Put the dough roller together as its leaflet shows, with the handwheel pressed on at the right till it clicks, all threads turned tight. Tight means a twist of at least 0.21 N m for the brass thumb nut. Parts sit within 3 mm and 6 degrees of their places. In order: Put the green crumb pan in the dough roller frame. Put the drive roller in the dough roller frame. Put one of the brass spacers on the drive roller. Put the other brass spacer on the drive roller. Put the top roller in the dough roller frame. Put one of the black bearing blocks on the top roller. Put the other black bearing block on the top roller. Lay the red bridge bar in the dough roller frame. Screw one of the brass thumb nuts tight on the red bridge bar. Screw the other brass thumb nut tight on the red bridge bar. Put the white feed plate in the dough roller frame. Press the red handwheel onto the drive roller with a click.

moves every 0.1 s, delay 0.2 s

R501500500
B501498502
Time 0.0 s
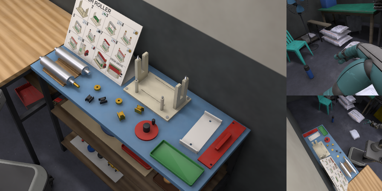C549 R374750364580558484475507403080t513490603i518589604m503590605e316669447

B505495507
B510489514
B516483521
B521477528
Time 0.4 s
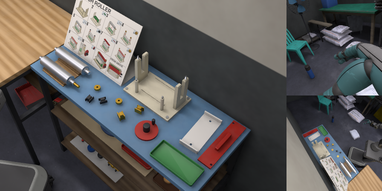C549 R376750363580558485476507403080t513490603i518589604m503590605e317669446

B526473535
B530468541
B534463547
B539459552
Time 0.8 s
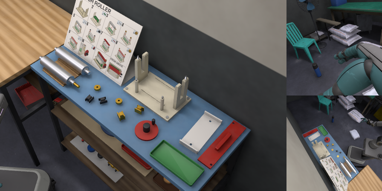C549 R392750359581558492485507401080t513490603i518589604m503590605e325669438

B543456557
B546454561
B548451564
B550449566
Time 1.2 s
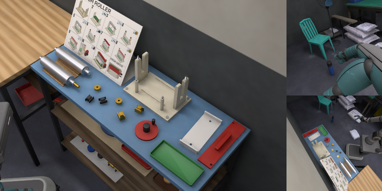C549 R420750355581558504500507400080t513490603i518589604m503590605e341669423

B552447568
B553447570
R501500500 B553447570
B553447570
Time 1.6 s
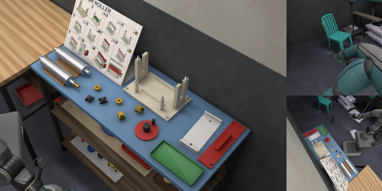C549 R451750355580558518517508402080t513490603i518589604m503590605e364669408

B552448568
B551449566
B548451564
B545454561
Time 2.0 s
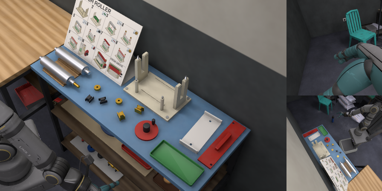C549 R492750364573558535538508408080t513490603i518589604m503590605e392669397

B542457556
B539460551
B534464546
B529469540
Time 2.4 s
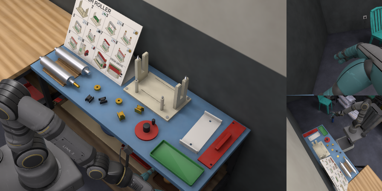C549 R521750377566558547554508416080t513490603i518589604m503590605e417669392

B525474534
B520478527
B515484520
B509490513
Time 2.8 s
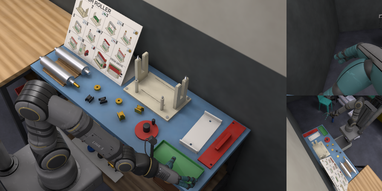C549 R538750388561558555563508422080t513490603i518589604m503590605e435669391

B504495506
hold
hold
hold
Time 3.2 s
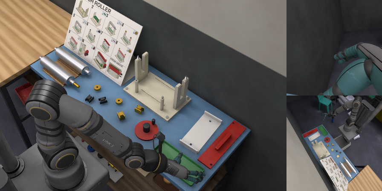C549 R543750391559558556565508424080t513490603i518589604m503590605e441669392

hold
R500503504496493500500t500502501i500498501m500498500
R500507507491485500500t500507501i500493501m500492500
R499512512485474500500t500511501i500489501m500488500
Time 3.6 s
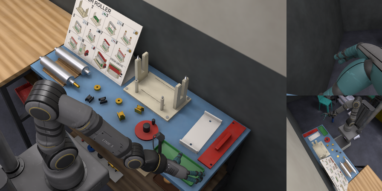C549 R543750391559558556565507424080t513490603i518589604m503590605e441669392

R499516516481467500500t500513500i500488500m500488500
R498518519478462500500t500512500i500489500m500488500
R497519521477460500500t500512500i500489500m500488500
R496520521477459500500t500513500i500488500m500488500
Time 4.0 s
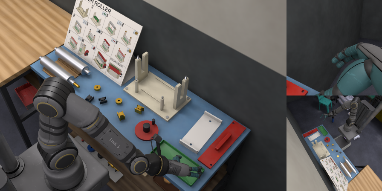C549 R542754395542568560584495447060t513503605i518576605m503577605e446669394

R496520521477459500500t500513500i500489500m500488500
R497520521477460500500t500504500i500495500m500495500
R497519522476460500500t501510498i500493499m500496499
R497519523476460500500t500501500i500497500m500498500
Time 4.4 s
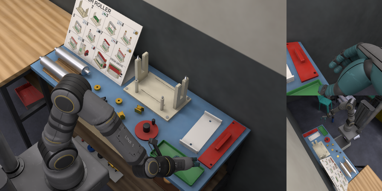C549 R540761402515584553599486494032t513517605i518562606m503562605e456672400

R496519523477459500500t500503500i500496500m500496500
R496520523477460500500t500510498i500492498m500496499
R496519522478461500500t502527491i499482494m500491497
R497516519481468499500t500502500i500498500m500499500
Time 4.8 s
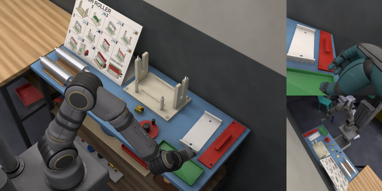C549 R538767408497594533592490537025t513520604i518558605m503559605e463675405

R497512515486475499500t499490502i500507502
R498507509492485500500t499486504
hold
hold
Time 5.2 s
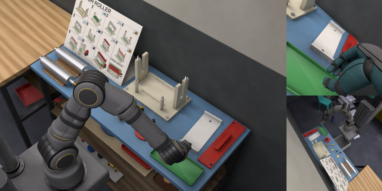C549 R536773414490599506568503573015t513527603i517553605m503556605e467678410

hold
R505507507
R510514514500500500500
R514522521
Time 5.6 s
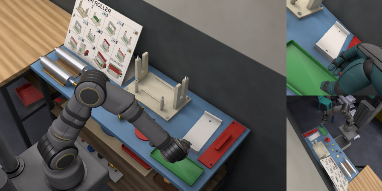C549 R536774414489599504565505575021t513522604i517556605m503556605e468679411

R516525524
R516527525
R515527524500499499500
R511527519
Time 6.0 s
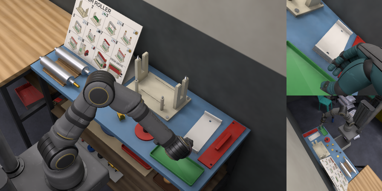C549 R540781421488599504565505576021t513522604i517556605m503556605e473683415

R506526513
R501523507
R499520503
R499513501
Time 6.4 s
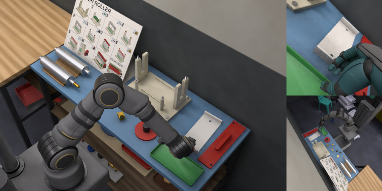C549 R544790427489599503565505576021t513522604i517556605m503556605e478689418

hold
hold
Rt500503500i500499500m500498500
R500502500t500505500i500496500m500496500
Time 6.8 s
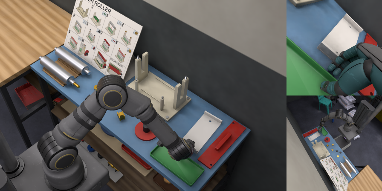C549 R544794428489599503565504576021t513522604i517556605m503556605e480692419

hold
Rt500506500i500496500m500496500
Rt500506499i500496500m500496500
Rt500507499i500496500m500496500
Rt500507499i500496500m500496500
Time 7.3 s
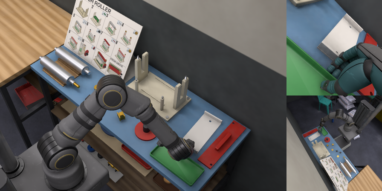C549 R543794428489599503565505576016t513523605i517553605m503553605e480692419

Rt500505500i500496500m500496500
Rt500505500i501500500m500501500
Rt500506500i500501500m500501500
Rt500507500
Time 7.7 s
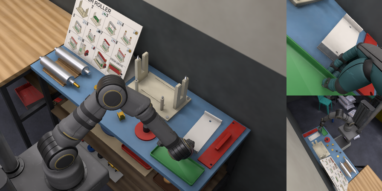C549 R544794428489599503565504576008t513528605i517549605m503548605e480692419

Rt500508499
Rt501516494i500490497m500495498
Rt503529485i499482492m500490495
Rt505533478i498477487m501488493
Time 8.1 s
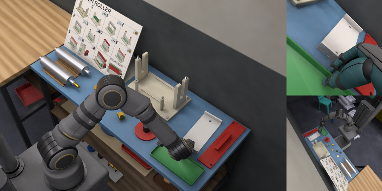C549 R543794428489599503565504576007t513530606i517550606m503550606e480692419

Rt505530480i499478488m501489494
Rt505530481i499478488
hold
hold
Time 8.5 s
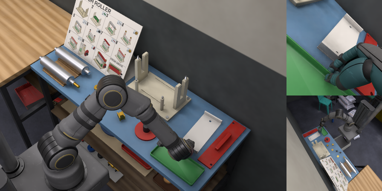C549 R544794428489599504565504576000t513537603i517546604m504547604e480692419

R500491500
R499480501
R493466505
R484459511
R471459522500501500500
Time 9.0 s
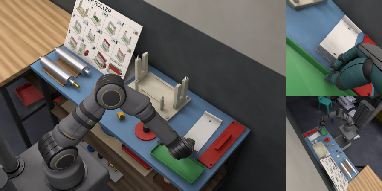C549 R543791428489599504565504576000t513537603i517546604m504547604e479691419

R459463533
R454467543
R455469550
R463470556501501500500
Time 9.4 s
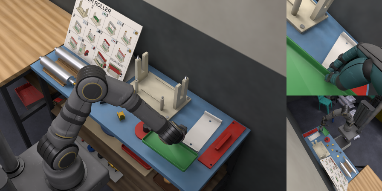C549 R536779434490599504565504576000t513537603i517546604m504547604e467680417

R471471562
R477472565
R481472568
R486473569501501500500
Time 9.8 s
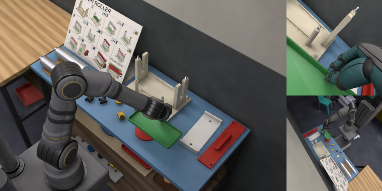C549 R522769452490599504566503575000t513537603i517546604m504547604e452673413

R492475570
R498477571
R502479570
R503481565
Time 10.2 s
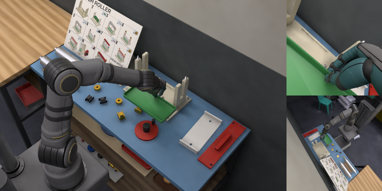C549 R516759478491599505567503574000t513537603i517546604m504547604e447673417

R504483557501501500500
R503487545
R503490533
R502494519
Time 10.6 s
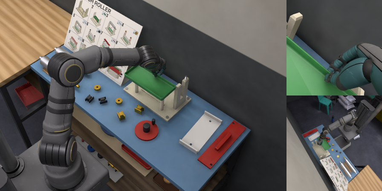C549 R517753497490599505567503574000t513537603i517546604m504547604e446679430

hold
hold
hold
hold
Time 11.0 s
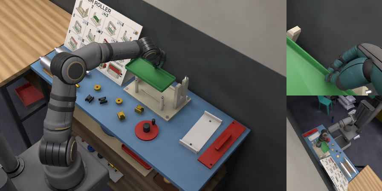C549 R517751506491599505567503574000t513537603i517546604m504547604e447683435

hold
hold
R502499499
hold
R502499499
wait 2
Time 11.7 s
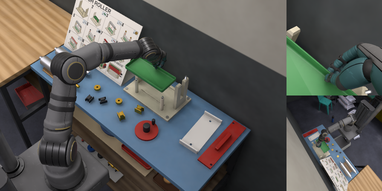C549 R518750506491599506567502574000t513537603i517546604m504547604e447683435

R509499508t504530482m500490495
R518499517499500501500
R527498527
R530500530499500502500
R525507525
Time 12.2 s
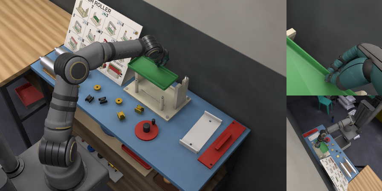C549 R520750508490599505567502574000t513537603i517546604m502546604e449685438

R517514517
R509518508
R504518503
R502517500
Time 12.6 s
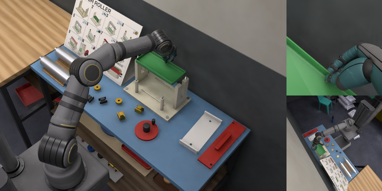C549 R529753517489599504567505574000t513536603i517546604m502546604e457696445

R501518499
R500523499
R500529499
R500536499
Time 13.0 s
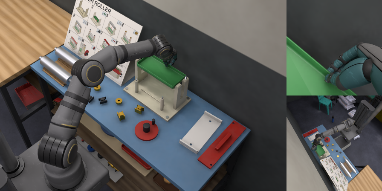C549 R529759518489599504567504574000t513536603i517546604m502546604e458699446

R501540499
R500542499
R500543500
R500541500
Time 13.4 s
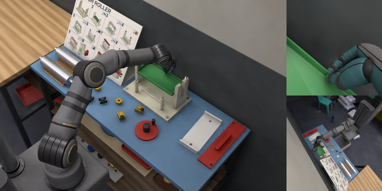C549 R529770518489599504567504574000t513536603i517546604m502546604e459702448

R500539499e510515503
R500531499
R500521499
R501511499
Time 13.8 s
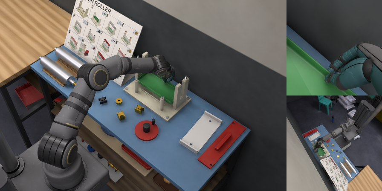C549 R529784518489599504567504574000t513536603i517546604m502546604e462707450

hold
hold
R500500500
hold
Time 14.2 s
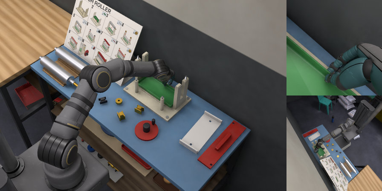C549 R529790518489599504567504574000t513536603i517546604m502546604e463710450

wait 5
Rt501516493i499488495m501495498
Rt500499500i500499500m500499500
Ri500501500m500501500
Rt500499500i501501500m500502500
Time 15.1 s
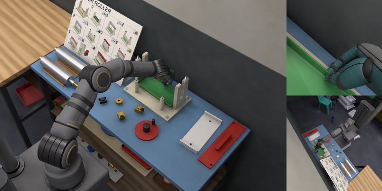C549 R529790518489599504567504574000t512536604i517546605m502547604e463710450

Rt500499499i500502499m500502499
Rt500498500i500503500m500503500
R500499500t500493500i500505500m500504500
Rm501503501
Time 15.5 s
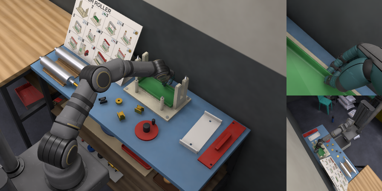C549 R529790518489599504567504574002t512533604i517548604m502549604e463710450

Ri500502501
R500500499t501498501
R501500500
R502501502
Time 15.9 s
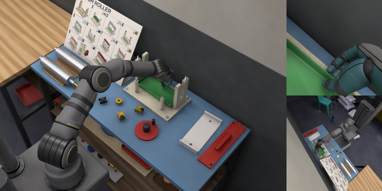C549 R529790518489599504567504574013t512527604i517553606m503552605e463710450

R504501504
R505502505
R505502505m501502501
R505502504
R504500503
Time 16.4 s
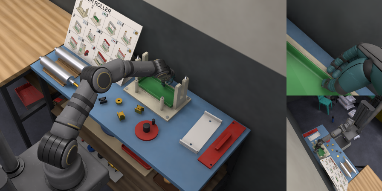C549 R530790519489599504567504574012t513527605i517552606m503551604e464712450

hold
R501498499m499500500
R499495497
R498493497
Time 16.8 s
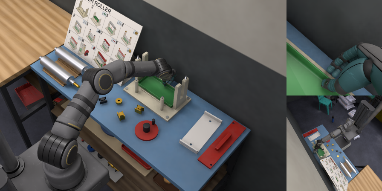C549 R531791521489599504567504574014t513526605i517552606m504553605e465714451

R498494498
hold
hold
hold
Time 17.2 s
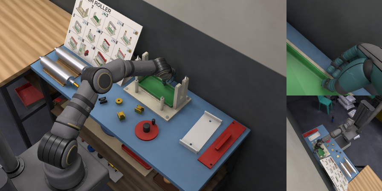C549 R531789520489599505567504574013t513526605i517552606m503553605e464712451

R501487499
R501473498t500498500i500502500m500502500
R495458495501500499500t500496500i500504500m500504500
R484450492503500499500t500498500i500502500m500501500
R467447486505500498500t500494500i500506500m500505500
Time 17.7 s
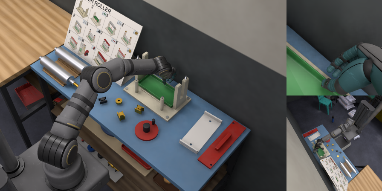C549 R531787520489599504567504574014t513526605i517553606m503553605e463711450

R450448481507500497500t500498500i500501500m500501500e460436468
R439451478508500497500t500493500i500506500m500506500e456435457
R432455478508499497500t500499500i500501500m500501500
R427463482509499497500t500494500i500506500m500506500
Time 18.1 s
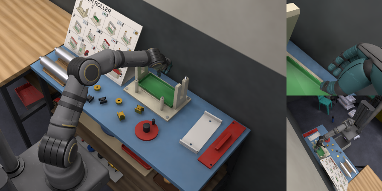C549 R522769516491599510568499574024t513521605i517558606m503558605e454694444

R423471486510499498500t500499500i500501500m500501500
R420482491511499499500t500494500i500506500m500506500
R418490495512499499500t500490500i500510500m501510500
R417497498512499500500t500485500i500515500m501515500
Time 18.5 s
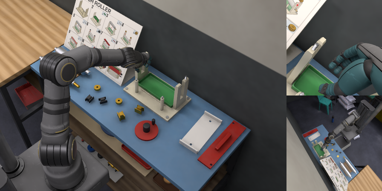C549 R502756511495598519567489574031t513517605i517562606m503562605e440676427

R416500499511500500500t500487500i500512500m500512500
R417501500509500501500i500507499
R417501500507500501500
R418501501504499501500
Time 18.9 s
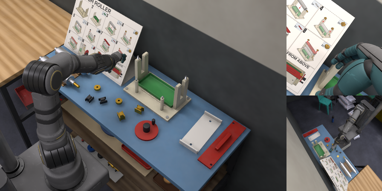C549 R474752509496594533566477572056t512506605i517574606m504574606e434671412

R418500501502499502500
R418500502499499503500
R418502503498499503500
R420509508497499503500
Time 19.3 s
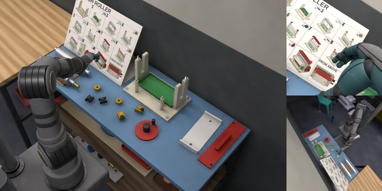C549 R442752510495591541566472570066t512500605i517579605m503578606e431670409

R423518513496499502500
R433532521495500501500
R445542527494500500500
R461543527494500500500
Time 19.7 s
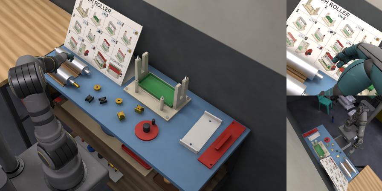C549 R418754511493592539566475571066t512500605i517579605m503578606e422672413

R475537523496500500500
R488523514498499500500
R496511507
hold
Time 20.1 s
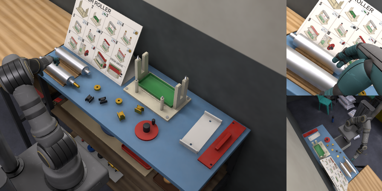C549 R398769520493595532567481572066t512500605i517579605m503578606e409682426

R501499501
hold
hold
hold
hold
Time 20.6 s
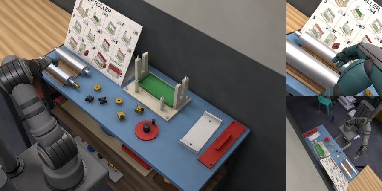C549 R397771522493595531566481573066t512500605i517579605m503578606e408685428

R502498500
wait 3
R504506508
R507513516
R510519524
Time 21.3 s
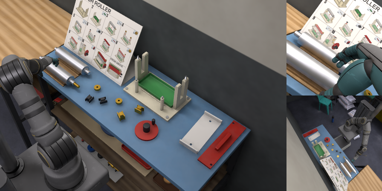C549 R397771522493595531566481573066t512500605i517579605m503578606e408685428

R511522528
R511523529
R510524528
R508524523
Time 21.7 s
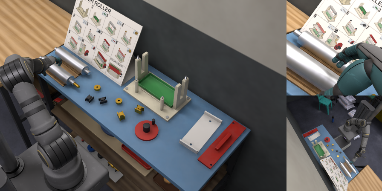C549 R399777529493595531566481573066t512500605i517579605m503578606e406690434

R505523517
R502520511
R501517507
R500511504
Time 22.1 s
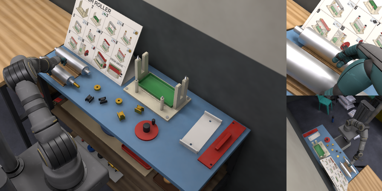C549 R402785537493595531566481573066t512500605i517579605m503578606e405698441

hold
hold
R501500500t500501500i500496501m500498500
Rt500503500i500494501m500495500
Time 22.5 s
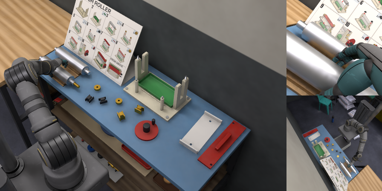C549 R402790539493595531566481573066t512500605i517579605m503578606e404702443

Ri500495500
R501499500t500503500m500495500
Rt500503500i500497500m500495500
Ri500496500m500495500
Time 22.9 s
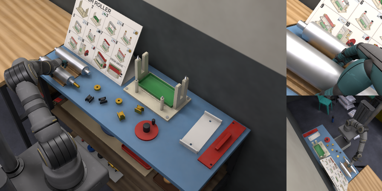C549 R402790539493595531566481573059t513502605i517573606m503574606e404702443

Rt500503500i500495500m500495500
Rt500503500m500495500
Ri500495500m500495500
Rt500503500i500495500m500494500
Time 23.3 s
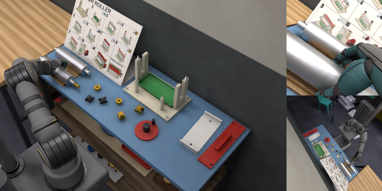C549 R402790539493595531566481573051t513505605i517569605m503568606e404702443

Rt500498500i500498500m500500499
Rt500512499i500493499m500496498
Rt501526496i500485497m500491497
Rt503536491i500478494m500487496
hold
Rt503536490i499476493m501486496
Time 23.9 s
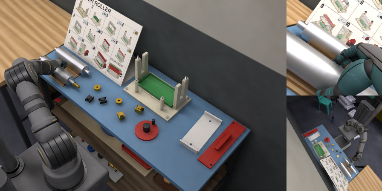C549 R402790539493595531566481573045t513508605i517565605m503565605e404702443

Ri499477494
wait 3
R501489500
R501478499
R505463499
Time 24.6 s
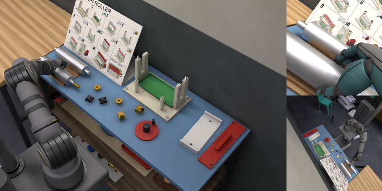C549 R402790539493595531566481573043t513508605i518564605m504564605e404702443

R511450497
R524439493
R536437490
R545437488
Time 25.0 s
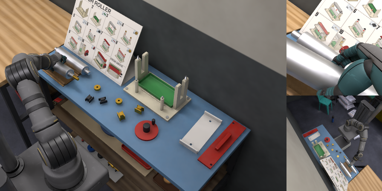C549 R404779539493595531566481573043t512508605i518564605m504564605e407697441

R548440487
R549441487
R549441487t505536490
R551443487
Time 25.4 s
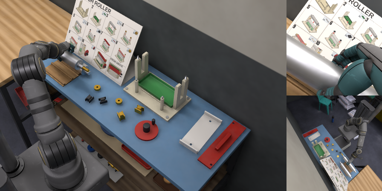C549 R418760535493595531566481573043t511508605i518563605m504564605e417684433

R553448486
R559456485
R563465484t506537490m500487497
R568475483
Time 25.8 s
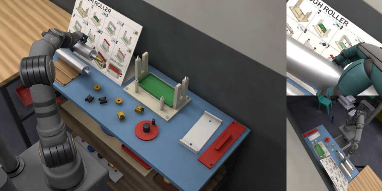C549 R433745532493595531566481573043t512508605i518563605m504564605e428676424

R570485482
R571491482500501500500
R571494481
R572495482
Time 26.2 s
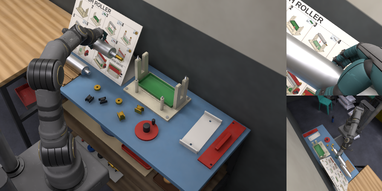C549 R458736527493595531566481573043t513508605i518563605m503563606e435672418

R572495481
R572495481
R572495481
R572495481
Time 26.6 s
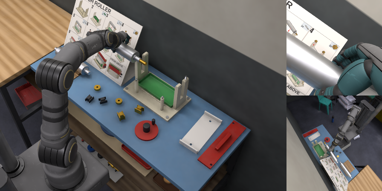C549 R482736521493595531566481572043t514508605i518563605m503563606e442672416

R572495481
R571498481
R568503481
R554514485
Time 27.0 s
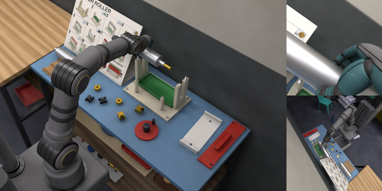C549 R506736516493595531566482573043t514508605i518563605m503563606e452674417

R538523489
R519526493
R508523496
R502514497
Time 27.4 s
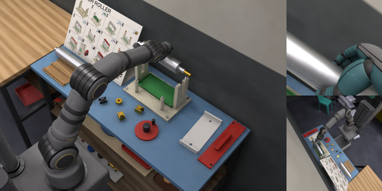C549 R523743512493595531566481573043t514508605i518563605m503563606e464679417

R500505498
hold
hold
Rt503537490m501488496
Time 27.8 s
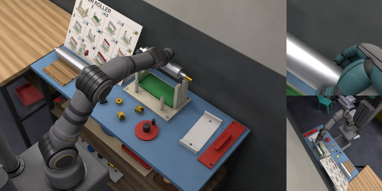C549 R525749511493595531566481572043t514508605i518563605m503563606e468681418

hold
hold
hold
R498494497
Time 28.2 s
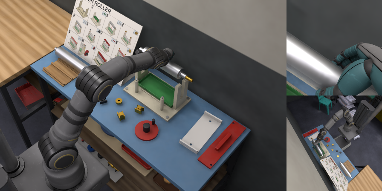C549 R524749511493595531566481572043t513508605i518563605m504563606e468681418

hold
hold
hold
hold
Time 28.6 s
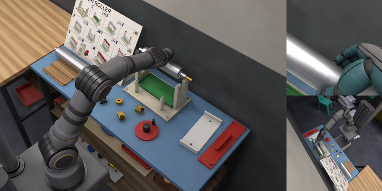C549 R524749511493595531566481572043t513508605i518563605m504563606e468681417

R500502498501500501500
R499508498502500502500
R499513497
R499513498502500502500
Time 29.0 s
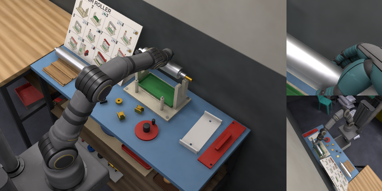C549 R524749511493595531566481572043t513508605i518563605m504563606e468681417

R499512498
R500513498
R500518498
R500524498
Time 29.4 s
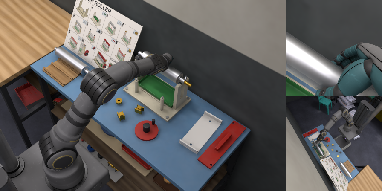C549 R524756511491594533567481572043t513508605i518563605m504563606e472683417

R499531498
R500535498
R500535498
R500533498
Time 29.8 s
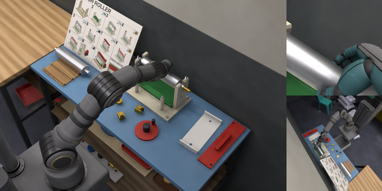C549 R524765511491594533567481572043t512508605i518563605m504563606e476687417

R499525498
R499517498
hold
R500500498
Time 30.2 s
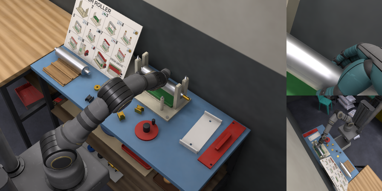C549 R524777511491594533567481572043t512508605i518563605m504563606e483693417

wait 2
R500499499t504528495i499483496m500490497
Rt501510499i499494499m500497499
Rt500499500i500501500m500501500
Rt500499500i500501500m500501500
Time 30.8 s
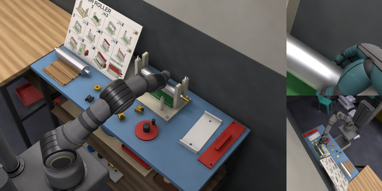C549 R524780511491594533567481572043t513508605i518563605m504563606e484695418

Rt500499500i500502500m500502500
Rt500499500i500502500m500502500
Rt500497500i500506500m500506500
Rt500495500i500510500m500511500
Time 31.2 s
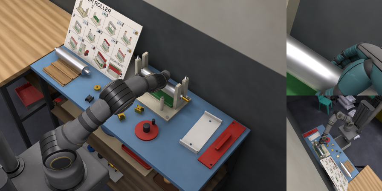C549 R524779511491594533567481572047t512505605i518565605m504565606e484695418

Rt500496500i500509500
Rt500499500m500506499
R500498499
R501488495t501501500
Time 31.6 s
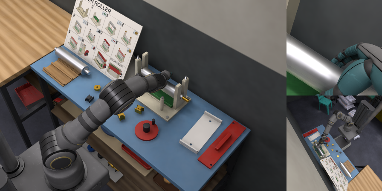C549 R524779511491594533567481572062t512500605i518575606m504576606e484695418

R502474491
R500458485t500501500
R495447481t500501500
R487438476
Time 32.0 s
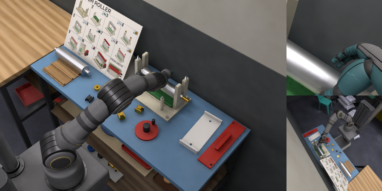C549 R524776510491594533567481572063t513501605i518576606m504577605e483693416

R481435474
R480442476
R483455481
R490473489499499500500
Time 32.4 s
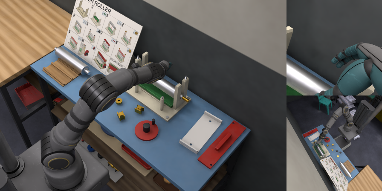C549 R520754501491594534567480572062t513502605i518576605m504577605e472681408

R495487495
hold
hold
hold
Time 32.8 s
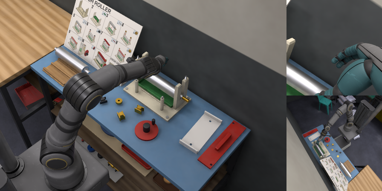C549 R516745497491594533566481572062t513502605i518576605m504577605e463675404

hold
R501500500
R502500501
hold
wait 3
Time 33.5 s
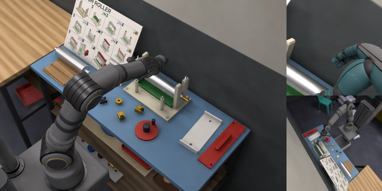C549 R516745498491594533566481572062t513502605i518576605m504577605e463675404

B500503500
B498513501
B495527502
B493541503
B492552504
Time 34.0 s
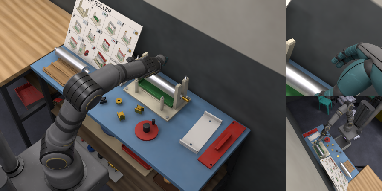C549 R516745498491594533566481572062t513502605i518576605m504577605e461675405

B490559504
B489562504
B490562504
B491557504
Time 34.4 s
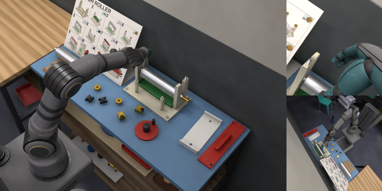C549 R500745509491594533566481573062t513502605i518576605m504577605e444675417

B492549503
B494537502
R502500498 B496523501
hold
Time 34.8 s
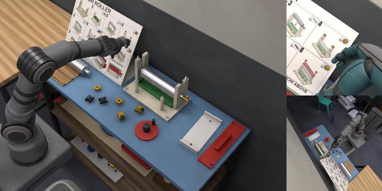C549 R475745526491594532565481574062t513502605i518576605m504577605e424675431

hold
hold
hold
hold
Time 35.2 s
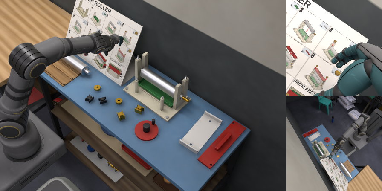C549 R470745529490594532565481574062t513502605i518576605m504577605e419675434

hold
R503505489498502504500t500501500m500499500
R505511476496505509500t500503500i500498500
R509519458495508515500t500515500i500491500m500495500
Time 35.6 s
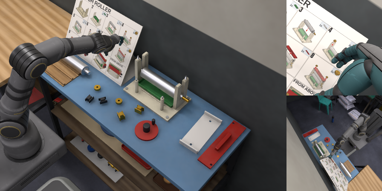C549 R470745529490594532565481574062t513502605i518576605m504577605e419675434

R512525445494511519500t500504500i500496500
R513530436494513520500t500503500i500496500m500491500
R513531433496514520500t500503500i500495500m500495500
R513532432500514517500t500503500m500495500
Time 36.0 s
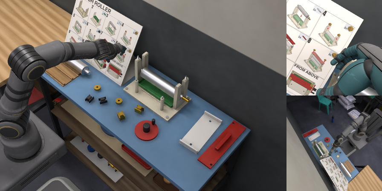C549 R473751517480594529572494569049t513510605i518570606m504573605e419674431

R513532431504514513500t500503500i500496500m500497500
R512532430507514508500t500507499i500495499m500496499
R511532429510514504500t500501500i500499500m500499500
R510532430512514500500
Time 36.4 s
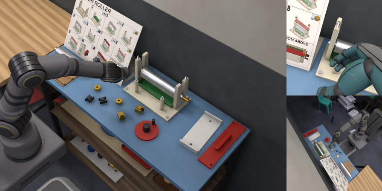C549 R477761495466588532582511557041t513512605i518566606m504567605e421675423

R509530434513513498500t500498500
R507524445511511496500
R505518458508508496500
R504511476505504497500
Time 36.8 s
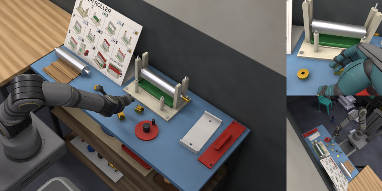C549 R481772472470582549590507544039t513514605i518565606m504566605e424680404

R502505489
hold
hold
hold
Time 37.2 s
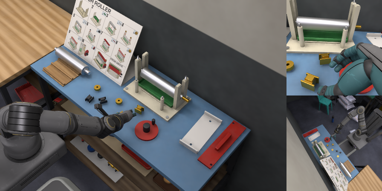C549 R482776461476579557593500538039t513514604i518565606m504566605e423687390

R501508507
R501517514
R500524521500499500500
R499526523500498500500
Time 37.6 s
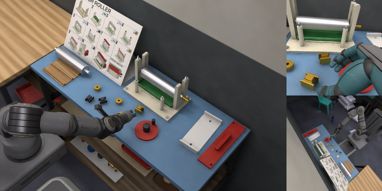C549 R482778462477579557593500538039t513513604i518565606m504566605e424688390

R498525522
R497522518
R496519515
R496515512
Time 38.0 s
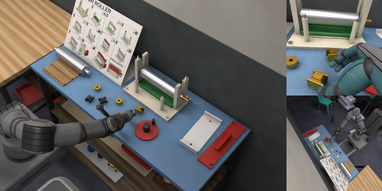C549 R482786469475578557592500540039t513513604i518565606m504566605e431699384

R497510508
hold
hold
Rt500503500i500497500m500497500
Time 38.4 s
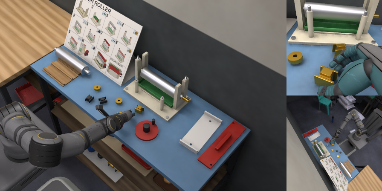C549 R481791472475579557592500540039t513513604i518565606m504566605e435710380

Rt500505500i500494500m500495500
Rt500505500i500494500m500495500
Rt500504500i500494500m500495500
Rt500504500i500494500m500495500
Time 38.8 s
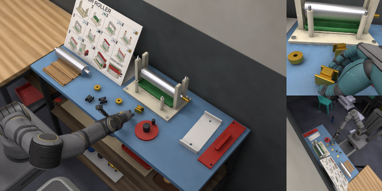C549 R480791473476579557592500540034t513516604i518562606m504563605e435711380

Rt500504500i500494500m500495500
Rt500504500i500499500m500495500
Rt500499500m500495500
Rt500504499i500494498m500499499
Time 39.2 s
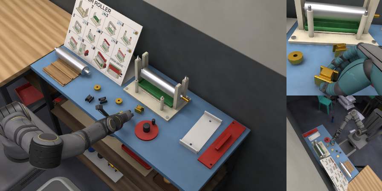C549 R480791473476579557592500540023t513520605i518555606m504556605e435711380

Rt501512497i499489497m500497498
Rt501520494i499486496m500495498
Rt501521494i499486496m500494498
Ri500486495
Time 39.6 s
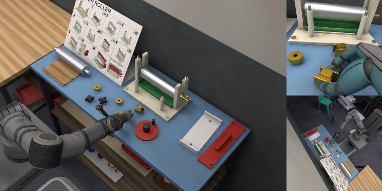C549 R480791473476579557592500540021t513521604i518554605m504555605e435711380

hold
hold
Rt502521493
hold
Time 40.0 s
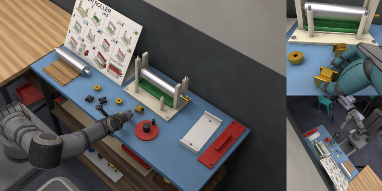C549 R480791473475579557592500540020t513521604i518553605m504555605e435711380

hold
R500501501
hold
hold
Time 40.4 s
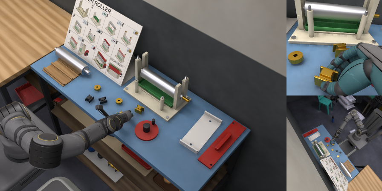C549 R480791473475579557592500540020t513522604i519553605m504555605e435711380

hold
R500487501
R501473502
R504457507500502500500
R507448513500505500500
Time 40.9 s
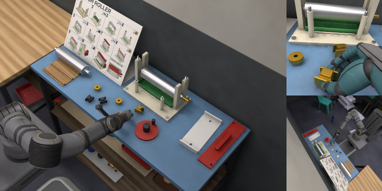C549 R480790473475579557592500540020t512522604i519554605m504555605e434710380

R511441522500509500500
R515438529500512500500
R517437534500514500500
R518437537500515500500t504520494
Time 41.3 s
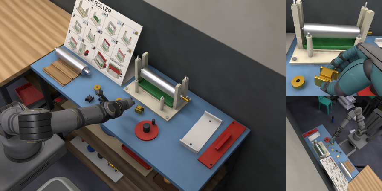C549 R483772477479579558594500533020t512522604i519554605m504555605e429693389

R518439538500515500500
R518441537500515500500
R515451533500515499500
R513465528501514499500
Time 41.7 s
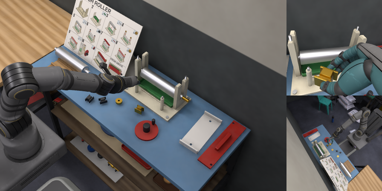C549 R489752489489579560599501517020t513522604i519554605m504555605e418674414

R510478525501513499500
R509486524501513500500
R508488523501512500500
R508490523501513500500
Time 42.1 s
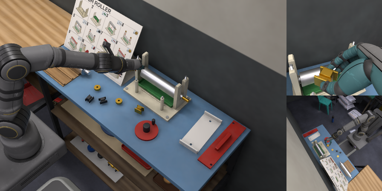C549 R494741499499579561600500502020t513522604i519554605m504555605e409671428

R509494525500515500500e496505530
R509497529500518500500e496508536
R511499532500520499500e496511542
R511500533500522499500e496515546
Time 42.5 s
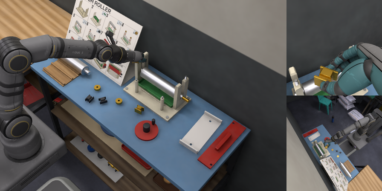C549 R496738507507579561599501486020t513522604i519554605m504555605e408671437

R509507538500527499500
R505514542500533499500
R501518541500534499500
R498518533500530499500
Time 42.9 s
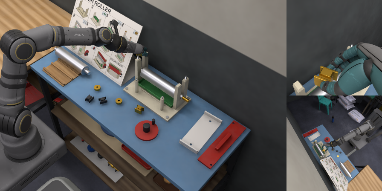C549 R500739518524579556592501460020t513522604i519554605m504555605e407676452

R497514520500520499500
R498509509
hold
hold
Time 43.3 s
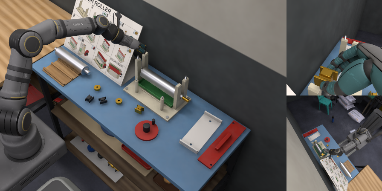C549 R500745529541579546575500434020t513522604i519554605m504555605e406688469

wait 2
R501499499
R501502499501500500500
R502508498502501501500
R502514498
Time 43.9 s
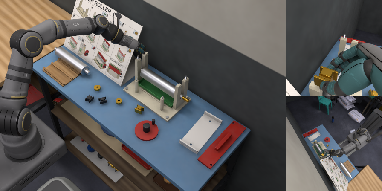C549 R500745529542579545574500433020t513522604i519554605m504555605e405690471

R502517498502501501500
R501518498
R500518498
R500520499
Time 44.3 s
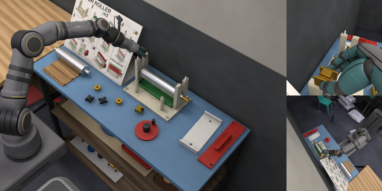C549 R501750529542578547573502432020t513522604i519554605m504555605e406691472

R500525499
R501532499
R501537499
R500536499
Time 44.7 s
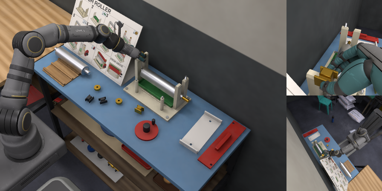C549 R501756529542578547573502432020t513522604i519554605m504555605e406693474

R500529499
R500519499
hold
R500503500
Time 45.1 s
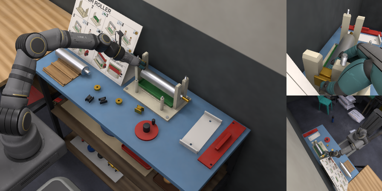C549 R501768528542578547573502432020t513522604i519554605m504555605e406699478

hold
hold
R501499500
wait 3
R500500499t501515496i499490497m500496499
Rt500504499i500497499m500499499
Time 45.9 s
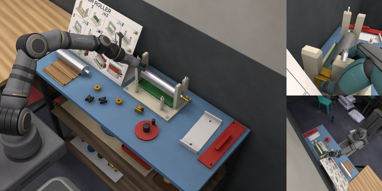C549 R501770528542578547573502432020t513521604i519553605m504554605e406700479

Rt500499500i500501500m500501500
Rt500499500i500501500m500502500
Rt500499500i500502500m500502500
Rt500498500i500502500m500503500
R501500500t500495500i500507500m500506501
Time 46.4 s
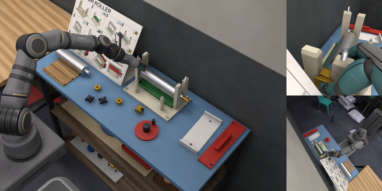C549 R501770528542578547573502432023t513519605i519555606m504555605e406700479

Rt500496500
Rt500499500i499504500m500505501
Rm500505501
R501498500
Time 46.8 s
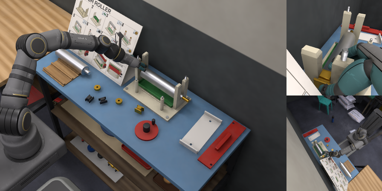C549 R501770528542578547573502432030t513516605i519560606m504559605e406700479

R501488500t500501500m499504501
R500475500m499504500
R499460499m500500499
R497451495m500498500
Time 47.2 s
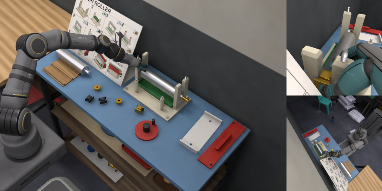C549 R501769528542578547573502432034t513516605i518562606m504564606e406699479

R489447487
R482450479m500498500
R478460475
R480473477
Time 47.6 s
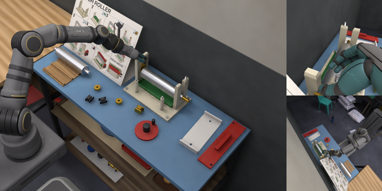C549 R500757528542578547573502432034t513516605i518562606m503564605e404691473

R487486484
R494494492
hold
hold
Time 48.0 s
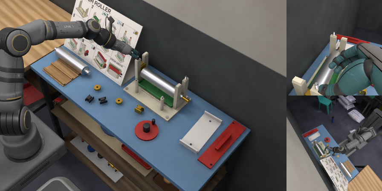C549 R493744520542578547573502432033t513516605i518562606m503562605e398682464

hold
hold
hold
R501500499
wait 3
B499500500
B491500500
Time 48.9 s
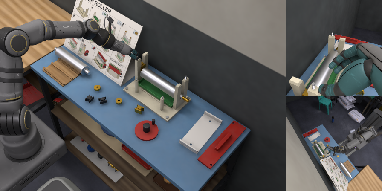C549 R492743519542578547573502432033t513516605i518562606m503562605e398681463

B478500500
B463500500
B451500500
B442501500
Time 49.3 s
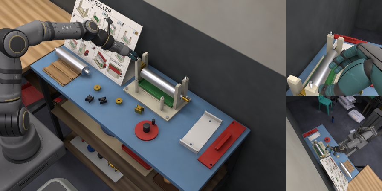C549 R490744517541578547573502432033t513516605i518562606m503562605e395681461

B438501499
B438500499
B443500500
R502500500 B451500500
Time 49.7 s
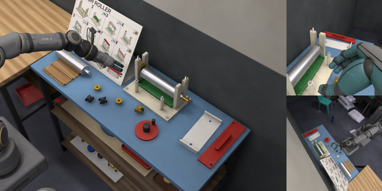C549 R474743500542578547573502432033t513516605i518562606m503562605e380681444

B462500500
B476500500
hold
B505497500
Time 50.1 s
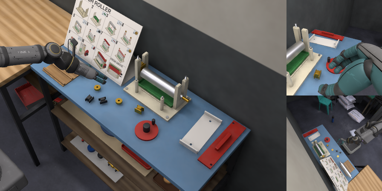C549 R460743484542578547573502432033t513516605i518562606m503562605e366681429

B517492500
B527486500
B536480499
B545476499
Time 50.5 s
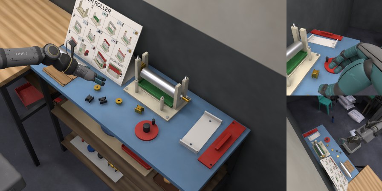C549 R461743484542578547573502432033t513516605i518562606m503562605e367682428

B552473500
B556470500
B559468499
B561467499
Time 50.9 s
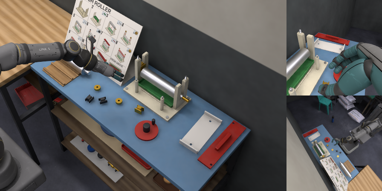C549 R480743490542578547573502432033t513516605i518562606m503562605e386682435

B561468499
B559469499
B554471500
B548474500
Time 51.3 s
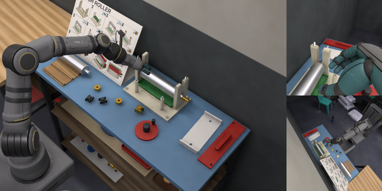C549 R504743498542578547573502432033t513516605i518562606m503562605e413681444

B540479500
B532483499
B522488499
B512494500
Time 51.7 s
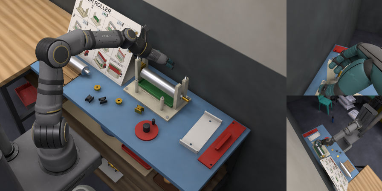C549 R530743507542578547573502431033t513516605i518562606m503562605e435681452

hold
hold
hold
hold
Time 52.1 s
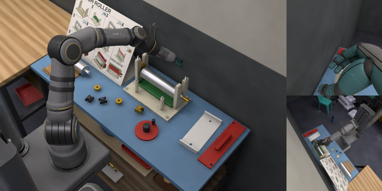C549 R536743509542578547573502431033t513516605i518562606m503562605e441681454

hold
hold
R497500494498492502500t500498500i500502500m500502500
R493501488497484505500i500503500
R488503480494472509500t500497500m500503500
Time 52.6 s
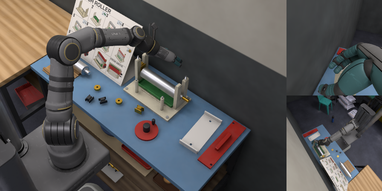C549 R536743509542578547573502431033t513516605i518562606m503562605e441681454

R484504476493464512500t500498500
R482504473493460512500
R481502473494459511500
R482500474497460509500
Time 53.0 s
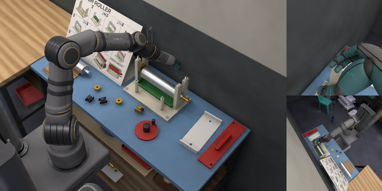C549 R532745504522584550588505452038t513514605i518565606m503565605e443675443

R483499476499462507500
R484500477501463505500
R483504477503463504500
R482509477505462503500
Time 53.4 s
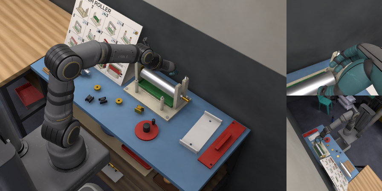C549 R524746495489587548599515496039t513513605i518565606m503566605e447670427

R480520476507459501500
R479534475508456498500e526506499
R479550475510456495500
R480561475511458494500
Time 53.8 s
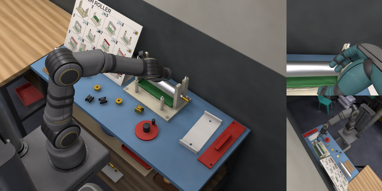C549 R517749487466585541591518538039t513513605i518565606m503566605e448670423

R482559479510464493500
R486550483508472494500
R491533489505482496500
R495517494503491498500
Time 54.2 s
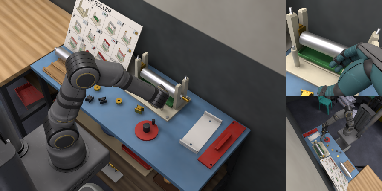C549 R510767478454583530563506578039t513513605i518565606m503566605e462675424

R498506498501496499500
hold
hold
R497508505500501500500
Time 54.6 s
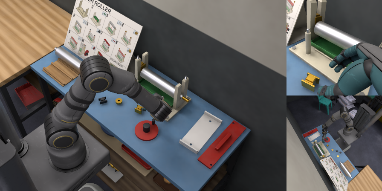C549 R507775475453584527550500587039t513513605i518565606m503566605e469679425

R493517510
R489525514500502500500
R488528515
R488527513500502500500
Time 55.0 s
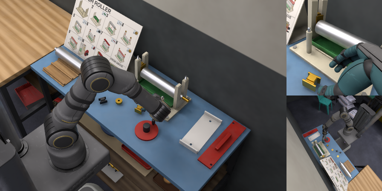C549 R507777476453584527550500587039t513513605i518565606m503566605e470679426

R488524511
R489520508
R491516506
R494510504
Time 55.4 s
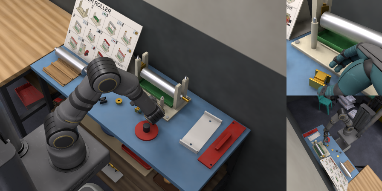C549 R502787481453584528551500586039t513513605i518565606m503566605e475683428

hold
hold
Rt500504500i500497500m500497500
Rt500506500i500494500m500495500
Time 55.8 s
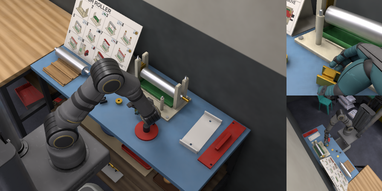C549 R500791482453584528551500586039t513513605i518565606m503566605e477685429

Ri500494500m500495500
Rt500505500i500494500m500495500
Rt500505500i500494500m500495500
Ri500498500m500495500
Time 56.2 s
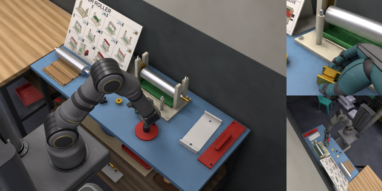C549 R500791482453584528551500586028t513519605i518559606m503561605e477685429

Rt500505500m500495500
Rt500503499i500495499m500499500
Rt501511497i500490497m500497498
Rt501518494i499486495m500495497
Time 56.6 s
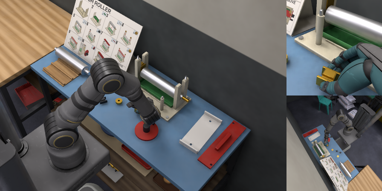C549 R500791482453584528551500586022t513522605i518557606m503557606e476685429

Rt502521493i499486495m500494497
Ri499486496
hold
hold
Ri500485495m501494498
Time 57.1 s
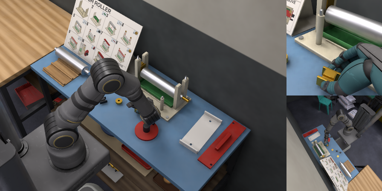C549 R500791482453584528552500586020t513523604i517555605m503556604e477685429

hold
hold
R500488500
R501475500499501500500
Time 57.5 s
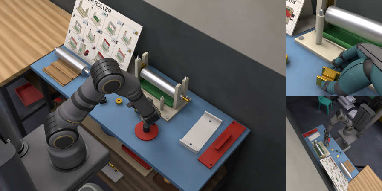C549 R500791482453584528552500586020t513523604i518555606m503556605e477685429

R504460501497503502500
R507450501494508504500
R514442503490515507500
R519436504486521509500
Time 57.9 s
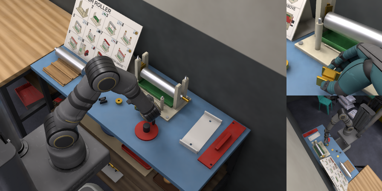C549 R500785483453584528552501585020t513523604i518555606m504556605e472681428

R524433505482526511500
R526433506481529512500
R529438506480532511500
R530446506480534509500
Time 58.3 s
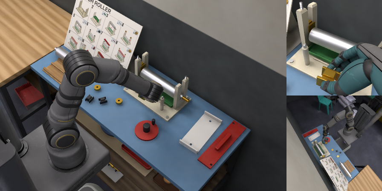C549 R505764484451583525568518571020t513523604i518555606m504556605e457673425

R532462506480536505500
R533478506482537501500
R533491506485538495500
R532497507489538490500
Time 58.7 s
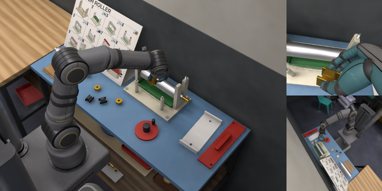C549 R513747485450583524583537541020t513523604i518555606m504556605e452671426

R530499507494537485500
R529500506499536482500
R527502505503534479500
R525503505506533478500
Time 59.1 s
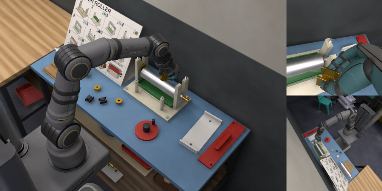C549 R526743488471591529594533490020t513523604i518555606m504556605e452673431

R523504505508532477500
R522504505509531477500
R518504504508526480500
R514504504506520484500t504520493m500494498
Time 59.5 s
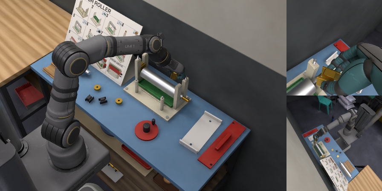C549 R535744489502593538590515459020t513523604i518555606m504556605e450673435

R509502502504512490500
hold
hold
hold
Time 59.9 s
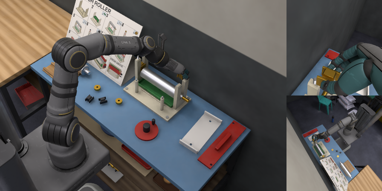C549 R542744491533585541576501435020t513523604i518555606m504556605e448676443

hold
R501508499500501500500
R501515499500502500500
R501520499
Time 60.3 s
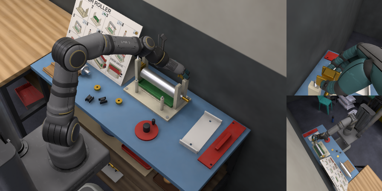C549 R543745491537584540574500433020t514523604i518555606m504556605e448676443

R501519499500502500500
R501518499
R500519499
R500525500
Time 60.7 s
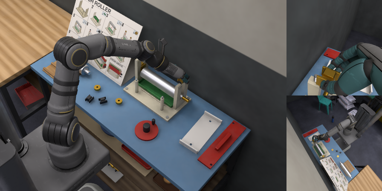C549 R543751491538584540573500431020t514523604i518555606m504556605e448678446

R500532500
R500538500
R500539499
R500533499
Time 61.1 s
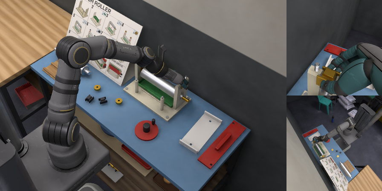C549 R543760491538584539572500431020t514523604i518555606m504556605e449681451

R500524499
R500513500
hold
hold
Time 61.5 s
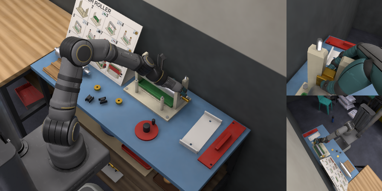C549 R543771491538584539572500431020t514523604i518555606m504556605e450686458

Rt501520494
hold
hold
Rt500510497i499492498m500497499
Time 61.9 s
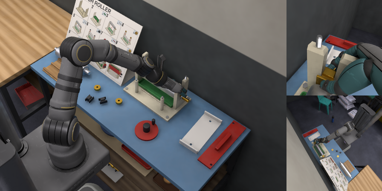C549 R543771491538584540572500431020t514523604i518555606m504556605e450687458

R501501500t500500499i500500501m500500501
Rt500499500i500501500m500501500
Rt500499500i500501499m500502499
Rt500498500i500502499m500502499
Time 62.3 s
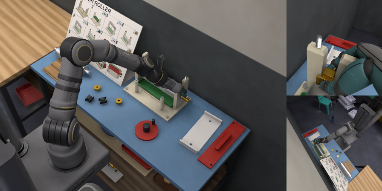C549 R543771491538584540572500431022t514522604i518556606m504557605e450687458

Rt500497500i500502500m500503500
Rt499494500i500506500m500504501
Rt498494501i500504500
Rt497495500
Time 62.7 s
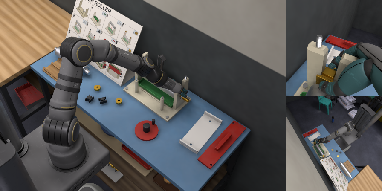C549 R543771491538584540572500431026t515520604i518559606m504559605e450687458

Rt497496500
R499495498t496496500
R496484495
R488473494500498499500t497496500i500502500m500502500
R479465495499496499500t500499500
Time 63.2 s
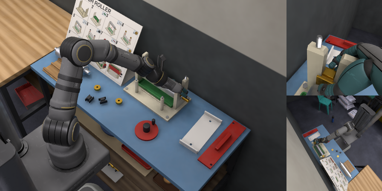C549 R543771491538584540572500431034t514515604i518562606m504562605e450687458

R464467502498490499500t501497500i500506500m500506500
R450475513496484498500t502497500m500506500
R438483523495479497500t501497500i499504499
R428487532495475497500t501494500i499498500m500499499
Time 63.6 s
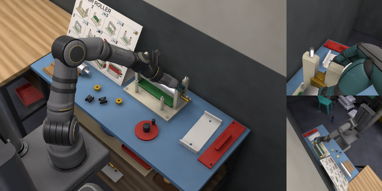C549 R537761489537583541575498434041t511512604i518566606m503566606e444679450

R423490535494474497500t500492500i498491501m501499499
R429491530494475497500t500494500i500501500
R430493528494475497500t500496500i500502500m500503500
R430495529495475497500t500496500i500504500m500504500
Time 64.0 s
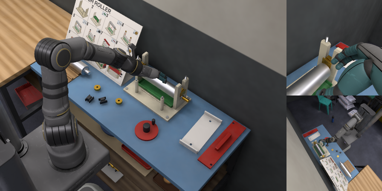C549 R514756498529585544589492456055t513506605i518574605m503574605e436673438

R430497529495475497500
R430498530494475497500
R430499529494475497500
R430499530494474497500
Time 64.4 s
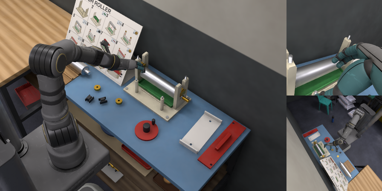C549 R493754506521586546597487480063t513501605i518577605m504577605e435670429

R430501529495474497500
R430504530495474497500
R430509529494475497500
R432515529494476497500
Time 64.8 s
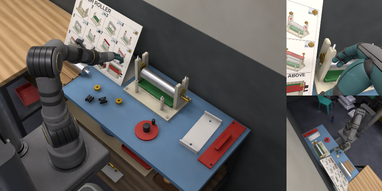C549 R466754517510589544597482514065t513500605i518578605m504579605e433670428

R433520528494476497500
R434525528495476498500
R436527527495477498500
R437528527495477498500
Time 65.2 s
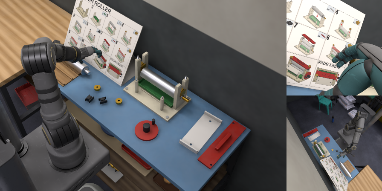C549 R442758527502592539588480543065t513500605i518578605m504579605e427672434

R444525524496479498500
R455520519497483498500
R470514513498489499500
hold
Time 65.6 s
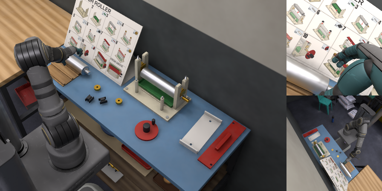C549 R420768535496594533573480565065t513500605i518578605m504579605e418677443

hold
hold
hold
hold
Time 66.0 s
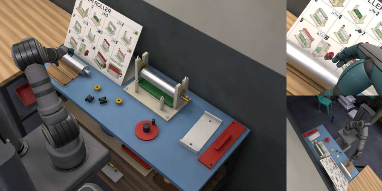C549 R412771539494595531566481572065t513500605i518578605m504579605e415680447

hold
hold
R502499500
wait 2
R504505508
R506512516
R509519524
R510522527
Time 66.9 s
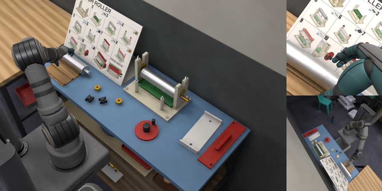C549 R412771539493595531566481572065t513500605i518578605m504579605e415680447

R510524528
R510524527
R507523522
R505522516
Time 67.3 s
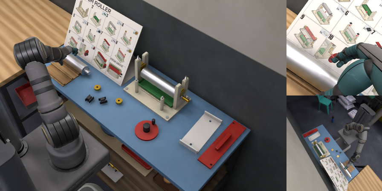C549 R415779548494595531566481572065t513500605i518578605m504579605e413687455

R502520511
R501518508
R500512505
hold
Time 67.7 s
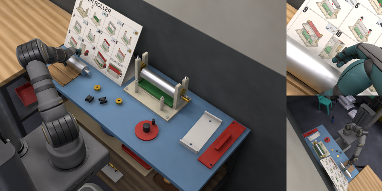C549 R417786554494595531566481573065t513500605i518578605m504579605e411694462

hold
Rt500503500i500496500m500497500
R501499499t500505500i500494500m500495500
Ri500494500m500495500
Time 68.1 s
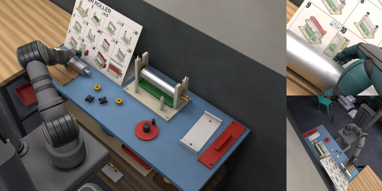C549 R416790555493595531566481572065t513500605i518578605m504579605e411697463

Rt500505500i500494500m500495500
Rt500505500i500494500m500495500
Ri500495500m500495500
Rt500504500i500499500m500495500
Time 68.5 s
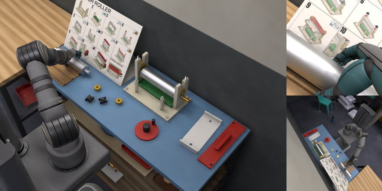C549 R416790555493595531566481572056t513505605i518572605m504574605e410697463

Rt500504500m500495500
Rt500499500m499500500
Rt501512499i500491499m500496499
Rt502526495i500482497m500491498
Rt503535490i499476495m500487497
hold
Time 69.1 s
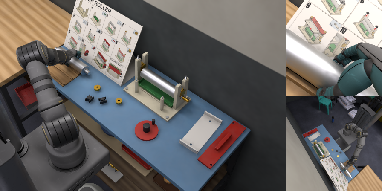C549 R416790555493595531566481572045t513511605i518568605m503568605e410697463

Rt503535489i499475494m500486496
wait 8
R501488499
R501477499
R505461497
R511449495500500500500
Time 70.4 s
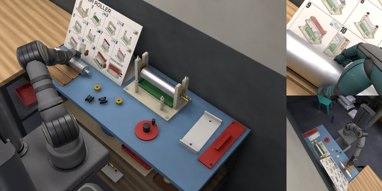C549 R416790555493595531566481573043t512512605i517567605m503567605e411697463

R523438489498500500500
R533436485497500501500
R541434482496500501500
R543436481496499501500
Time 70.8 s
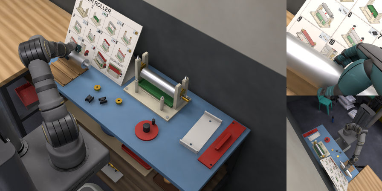C549 R418779555493595530566481573043t512511605i517566605m503566605e416688458

R544437481495499500500
R545438480496500500500
R548443479496500501500
R552448477497500501500
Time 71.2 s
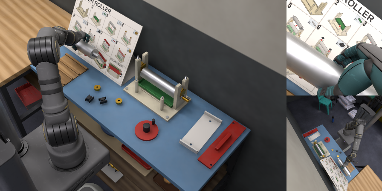C549 R431758549493596526566485573043t512511605i517566605m503566605e428677447

R558458475497500501500
R563468473498500501500
R567480471499500502500
R569488470
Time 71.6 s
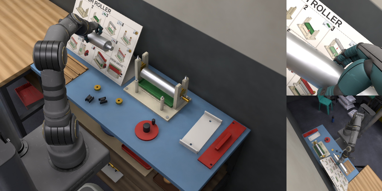C549 R450740541492597521566489574042t512511605i517566605m503566605e436672436

R569492469
R569495469501500501500
R569495469502500500500
R569495469503500499500
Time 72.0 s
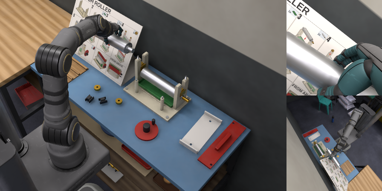C549 R472736532490597520567492574043t512511605i517566605m503566605e440670429

R569496468504500498500
R569496468505500498500
R568499468506501497500
R565503470506501497500
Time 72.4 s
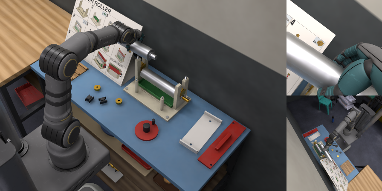C549 R495736522490597523567489574043t512511605i517566605m503566605e443670428

R552513475505500497500
R537524482504500498500t503536489m501488497
R519528490
R508525495
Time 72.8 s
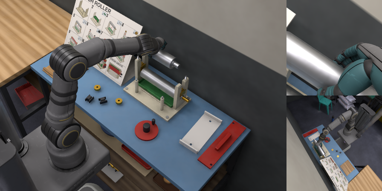C549 R515737514492596528567484572043t512511605i517566605m503566605e451672429

R502514498
R500505498
hold
hold
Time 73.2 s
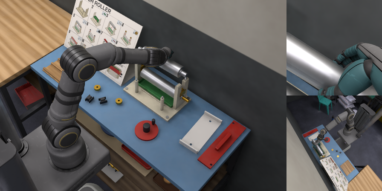C549 R523748511494595531567481572043t510511605i517566605m503567605e457674430

hold
R499496499
hold
R499500499
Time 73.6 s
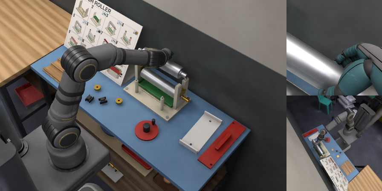C549 R523748511494595531567481572043t510511605i517566605m503567605e457674431

R499506498501501502500t506536489i500477494m501487497
R499512498502502502500
R499515498502502502500
R499515498
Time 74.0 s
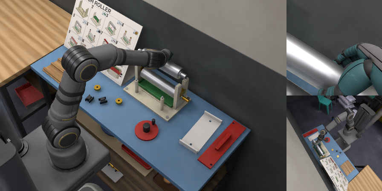C549 R522749511493595531567481572043t511511605i517566605m503567605e457674431

R499514498
R500516498
R500521498
R500523498
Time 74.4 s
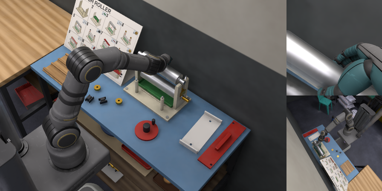C549 R522756511492594533568481570043t512511605i517566605m504567605e460675431

R499521498
R499513499
R499505498
hold
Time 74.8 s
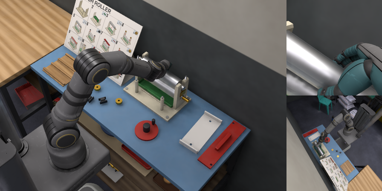C549 R522765511492594533568481570043t512511605i517566605m504567606e465678432

hold
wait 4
R497497499t506536488
hold
hold
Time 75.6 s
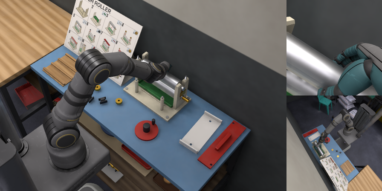C549 R522766511492594533568481571043t511511605i517566605m504567606e466679432

hold
R500496499
hold
hold
R499496498
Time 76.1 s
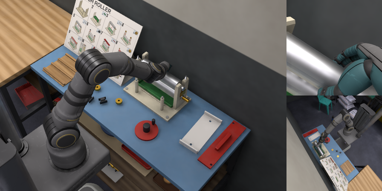C549 R522766511492594533568481571043t512511604i517566605m504567606e466679432

R499499499t506533491i499479495m500488497
Rt503516498i500490499m500495499
Rt500499500i501500500m500501500
Rt500499500i500501500
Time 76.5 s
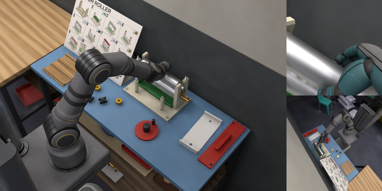C549 R522766511492594533568481571043t512511604i517566605m504567606e466679432

Rt500499500i500501500m500501500
Rt500499500i500502500m500502500
Rt500497500i500503500m500504500
Rt501492499i500510499m500510499
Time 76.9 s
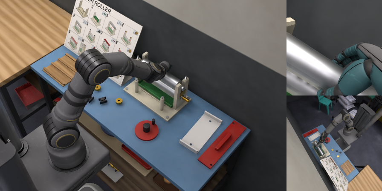C549 R522766511492594533568481571047t511508605i518568605m503569606e466679432

Rt501493500i500509500
Rt501496500i500505500m500504500
Ri500499500
R500492498i500498500m500498500
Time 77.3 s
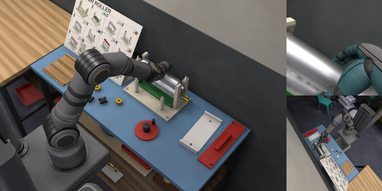C549 R522766511492594533568481570064t512501604i518578605m503578605e466679432

R500482495t500501500m500499500
R500473493
R501470492500500501500
R501476494
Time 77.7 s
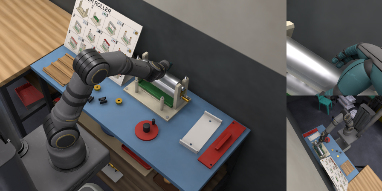C549 R522763510492594533568481571063t512501604i518577605m503577605e465678431

hold
hold
hold
hold
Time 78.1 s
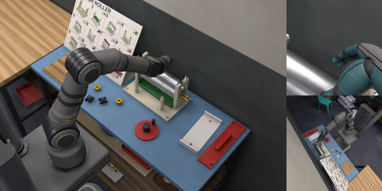C549 R522755508492594533568481570062t512502604i518577605m503577605e460675429

hold
hold
R502500501
hold
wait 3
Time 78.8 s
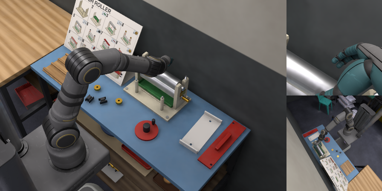C549 R522755508492594533568481570062t512502604i518577605m503577605e460675430

Rt501500500i500501500m500498500
Rt500496500i498505500m500486495
Rt500492500i497509500m500470482
Rt500489499i496510499m501465465
Rm502476464
Ri498503499
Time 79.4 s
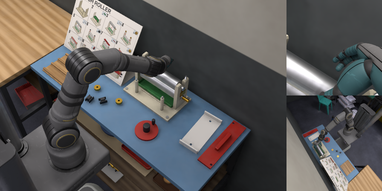C549 R522755508492594533568481571061t512498604i516583605m503560599e460675430

hold
Rt500499500
Rt500504501i500499500
R492498499500494498500i500496501
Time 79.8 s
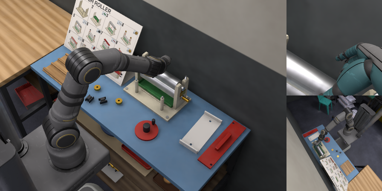C549 R522755508492594533568481571060t513490603i513589604m505537563e460675430

R479495496499487496500t500507501i500495501
R460491493498476492500t500510501i500492501
R444488490497468489500t500510500i500492500
R433489489496461487500t500508499i500489500
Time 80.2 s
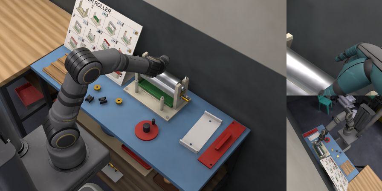C549 R520755508491594532564480574054t512494604i513585605m505536563e459674429

R428490487496458486500t500506499i500487500
R427494487495456486500t500509499i500492500
R426496487495456486500t500504500i500495500
R426502487495456487500t500503500i500496500
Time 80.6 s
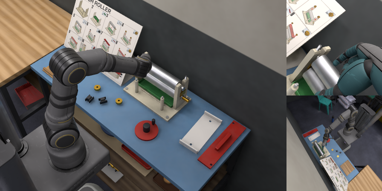C549 R500751504494596526527477594036t513505605i513572605m505536563e449670424

R425507486495456487500t500503500i500497500
R427519486495457487500t500501500i500499500
R430532487495458487500t501511499i501489499m500500498
R435543488495461488500t500502500i500499500m500500499
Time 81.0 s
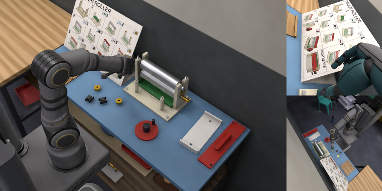C549 R475751499499598519474482595027t512511605i513566605m505536563e439669420

R440550489496464489500i500502500
R450546490497470491500m500500501
R461537492498476493500
R475523495498485496500
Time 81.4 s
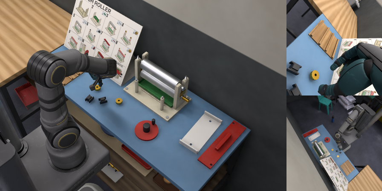C549 R452764495507599515433494574021t513515604i513563605m505536562e437669420

R487512497
hold
hold
hold
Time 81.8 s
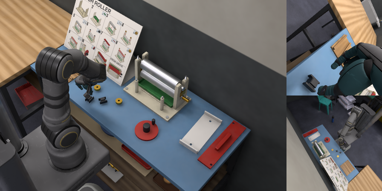C549 R442774493510598514418500557024t513514605i513565605m505536562e441669425

R501509503500499500500
R500520506500498500500
R500529509500497500500
R500533509500497500500
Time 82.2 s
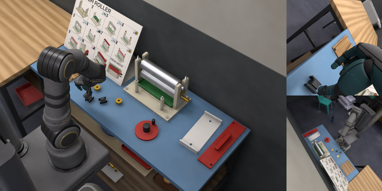C549 R441776493510598514417500556024t513514605i513565605m505536562e442669425

R501531508
R501528506
R502523504
R502519503
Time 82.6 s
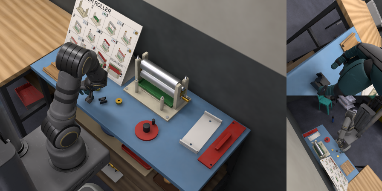C549 R441786496509599514416500554024t513514605i513565605m505536562e453674435

R502512501
hold
R501501500
Rt500504500i499498500
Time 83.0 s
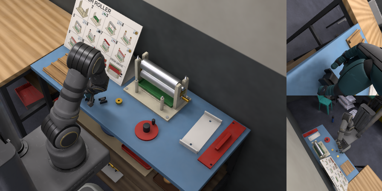C549 R442792497509599514416500554024t513514605i513565605m505536562e459678440

Rt500506500i499496500
Ri500496500
Rt500505500i500495500
Rt500504500i500496500
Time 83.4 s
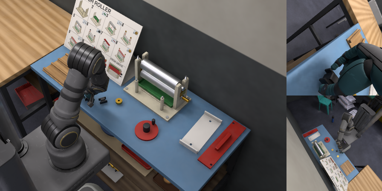C549 R442793497509599514416500554019t513518605i512563605m505536562e459678440

Rt500504500i500496500
Rt500504500i500496500
Rt500504500i500495500
Rt500503499i500497499
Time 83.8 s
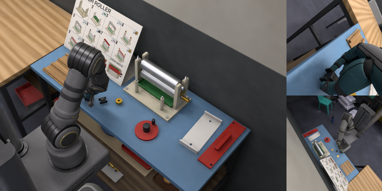C549 R442793497510598514416500554012t513522605i513558605m505536562e459678440

Rt501509497i502491497m500500498
Rt501515495i502486495m500500497
Rt501516495i502485496
Rm500500497
hold
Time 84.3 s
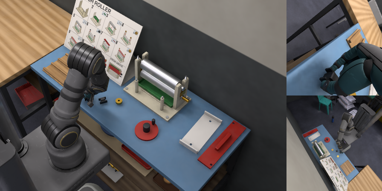C549 R442793497510598514416500554010t513524604i513556605m505536561e459678440

Rm500500497
hold
hold
R500487500m500500497
R501473501
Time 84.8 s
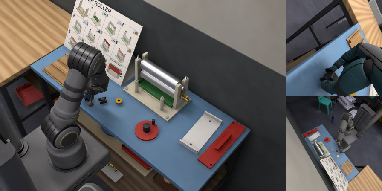C549 R442793497509599514416500554010t513524604i513556605m505536557e459678440

R506458504
R512450507
R522444514500501500500m500501499
R529440519500502500500
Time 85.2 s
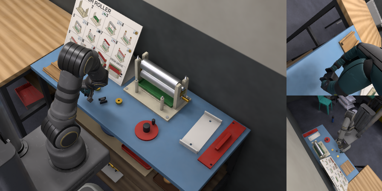C549 R443784498510598515416500554009t513524604i513556605m505536554e454674436

R535438523
R537438524500502501500
R538438524500502501500
R540440525500503500500
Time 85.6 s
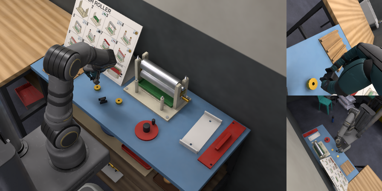C549 R452763504510598515417500555010t513524604i513556605m505537553e446671428

R544447527500503500500
R551457530500504500500
R558473533500505500500
R564488534500506500500
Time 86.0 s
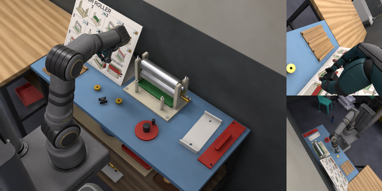C549 R465744513510598514418500558010t513524604i513556605m505537553e447671429

R566504531500507500500
R565515526500507500500
R555521518501506500500
R543521512501505499500
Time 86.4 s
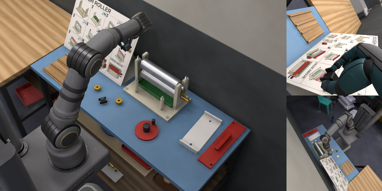C549 R486740524510599512423500563010t513524604i513556605m505537553e460678438

R526515506
hold
hold
hold
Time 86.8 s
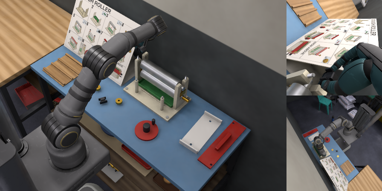C549 R499746528511599512426500567010t513524604i513556605m505537553e469687445

hold
R500506499502500500500
R500513499
R500518499503499500500
R500519499
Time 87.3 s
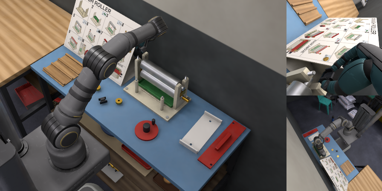C549 R500747529512598513426500567010t513524604i513556605m505537553e469687446

R500518499
R500516499
R501515500
R501513500t502514496
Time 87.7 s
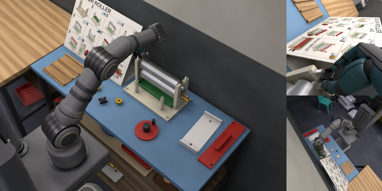C549 R500753528512598515425498567010t513524604i513556605m505537553e471688445

R501509500
hold
R500501499
hold
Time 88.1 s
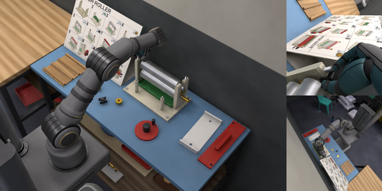C549 R500758528512598516425498567010t513524604i513556605m505537553e472689446

hold
Rt502511497i502489497
R500501500500500500500t501504499i501496499
Rt500499500i500501500
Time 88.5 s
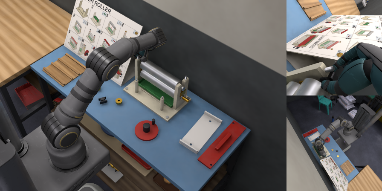C549 R500758528512598516425499567010t513524604i513556605m505537553e472689446

Rt500498500
Rt500498500i500502500
Rt500497500i500502500
Rt500496500i500503500
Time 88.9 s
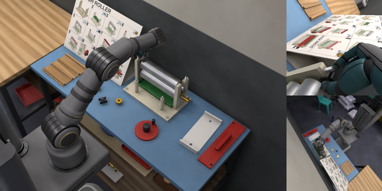C549 R500758528512598516426499567012t513523604i513558605m505537553e472689446

Rt501495500
Ri500501500
R501500499
R501498499t500497501
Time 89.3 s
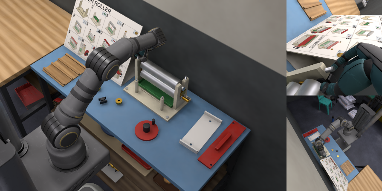C549 R500758528512598516426499567017t513519604i513561605m505537553e472689446

R500488498
R499475497500501500500t500496501i500501500m500500502
R497463498502508501500t500499500m500500505
R497459499503517502500t500499500i500502500
R496466501505528505500m500500505
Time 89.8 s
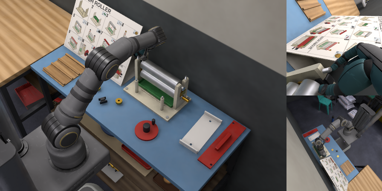C549 R500755528512598515426499567021t513516605i513561605m505537553e471687445

R496475502507537507500t500499500i500502500m500500504
R494484501508542509500m500499504
R493489499508542509500
R494494498506530507500e472485489
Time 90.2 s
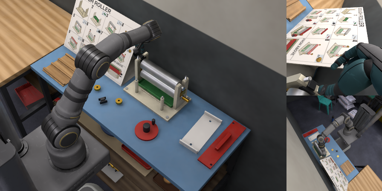C549 R498744528513598516441494581022t513515605i513563605m505537559e464680439

Re478492499
Re484497507
Re486500510
R501499500e486500511
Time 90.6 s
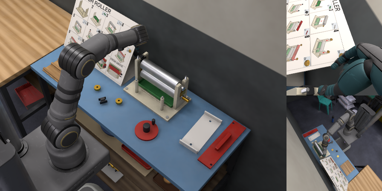C549 R496741528511597519482483597023t513514605i513564605m505536562e454674434

Re486501512
Re486501512
Re485502513
Re484503514
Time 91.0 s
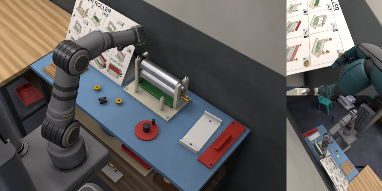C549 R496740528511597520484482597023t513514605i513564605m505536562e450674438

Re483505515
Re482506517
Re480508519
Re479510522
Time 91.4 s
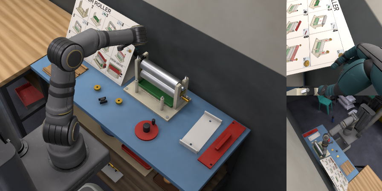C549 R496740528511597520483482597023t513514605i513564605m505536562e444675443

Re477513524
R501500500500501500500t500499500i500501500e476516526
R496499497503510503500e472509513
R490498494507524507500e469497492
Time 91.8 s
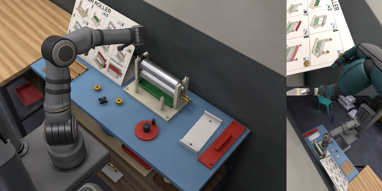C549 R496740528511597520483482597023t513514605i513564605m505536562e438678450

R484497489510535511500e467486472
R482499486511541514500e468483462
R481501484512542515500e469486461
R480502485512543515500e465493467
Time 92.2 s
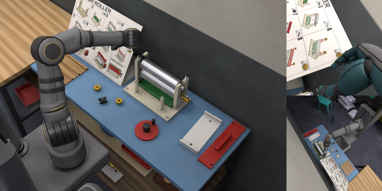C549 R493740527509597524505476597024t513514605i513565605m505536562e428679449

R479502485511542515500e457502475
R478501485511542514500e443517488
R479500486511541513500e426541504
R479498488510540511500e416567516
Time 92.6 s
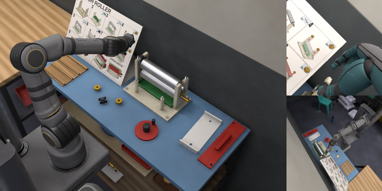C549 R486740522506594533555469578024t513514605i513565605m505536562e416675438

R480499489509540511500e419590523
R480501488508541511500e434604524
R480502486508543511500e454601520
R479503485507545511500e474584515
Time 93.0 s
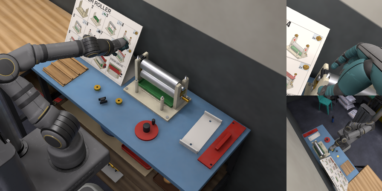C549 R480740518509591540585472545024t513514605i513565605m505536562e391693440

R479503485507546512500e488561511
R480504485507547512500
R479509484506547511500
R476520482505546510500
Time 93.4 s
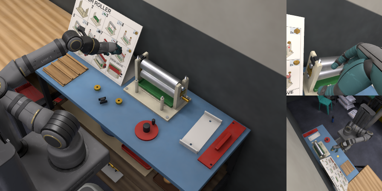C549 R472739514518588544598484490024t513514605i513565605m505536562e378722445

R473535480504545508500
R471552478502543505500
R470564476500540503500e501537498
R471571476498536502500e500531495
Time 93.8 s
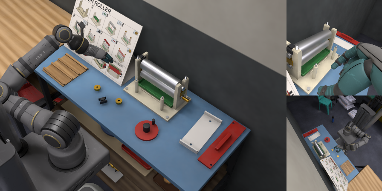C549 R464744508530587539581499441024t513514605i513565605m505536562e379733448

R475568477498531502500e499519494
R480557481498525502500
R486540486498518501500
R493522492
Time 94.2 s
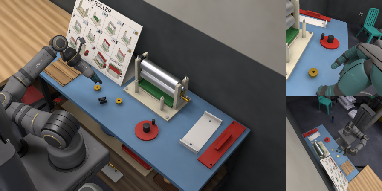C549 R454766500541588525550501413024t513514605i513565605m505536562e378743446

hold
hold
hold
hold
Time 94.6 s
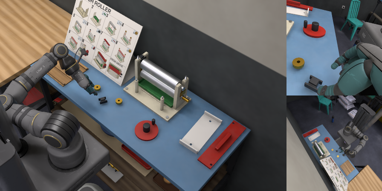C549 R450776496545588517536500407024t513514605i513565605m505536562e378745445

hold
R507509500e501496503
R512518500e501494504
R517526500
R518529500
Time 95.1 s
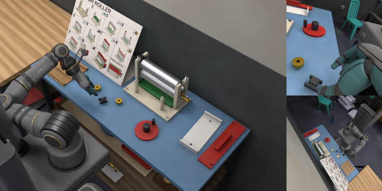C549 R451778496544588517535500406024t513514605i513565605m505536562e378745446

R517527501
R515525501
R512521502
R510517502
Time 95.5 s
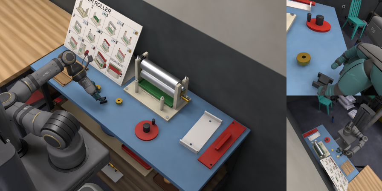C549 R457787497544588516535500406024t513514605i513565605m505536562e380745448

R507511502
hold
hold
Rt500503500i500497500
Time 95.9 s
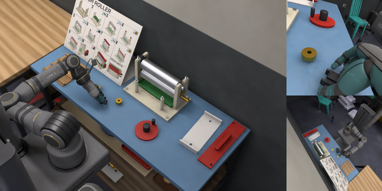C549 R459792497544588516535500406024t513514605i513565605m505536562e382748450

Rt500506500i500495500
hold
Rt500505500i500495500
Rt500505500i500495500
Ri500495500
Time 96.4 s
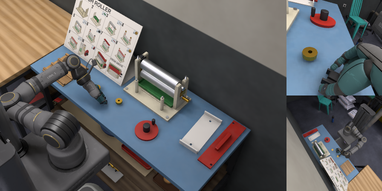C549 R460793497544588517535500406019t513517605i513562605m505536562e382748450

Rt500505500i500495500
Rt500503499i500497499
Rt501509498i501492498m500500498
Rt501514495i502486495m500500497
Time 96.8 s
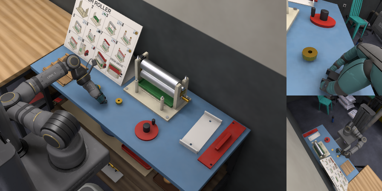C549 R460793497544588517535500406012t513522605i513557606m505536562e382748450

Rt501516495i502485495
Rt501516495i502484495m500500497
hold
Rm500500497
hold
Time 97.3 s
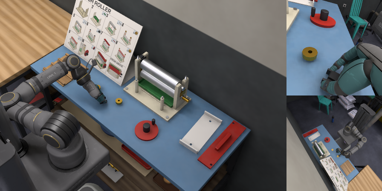C549 R460793497544588517535500406010t513523604i513555605m505536558e382748450

hold
R501489500m500500497
R501476500e498494499
R504461499500499500500
R510454499500498500500
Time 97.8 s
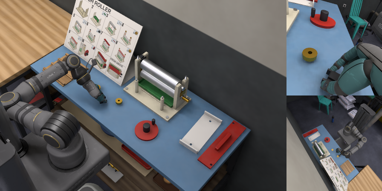C549 R460791497544588517535500407010t513523604i513555605m505536555e382748450

R528456498500496500500m500501499
R546463497500493500500
R561471495500491500500
R567476495500490500500e520489526
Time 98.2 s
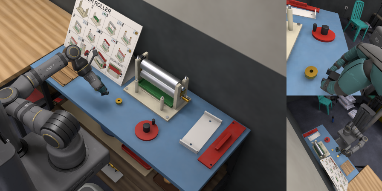C549 R463778497544588518538500407010t513523604i512555605m505537553e381742451

R569478494500489500500e526489529
R569479494500489499500
R569478495500489499500
R568477495500489499500
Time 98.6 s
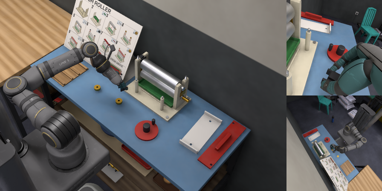C549 R486769496540589523549500413010t513523604i512555605m505537553e388738460

R568476495500489499500
R568474495501489499500
R568473495501489499500
R567473495501490499500e552474517
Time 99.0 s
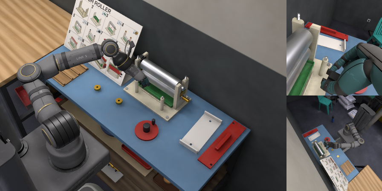C549 R506762495537589527558500419010t513523604i512555605m505537553e400730470

R566473495500490499500e554476513
R563474495500490499500e554476508
R554477496501491499500e547480504
R542482497501493499500e538485501
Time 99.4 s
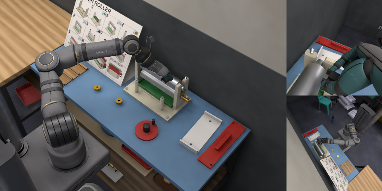C549 R531752494534589531568500427010t513523604i512555605m505537553e417721477

R526489499e523492500
Re511494499
hold
hold
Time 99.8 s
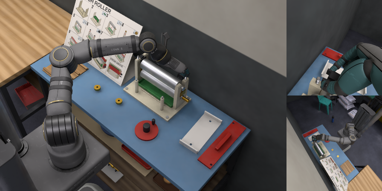C549 R544746493532589534573500432010t513523604i512555605m505537553e431715478

hold
R501507500500499500500
R502513500499499501500
R502518500
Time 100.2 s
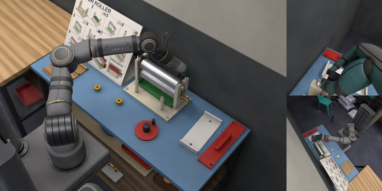C549 R544746493532588534574500432010t513523604i512555605m505537553e432714477

R501519500
R501518499500500501500
R501517499
R501515499
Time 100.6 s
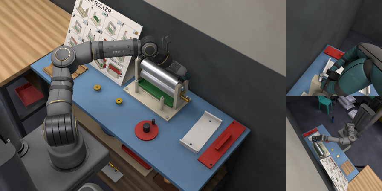C549 R545752493531589534574500433010t513523604i512555605m505537553e432716478

R501513499
R500509499
hold
hold
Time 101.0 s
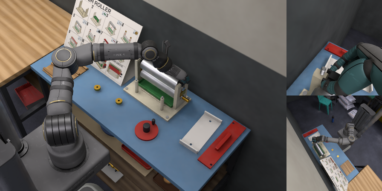C549 R545757493530589534574500433010t513523604i512555605m505537553e432717478

hold
R501500500
Rt500512497i502488497
Rt500504499i501496499
Rt500499500i500501500
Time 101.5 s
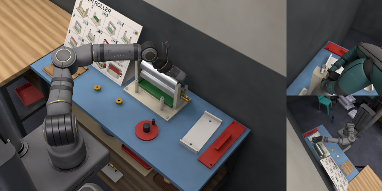C549 R545758493530589534574500433010t513523604i512556605m505537553e432718478

Rt500499500i500501500
Rt500498500i500501500
Rt500497500i500502500
Rt500495500i500503500
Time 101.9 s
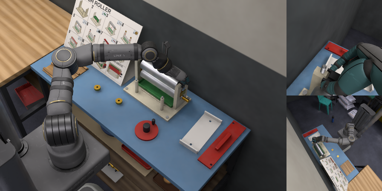C549 R545758493530589534574500433012t513522604i513558605m505537553e432718478

hold
hold
Rt500499500
R500498499e499504501
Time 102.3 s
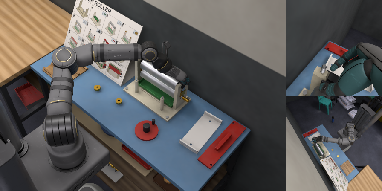C549 R545758493530589534574500433018t513518604i512561605m505537553e432718478

R498489497
R496478493i500499500m500499502
R498474482i500499500m500500505
R503479470501500499500t500501500m500500509
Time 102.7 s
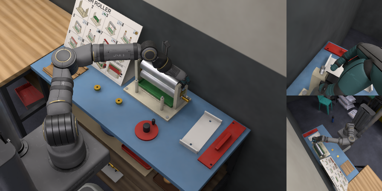C549 R544757493530589534574500433019t513517604i512561605m505537553e432718479

R512498454502500498500m500500505
R521516444503500497500t500502500m500500505
R526529437504500496500t500504499i501495499m500500502e525478491
R528534435504500496500t499501500i500499500
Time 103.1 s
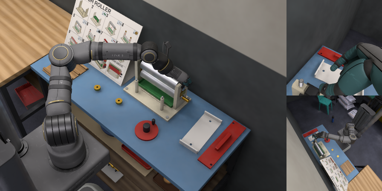C549 R546751482532588535574500433018t513518604i512560605m505537560e431712477

R528535434504501496500
R528535434504501496500t500499501e551469474
R527534435504501496500i500501500e552487480
R525532438503501496500e549512491
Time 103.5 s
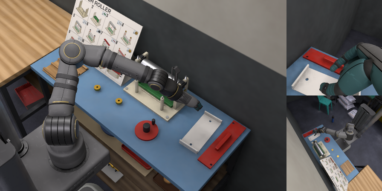C549 R555762461535585540574501433016t512519604i513559605m506537562e442703472

R522527448502501497500e541526499
R517521460502500497500e532527501
R511512476e520518500
Re509509500
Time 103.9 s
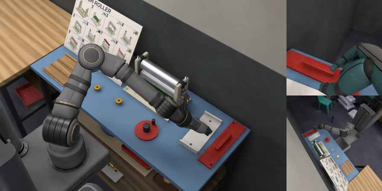C549 R563772443538582542574500432016t513519605i513560605m505537562e458703468

hold
hold
hold
R509506501
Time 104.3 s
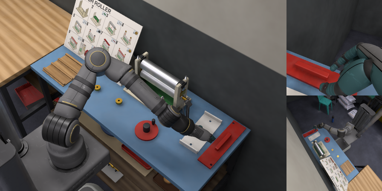C549 R566775437540581544574500433016t513519605i513560605m505537562e464708468

R518512501
R527519502
R530521502
R531522502
R530522503
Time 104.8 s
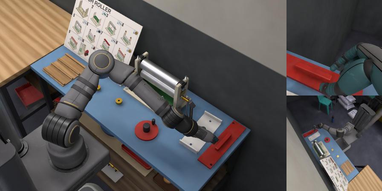C549 R569777438539581544574500433016t513519605i513560605m505537562e468711467

R525522505
R519520507
R514518508
R510515508
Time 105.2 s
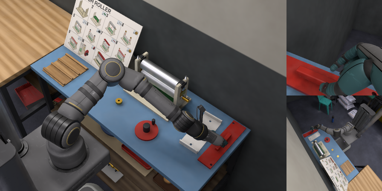C549 R580785439539581544574500433016t513519605i513560605m505537562e476717464

R506510505
hold
hold
R500500501t500504500i500498500
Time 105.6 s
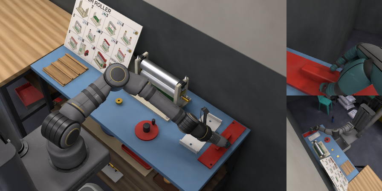C549 R584791441539581543574500433016t513519605i513560605m505537562e479722462

Rt500506500i500496500
Rt500506500i500496500
Rt500505500i500495500
Rt500505500i500495500
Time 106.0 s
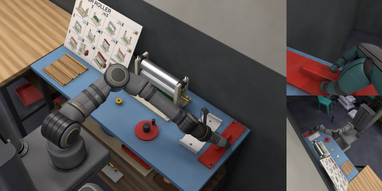C549 R585792442540581543574500433011t513523605i513557605m505537562e479722463

Rt500505500i500495500
Rt500500499i501495500
Rt500504498i500497499
Rt501510497i501492497m500500499
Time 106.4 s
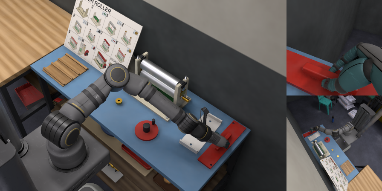C549 R584792442540581544574500433005t513526605i513552606m506537562e479722463

Rt501516495i502488495m500500497
Rt501517495i502486495
Rm500500497
Rm500500497
hold
Rm500500497
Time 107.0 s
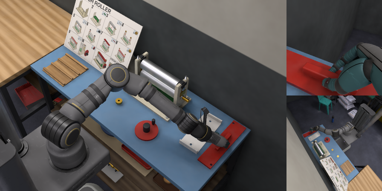C549 R584792442540581544574500433003t513528604i513551605m506537559e479722463

hold
hold
Rt502515495m500500498
hold
R500499499
Rm500501498
hold
R500499499
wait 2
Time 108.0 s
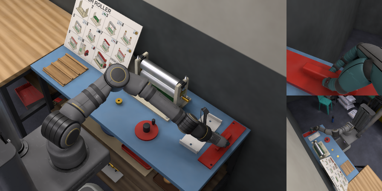C549 R585792442540581544574500433004t513528605i513552605m506538552e479722463

R500489499
R500478500
R497463501500498500500
R491453502500496500500
R481446505500491500500e479463502
R471442508500486500500e472460503
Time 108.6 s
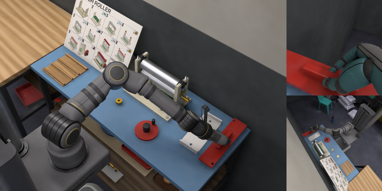C549 R584786442539581544574500433003t512528604i513552605m506538552e478718462

R464440512500483500500
R461439513500481500500
R460439513500481500500
R460440514500479501500e463459487
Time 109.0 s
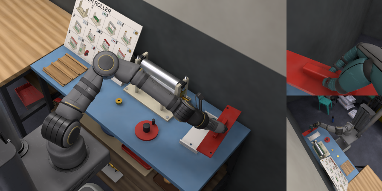C549 R576768444534581548582500443003t512529604i513552605m506538552e470705463

R458443518500477501500e463464485
R457449523500475501500
R454462533500471501500
R453476542500468501500
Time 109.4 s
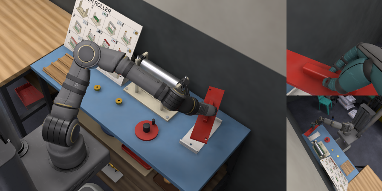C549 R562748449522581554593500464003t512529604i513552605m506538552e457690459

R453488549500465501500e478484487
R455495554501464500500e484489490
R458498558501463500500e491493493
R462499562501464500500e496497496
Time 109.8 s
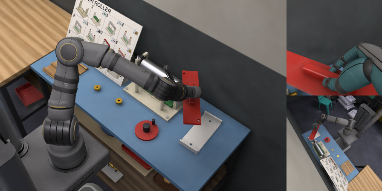C549 R548738460504581558600500492003t512529604i513552605m506538552e446682454

R468498565500465500500e503502502
R474498568500467500500e509508508
R479498568500469500500e514512513
R483499565500471500500e517516515
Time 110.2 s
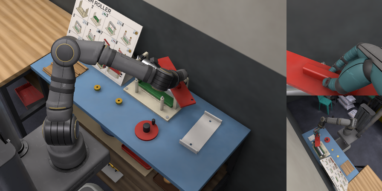C549 R532738482478581554593500538003t512529604i513552605m506538552e444681452

R487500556501476501500
R490503544501481501500
R494507528501488500500
R497510514
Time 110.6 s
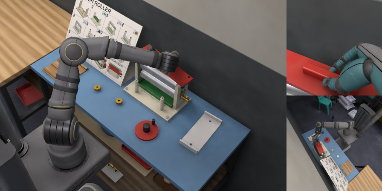C549 R525738501463581544577500564003t512529604i513552605m506538552e449685457

R499511505
R500512501
R500512500
R501511499
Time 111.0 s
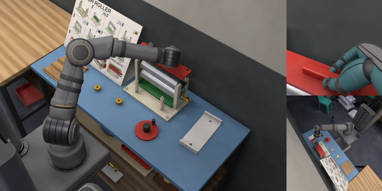C549 R523740510457581539567500574003t512529604i513552605m506538552e452688459

hold
hold
R500500499
hold
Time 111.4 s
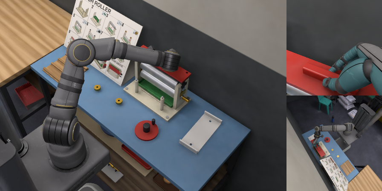C549 R523745510457581540567500574003t512529604i513552605m506538552e452689460

hold
hold
R500499500
R500502500500501499500
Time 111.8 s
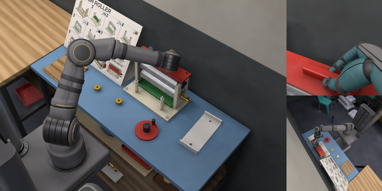C549 R523745510457581540567500574003t512529604i513552605m506538552e452689460

R499504501500502499500
R499505501500503499500
R499505500500502499500
R500506499t504514495
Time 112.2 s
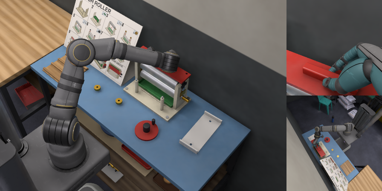C549 R523746510458581540568500573003t512529604i513552605m506538552e452689460

R501506499
R501506499
R500506500e500505505
R500506500e500505505
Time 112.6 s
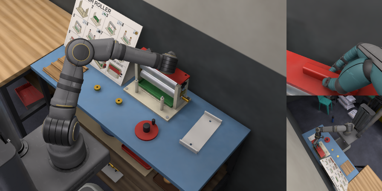C549 R522749511459582541569499572003t513529604i513552605m506538552e451689460

R500506500
R500506500
hold
hold
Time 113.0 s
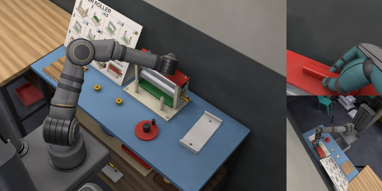C549 R523751511459582540569499572003t513529604i513552605m506538552e451691462

hold
R500500500t502511497i502489496
Rt501504499i501496499
Rt500499500i500501500
Rt500499500i500501500
Rt500498500i500502500
Rt500498500i500502500
Rt501494500i500505500m500500502
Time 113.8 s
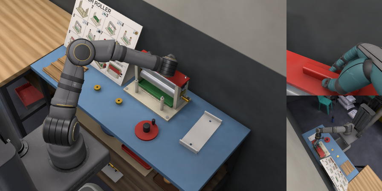C549 R522752511459582541569499572006t513527605i513554605m506538552e452691462

R501500499t500495500i500503500m500499505
hold
Rm500500505
R501498499m499500505
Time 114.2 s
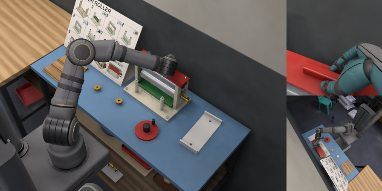C549 R522752511459582541569499572013t513522605i513558605m506537556e452691462

R504489496m500500502
R506477493500499500500t500498500i500502500m500500502
R501470491500496498500t500493500i500506500m500500502
R490469492499491495500t500498500i500502500
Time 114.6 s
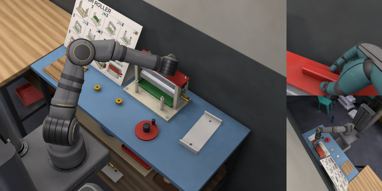C549 R523751510459582541569499572014t513521605i513558605m505537560e452691462

R467479496498480490500t500494500i500506500
R444490501498471485500t500494500i500505500e468481488
R427498505497464482500
R420502506497461480500
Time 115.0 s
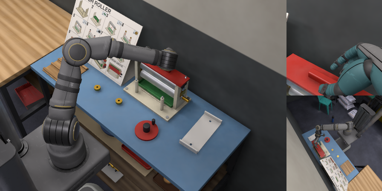C549 R518742508460585534559495581022t513516605i513564606m505537562e449687458

R419503506497460480500e459480475
R419507505497460480500e461483473
R423518505497462481500e466489478
R429532504496465483500
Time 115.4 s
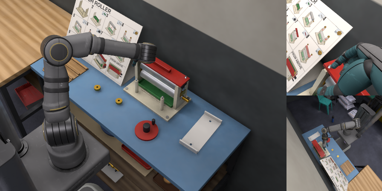C549 R492743509471594516517489598027t513512605i513567605m505537562e436679451

R439547504497470485500
R447558503497474487500e483507507
R453563503498477489500e484513516
R458563502498480490500e484517521
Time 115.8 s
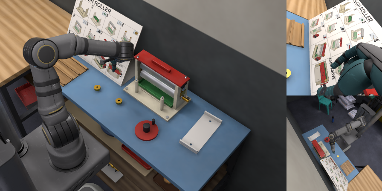C549 R471752510485599505480492598027t513511605i513567605m505537562e426677445

R466554501499484492500e486517520
R475541500499488494500
R486524499
R494511500500496498500
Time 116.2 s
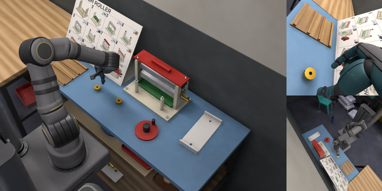C549 R455774511498600500454499589027t513511605i513567605m505537562e420681451

hold
hold
hold
hold
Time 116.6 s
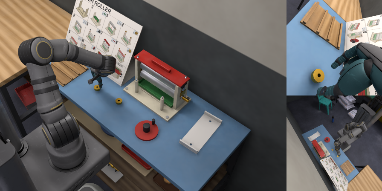C549 R453779510500600500450500586027t513511605i513567605m505537562e419684454

hold
hold
R501499500
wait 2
R498510507
R495521513
R494530515
R495532513
R497529507
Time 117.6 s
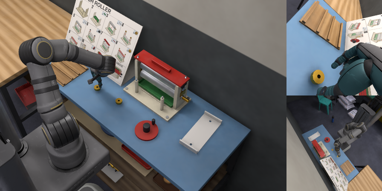C549 R452780512500600500450500586027t513511605i513567605m505537562e418686456

R499525503
R500516500
hold
hold
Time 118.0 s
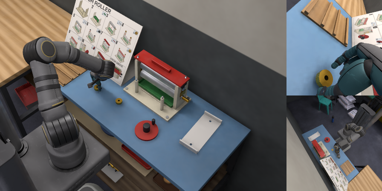C549 R450791516500600500450500586027t513511605i513567605m505537562e418692462

Rt500505500i500497500
Rt500507500i500495500
Ri500495500
R501500500t500505500i500495500
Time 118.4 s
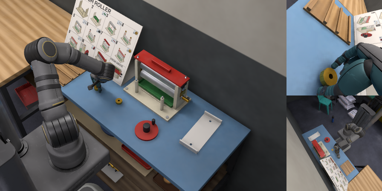C549 R450794516500600500450500586024t513514605i513565606m505537562e419693463

Rt500505500i500495500e497503501
Ri500495500
Rt500505500i500494500
Rt500503499i500497499
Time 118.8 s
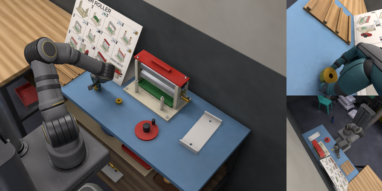C549 R450794516500600500450500586015t513520605i513559606m505537562e419693464

Rt501508498i501492498m500500499
Rt501513496i502487496m500500497
Rt501514496i502487496
Rt501514496i502486496m500500497
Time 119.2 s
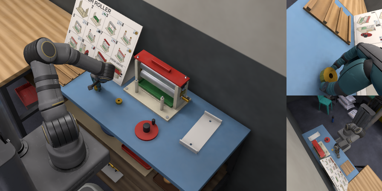C549 R450794516500600500450500586014t513521605i513558605m505537562e418694464

Ri501486496m500500497
hold
Rm500500497
hold
hold
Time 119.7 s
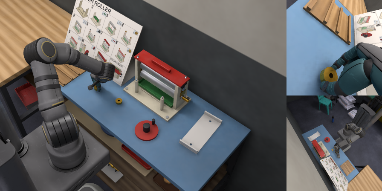C549 R450794516500600500450500586012t513522604i513557605m505537557e418694464

R501487499m500500498
R502474499
R504460500
R508451501e501476476
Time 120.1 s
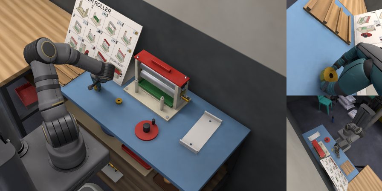C549 R450793516500600500450500586012t513522604i512557605m505537555e418693463

R515443503500502500500e503477475
R521437504500503500500e505479476
R526434505500504500500e507481479
R529434505500504500500e508485483
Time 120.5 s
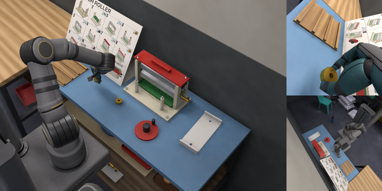C549 R452780516500600500450500586012t513522604i512557605m505537554e418685456

R534437506499504500500e511491491
R540444507499505500500e514498501
R552461510500507500500e521507516
R561480512500508500500t499514496m500501499e528515528
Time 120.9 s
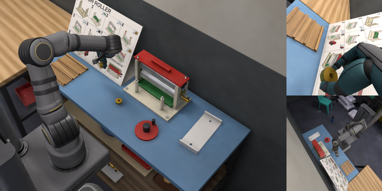C549 R461756518500600500454500589012t513522604i512557605m505537554e421680449

R568494513500509501500e535522534
R568500513500509500500e539525532
R558503511501508500500
R545503509501506500500
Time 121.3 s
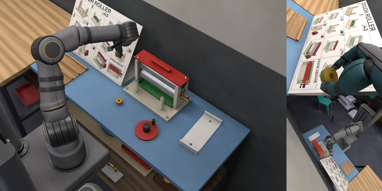C549 R477746522500600500461500592013t512522604i512557605m505538553e429684457

R527502505501504500500
Rt502513497
hold
hold
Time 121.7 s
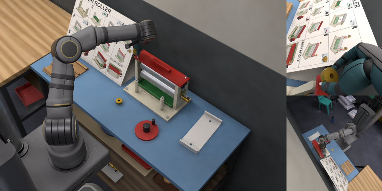C549 R497747526500600499469501595013t511522604i512557605m505538553e440690464

R501502499502501500500
R502506499
R502508499
R501508499501500501500
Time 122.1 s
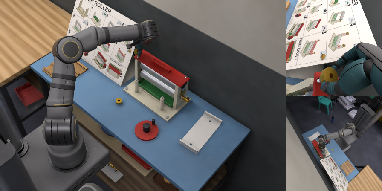C549 R497747526500600500470500595013t512522604i512557605m505538553e441691464

R501507499
R501506499
hold
hold
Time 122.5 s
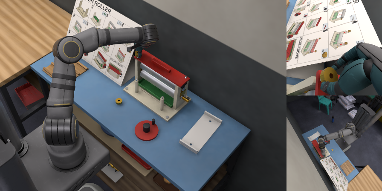C549 R498750526499600502470498596013t512522604i512557605m505538553e441691464

R501500500
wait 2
R500500499t500510498i502489498
R499499497499500499500t500503499i501496499
R498499496t500499500i500501500
R499499494498500499500i500501500
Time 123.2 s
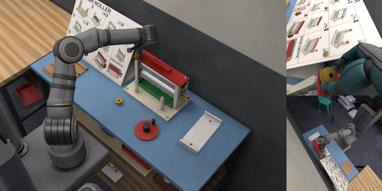C549 R498751526499600502470498595013t513522604i513557605m505538553e441691464

R508499492t501498500i500501500
R519499488t500497500i500501500
R524499482t500496500i500500499e514504502
R522500477
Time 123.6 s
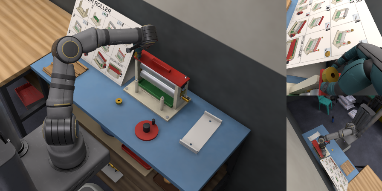C549 R497751525500600500470500595017t513521604i512562606m505538553e440690464

R509500475i501492499
R494500479i502490499
R480499490t500499500i502492499
R473500502
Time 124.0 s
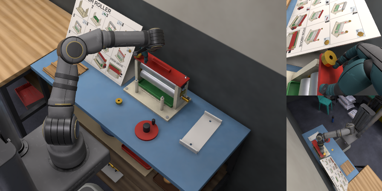C549 R504751520500600500471500596023t512517604i511568605m505538553e444691464

R474500514i501499500
R479501521i500503501
R493501523i499507502e498509509
R507501520i499509502
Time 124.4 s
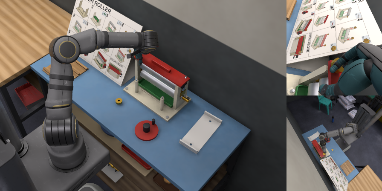C549 R497751517500600500471500596017t512516604i513554603m505538553e438687461

R521501509i499508501
R528500497
R528500485i499502500
R523500478
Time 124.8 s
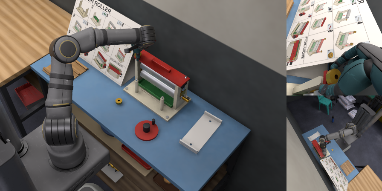C549 R495751524500600500470500595020t512516604i513561605m505538553e439690464

R509500475i500493500
R494500479i501490500e491491493
R480500490i501490500e482490494
R472500502i502493500e479492495
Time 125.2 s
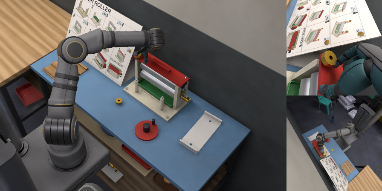C549 R504751520500600500470500596025t512516604i511571605m505538553e444691463

R473500514e482496498
R478501521e489502502
R493501523i500507501e499508507
R507501519i499509501
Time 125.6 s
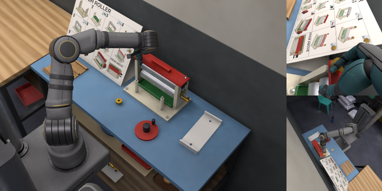C549 R497751517500600500471500596017t512516604i513554604m505538553e438688461

R521500509i499508500
R529500497i498507500
R529500485i498504500
R522501477i498498500
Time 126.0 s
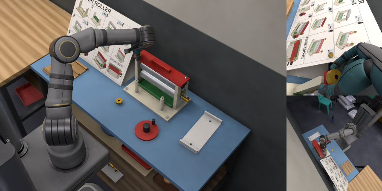C549 R495751523500600500470500595020t512516604i514560605m505538553e439690464

R508501476i500493500
R494500480i501491500e491491494
R480499490i501491499e482490494
R472500501i501493499e479492495
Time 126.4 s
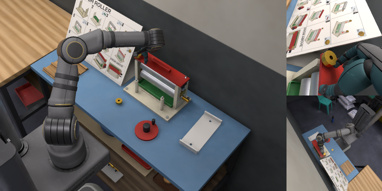C549 R504751519500600500471500596025t512516604i511570605m505538553e444691463

R472500513i501498500e482496498
R478501522
R493501523i500507501
R505501520i499509502
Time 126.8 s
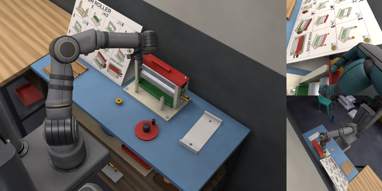C549 R497751517500600500471500596017t512516604i513555604m505538553e438688461

R510501512i499508501
Ri499507501
Ri499504500
Ri499500500m500499502
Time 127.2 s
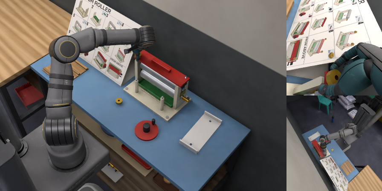C549 R496751524500600500470500595021t512516604i513562605m505538553e439690464

Ri500498500m500499505
Rm500498506
R507499498m500499506
R517499494m500500505
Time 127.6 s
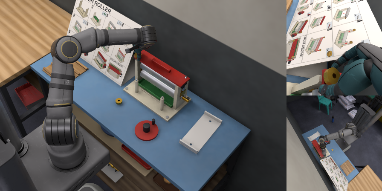C549 R497752524500600500470500596022t512516604i512564605m505537555e440691464

R524500488
R524500480i500497499
R515500476i500493499e506498497
R501500476i501490499e495493495
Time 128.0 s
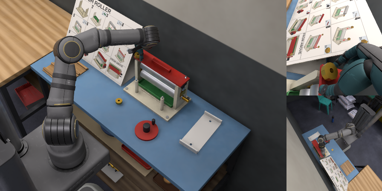C549 R500751523500600500470500595023t512516604i512568606m505536561e442691464

R486500484i502491500
R475500495i502493500
R472500508
R475501518i501500500
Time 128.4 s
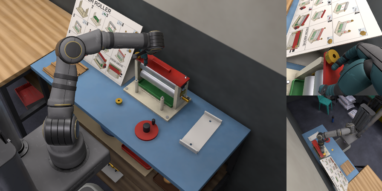C549 R503751516500600500471500596020t512516604i512562605m505536562e442690463

R486501523i500505501
R500501522i500508501
R514501514i499509501
R526500503i499508501e519513509
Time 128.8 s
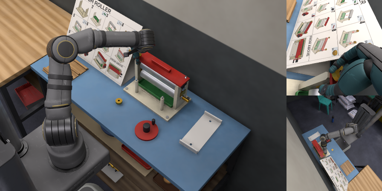C549 R495751520500600500471500596016t512516604i514554604m505536562e437688462

R528500491i499504501e519510506
R527500481
R516501476i499495500
R502500476i500490499
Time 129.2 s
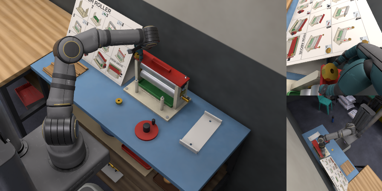C549 R499752524500600500470500595023t512516604i514567606m505536562e442692465

R485500483i501489499
R472500493i502491499
R467500507
R469500520e481498500
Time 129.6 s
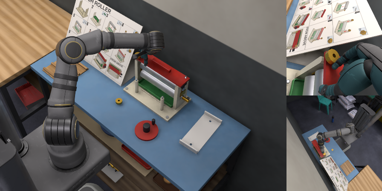C549 R503752516500600500471500596021t512516604i511564605m505536562e443690463

R483500526i500503501e492506507
R503500522i500503501e505512512
R514500514i500503500
R514500506
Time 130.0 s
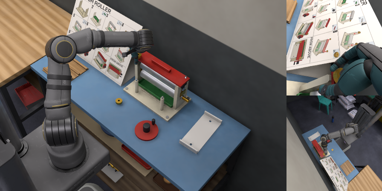C549 R493752521500600500470500596019t512516604i513559605m505536562e436688462

R507500502
Ri499501500
hold
hold
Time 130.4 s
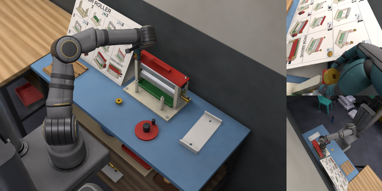C549 R496752524500600500470500595020t512516604i513563605m505536562e439691464

R511499495i500499501
R521499491
R526500483
R523500477
R511500472i500491499
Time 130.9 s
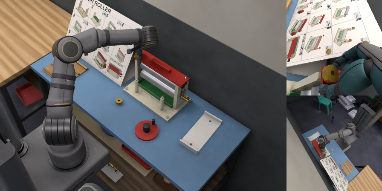C549 R499752524500600500470500595023t512516604i512567606m505536562e441691465

R497500473i501486499e492490492
R478499486i501492499e480489492
R468499502i500499500
R468499518i500502500
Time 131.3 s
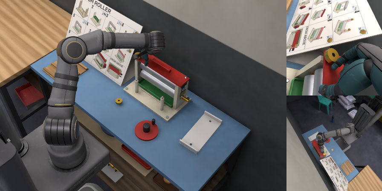C549 R504752516500600500471500596020t512516604i512562605m505536562e443690463

R476500527i500503500
R496500529i500504500
R514501525
R518501516
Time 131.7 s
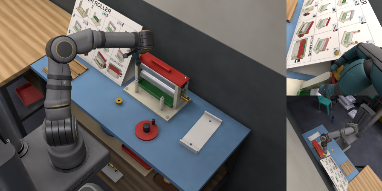C549 R494752519500600500470500596020t512516604i513561605m505536562e436688461

hold
Ri500499500
Rt500501500i500498500
Rt501506499i501495499
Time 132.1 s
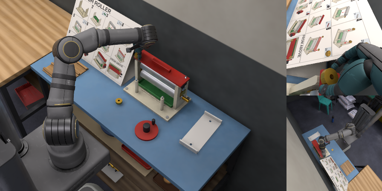C549 R497752526500600499470501595021t512516604i513563605m505536562e441692465

Rt500502500i500499500
Rt500504500i500497500
Rt500498501i500497501
hold
Ri500496500
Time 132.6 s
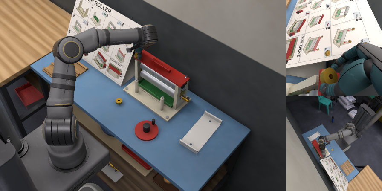C549 R497752526500600500470500596017t513519604i513560605m505536562e441692465

Ri500494500
Rt500503500i500498500
Rt501517496i502486495m500500499
Rt503530489i505473487m500500497
Rt504537482i506465480
Rt505536483i507466481m500500497
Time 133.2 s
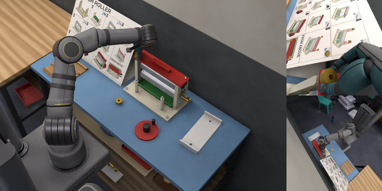C549 R497752526500600500470500596015t513518605i513556606m505536562e441692465

Rt505536483i507466481m500500497
hold
Rt505536483m500500497
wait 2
R501499500500513500500m500500498e488498500
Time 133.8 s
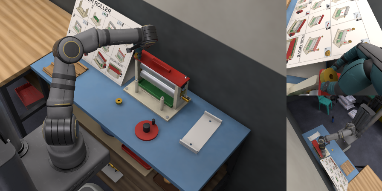C549 R497752526500600500470500596012t512521604i513555605m506537556e441692465

R502499500500525500500
R501499500500535500500
R502499500500539500500m500501499e466496495
R502499499500540500500
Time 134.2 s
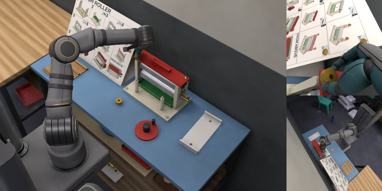C549 R497752526500600500486500599012t511521604i513554605m506537554e438691465

R503499499500540500500
R503499499500540500500t512536483e464511503
R503498499500539499500
R503498499500532499500
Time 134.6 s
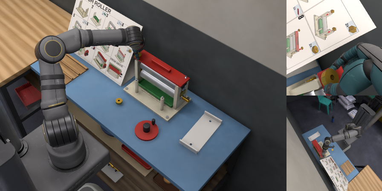C549 R497752526499600500531501595011t505522603i514554605m506538553e427690463

R503498498500523499500t517536483
R504498498500517499500
R503498497500515500500t520536482
R503498497500515500500
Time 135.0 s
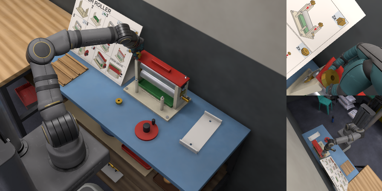C549 R497752527500600500561500579010t502522603i515553605m506538553e417695465

R503498497500514500500t521537482
R503498497499514499500
R501499499500497500500t522537481
hold
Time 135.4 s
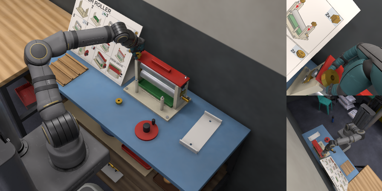C549 R497752527500600501572500569010t502522603i516553605m506538553e414698466

Rt524538481i505468482
hold
hold
Rt515525492i502479491
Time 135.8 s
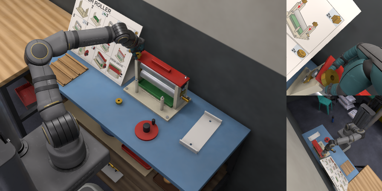C549 R497752527500600501569499573011t504522603i515553605m506538553e415697465

Rt503505499i500496499
Rt500499500i500501500
Rt501499500i501501500
Rt502498500i501502500
Ri500502500
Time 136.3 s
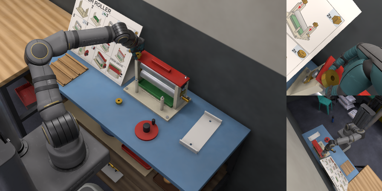C549 R497752527500600501569500573013t502520603i515555605m506538553e415697465

Rt504492500i499507500m500499503
Rt506494501i498510500m500499506
Rt507497501i498507500m500499506
Rt505501501i498501500m500500505
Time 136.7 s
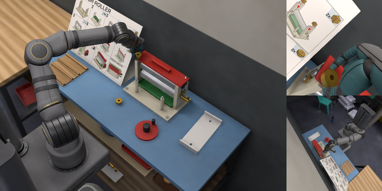C549 R497752527500600501569500572021t505515603i515561605m506537555e415697465

Rt504502500i499498500m500500504
hold
hold
R501487499
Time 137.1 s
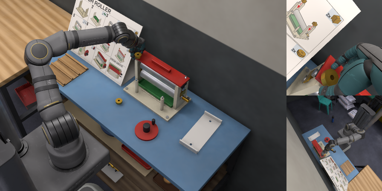C549 R497752527500600501569500572023t511514604i513564605m506536561e415697465

R501475499500499500500t500499500i500501500e500496497
R502467496500491500500e506487492
R502470492500482500500t500497500i500503500e513479488
R502482486500470500500e522470482
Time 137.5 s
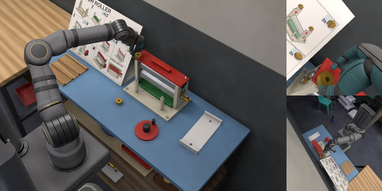C549 R497749527500600501569500572022t512515604i513564605m506536562e415696465

R499494480500461500500i500502500e528468478
R492501471500456500500e529467473
R485504463500454500500e525470470
R478514457500455500500e521474470
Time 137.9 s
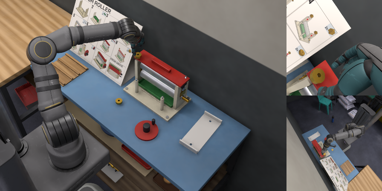C549 R497742522500600500540500592026t512512604i513566605m506536562e420688460

R474529454500458500500e518481476
R473547456500464501500e515489485
R473559459499471501500e513496497
R474567462499476501500e513504508
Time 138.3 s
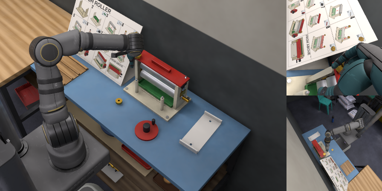C549 R490748508500600500490500599026t512512604i513567605m506536562e428679450

R476566465499479500500e512509516
R480557470499482500500
R485543477500486500500
R492526486
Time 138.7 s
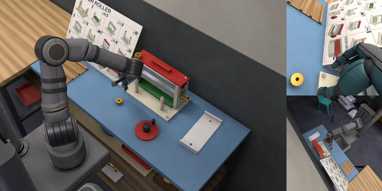C549 R481770495500600500462500593027t512512604i513567605m506536562e432679451

R497512493
R500503498499499500500
R500500499
hold
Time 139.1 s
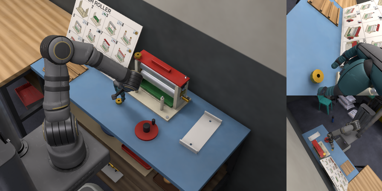C549 R478779490500600500454500589027t512512604i513567605m506536562e435682455

hold
R498510507
R495521513
R494530515500501500500
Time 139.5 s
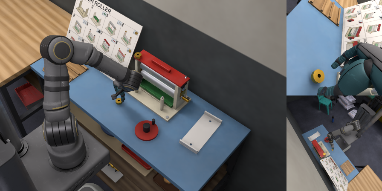C549 R478779490500600499453500588027t512512604i513567605m506536562e435682455

R495532512e502520522
R497530507
R499525503
R500516501
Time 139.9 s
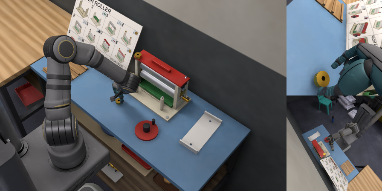C549 R476787495500600499454501589027t512512604i513567605m506536562e436686460

hold
hold
Rt501503500i500497500
Rt501506500i500495500
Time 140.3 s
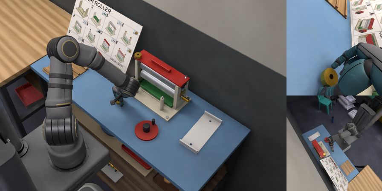C549 R476793495500600499454500589027t512512604i513567605m506536562e437691465

Ri500495500
Rt500504500i500495500
Rt500503500i500495500
Rt500503500i500495500
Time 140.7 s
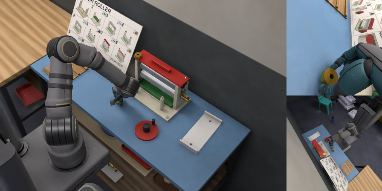C549 R476794495500600499454500589020t513517604i513562605m506536562e437691465

Rt500503500i500495500
Rt500503500i500499500
Rt500502500i500497499
Rt500507499i501492498m500500499
Rt501511497i502487496m500500497
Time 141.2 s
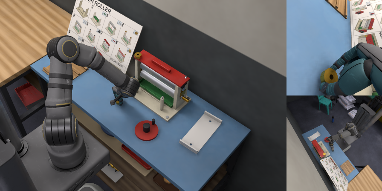C549 R476793495500600499454500589015t513519604i513558606m506536562e437691465

Rt501513497i502487496
Ri502486496m500500497
Rt501513497m500500497
hold
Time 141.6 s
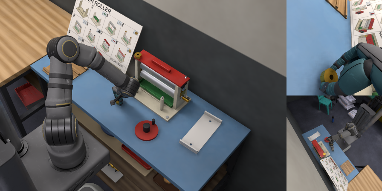C549 R476794495500600499454500589013t513520604i513556605m506536560e437691465

Ri501487497m500500497
hold
hold
Rm500500498
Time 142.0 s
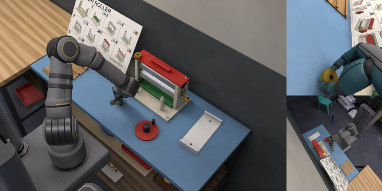C549 R476794495500600499454500589013t513520604i513555605m506536557e437691465

R501494500
R501482500
R503468500m500501499
R507456500500501500500e491477476
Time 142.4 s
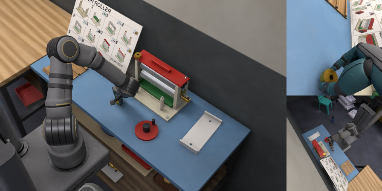C549 R476793495500600499454500589013t513520604i512555605m506537554e437691464

R514447500500502500500e492477473
R522441499500504500500e495479473
R528437499500505501500e499481475
R532436499500506501500e502485479
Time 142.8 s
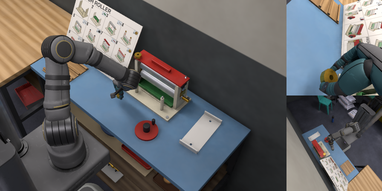C549 R478780496500600500455500589013t513520604i512555605m506537553e435684457

R534436499500506500500e504489484
R536437500500506500500e506493489
R541442499500507500500e512499497
R549451499500509500500e520506507
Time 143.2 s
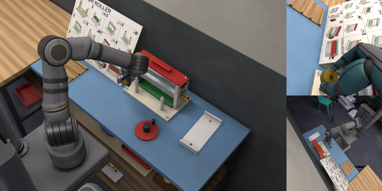C549 R488759496500600500461500592013t513520604i512555605m506537553e435678449

R558465499500511500500e530513516
R565481499500512500500e540521522
R570495499500513500500
R572505499500513500500
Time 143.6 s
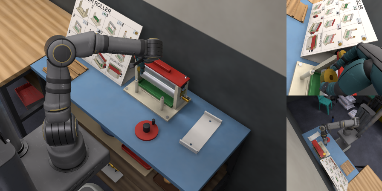C549 R503741496500600499470500595013t513520604i512555605m506538553e441679451

R572511499500513500500
R570515499501513500500
R563517498501512500500
R552516499501510499500
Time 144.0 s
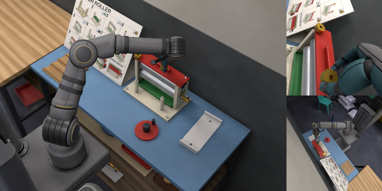C549 R523740496499600499482501598013t513520604i512555605m506538553e457689457

R536512499501507499500
hold
hold
hold
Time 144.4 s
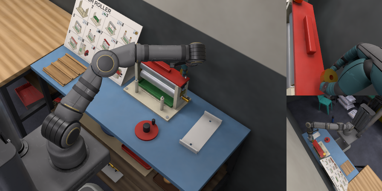C549 R544746495499600499495501600013t513520604i512555605m506538553e473699456

hold
hold
hold
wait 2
Rt500514497
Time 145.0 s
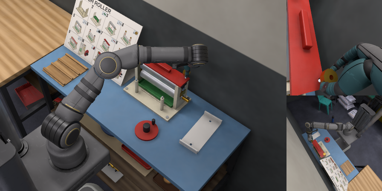C549 R547747495499600500498500600013t513520604i512555605m506538553e474700456

hold
hold
R500504501501499499500
R500509502502499498500
R500511502e497503505
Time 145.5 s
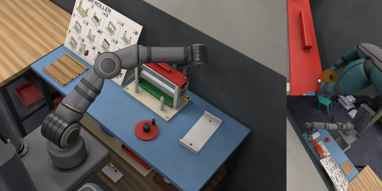C549 R547747495499600500497500600013t513521604i512556606m506538553e474700456

R500510501
R500506501
R500503500
hold
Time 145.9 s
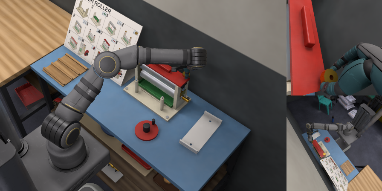C549 R547750496501600501497499600013t512521605i512556606m506538553e473701457

hold
R499500498t500507498i501493498
R498500496499500501500t501500500i500499500
R498500494t500499500i500501500
R499500492t500498500i500501500
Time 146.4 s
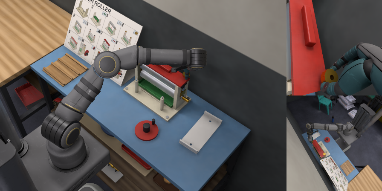C549 R547751496501600501497499600013t512521604i512557606m506538553e473701457

R507500487499500501500t500497500
R516500482t500496500i501499499
R519501475t500496500i501500499m500499503
R516501470t501498500m500499506
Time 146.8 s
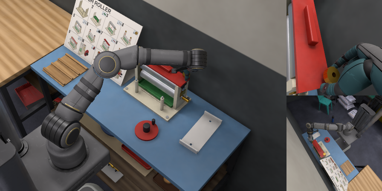C549 R547751494500600500496500600020t512519604i512565606m506538553e473700457

R503501472i502489499m500499507
R489500480i503484499
R477499495i503487499m499500504e479486510
R474499509i502493499
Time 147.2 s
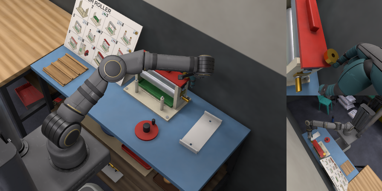C549 R551751486500600500497500600023t513516604i511567605m506536559e478701453

R479500520i500501501
R487500525i499504501
R500500523i499505501
R512500515
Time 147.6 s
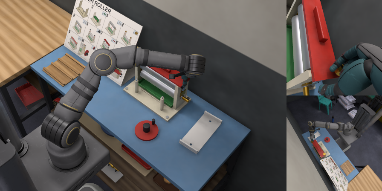C549 R543751488500600500497500600018t513516604i514558605m505536562e470697456

R521500502
R525500489
R523500478i499499500
R517501471
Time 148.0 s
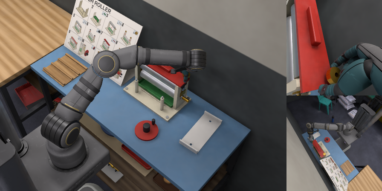C549 R545751493499600500496500600021t513516604i514564605m505536562e473700457

R503501473i500487499
R489500480i502483499e488490503
R477499495i503486499
R473499509
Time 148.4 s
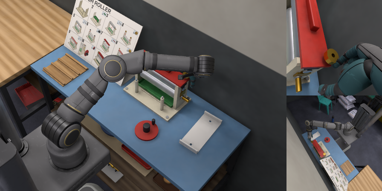C549 R551751486500600500497500600022t513516604i511566605m505536562e478701453

R479500520i500501501
R487500524i499505501
R500500522i499506501
R512501515
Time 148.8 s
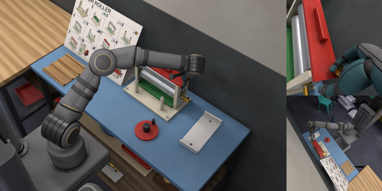C549 R543751488500600500497500600018t513516604i513558605m505536562e470697456

R521501502
R525501490
R523500478
R517500471
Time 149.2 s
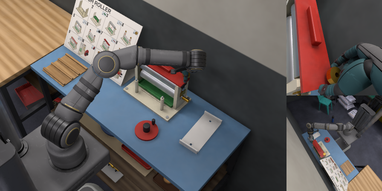C549 R546751493499600500496500600022t513516604i513566606m505536562e473700457

R503500473i500487499e499496498
R489500480i503483499
R477500496i503486499
R474500509i501494500
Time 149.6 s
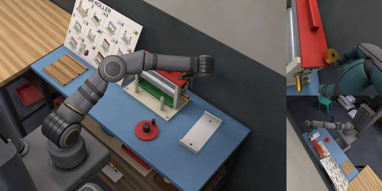C549 R552752487500600500497500600024t513516604i511570605m505536562e478702453

R479500519i500502501
R487500524i499505501
R499500523i499507501
R510500517
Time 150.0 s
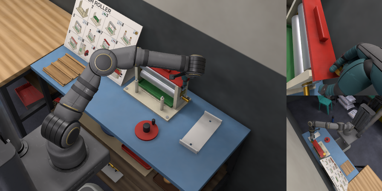C549 R543751488500600500497500600018t513516604i513558605m505536562e471697456

R512500508
hold
hold
hold
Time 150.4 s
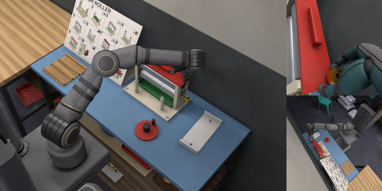C549 R545751494499600500496500600021t513516604i513563606m505536562e472699457

Ri500499499
hold
R506500496i499498499
R515499489i499498500
R520498481
R519498473i499495500
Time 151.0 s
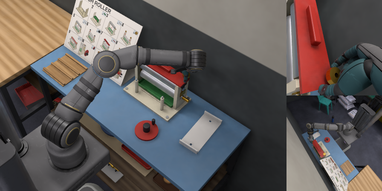C549 R545752494500600500496500600021t513516604i513564605m505536562e473700457

R509499472i500489499e505500494
R495499476i502484499
R482499488i503484499
R475499503
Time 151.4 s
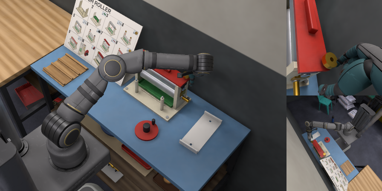C549 R551751489500600500497500600026t513516604i510573605m505536562e478702454

R477500515i500501500
R483500523i500505501
R493500523i499506501
R506501519i499505501
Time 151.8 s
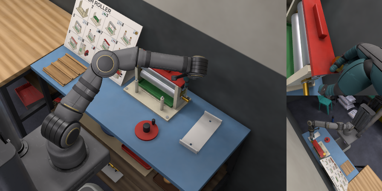C549 R545751486500600500497500600018t513516604i513557604m505536562e471697456

R517501508
R524500496i500501500
R524500484
R520500475i499496499e516508490
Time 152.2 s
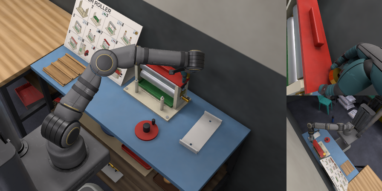C549 R544751493500600500496500600021t513516604i513563606m505536562e472699457

R509500472i500490499e505501495
R496500476i501484500
R483500487i503484500
R475500502i502490499
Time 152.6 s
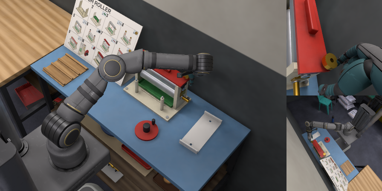C549 R551752488500600500497500600026t513516604i510574605m505536562e477702454

R477500514i501499500
R483500523i500503500
R494500524i500505501
R506500520i499504501
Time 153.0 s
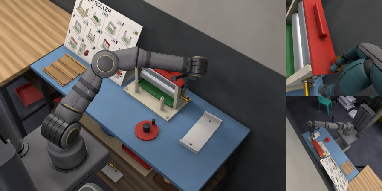C549 R545752486500600500497500600018t513516604i513557604m505536562e471698456

R516500508
R523500495
R524500484
R521501475i499496499
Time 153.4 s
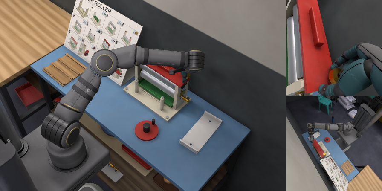C549 R544752493499600500496500600020t513516604i513563606m505536562e472699457

R510501472i500490499
R496500476i501484499e494493501
R483499487i503483499
R474499502i502488499
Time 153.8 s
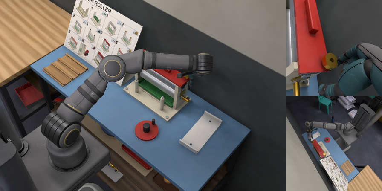C549 R551752489500600500496500600027t513516604i510575605m505536562e478702454

R476500515i501497500
R483500522i500503501
R494500523i500505501
R506500520i499507501
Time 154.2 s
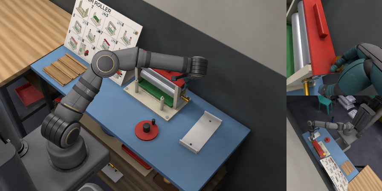C549 R545752486500600500497500600018t513516604i513557604m505536562e471698456

R511501512
R510501505
hold
hold
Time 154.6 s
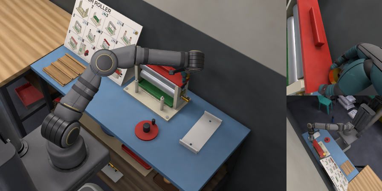C549 R544752493500600500497500600020t513516604i513562605m505536562e471699457

Ri499499500
hold
R503499498i499498500
R510499493
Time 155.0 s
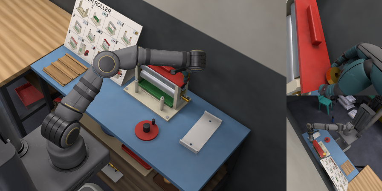C549 R545752494499600500496500600021t513516604i513564605m505536562e473700457

R518499486
R519499478i500496499
R515499472i500491499
R502500474i501486499e499496498
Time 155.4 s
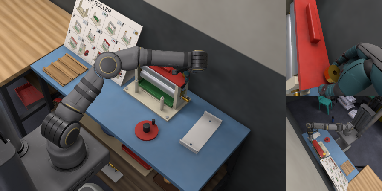C549 R546752493499600500496500600023t513516604i513567606m505536562e475701456

R489499481i503483499
R478499495i503487499
R475499509i501495499
R480500518i500503501
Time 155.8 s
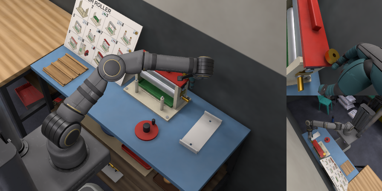C549 R550752485500600500497500600020t513516604i512561605m505536562e476701454

R488500523i499505501
R500501521i499507501
R511501515
R520500502
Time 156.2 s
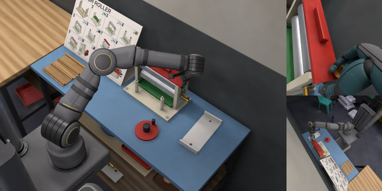C549 R543752488500600500497500600017t513516604i514557604m505536562e470697457

R525500490i499503500
R523501479i499500500
R516501473i499494500
R502501474i500487500e499497497
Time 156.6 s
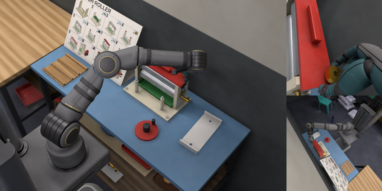C549 R547752493499600500496500600024t513516604i513569605m505536562e474701456

R489500480i502483500e489491503
R476499493i503482499e479486509
R470499508i502490499e474484511
R475500521i501498500e477490512
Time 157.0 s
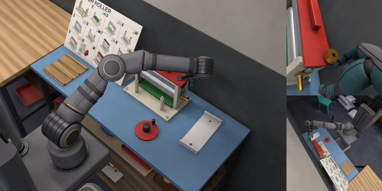C549 R551752485500600500498500600022t513516604i511565605m505536562e476701454

R484500527i500504501
R501500523i500505501
R516499513
R525500499
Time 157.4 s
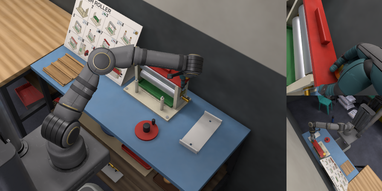C549 R542752489500600500497500600018t513516604i513558605m505536562e468697458

R526500488
R522500479i499499499
R516500472
R505500473i499487499
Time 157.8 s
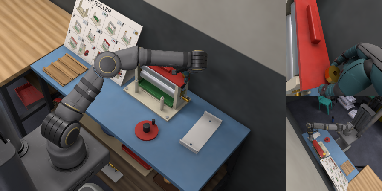C549 R547752493499600500496500600023t513516604i514568606m505536562e474701456

R494500477i499478500
R483499487i499469500
R476499496i500462500e475485510
R476498508i504456498e477490512
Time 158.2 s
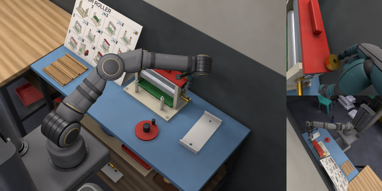C549 R549752488499600500495500600033t513516604i513588603m505536562e476701454

R481499517i506453496
R501499518i505465492
R514501515i500502501
R516500506i498518505
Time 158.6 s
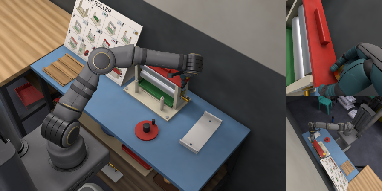C549 R542752490500600500497500600015t513516604i513551603m505536562e469697458

R510500501i497520505
Ri497524505
Ri497522503
Ri497518502
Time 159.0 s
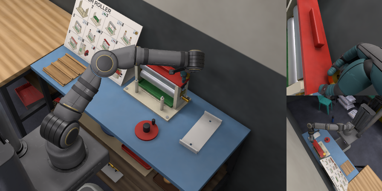C549 R544751493499600500496500600013t513516604i515548602m505536562e472700457

Ri496509500
Ri499496500
Ri501492500
Ri502492500
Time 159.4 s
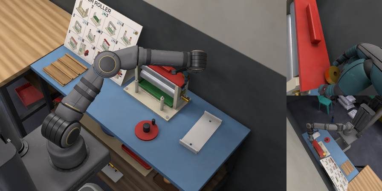C549 R546752494499600500497500600025t513516604i512571605m505536562e473700457

hold
R499499499i501496500
Ri500496500
Ri500495500
hold
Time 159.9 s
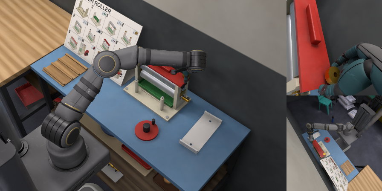C549 R546752494500600500497500600022t513516604i513565605m505536562e473700457

Ri500495499
R505500495i500495499
R513500489i500495499
R518500482
R518500475i500492499
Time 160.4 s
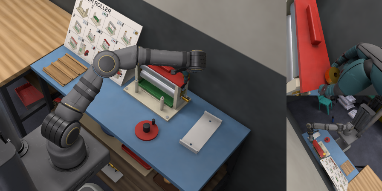C549 R546752494500600500497500600022t513516604i513564605m505536562e473700457

R511500472i499487499
R500500474i499479499
R489500481i500471499e485488504
R479499490i501462498e477485509
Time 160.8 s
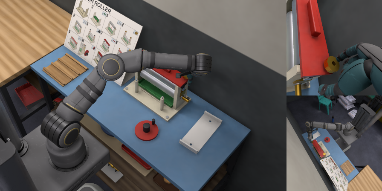C549 R549752489499600500495500600031t513516604i514584604m505536562e477701455

R476498501i503456497e476487511
R478498513i507452496e480492510
R494499519i505457492
R513501525i501496499
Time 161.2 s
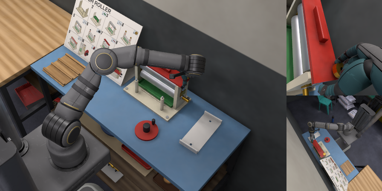C549 R543752488500600500496500600021t513516604i512564605m505536562e470697457

R521501517i498517505
R516501508i498521506
R513500504t500501500i497525508
Ri497527506
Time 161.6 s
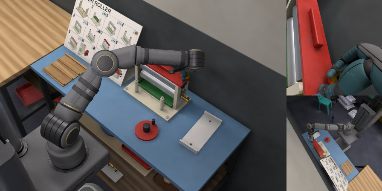C549 R544752494499600499496501600009t513516604i516540598m505536562e472700458

Rt500505500i497509503
Rt500508500i499501500
Ri500499499
Rt500505500i500501499
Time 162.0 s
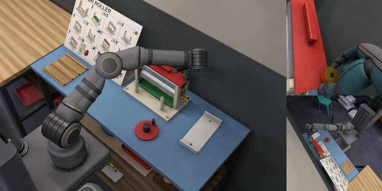C549 R547752495499600500497500600018t513519604i513564606m505536562e474702457

R500500500t500504499i500493499
Rt501515495i502481496m500500498
Rt503527489i504470490m500500497
Rt504536482i505465484
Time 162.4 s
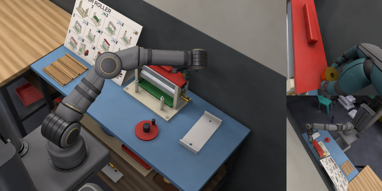C549 R547752495500600500497500600013t513523605i513561605m505536562e474701457

Rt503532484i504469486m501500497
Rt502526489i503476491
Rt502523491i502478492m500500497
Rt502526489i502474490
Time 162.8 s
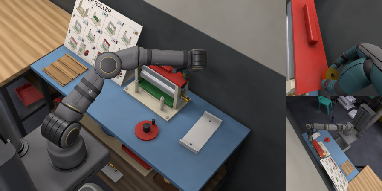C549 R547752495500600500497500600009t514525604i515558605m505536558e474701457

Rt503530486i503471487m500500497
Rt502524491i503477492
Rt502523491i503477492m500500498
R501500500500507500500t501524490m500501498
R500500500500519500500t502525490i501475491
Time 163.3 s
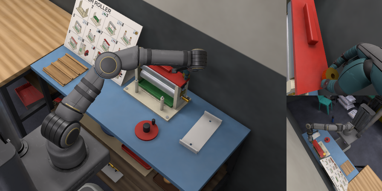C549 R547752495500600500497500600009t514525604i516558605m505536554e474701457

R501500500500530500500t502521492i502479493e472487512
R501500500500536500500t503525490i501475491m500501499
R501500500499539500500t504521492i499479492
R502500499499540500500t505525490i501476491e465494515
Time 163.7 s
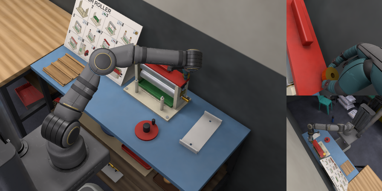C549 R547752495499600500519500598010t512525604i517558605m505537553e469699459

R503500498499540499500t506529487i504472488
R503499497500540499500t507532485i504469486
R503499496500540499500t507535482i505467483e470509518
R504499496500540499500
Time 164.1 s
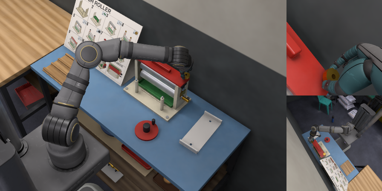C549 R546752496499600500559501580010t511525604i514557605m505538552e458696464

R504499495499541499500t509534482
R505499494499541499500
R504499493499537499500
R504499493499529499500t513534482i503468484
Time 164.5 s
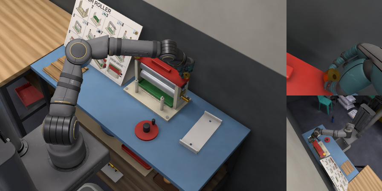C549 R546752497499600500586501552009t508526604i516556605m505538552e448700470

R504499492499521499500e496520510
R504499491499517500500t516534481
R500499497500496500500t511533483i502469484
R500499497
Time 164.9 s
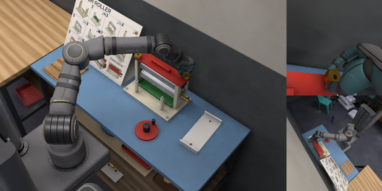C549 R546752498500600500598500518008t505526603i516555604m505538552e444707474

hold
hold
hold
R500499499500500500500
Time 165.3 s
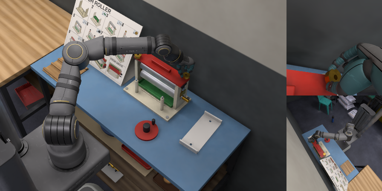C549 R546752498500600501597500524007t504526603i516555604m505538552e444706474

hold
hold
hold
hold
R501499499500500500500
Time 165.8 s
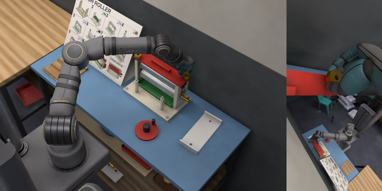C549 R546752498500600501597500524006t503527602i516553604m505538552e444706474

hold
hold
hold
R501500499
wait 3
Rt511524491i501480491
Rt503507498i500494498
Rt500499500i499502500
Rt499498500i497503501
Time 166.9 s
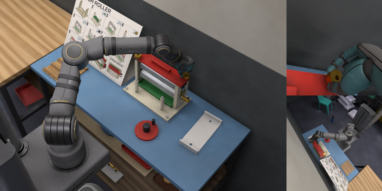C549 R545752498500600501597500524005t502527602i517551604m505538552e444706474

Rt501498500i499503500
Rt501498500i499503500
Rt503492500i499508500m500499502
Rt506491501i498512501m500499505
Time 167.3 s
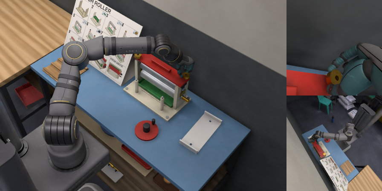C549 R546752498500600501597500524010t502524602i517555604m505538552e444706474

Rt508493502i497512501m500500506
R500499500i498505501m500500505
Rt504499501i498499500m500500505
Rt503500500i499496500m500499504
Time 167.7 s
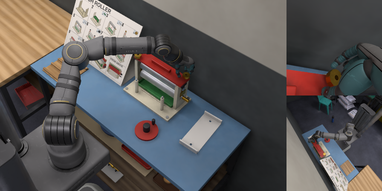C549 R546752498500600501597500524024t509515604i514567605m505537557e444706474

hold
hold
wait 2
R501500499
R502501499500501501500
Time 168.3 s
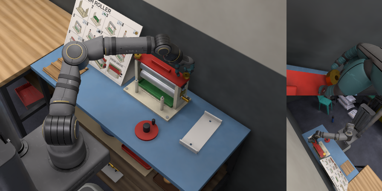C549 R546752498500600501597500524022t512515604i513564605m505536562e444706474

hold
hold
hold
R501499498500497500500
R505499494499481500500
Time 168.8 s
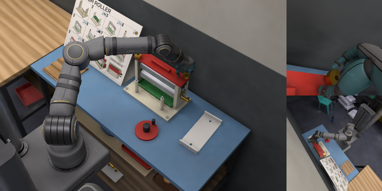C549 R546753498499600501597500523022t512515604i513564605m505536562e445707474

R508499489499463500500e522471479
R508498489500449500500e533468472
R505498493501443499500e539475471
R502498498501441499500e543487472
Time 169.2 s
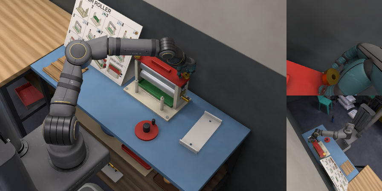C549 R547753496499600499588501547022t512515604i513564605m505536562e448702471

R500498500501444499500t500502500i500497500
R500498500501460500500t501504500i501495500
Rt502516497i502484496m500500498
Rt500503500i500496500m500501500
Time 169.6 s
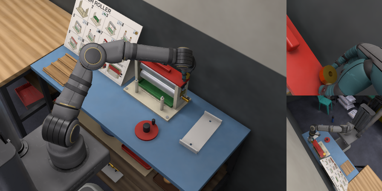C549 R548752495500600499542501591021t512516604i513562605m505536562e461696462

Ri499502500m500500501
Rt500509498i501488497m500500501
Rt502524492i504474491m500500498
Rt504534485i506465483m500500497
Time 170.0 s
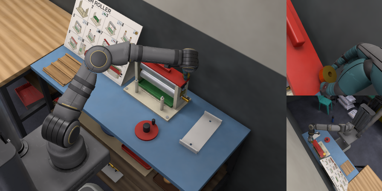C549 R548752495500600500531500595015t513520604i513560605m505536562e466697460

R500500499500499500500
Rt504533484i504465482m500500497
hold
Rt504533484m500500497
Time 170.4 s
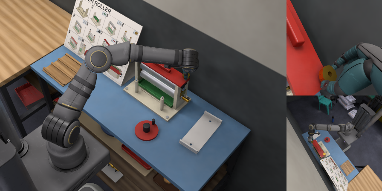C549 R548752495500600500531500595010t513523604i513557605m505536559e466697460

hold
hold
R500500499500510500500m500500498
R500500499500519500500
R500500499500526500500e478496511
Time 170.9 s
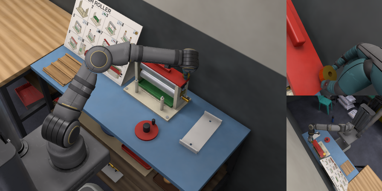C549 R548752495500600500531500595010t513524604i513557605m506537556e466697460

R501500499500528500500m500501498
R502500499500528500500
R502500498500529500500
R502500498499529500500t511533484
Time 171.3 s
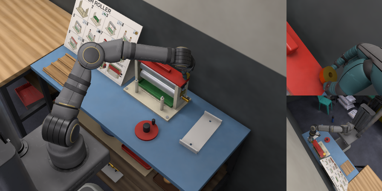C549 R548752496500600500552500585010t509524603i514557605m506537554e460696462

R502499497499529500500e479510515
R503499497499529499500t516533484
R503499496500528499500
R503499495500523499500t520533484
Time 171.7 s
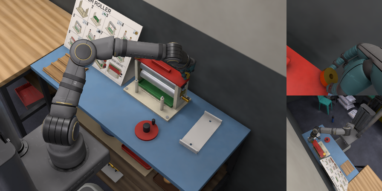C549 R547752496499600500579501561009t502525602i516555605m506538553e453697466

R503499495499518500500
R501499498500499500500t523534483i503469483
Ri505471485
R496500506
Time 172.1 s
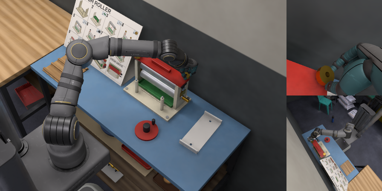C549 R549752495500600500591500541007t506526603i515553604m506538553e449701470

Rt506530485i506473485
hold
R499500502500500500500
hold
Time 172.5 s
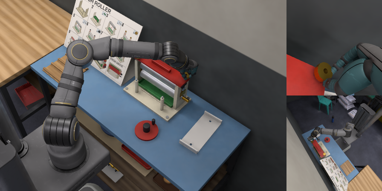C549 R549752493500600500589500545003t512528603i513550604m506537553e449699469

Rt508530484i506471483
Rt506514492i506474484
Rt506515492
Rt506514493i506474485
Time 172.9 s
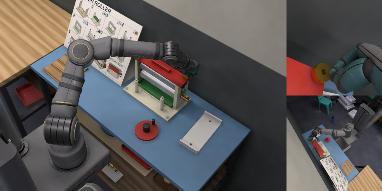C549 R550752493501600500590499544000t510544597i514545602m506537553e450699469

Rt504504497i503484492m500500502
Rt503485504i501504501m500499506
Rt502471505i499519503
Rt502467506i499521504m500500507
Rt504464506i499517502
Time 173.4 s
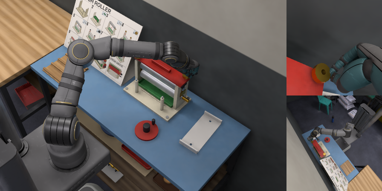C549 R550752493501600500590499544000t509543597i515547604m506537556e450699469

Rt506478502i499506500
Rt502496500i500500499
R501500500t500505500
Rt499507500m500500501
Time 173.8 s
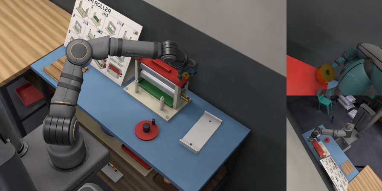C549 R548752494501600500589499545030t513509604i513566606m506537562e449699469

Ri500499500
Rt500503501
hold
hold
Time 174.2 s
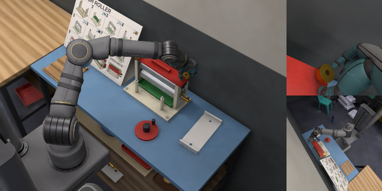C549 R549752494500600500589500545024t513513604i513564606m506537563e449699469

hold
Ri499500499
R501500499500499500500
R501500498501498501500
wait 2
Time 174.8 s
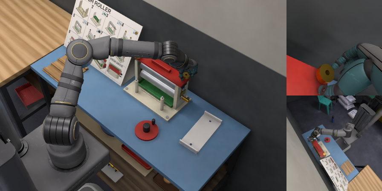C549 R549752494500600500589500546023t513515605i513564605m506537563e449699469

R501499500500500500500
hold
hold
R495500510500479500500
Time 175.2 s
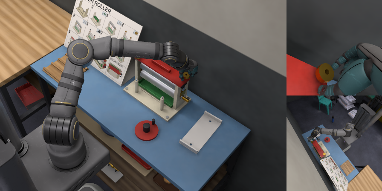C549 R549752494500600501588500547023t513515605i512564605m506537563e450699468

R491500519500458500500e521488484
R492499518500441500500e536490478
R496498511500436500500e547500477
R499498504501434500500e555512477
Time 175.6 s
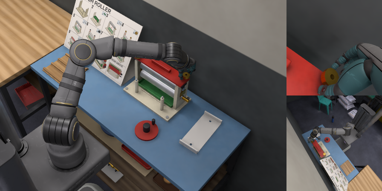C549 R547753498499600500572501569023t513515605i512564605m506537563e452696466

R500498500502437500500i501498500
R500499498502455500500t499506499i501496500
Rt497519496i502485497m500500498
R502500498501491500500t496531490i503473491m500500497
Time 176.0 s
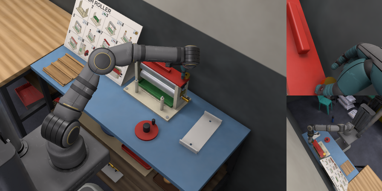C549 R546752500500600500507500600024t519513605i513563605m506537563e469699459

Rt496534488i504473489
Rt496532487i503481491m500500497
Rt495524488i503485492
Rt496517491i503483491m500500497
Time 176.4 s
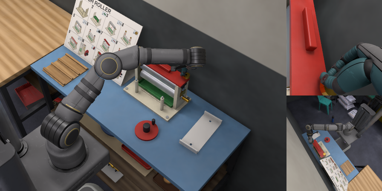C549 R545752499500600501494499600000t522537599i515541599m506537560e474701457

Rt496512494i503485492
Rt491487507i497515506m500500505
hold
hold
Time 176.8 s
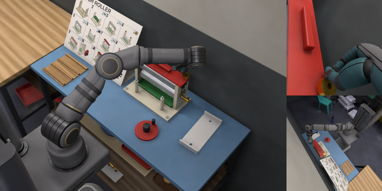C549 R546752500500600501494499600000t522543598i515540600m506537557e475702457

hold
Rt493491504i500502500
R501500499500500500500t493493504
hold
Rt494496503
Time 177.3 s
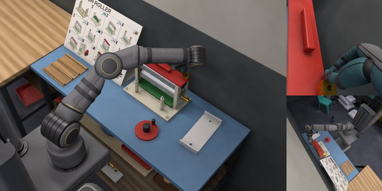C549 R545752500500600501493499600000t519540601i513555605m506537563e474701457

Rt496503498i502490497m500499499
Rt498516491i504477491m500500497
Rt500526482i506468483
Rt500522486i504474486m500500497
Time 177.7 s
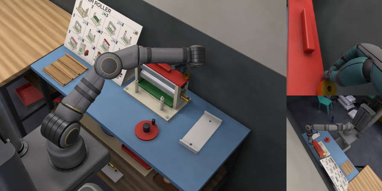C549 R545751500500600501493499600000t518541603i513553605m506537562e474701457

Rt495489503i497506502m500500502
Rt495490504i499502503
hold
Ri501495500
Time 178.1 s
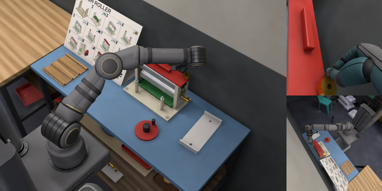C549 R546752500500600501493499600000t518544601i513549604m506537560e474701457

R502499498i501492499
R502496498t498503498i502485495m500500499
R502493498t499505497i503485494
R501491498t498495500i501497498
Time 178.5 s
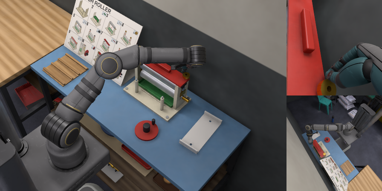C549 R545751500500600501493499600000t516540602i513549607m506537562e474701457

R502491497t497481501i499513500m499500501
R503493494500501500500t497475502i498519501
R505496490
R507498488499502500500i499509500
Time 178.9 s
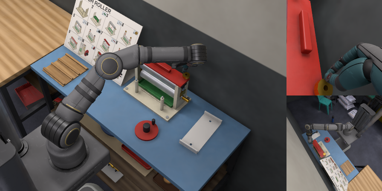C549 R546749500500600501493499600000t515534603i514548605m505537561e475701456

R506499489t500496500
R504500493t500499500
hold
hold
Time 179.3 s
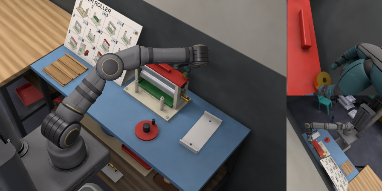C549 R547748497500600501495499600023t513515604i512564606m505537562e476701455

hold
Rt500501500
hold
R500500501
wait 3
R499504500500501500500
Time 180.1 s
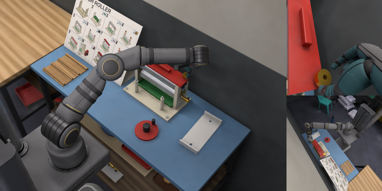C549 R548748496500600500495500600023t513515604i512565606m505537562e476701455

R498509501t500502500i500498500
R498511501t500503500i500494499
R499509501t500510499i501487498m500500498
R500505500t500501500i500498500m501500500
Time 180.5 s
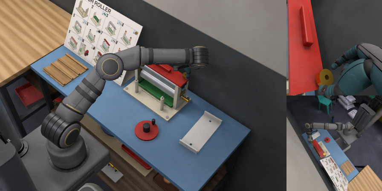C549 R547750496500600500496500600022t513516604i512564606m505537562e475700455

Ri500504501m500500501
hold
R500501500500500499500t500499500i500497500
R500500500i500493500
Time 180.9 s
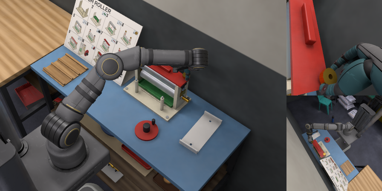C549 R547752496500600500496500600019t513517604i513561606m505537562e475701456

Ri500493500
Ri500493500
Rt501507499i501491498
Rt502519496i503480493m500500497
Rt503528491i505472487
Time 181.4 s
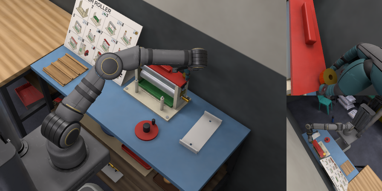C549 R547752497501600500496500600017t512516604i513556607m505537563e475701456

Rt503528491i505473487
Rt504531489i506470485m500500497
Rt506534486i507467482
Rt506536484i507465480m500500497
hold
Rm500500498
hold
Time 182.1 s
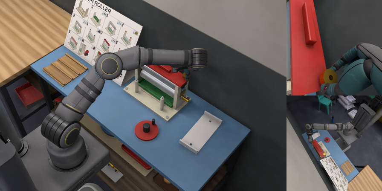C549 R547752497500600500496500600013t511519604i513554606m505537557e475701456

Rm500500498
R501499499500506500500
R501499499500515500500t507535484m500500498
R501499499500524500500e478489510
R501499499500530500500
R501499499500532500500
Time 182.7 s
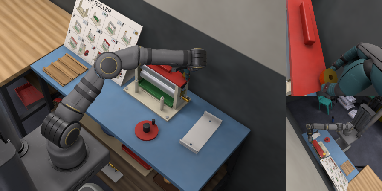C549 R547752497500600500502500600013t510519604i514554606m505537554e473699456

R502499498500532500500t512535484m500501499
R502499498500528500500t514536484
R504499498499522500500
R505499497499517499500
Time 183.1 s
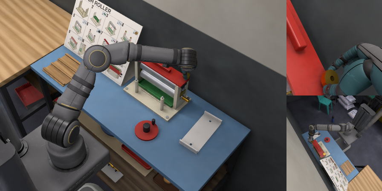C549 R546752497500600500535500594012t508520603i515553606m505537553e464695460

R505499497499513499500t514535484i505467480
R505499496500512499500
R505499496500512500500e492502506
R505499496500512500500e492503507
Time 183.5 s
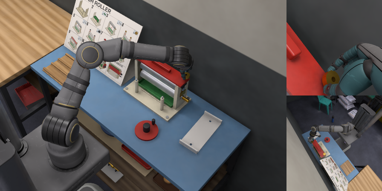C549 R546752497500600500553500585012t506520603i516552605m505538553e459694462

R505499495499512499500t517536483i505469481
R506498495499512499500
R506498495499513499500
R502500499500499500500
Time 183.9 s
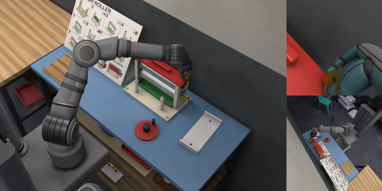C549 R546752498500600500563500577011t506520603i516551605m505538553e456695463

Rt497519490i506470481
R499497492t494504500i506474484
hold
Rt494503499i506474483
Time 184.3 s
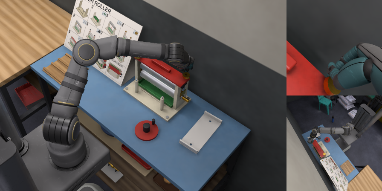C549 R547753499500600500567500574000t524549592i515542602m505538552e455695464

Ri506474482
Rt494501500i506476484m500500499
Rt493494504i504482489m500501498
R500498498500500500500t492488507i502489494
Rt492482508i500497498m500501498
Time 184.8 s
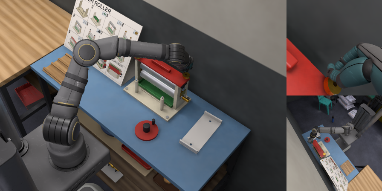C549 R546753499500600500565500576000t522549594i514543603m505538552e455695464

R500499498t492476508i499504501
R500499497t492479507m500499502
Rm500498504
Rt495494501m500498505
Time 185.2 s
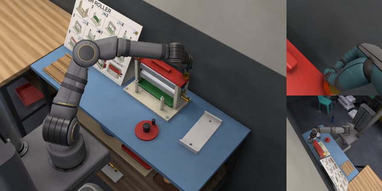C549 R546752499500600501565500576000t521540599i514545604m505539550e455695464

Rm500499504
R501500499m500500503
hold
Rt496499501
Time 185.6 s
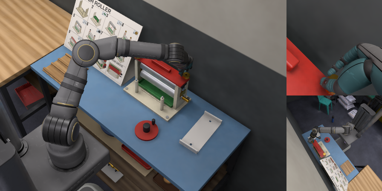C549 R546752499500600501565500576003t517526603i514547604m505537555e455695464

Rm500500501
hold
Rt497498500i499502500m500500501
Rt496493500i498510501m500500502
Rt496490500i498516501
Rt496489501i498515501m500500502
Rt496491501i499509500m500500502
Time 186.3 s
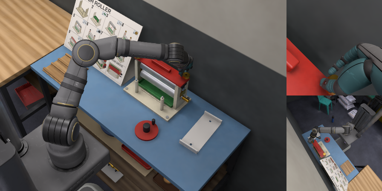C549 R546752499500600500565500576008t516524604i513553605m505537558e455695464

Rt498496500i500504500
Rt500499500m500500502
Rt500501500
Ri500499500
Rm500500501
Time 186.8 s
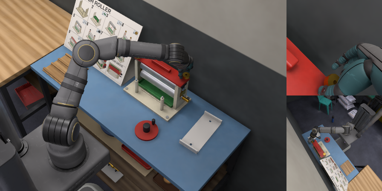C549 R546752499500600500565500576024t512514604i512565605m505537561e455695464

hold
Ri501499500
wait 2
R503499493
R505498487t500503500i500497500
R506498485t501508499i501492499
R505499489499500500500t500502500i500498500
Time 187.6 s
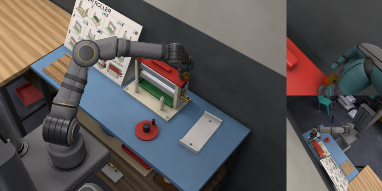C549 R546752499500600500565500576023t512515605i513564605m505537562e455695464

hold
hold
hold
Rt500502500i500497500
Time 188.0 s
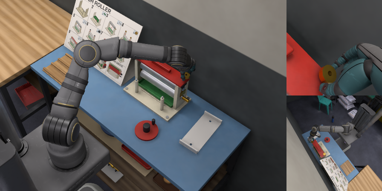C549 R548752495500600500565500576018t513518604i513562605m505537562e457694463

Rt500505500i500495500
Ri500499500
Rt500505500
R500499499t500504500
Rt500504500
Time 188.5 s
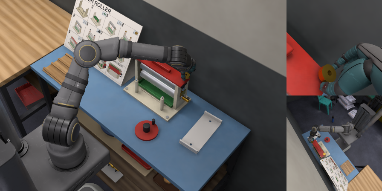C549 R548752495500600500565500576014t513521605i513560606m505537562e457694463

Rt500505498i500492498
Rt501514495i502482495m500500498
Rt502516494i503481494m500500497
Ri503482495
Rt502516495i503482495m500500497
Rt502520493i503478493
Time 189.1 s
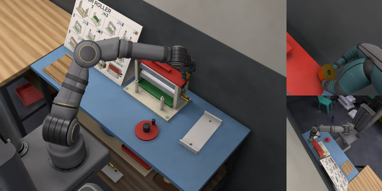C549 R548752494500600500565501576009t513525604i513559605m505537560e457694463

Rt502523491i503475491m500500497
Rt503527488i504472488
Rt504530485i506470486m500500497
R499499502501503500500t505533482i507466483
R498499506501508500500t505534482i507465482m500500498
R498500507501514499500i507465483m500501498
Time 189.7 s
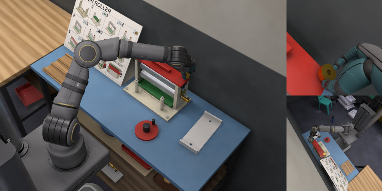C549 R548752494500600499565501576008t513526604i512558605m505537556e457694463

R498500507500516500500t505534482
R498500506500517500500
R499500505500518500500
R499500505500518500500e486511512
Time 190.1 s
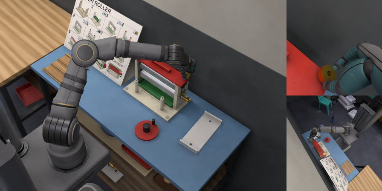C549 R548752495500600500573500569008t510525604i512556605m505538553e454694464

R499499504501518500500t511536481i506468483e487512512
R499499504501514500500
R499499504500509500500t515535482
hold
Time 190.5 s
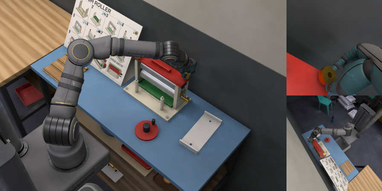C549 R548752495500600500585500552008t506526603i513555605m505538553e450697468

R499499504500501500500t516536481i505469484
hold
Rt517535481
R500500500500500500500
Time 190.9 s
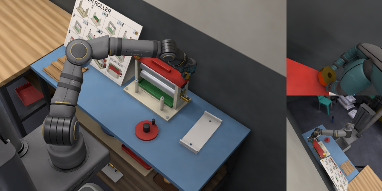C549 R548752495500600500590500543008t504526603i513555605m505538553e448699469

hold
R500500501t518536481i506470485
hold
hold
hold
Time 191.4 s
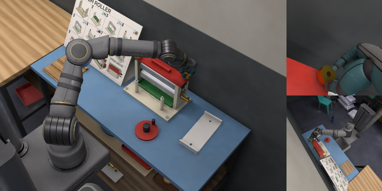C549 R548752495500600500590500543007t507526603i513555604m505538553e449699469

Rt512528487i504477490
Rt504510498i501492498
Rt500499500i499500500
Rt499499500i498501500
Rt501499500i499501500
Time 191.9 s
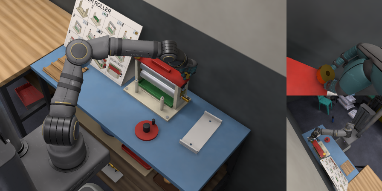C549 R548752494500600500590500543008t508526604i516555605m505538553e449699469

Rt502499500i500502500
Rt503494500i499506500m500500501
Rt506490500i500509500m500499505
Rt507491500i500506500m500498506
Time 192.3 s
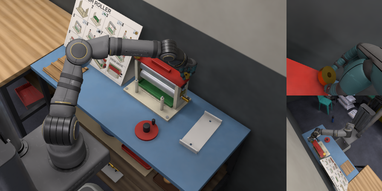C549 R548752495500600500590500543012t506522604i513558605m505538553e449699469

Rt505495500i500502500m500499506
R500500500500498500500t502500500i500499500m500500505
R500500501500485500500
R499499502500470500500
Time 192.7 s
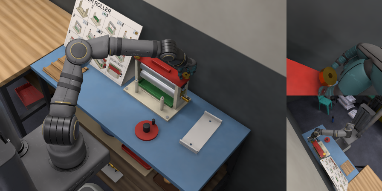C549 R548752496500600500590500543025t513513604i513565605m505536559e448699469

R500498501500459500500m500500501e527483478
R500498501500454500500
R500499500501453500500
R500499500501456500500
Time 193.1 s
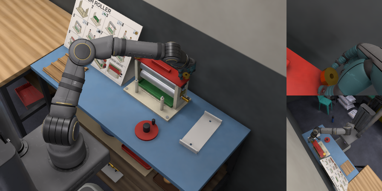C549 R547752496500600500580500560023t513514604i513564605m505537562e453695465

R500499499501468500500e526506490
hold
hold
hold
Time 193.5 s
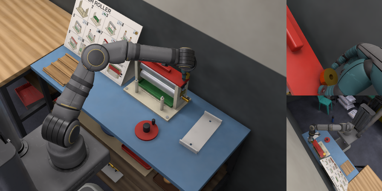C549 R547752496501600500535500594023t513514604i513564605m505536562e464694459

hold
Rt500502500i500498500
R501500500500500501500t500504500i501496500
Rt501516497i502484497m500500498
Rt500503500i500497500m499500500
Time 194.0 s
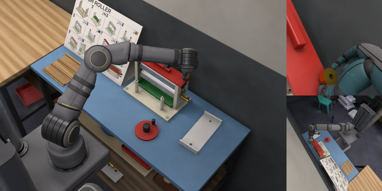C549 R547752496500600500530500595022t513515604i513563605m505536562e466695459

Rt499497501i499501501m500500501
Rt500512498i501490498m500501500
Rt502527491i503475490m500500497
Rt504537484i506467483
Rt504535484m500500497
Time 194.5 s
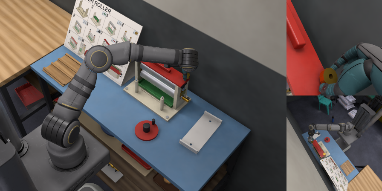C549 R547752496500600500530500595015t513519604i513557605m505536562e466696459

Rt504536483i507468483m500500497
hold
Rm500500497
hold
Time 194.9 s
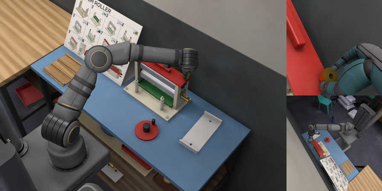C549 R547752496500600500530500595012t514521604i513555604m505537558e466696459

hold
R501499500500506500500t503535483m500500498
R501499500500512500500
R501499500500516500500
R501499500500518500500m500501499
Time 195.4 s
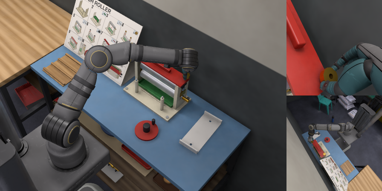C549 R547752496499600500531500595012t514521604i513555604m505537555e466696459

R501499499500518500500
R502499499500518499500
R502499499500518499500
R502499499500519499500t510536483i506468483
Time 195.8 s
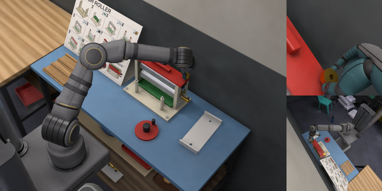C549 R547752496499600500549500587012t509521604i513555604m505538553e461694460

R502499498500519500500e485504509
R502499498499519500500
R502499498499519500500
R503499498499518500500t515536483
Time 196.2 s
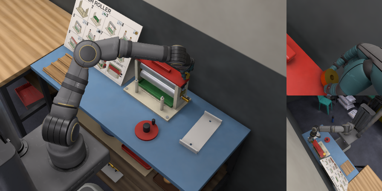C549 R547752497500600501565500576011t506522603i514554604m505538553e456693463

R503499497500515500500
R503499497500512499500t518536483i504470484
R501500499500498500500
Rt521536483
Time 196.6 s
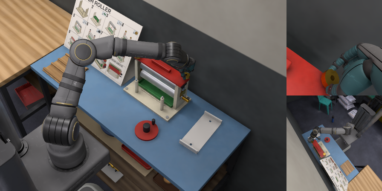C549 R547752497499600500579500562010t502522603i515553604m505538553e452696465

hold
hold
Rt521537481
Rt516528490i502477490
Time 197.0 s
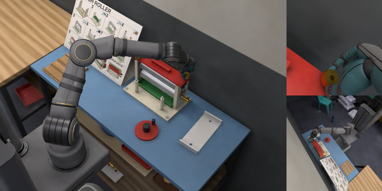C549 R547752497499600500577500563011t503522603i515553604m505538553e453695465

Rt505508499i500493498
Rt500499500i500501500
Rt500499500i500501500
Rt501499500i500502500
Rt501498500i500502500
Rt503493500i500506500m500499502
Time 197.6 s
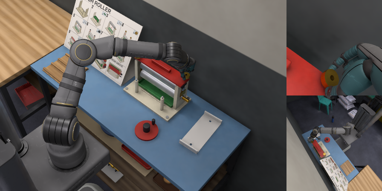C549 R547752497499600500577500563014t502520603i515555605m505538553e453695465

Rt507493501i499509501m500499505
Rt507497501i498507500m500499506
Rt506500501i498502500m500500505
Rm500500504
Rt502501500m500500503
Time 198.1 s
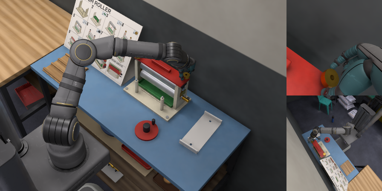C549 R547752497499600500578500563024t508513604i514564605m505536557e453695465

hold
Rt501501500
Rm500500501
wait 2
R500491500
R500479499
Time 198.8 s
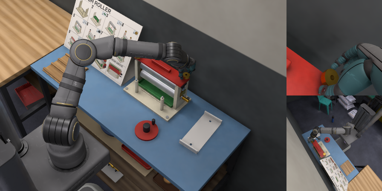C549 R547752497499600500578500563022t512515604i513563605m505536562e453695465

R500468499
R501464499e499495496
R501472499
R501483500
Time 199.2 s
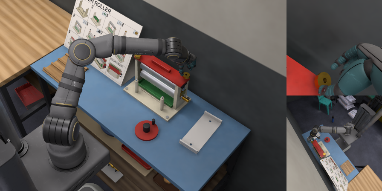C549 R547747497499600500578500563022t512515604i513563605m505536562e452694464

hold
hold
hold
R500500499
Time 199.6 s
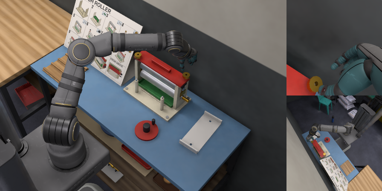C549 R547740497499600500578500563022t512515604i513563605m505536562e452693463

B500497500
B500490500
B500480500
B500469500
B500460500
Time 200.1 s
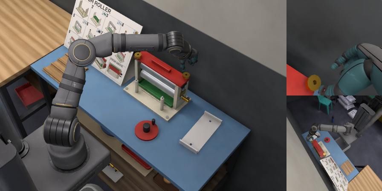C549 R548740496499600500578500563022t512515604i513563605m505536562e453693462

B500451501
B500444501
B500438500
B500433500
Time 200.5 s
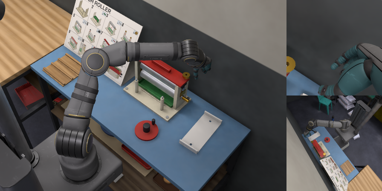C549 R562740483499600500577500563022t512515604i513563605m505536562e465693452

B501430500
B501428501
R501500500 B500429501
B500431500
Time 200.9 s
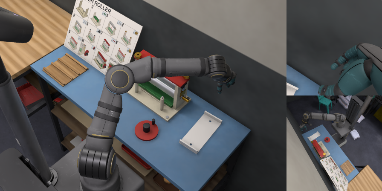C549 R583740464499600500578500563022t512515604i513563605m505536562e485693433

B500434500
B500439500
B500445500
B500453500
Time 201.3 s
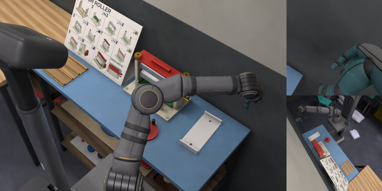C549 R601740448499600500577500563022t512515604i513563605m505536562e506693414

B500462501
B500472501
B500482500
hold
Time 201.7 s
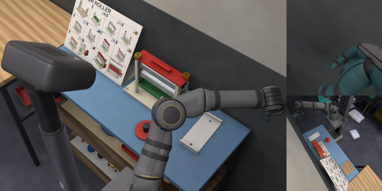C549 R617740433499600500577500563022t512515604i513563605m505536562e521693400

hold
hold
hold
hold
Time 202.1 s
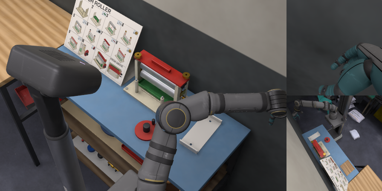C549 R619740431499600500577500563022t512515604i513563605m505536562e524693397

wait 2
Rt500499500i500502500
Rt500494501i500508501m499501509
Rt500485501i502516501m499511528
Rt501479499i504521499m498537539
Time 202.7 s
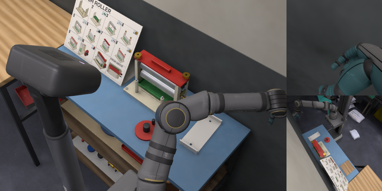C549 R619740431499600500577500563022t512515604i513564605m505536562e524693397

Rt501481498i502514499m499549531
Ri503510498m499536514
Rt500494499m500520502
Rm500510499
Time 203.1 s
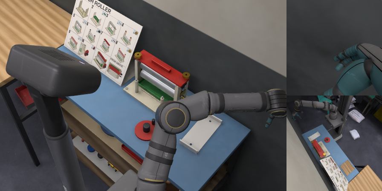C549 R619740431499600500577500563075t513493604i516586605m503576605e524693397

hold
Rm500503500
R495496500500500501500t500504501i500495501m500495500
R485489500501499503500i500495501
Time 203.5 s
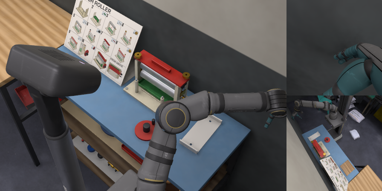C549 R619740431499600500577500563080t513490603i518588605m503589605e524693397

R474482500502498505500t500509501i500491500m500490500
R466477501503497506500t500512500i500493499m500488500
R462476502503497507500t500512500m500488500
R460476505503496508500t500511500i500493499m500488500
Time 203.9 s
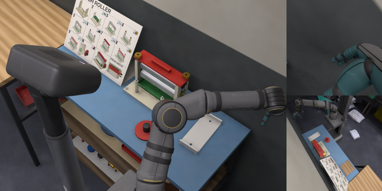C549 R614736431496600502576502564070t513497605i518578607m503581605e522691396

R461480510503496509500t500512500i500489500m500488500e480489491
R463485517503496510500t500512500i500488500m500488500e485494495
R466491525503496510500t500511500i500488500m500488500e490498499
R469497531504495511500t500510500i500494500m500495500e495500501
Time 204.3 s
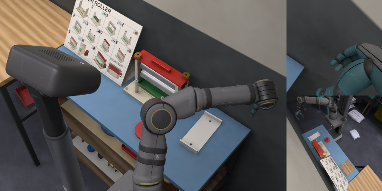C549 R600729433487599505573506568042t513512605i518568606m503565605e514685392

R474506533504495510500t500503500i500494500m500496500e500504505
R481519532503496509500t500504500i500496500
R488530529502497507500t500507498i500493499m500496499
R494538526502498506500t500502500i500499500m500499500
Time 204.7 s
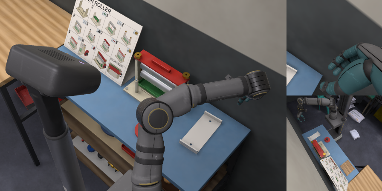C549 R589728444476597508569512572024t513521605i518558606m503557605e511685392

R498541523502498504500
R500543521502498504500
R501543520502499503500e510519515
R502544519502499503500e510520515
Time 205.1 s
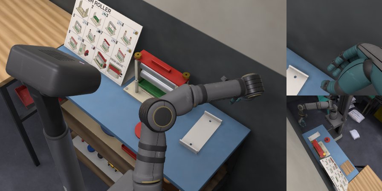C549 R586741453469595509566515574019t513524604i518555605m503555605e513689396

R502544519502499503500e510522515
R502544519501499503500
R501544519501499503500
R501543520501499503500
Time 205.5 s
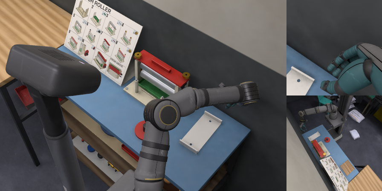C549 R586756459465593510564516575020t513523605i518556606m503555605e517695401

R501541518502499502500
R501537517502499502500
R501528512
R501516507
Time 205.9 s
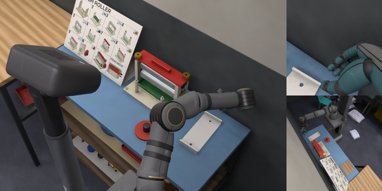C549 R586768465462592510562518576020t513523605i518556606m503555605e522703405

hold
hold
hold
hold
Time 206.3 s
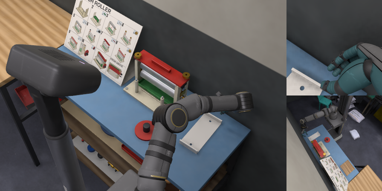C549 R587776469461591511562517577020t513523605i518556606m503555605e524707406

hold
hold
R501499499
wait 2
R498509502
R495519505e499510505
R492528508e498516508
R491531509
R491530508
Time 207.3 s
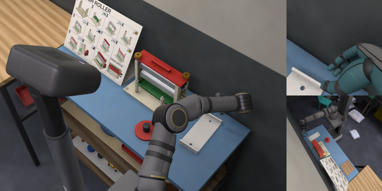C549 R586778469461591511562517577020t513523605i518556606m503555605e524708407

R491527506
R492522504
R492518502
R495511500
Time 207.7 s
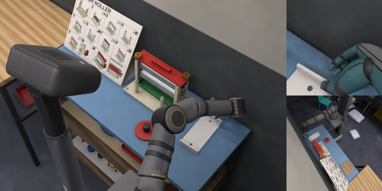C549 R583788472461591511562517577020t513523605i518556606m503555605e524713409

hold
hold
Rt500503500i500497500m500497500
Rt500505500i500494500m500495500
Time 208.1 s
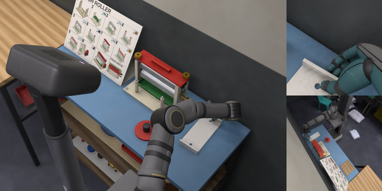C549 R581793473461591511562517577020t513523605i518556606m503555605e523715410

Rt500505500i500494500m500495500
Rt500505500i500494500m500495500
Rt500505500i500494500m500495500
Rt500505500i500494500m500495500
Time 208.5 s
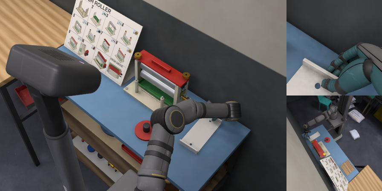C549 R581793472461591511562517577011t513527605i518551606m503551605e523715410

R500500500t500505500i500494500m500494500
Rt500508497i500494497m500497498
Rt502522490i499486493m501494496
Rt505534480i498480487m501490493
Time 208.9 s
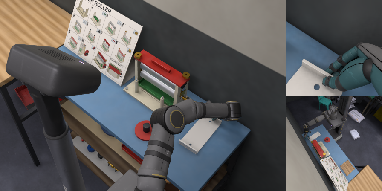C549 R581793472461591511562517577003t513530605i518546606m503547606e523715410

Rt505535479i497478487m501489494
Ri497477487m500488493
hold
hold
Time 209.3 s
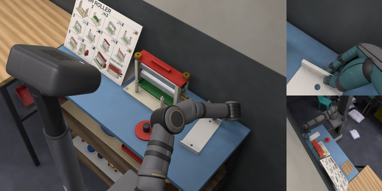C549 R581793473461592511562517577000t513533604i518544605m505546605e523715410

hold
R501488499
R499477499
R492463496500504501500
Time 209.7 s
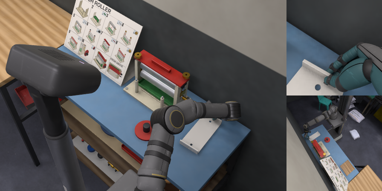C549 R581793473461592511562517577000t512533604i517544605m502546605e523715410

R482457492500509501500e469469493
R465455486499517500500e447459487
R450457480499524500500e430455479
R439460476499530500500e420457469
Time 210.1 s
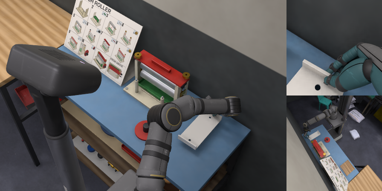C549 R579784472461591513565517574000t512533604i517545605m502546605e518708408

R435464474500533501500e416469462
R433472478499537501500e412491461
R434480484499540501500e410517465
R436487491499542500500e413542471
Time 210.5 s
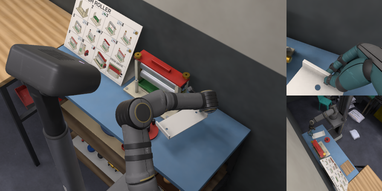C549 R561770465467592524584517551000t512533604i517544605m502546605e494694399

R439492496500544500500
R445494502500544499500
R451496509500545499500
R459495517500544499500
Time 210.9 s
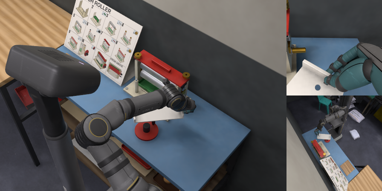C549 R539765461481591536598518507000t512533604i517544605m502546605e465703389

R465495522499542500500
R474495523499537500500
R481496522499531500500
R491499519500521500500
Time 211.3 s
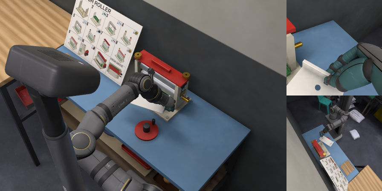C549 R524763466501591541589517458000t512533604i517545605m502546605e458720389

R500502516500512500500
R507504513
R509504510
R510504509
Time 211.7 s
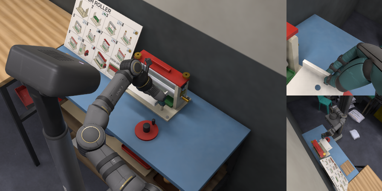C549 R520762472513592538574516434000t512533604i517545605m502546605e464723397

R509503508
R507502506501500501500t507534479m502488494
R504501503
hold
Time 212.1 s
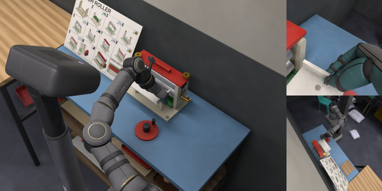C549 R523764476514592537573516433000t512533604i517545605m502546605e468724401

hold
R503503502500499499500
R506507505499498497500e504509505
R508510506499498497500e505513506
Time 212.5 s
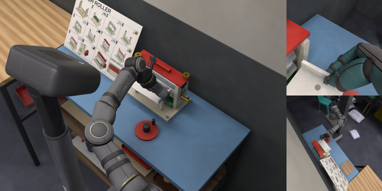C549 R524764477513592538573517433000t513533604i517544605m506546605e469724401

R507510506499498497500e505510505
R505508503500499499500e503506503
R503507501
R502505500501501501500
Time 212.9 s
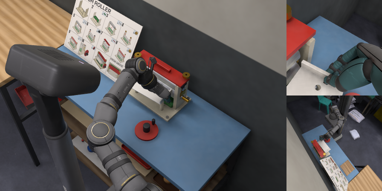C549 R525767478515592537574514434000t513533604i517544605m506546605e471727403

R501505499501502501500
R500503499501503501500
R499502499500504500500
R499500499500504500500
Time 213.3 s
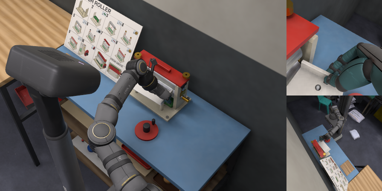C549 R526769479516591537574514434000t513533604i517545605m506547605e471728403

R500500499500504500500
R500500499500503500500
R500501500
R501501500499500500500t508534480m498487493
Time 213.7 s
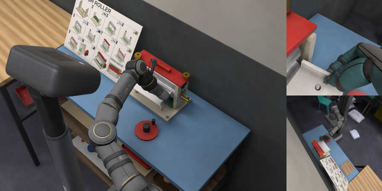C549 R526770479517591537571514431000t513533604i517545605m506547605e472729404

R501501500499498500500
R501501500
hold
Rt507534479m502489494
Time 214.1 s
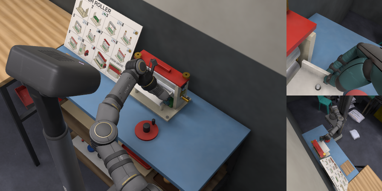C549 R526771479518592536570514430000t513533604i517545605m503546605e473729404

hold
hold
Rt504519492i499487494m500494497
Rt499500500i499500500m499499500
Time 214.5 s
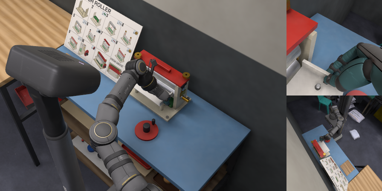C549 R526771479517592536571513431000t513533604i517545605m504546605e472729404

Rt500499500i500501500m499501500
Rt500499500i501502500m499502500
Rt501499500i501502500m499502500
Rt501498500i500502500m499503500
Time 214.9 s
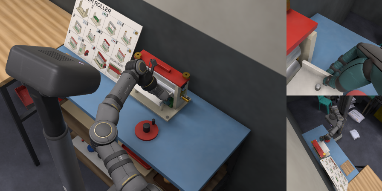C549 R526771479517592536571513431003t512530605i516546606m504547605e472729404

Rt501495500i500505500m500505500
Rt500496500m500503500
Rt500498500
hold
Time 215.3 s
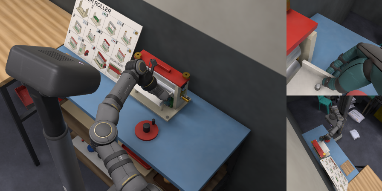C549 R526771479517592536571513431008t513529605i517548606m503550605e472729404

R501494498
R499483495
R498473493
R497469492
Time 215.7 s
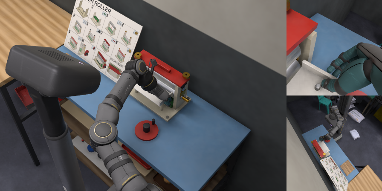C549 R526771479517592536571513431014t513526605i517552606m503552605e472729404

R498475493500500500500
R499484495
hold
hold
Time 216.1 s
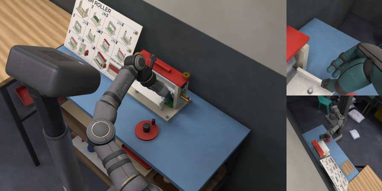C549 R525762477517592536571514431014t513526605i517552606m503552605e471724402

hold
R501500500 B499500500
B491500500
B476500500
B460500500
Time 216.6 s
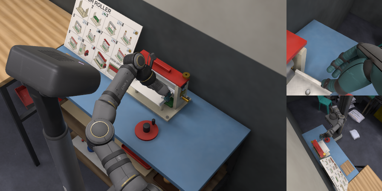C549 R524760476517592536571513431014t513526605i517552606m503552605e470724402

B449500500
B446500500
B450500501
B460500501
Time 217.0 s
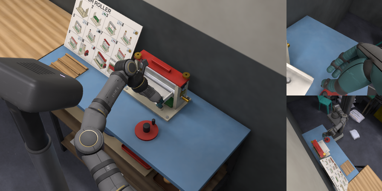C549 R515760466517592536571513431014t513526605i517552606m503552605e460724391

B476500500
hold
hold
hold
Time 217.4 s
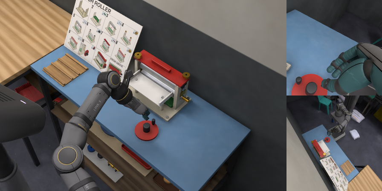C549 R503760453518591536572513431014t513526605i517552606m503552605e449724379

hold
hold
hold
R497509498501501496500t500499500i501501500m500502500
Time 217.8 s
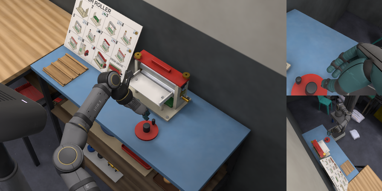C549 R503760453517592536571513431014t513526605i517552606m503552605e449724379

R492519496503501491500t500498500i501502500
R486531494505502484500t500493500i500507500m500507500
R483537492507503481500t500488500i500512500m500512500
R484536493507503481500t500488500i500513500m500512500
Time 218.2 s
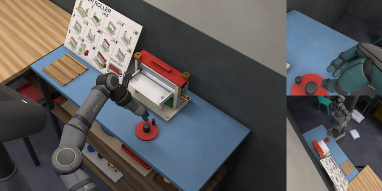C549 R502763453521591537571511431015t513525605i518553606m503554605e447726378

R487529494506502485500
R492518496503501491500
Ri500501500
Rt500499500
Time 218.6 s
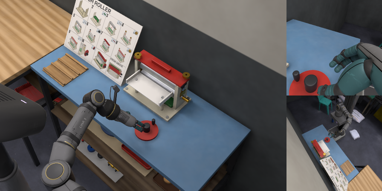C549 R498773451539582542571503430038t513514605i518566606m503565605e440738372

R501500500
R501500500500500500500
hold
R504504502
R510511505
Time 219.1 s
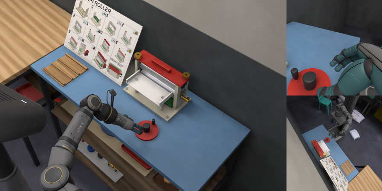C549 R496776450543579543571500429043t513511605i518568606m503567605e439741371

R516519508
R520525510
R520526510
R518524510e517514513
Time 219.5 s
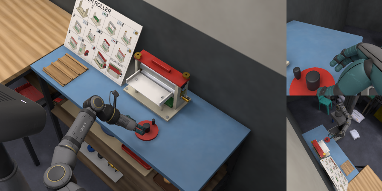C549 R500780452544579543571500429043t513511605i518568606m503567605e441742372

R515520509
R512517508
R508513506
R505507504
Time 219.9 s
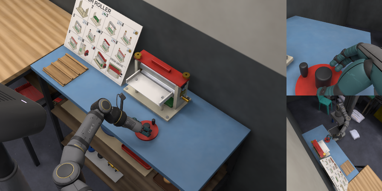C549 R505788455544579543570500429043t513511605i518568606m503567605e446746376

hold
hold
Rt500505500i500495500m500495500
hold
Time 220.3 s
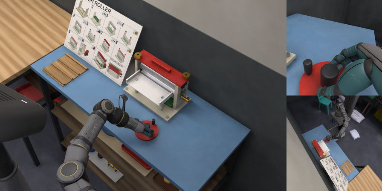C549 R507791457544579543570500429043t513511605i518568606m503567605e449747378

R501500499500501500500t500505500i500495500m500495500
Rt500505500i500494500m500495500
Rt500505500i500494500m500495500
Rt500505500i500494500m500495500
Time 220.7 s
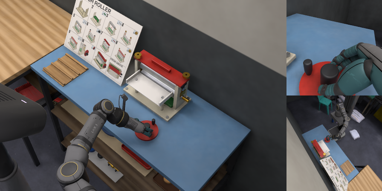C549 R507791457544579543570500429033t513516605i518562606m503562605e449747378

Rt500500499i500494500m500495500
Ri500499500m500495500
Rt500502499i500497499m500499499
R500499500t501518496i499490497m500497498
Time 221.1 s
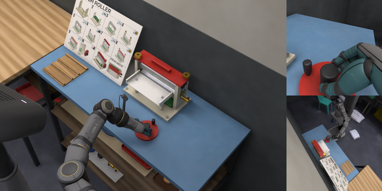C549 R507791457544579543570500428026t513518605i518557606m503556606e449747378

Rt503531490i499481493m500493497
Rt504538483i499475489m501489495
Rt504536484m501488495
hold
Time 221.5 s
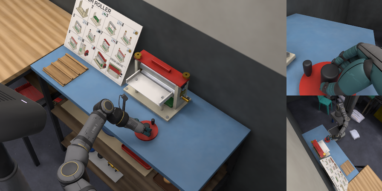C549 R507791457544579543570500428022t513521604i518556605m503556605e449747378

Rt505535484
hold
hold
R501487500
R501473499
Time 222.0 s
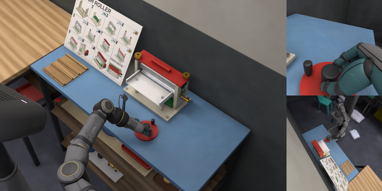C549 R507791457544579543570500428022t512521604i515556605m503556605e449747378

R499457497
R495447494
R490438488
R486432483e481473486
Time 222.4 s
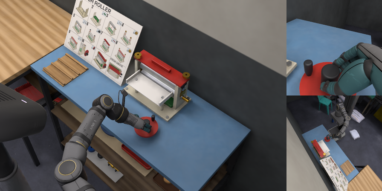C549 R506782457544579543570500429022t513521604i515556605m503556605e448744378

R485429479502500502500e480471483
R489430480505500505500e483467482
R506439486513500513500e491461487
R525452494520499521500
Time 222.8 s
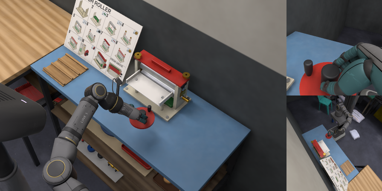C549 R502759451543579544570502429022t513521604i515556605m503556605e441735374

R542471503526499527500
R550486509529499530500
R553497513530500531500
R554501515531499531500e538458511
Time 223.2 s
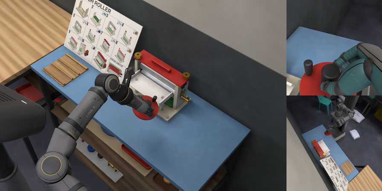C549 R509744450523575562566534434022t513521604i515556605m503556605e440720370

R555503515531499531500t503535484i501474489e547461513
R555503515531499531500e556464513
R555503515531500531500e564470514
R555506516531500531500t506535484i496478490m500487494e571481515
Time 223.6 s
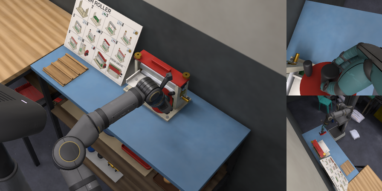C549 R525744456498553585546576454021t511521604i519555605m503556605e452706374

R555516520530500529500e575497518
R554529523527499526500e576516521
R547545523521499519500t509535484m500486495e568533522
R539557522514500513500e556544520
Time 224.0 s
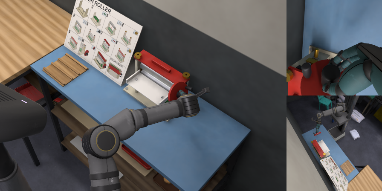C549 R543747463485518597515598484021t509522604i521554605m503556605e475698379

R530566521e545549516
R523569520t509535484i496478490m501487495e539552513
R518561517e530546507
R513549513e524538503
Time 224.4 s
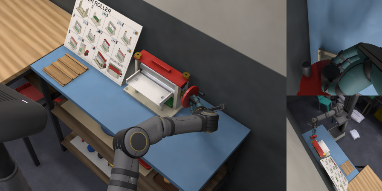C549 R554762470483501599501600499021t510521604i521554605m503556605e495711386

R508530507i500475489e516524501
Re508513501
hold
hold
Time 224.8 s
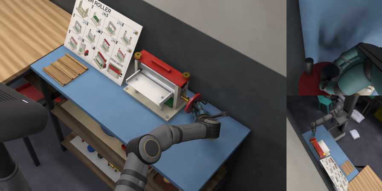C549 R560779476483501599500600499021t515521604i515556605m502555605e504724388

R499500500
Rt500536484i503474489m502490496
R499500501501499499500
R497499503501497496500
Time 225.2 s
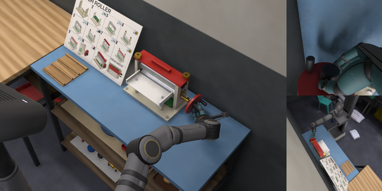C549 R560780476483501599500600499021t517521604i514556605m502554605e504725388

R496499505501495493500
R494499506501495491500
R494500507501495492500t501535484m501489495
R493500507501497494500
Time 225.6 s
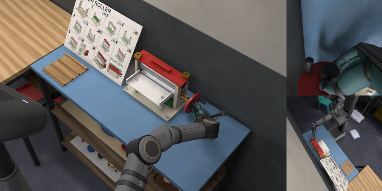C549 R559780477480501598505600500021t515521604i516556605m503555605e504725388

R492500507501498496500
R492499507
R493499506
hold
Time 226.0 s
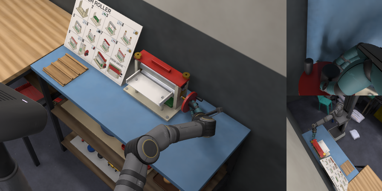C549 R556781479476501597512599502021t513521604i516556605m503555605e503726389

hold
Rt501535484
hold
hold
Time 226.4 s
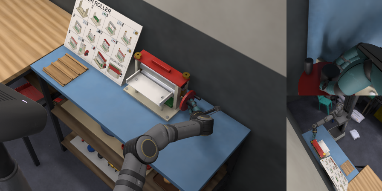C549 R555780481476501597512599502021t514521604i516556605m503555605e502726389

R498500502
R495500504
R493500506
R493500506t500535484
R493500506
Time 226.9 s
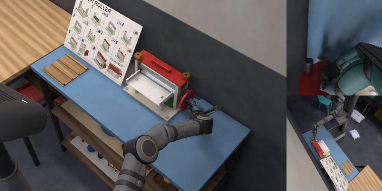C549 R554780481476501597512599502021t514521604i516556605m503555605e502726389

R493500506
R493500506
hold
R496500503
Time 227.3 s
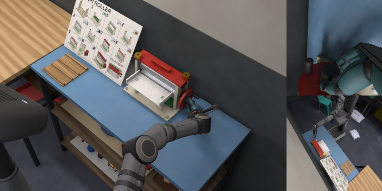C549 R553780483477501597512599502021t514521604i516556605m503555605e501726389

R499500500
R501500498
R503500497t498535484e502503501
R503500496e500503501
hold
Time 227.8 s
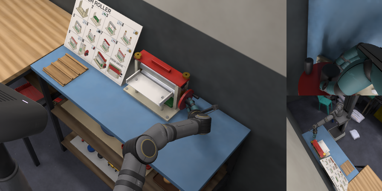C549 R553780483477500597512599503021t514521604i516556605m503555605e501726389

R502500497
hold
hold
R501499499500500500500
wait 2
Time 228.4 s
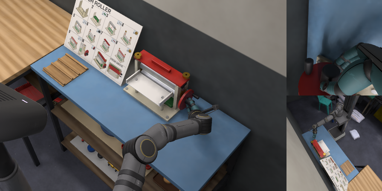C549 R553780482476500597512599503022t513521604i516556605m503555605e501727389

hold
R500499499500500500500
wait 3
Rt498525491i501481493m501491497
Rt499508498i501494499m500497499
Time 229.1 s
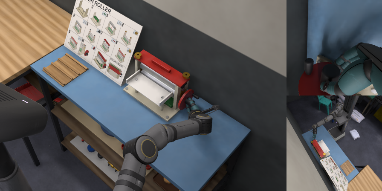C549 R553780482476500597511599503022t513521604i516556605m503555605e502727389

Rt500499500i500501500m500501500
Rt500499500i499501500m500501500
Rt500498500i499501500m500502500
Rt499498500i499502500m500502500
Rt499494499i500505499m500506499
Rt499493500i501508499m501509499
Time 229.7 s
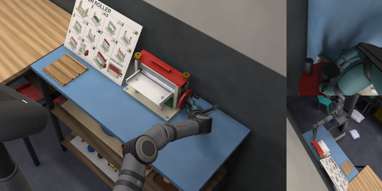C549 R553780482476500597511599503027t513518604i516559606m502558606e501727389

Rt500495500i502505500m501506500
Rt500498500
R502500496i501500500
R505500484500500499500t500501500
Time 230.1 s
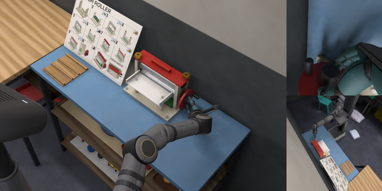C549 R553780482476500597511599503040t512512604i517566605m503565605e501727389

R508499470t500497500i500503500m500503500
R506492457t500495500i500505500m500505500
R502482449t500497500i500503500m500503500e482468496
R494467445t500494500i500506500m500507500e475459493
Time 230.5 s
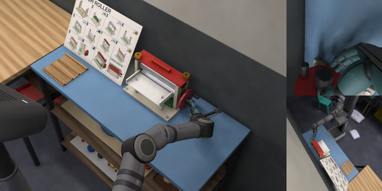C549 R555780476476500597512599503043t512511604i517567605m503567605e500724389

R488457445t500494500i500506500m500506500e471454488
R486457453m500505500e474457486
R488466464
R492480479
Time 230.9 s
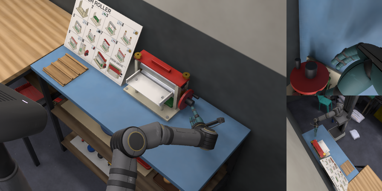C549 R553770459477500597513599503056t512505604i517574605m503574605e493712387

hold
hold
hold
hold
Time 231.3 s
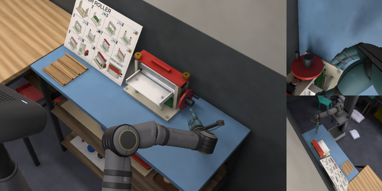C549 R550763452476500597512599503059t512503604i517575605m503575605e488703384

hold
hold
hold
hold
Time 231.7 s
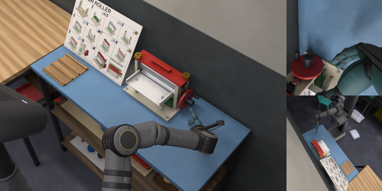C549 R550763452476500597512599503059t512503604i517575605m503575605e488703383

hold
hold
hold
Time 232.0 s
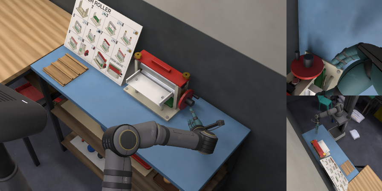C549 R550763452476500597512599503059t512503604i517575605m503575605e488703383

hold
hold
hold
hold
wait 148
done
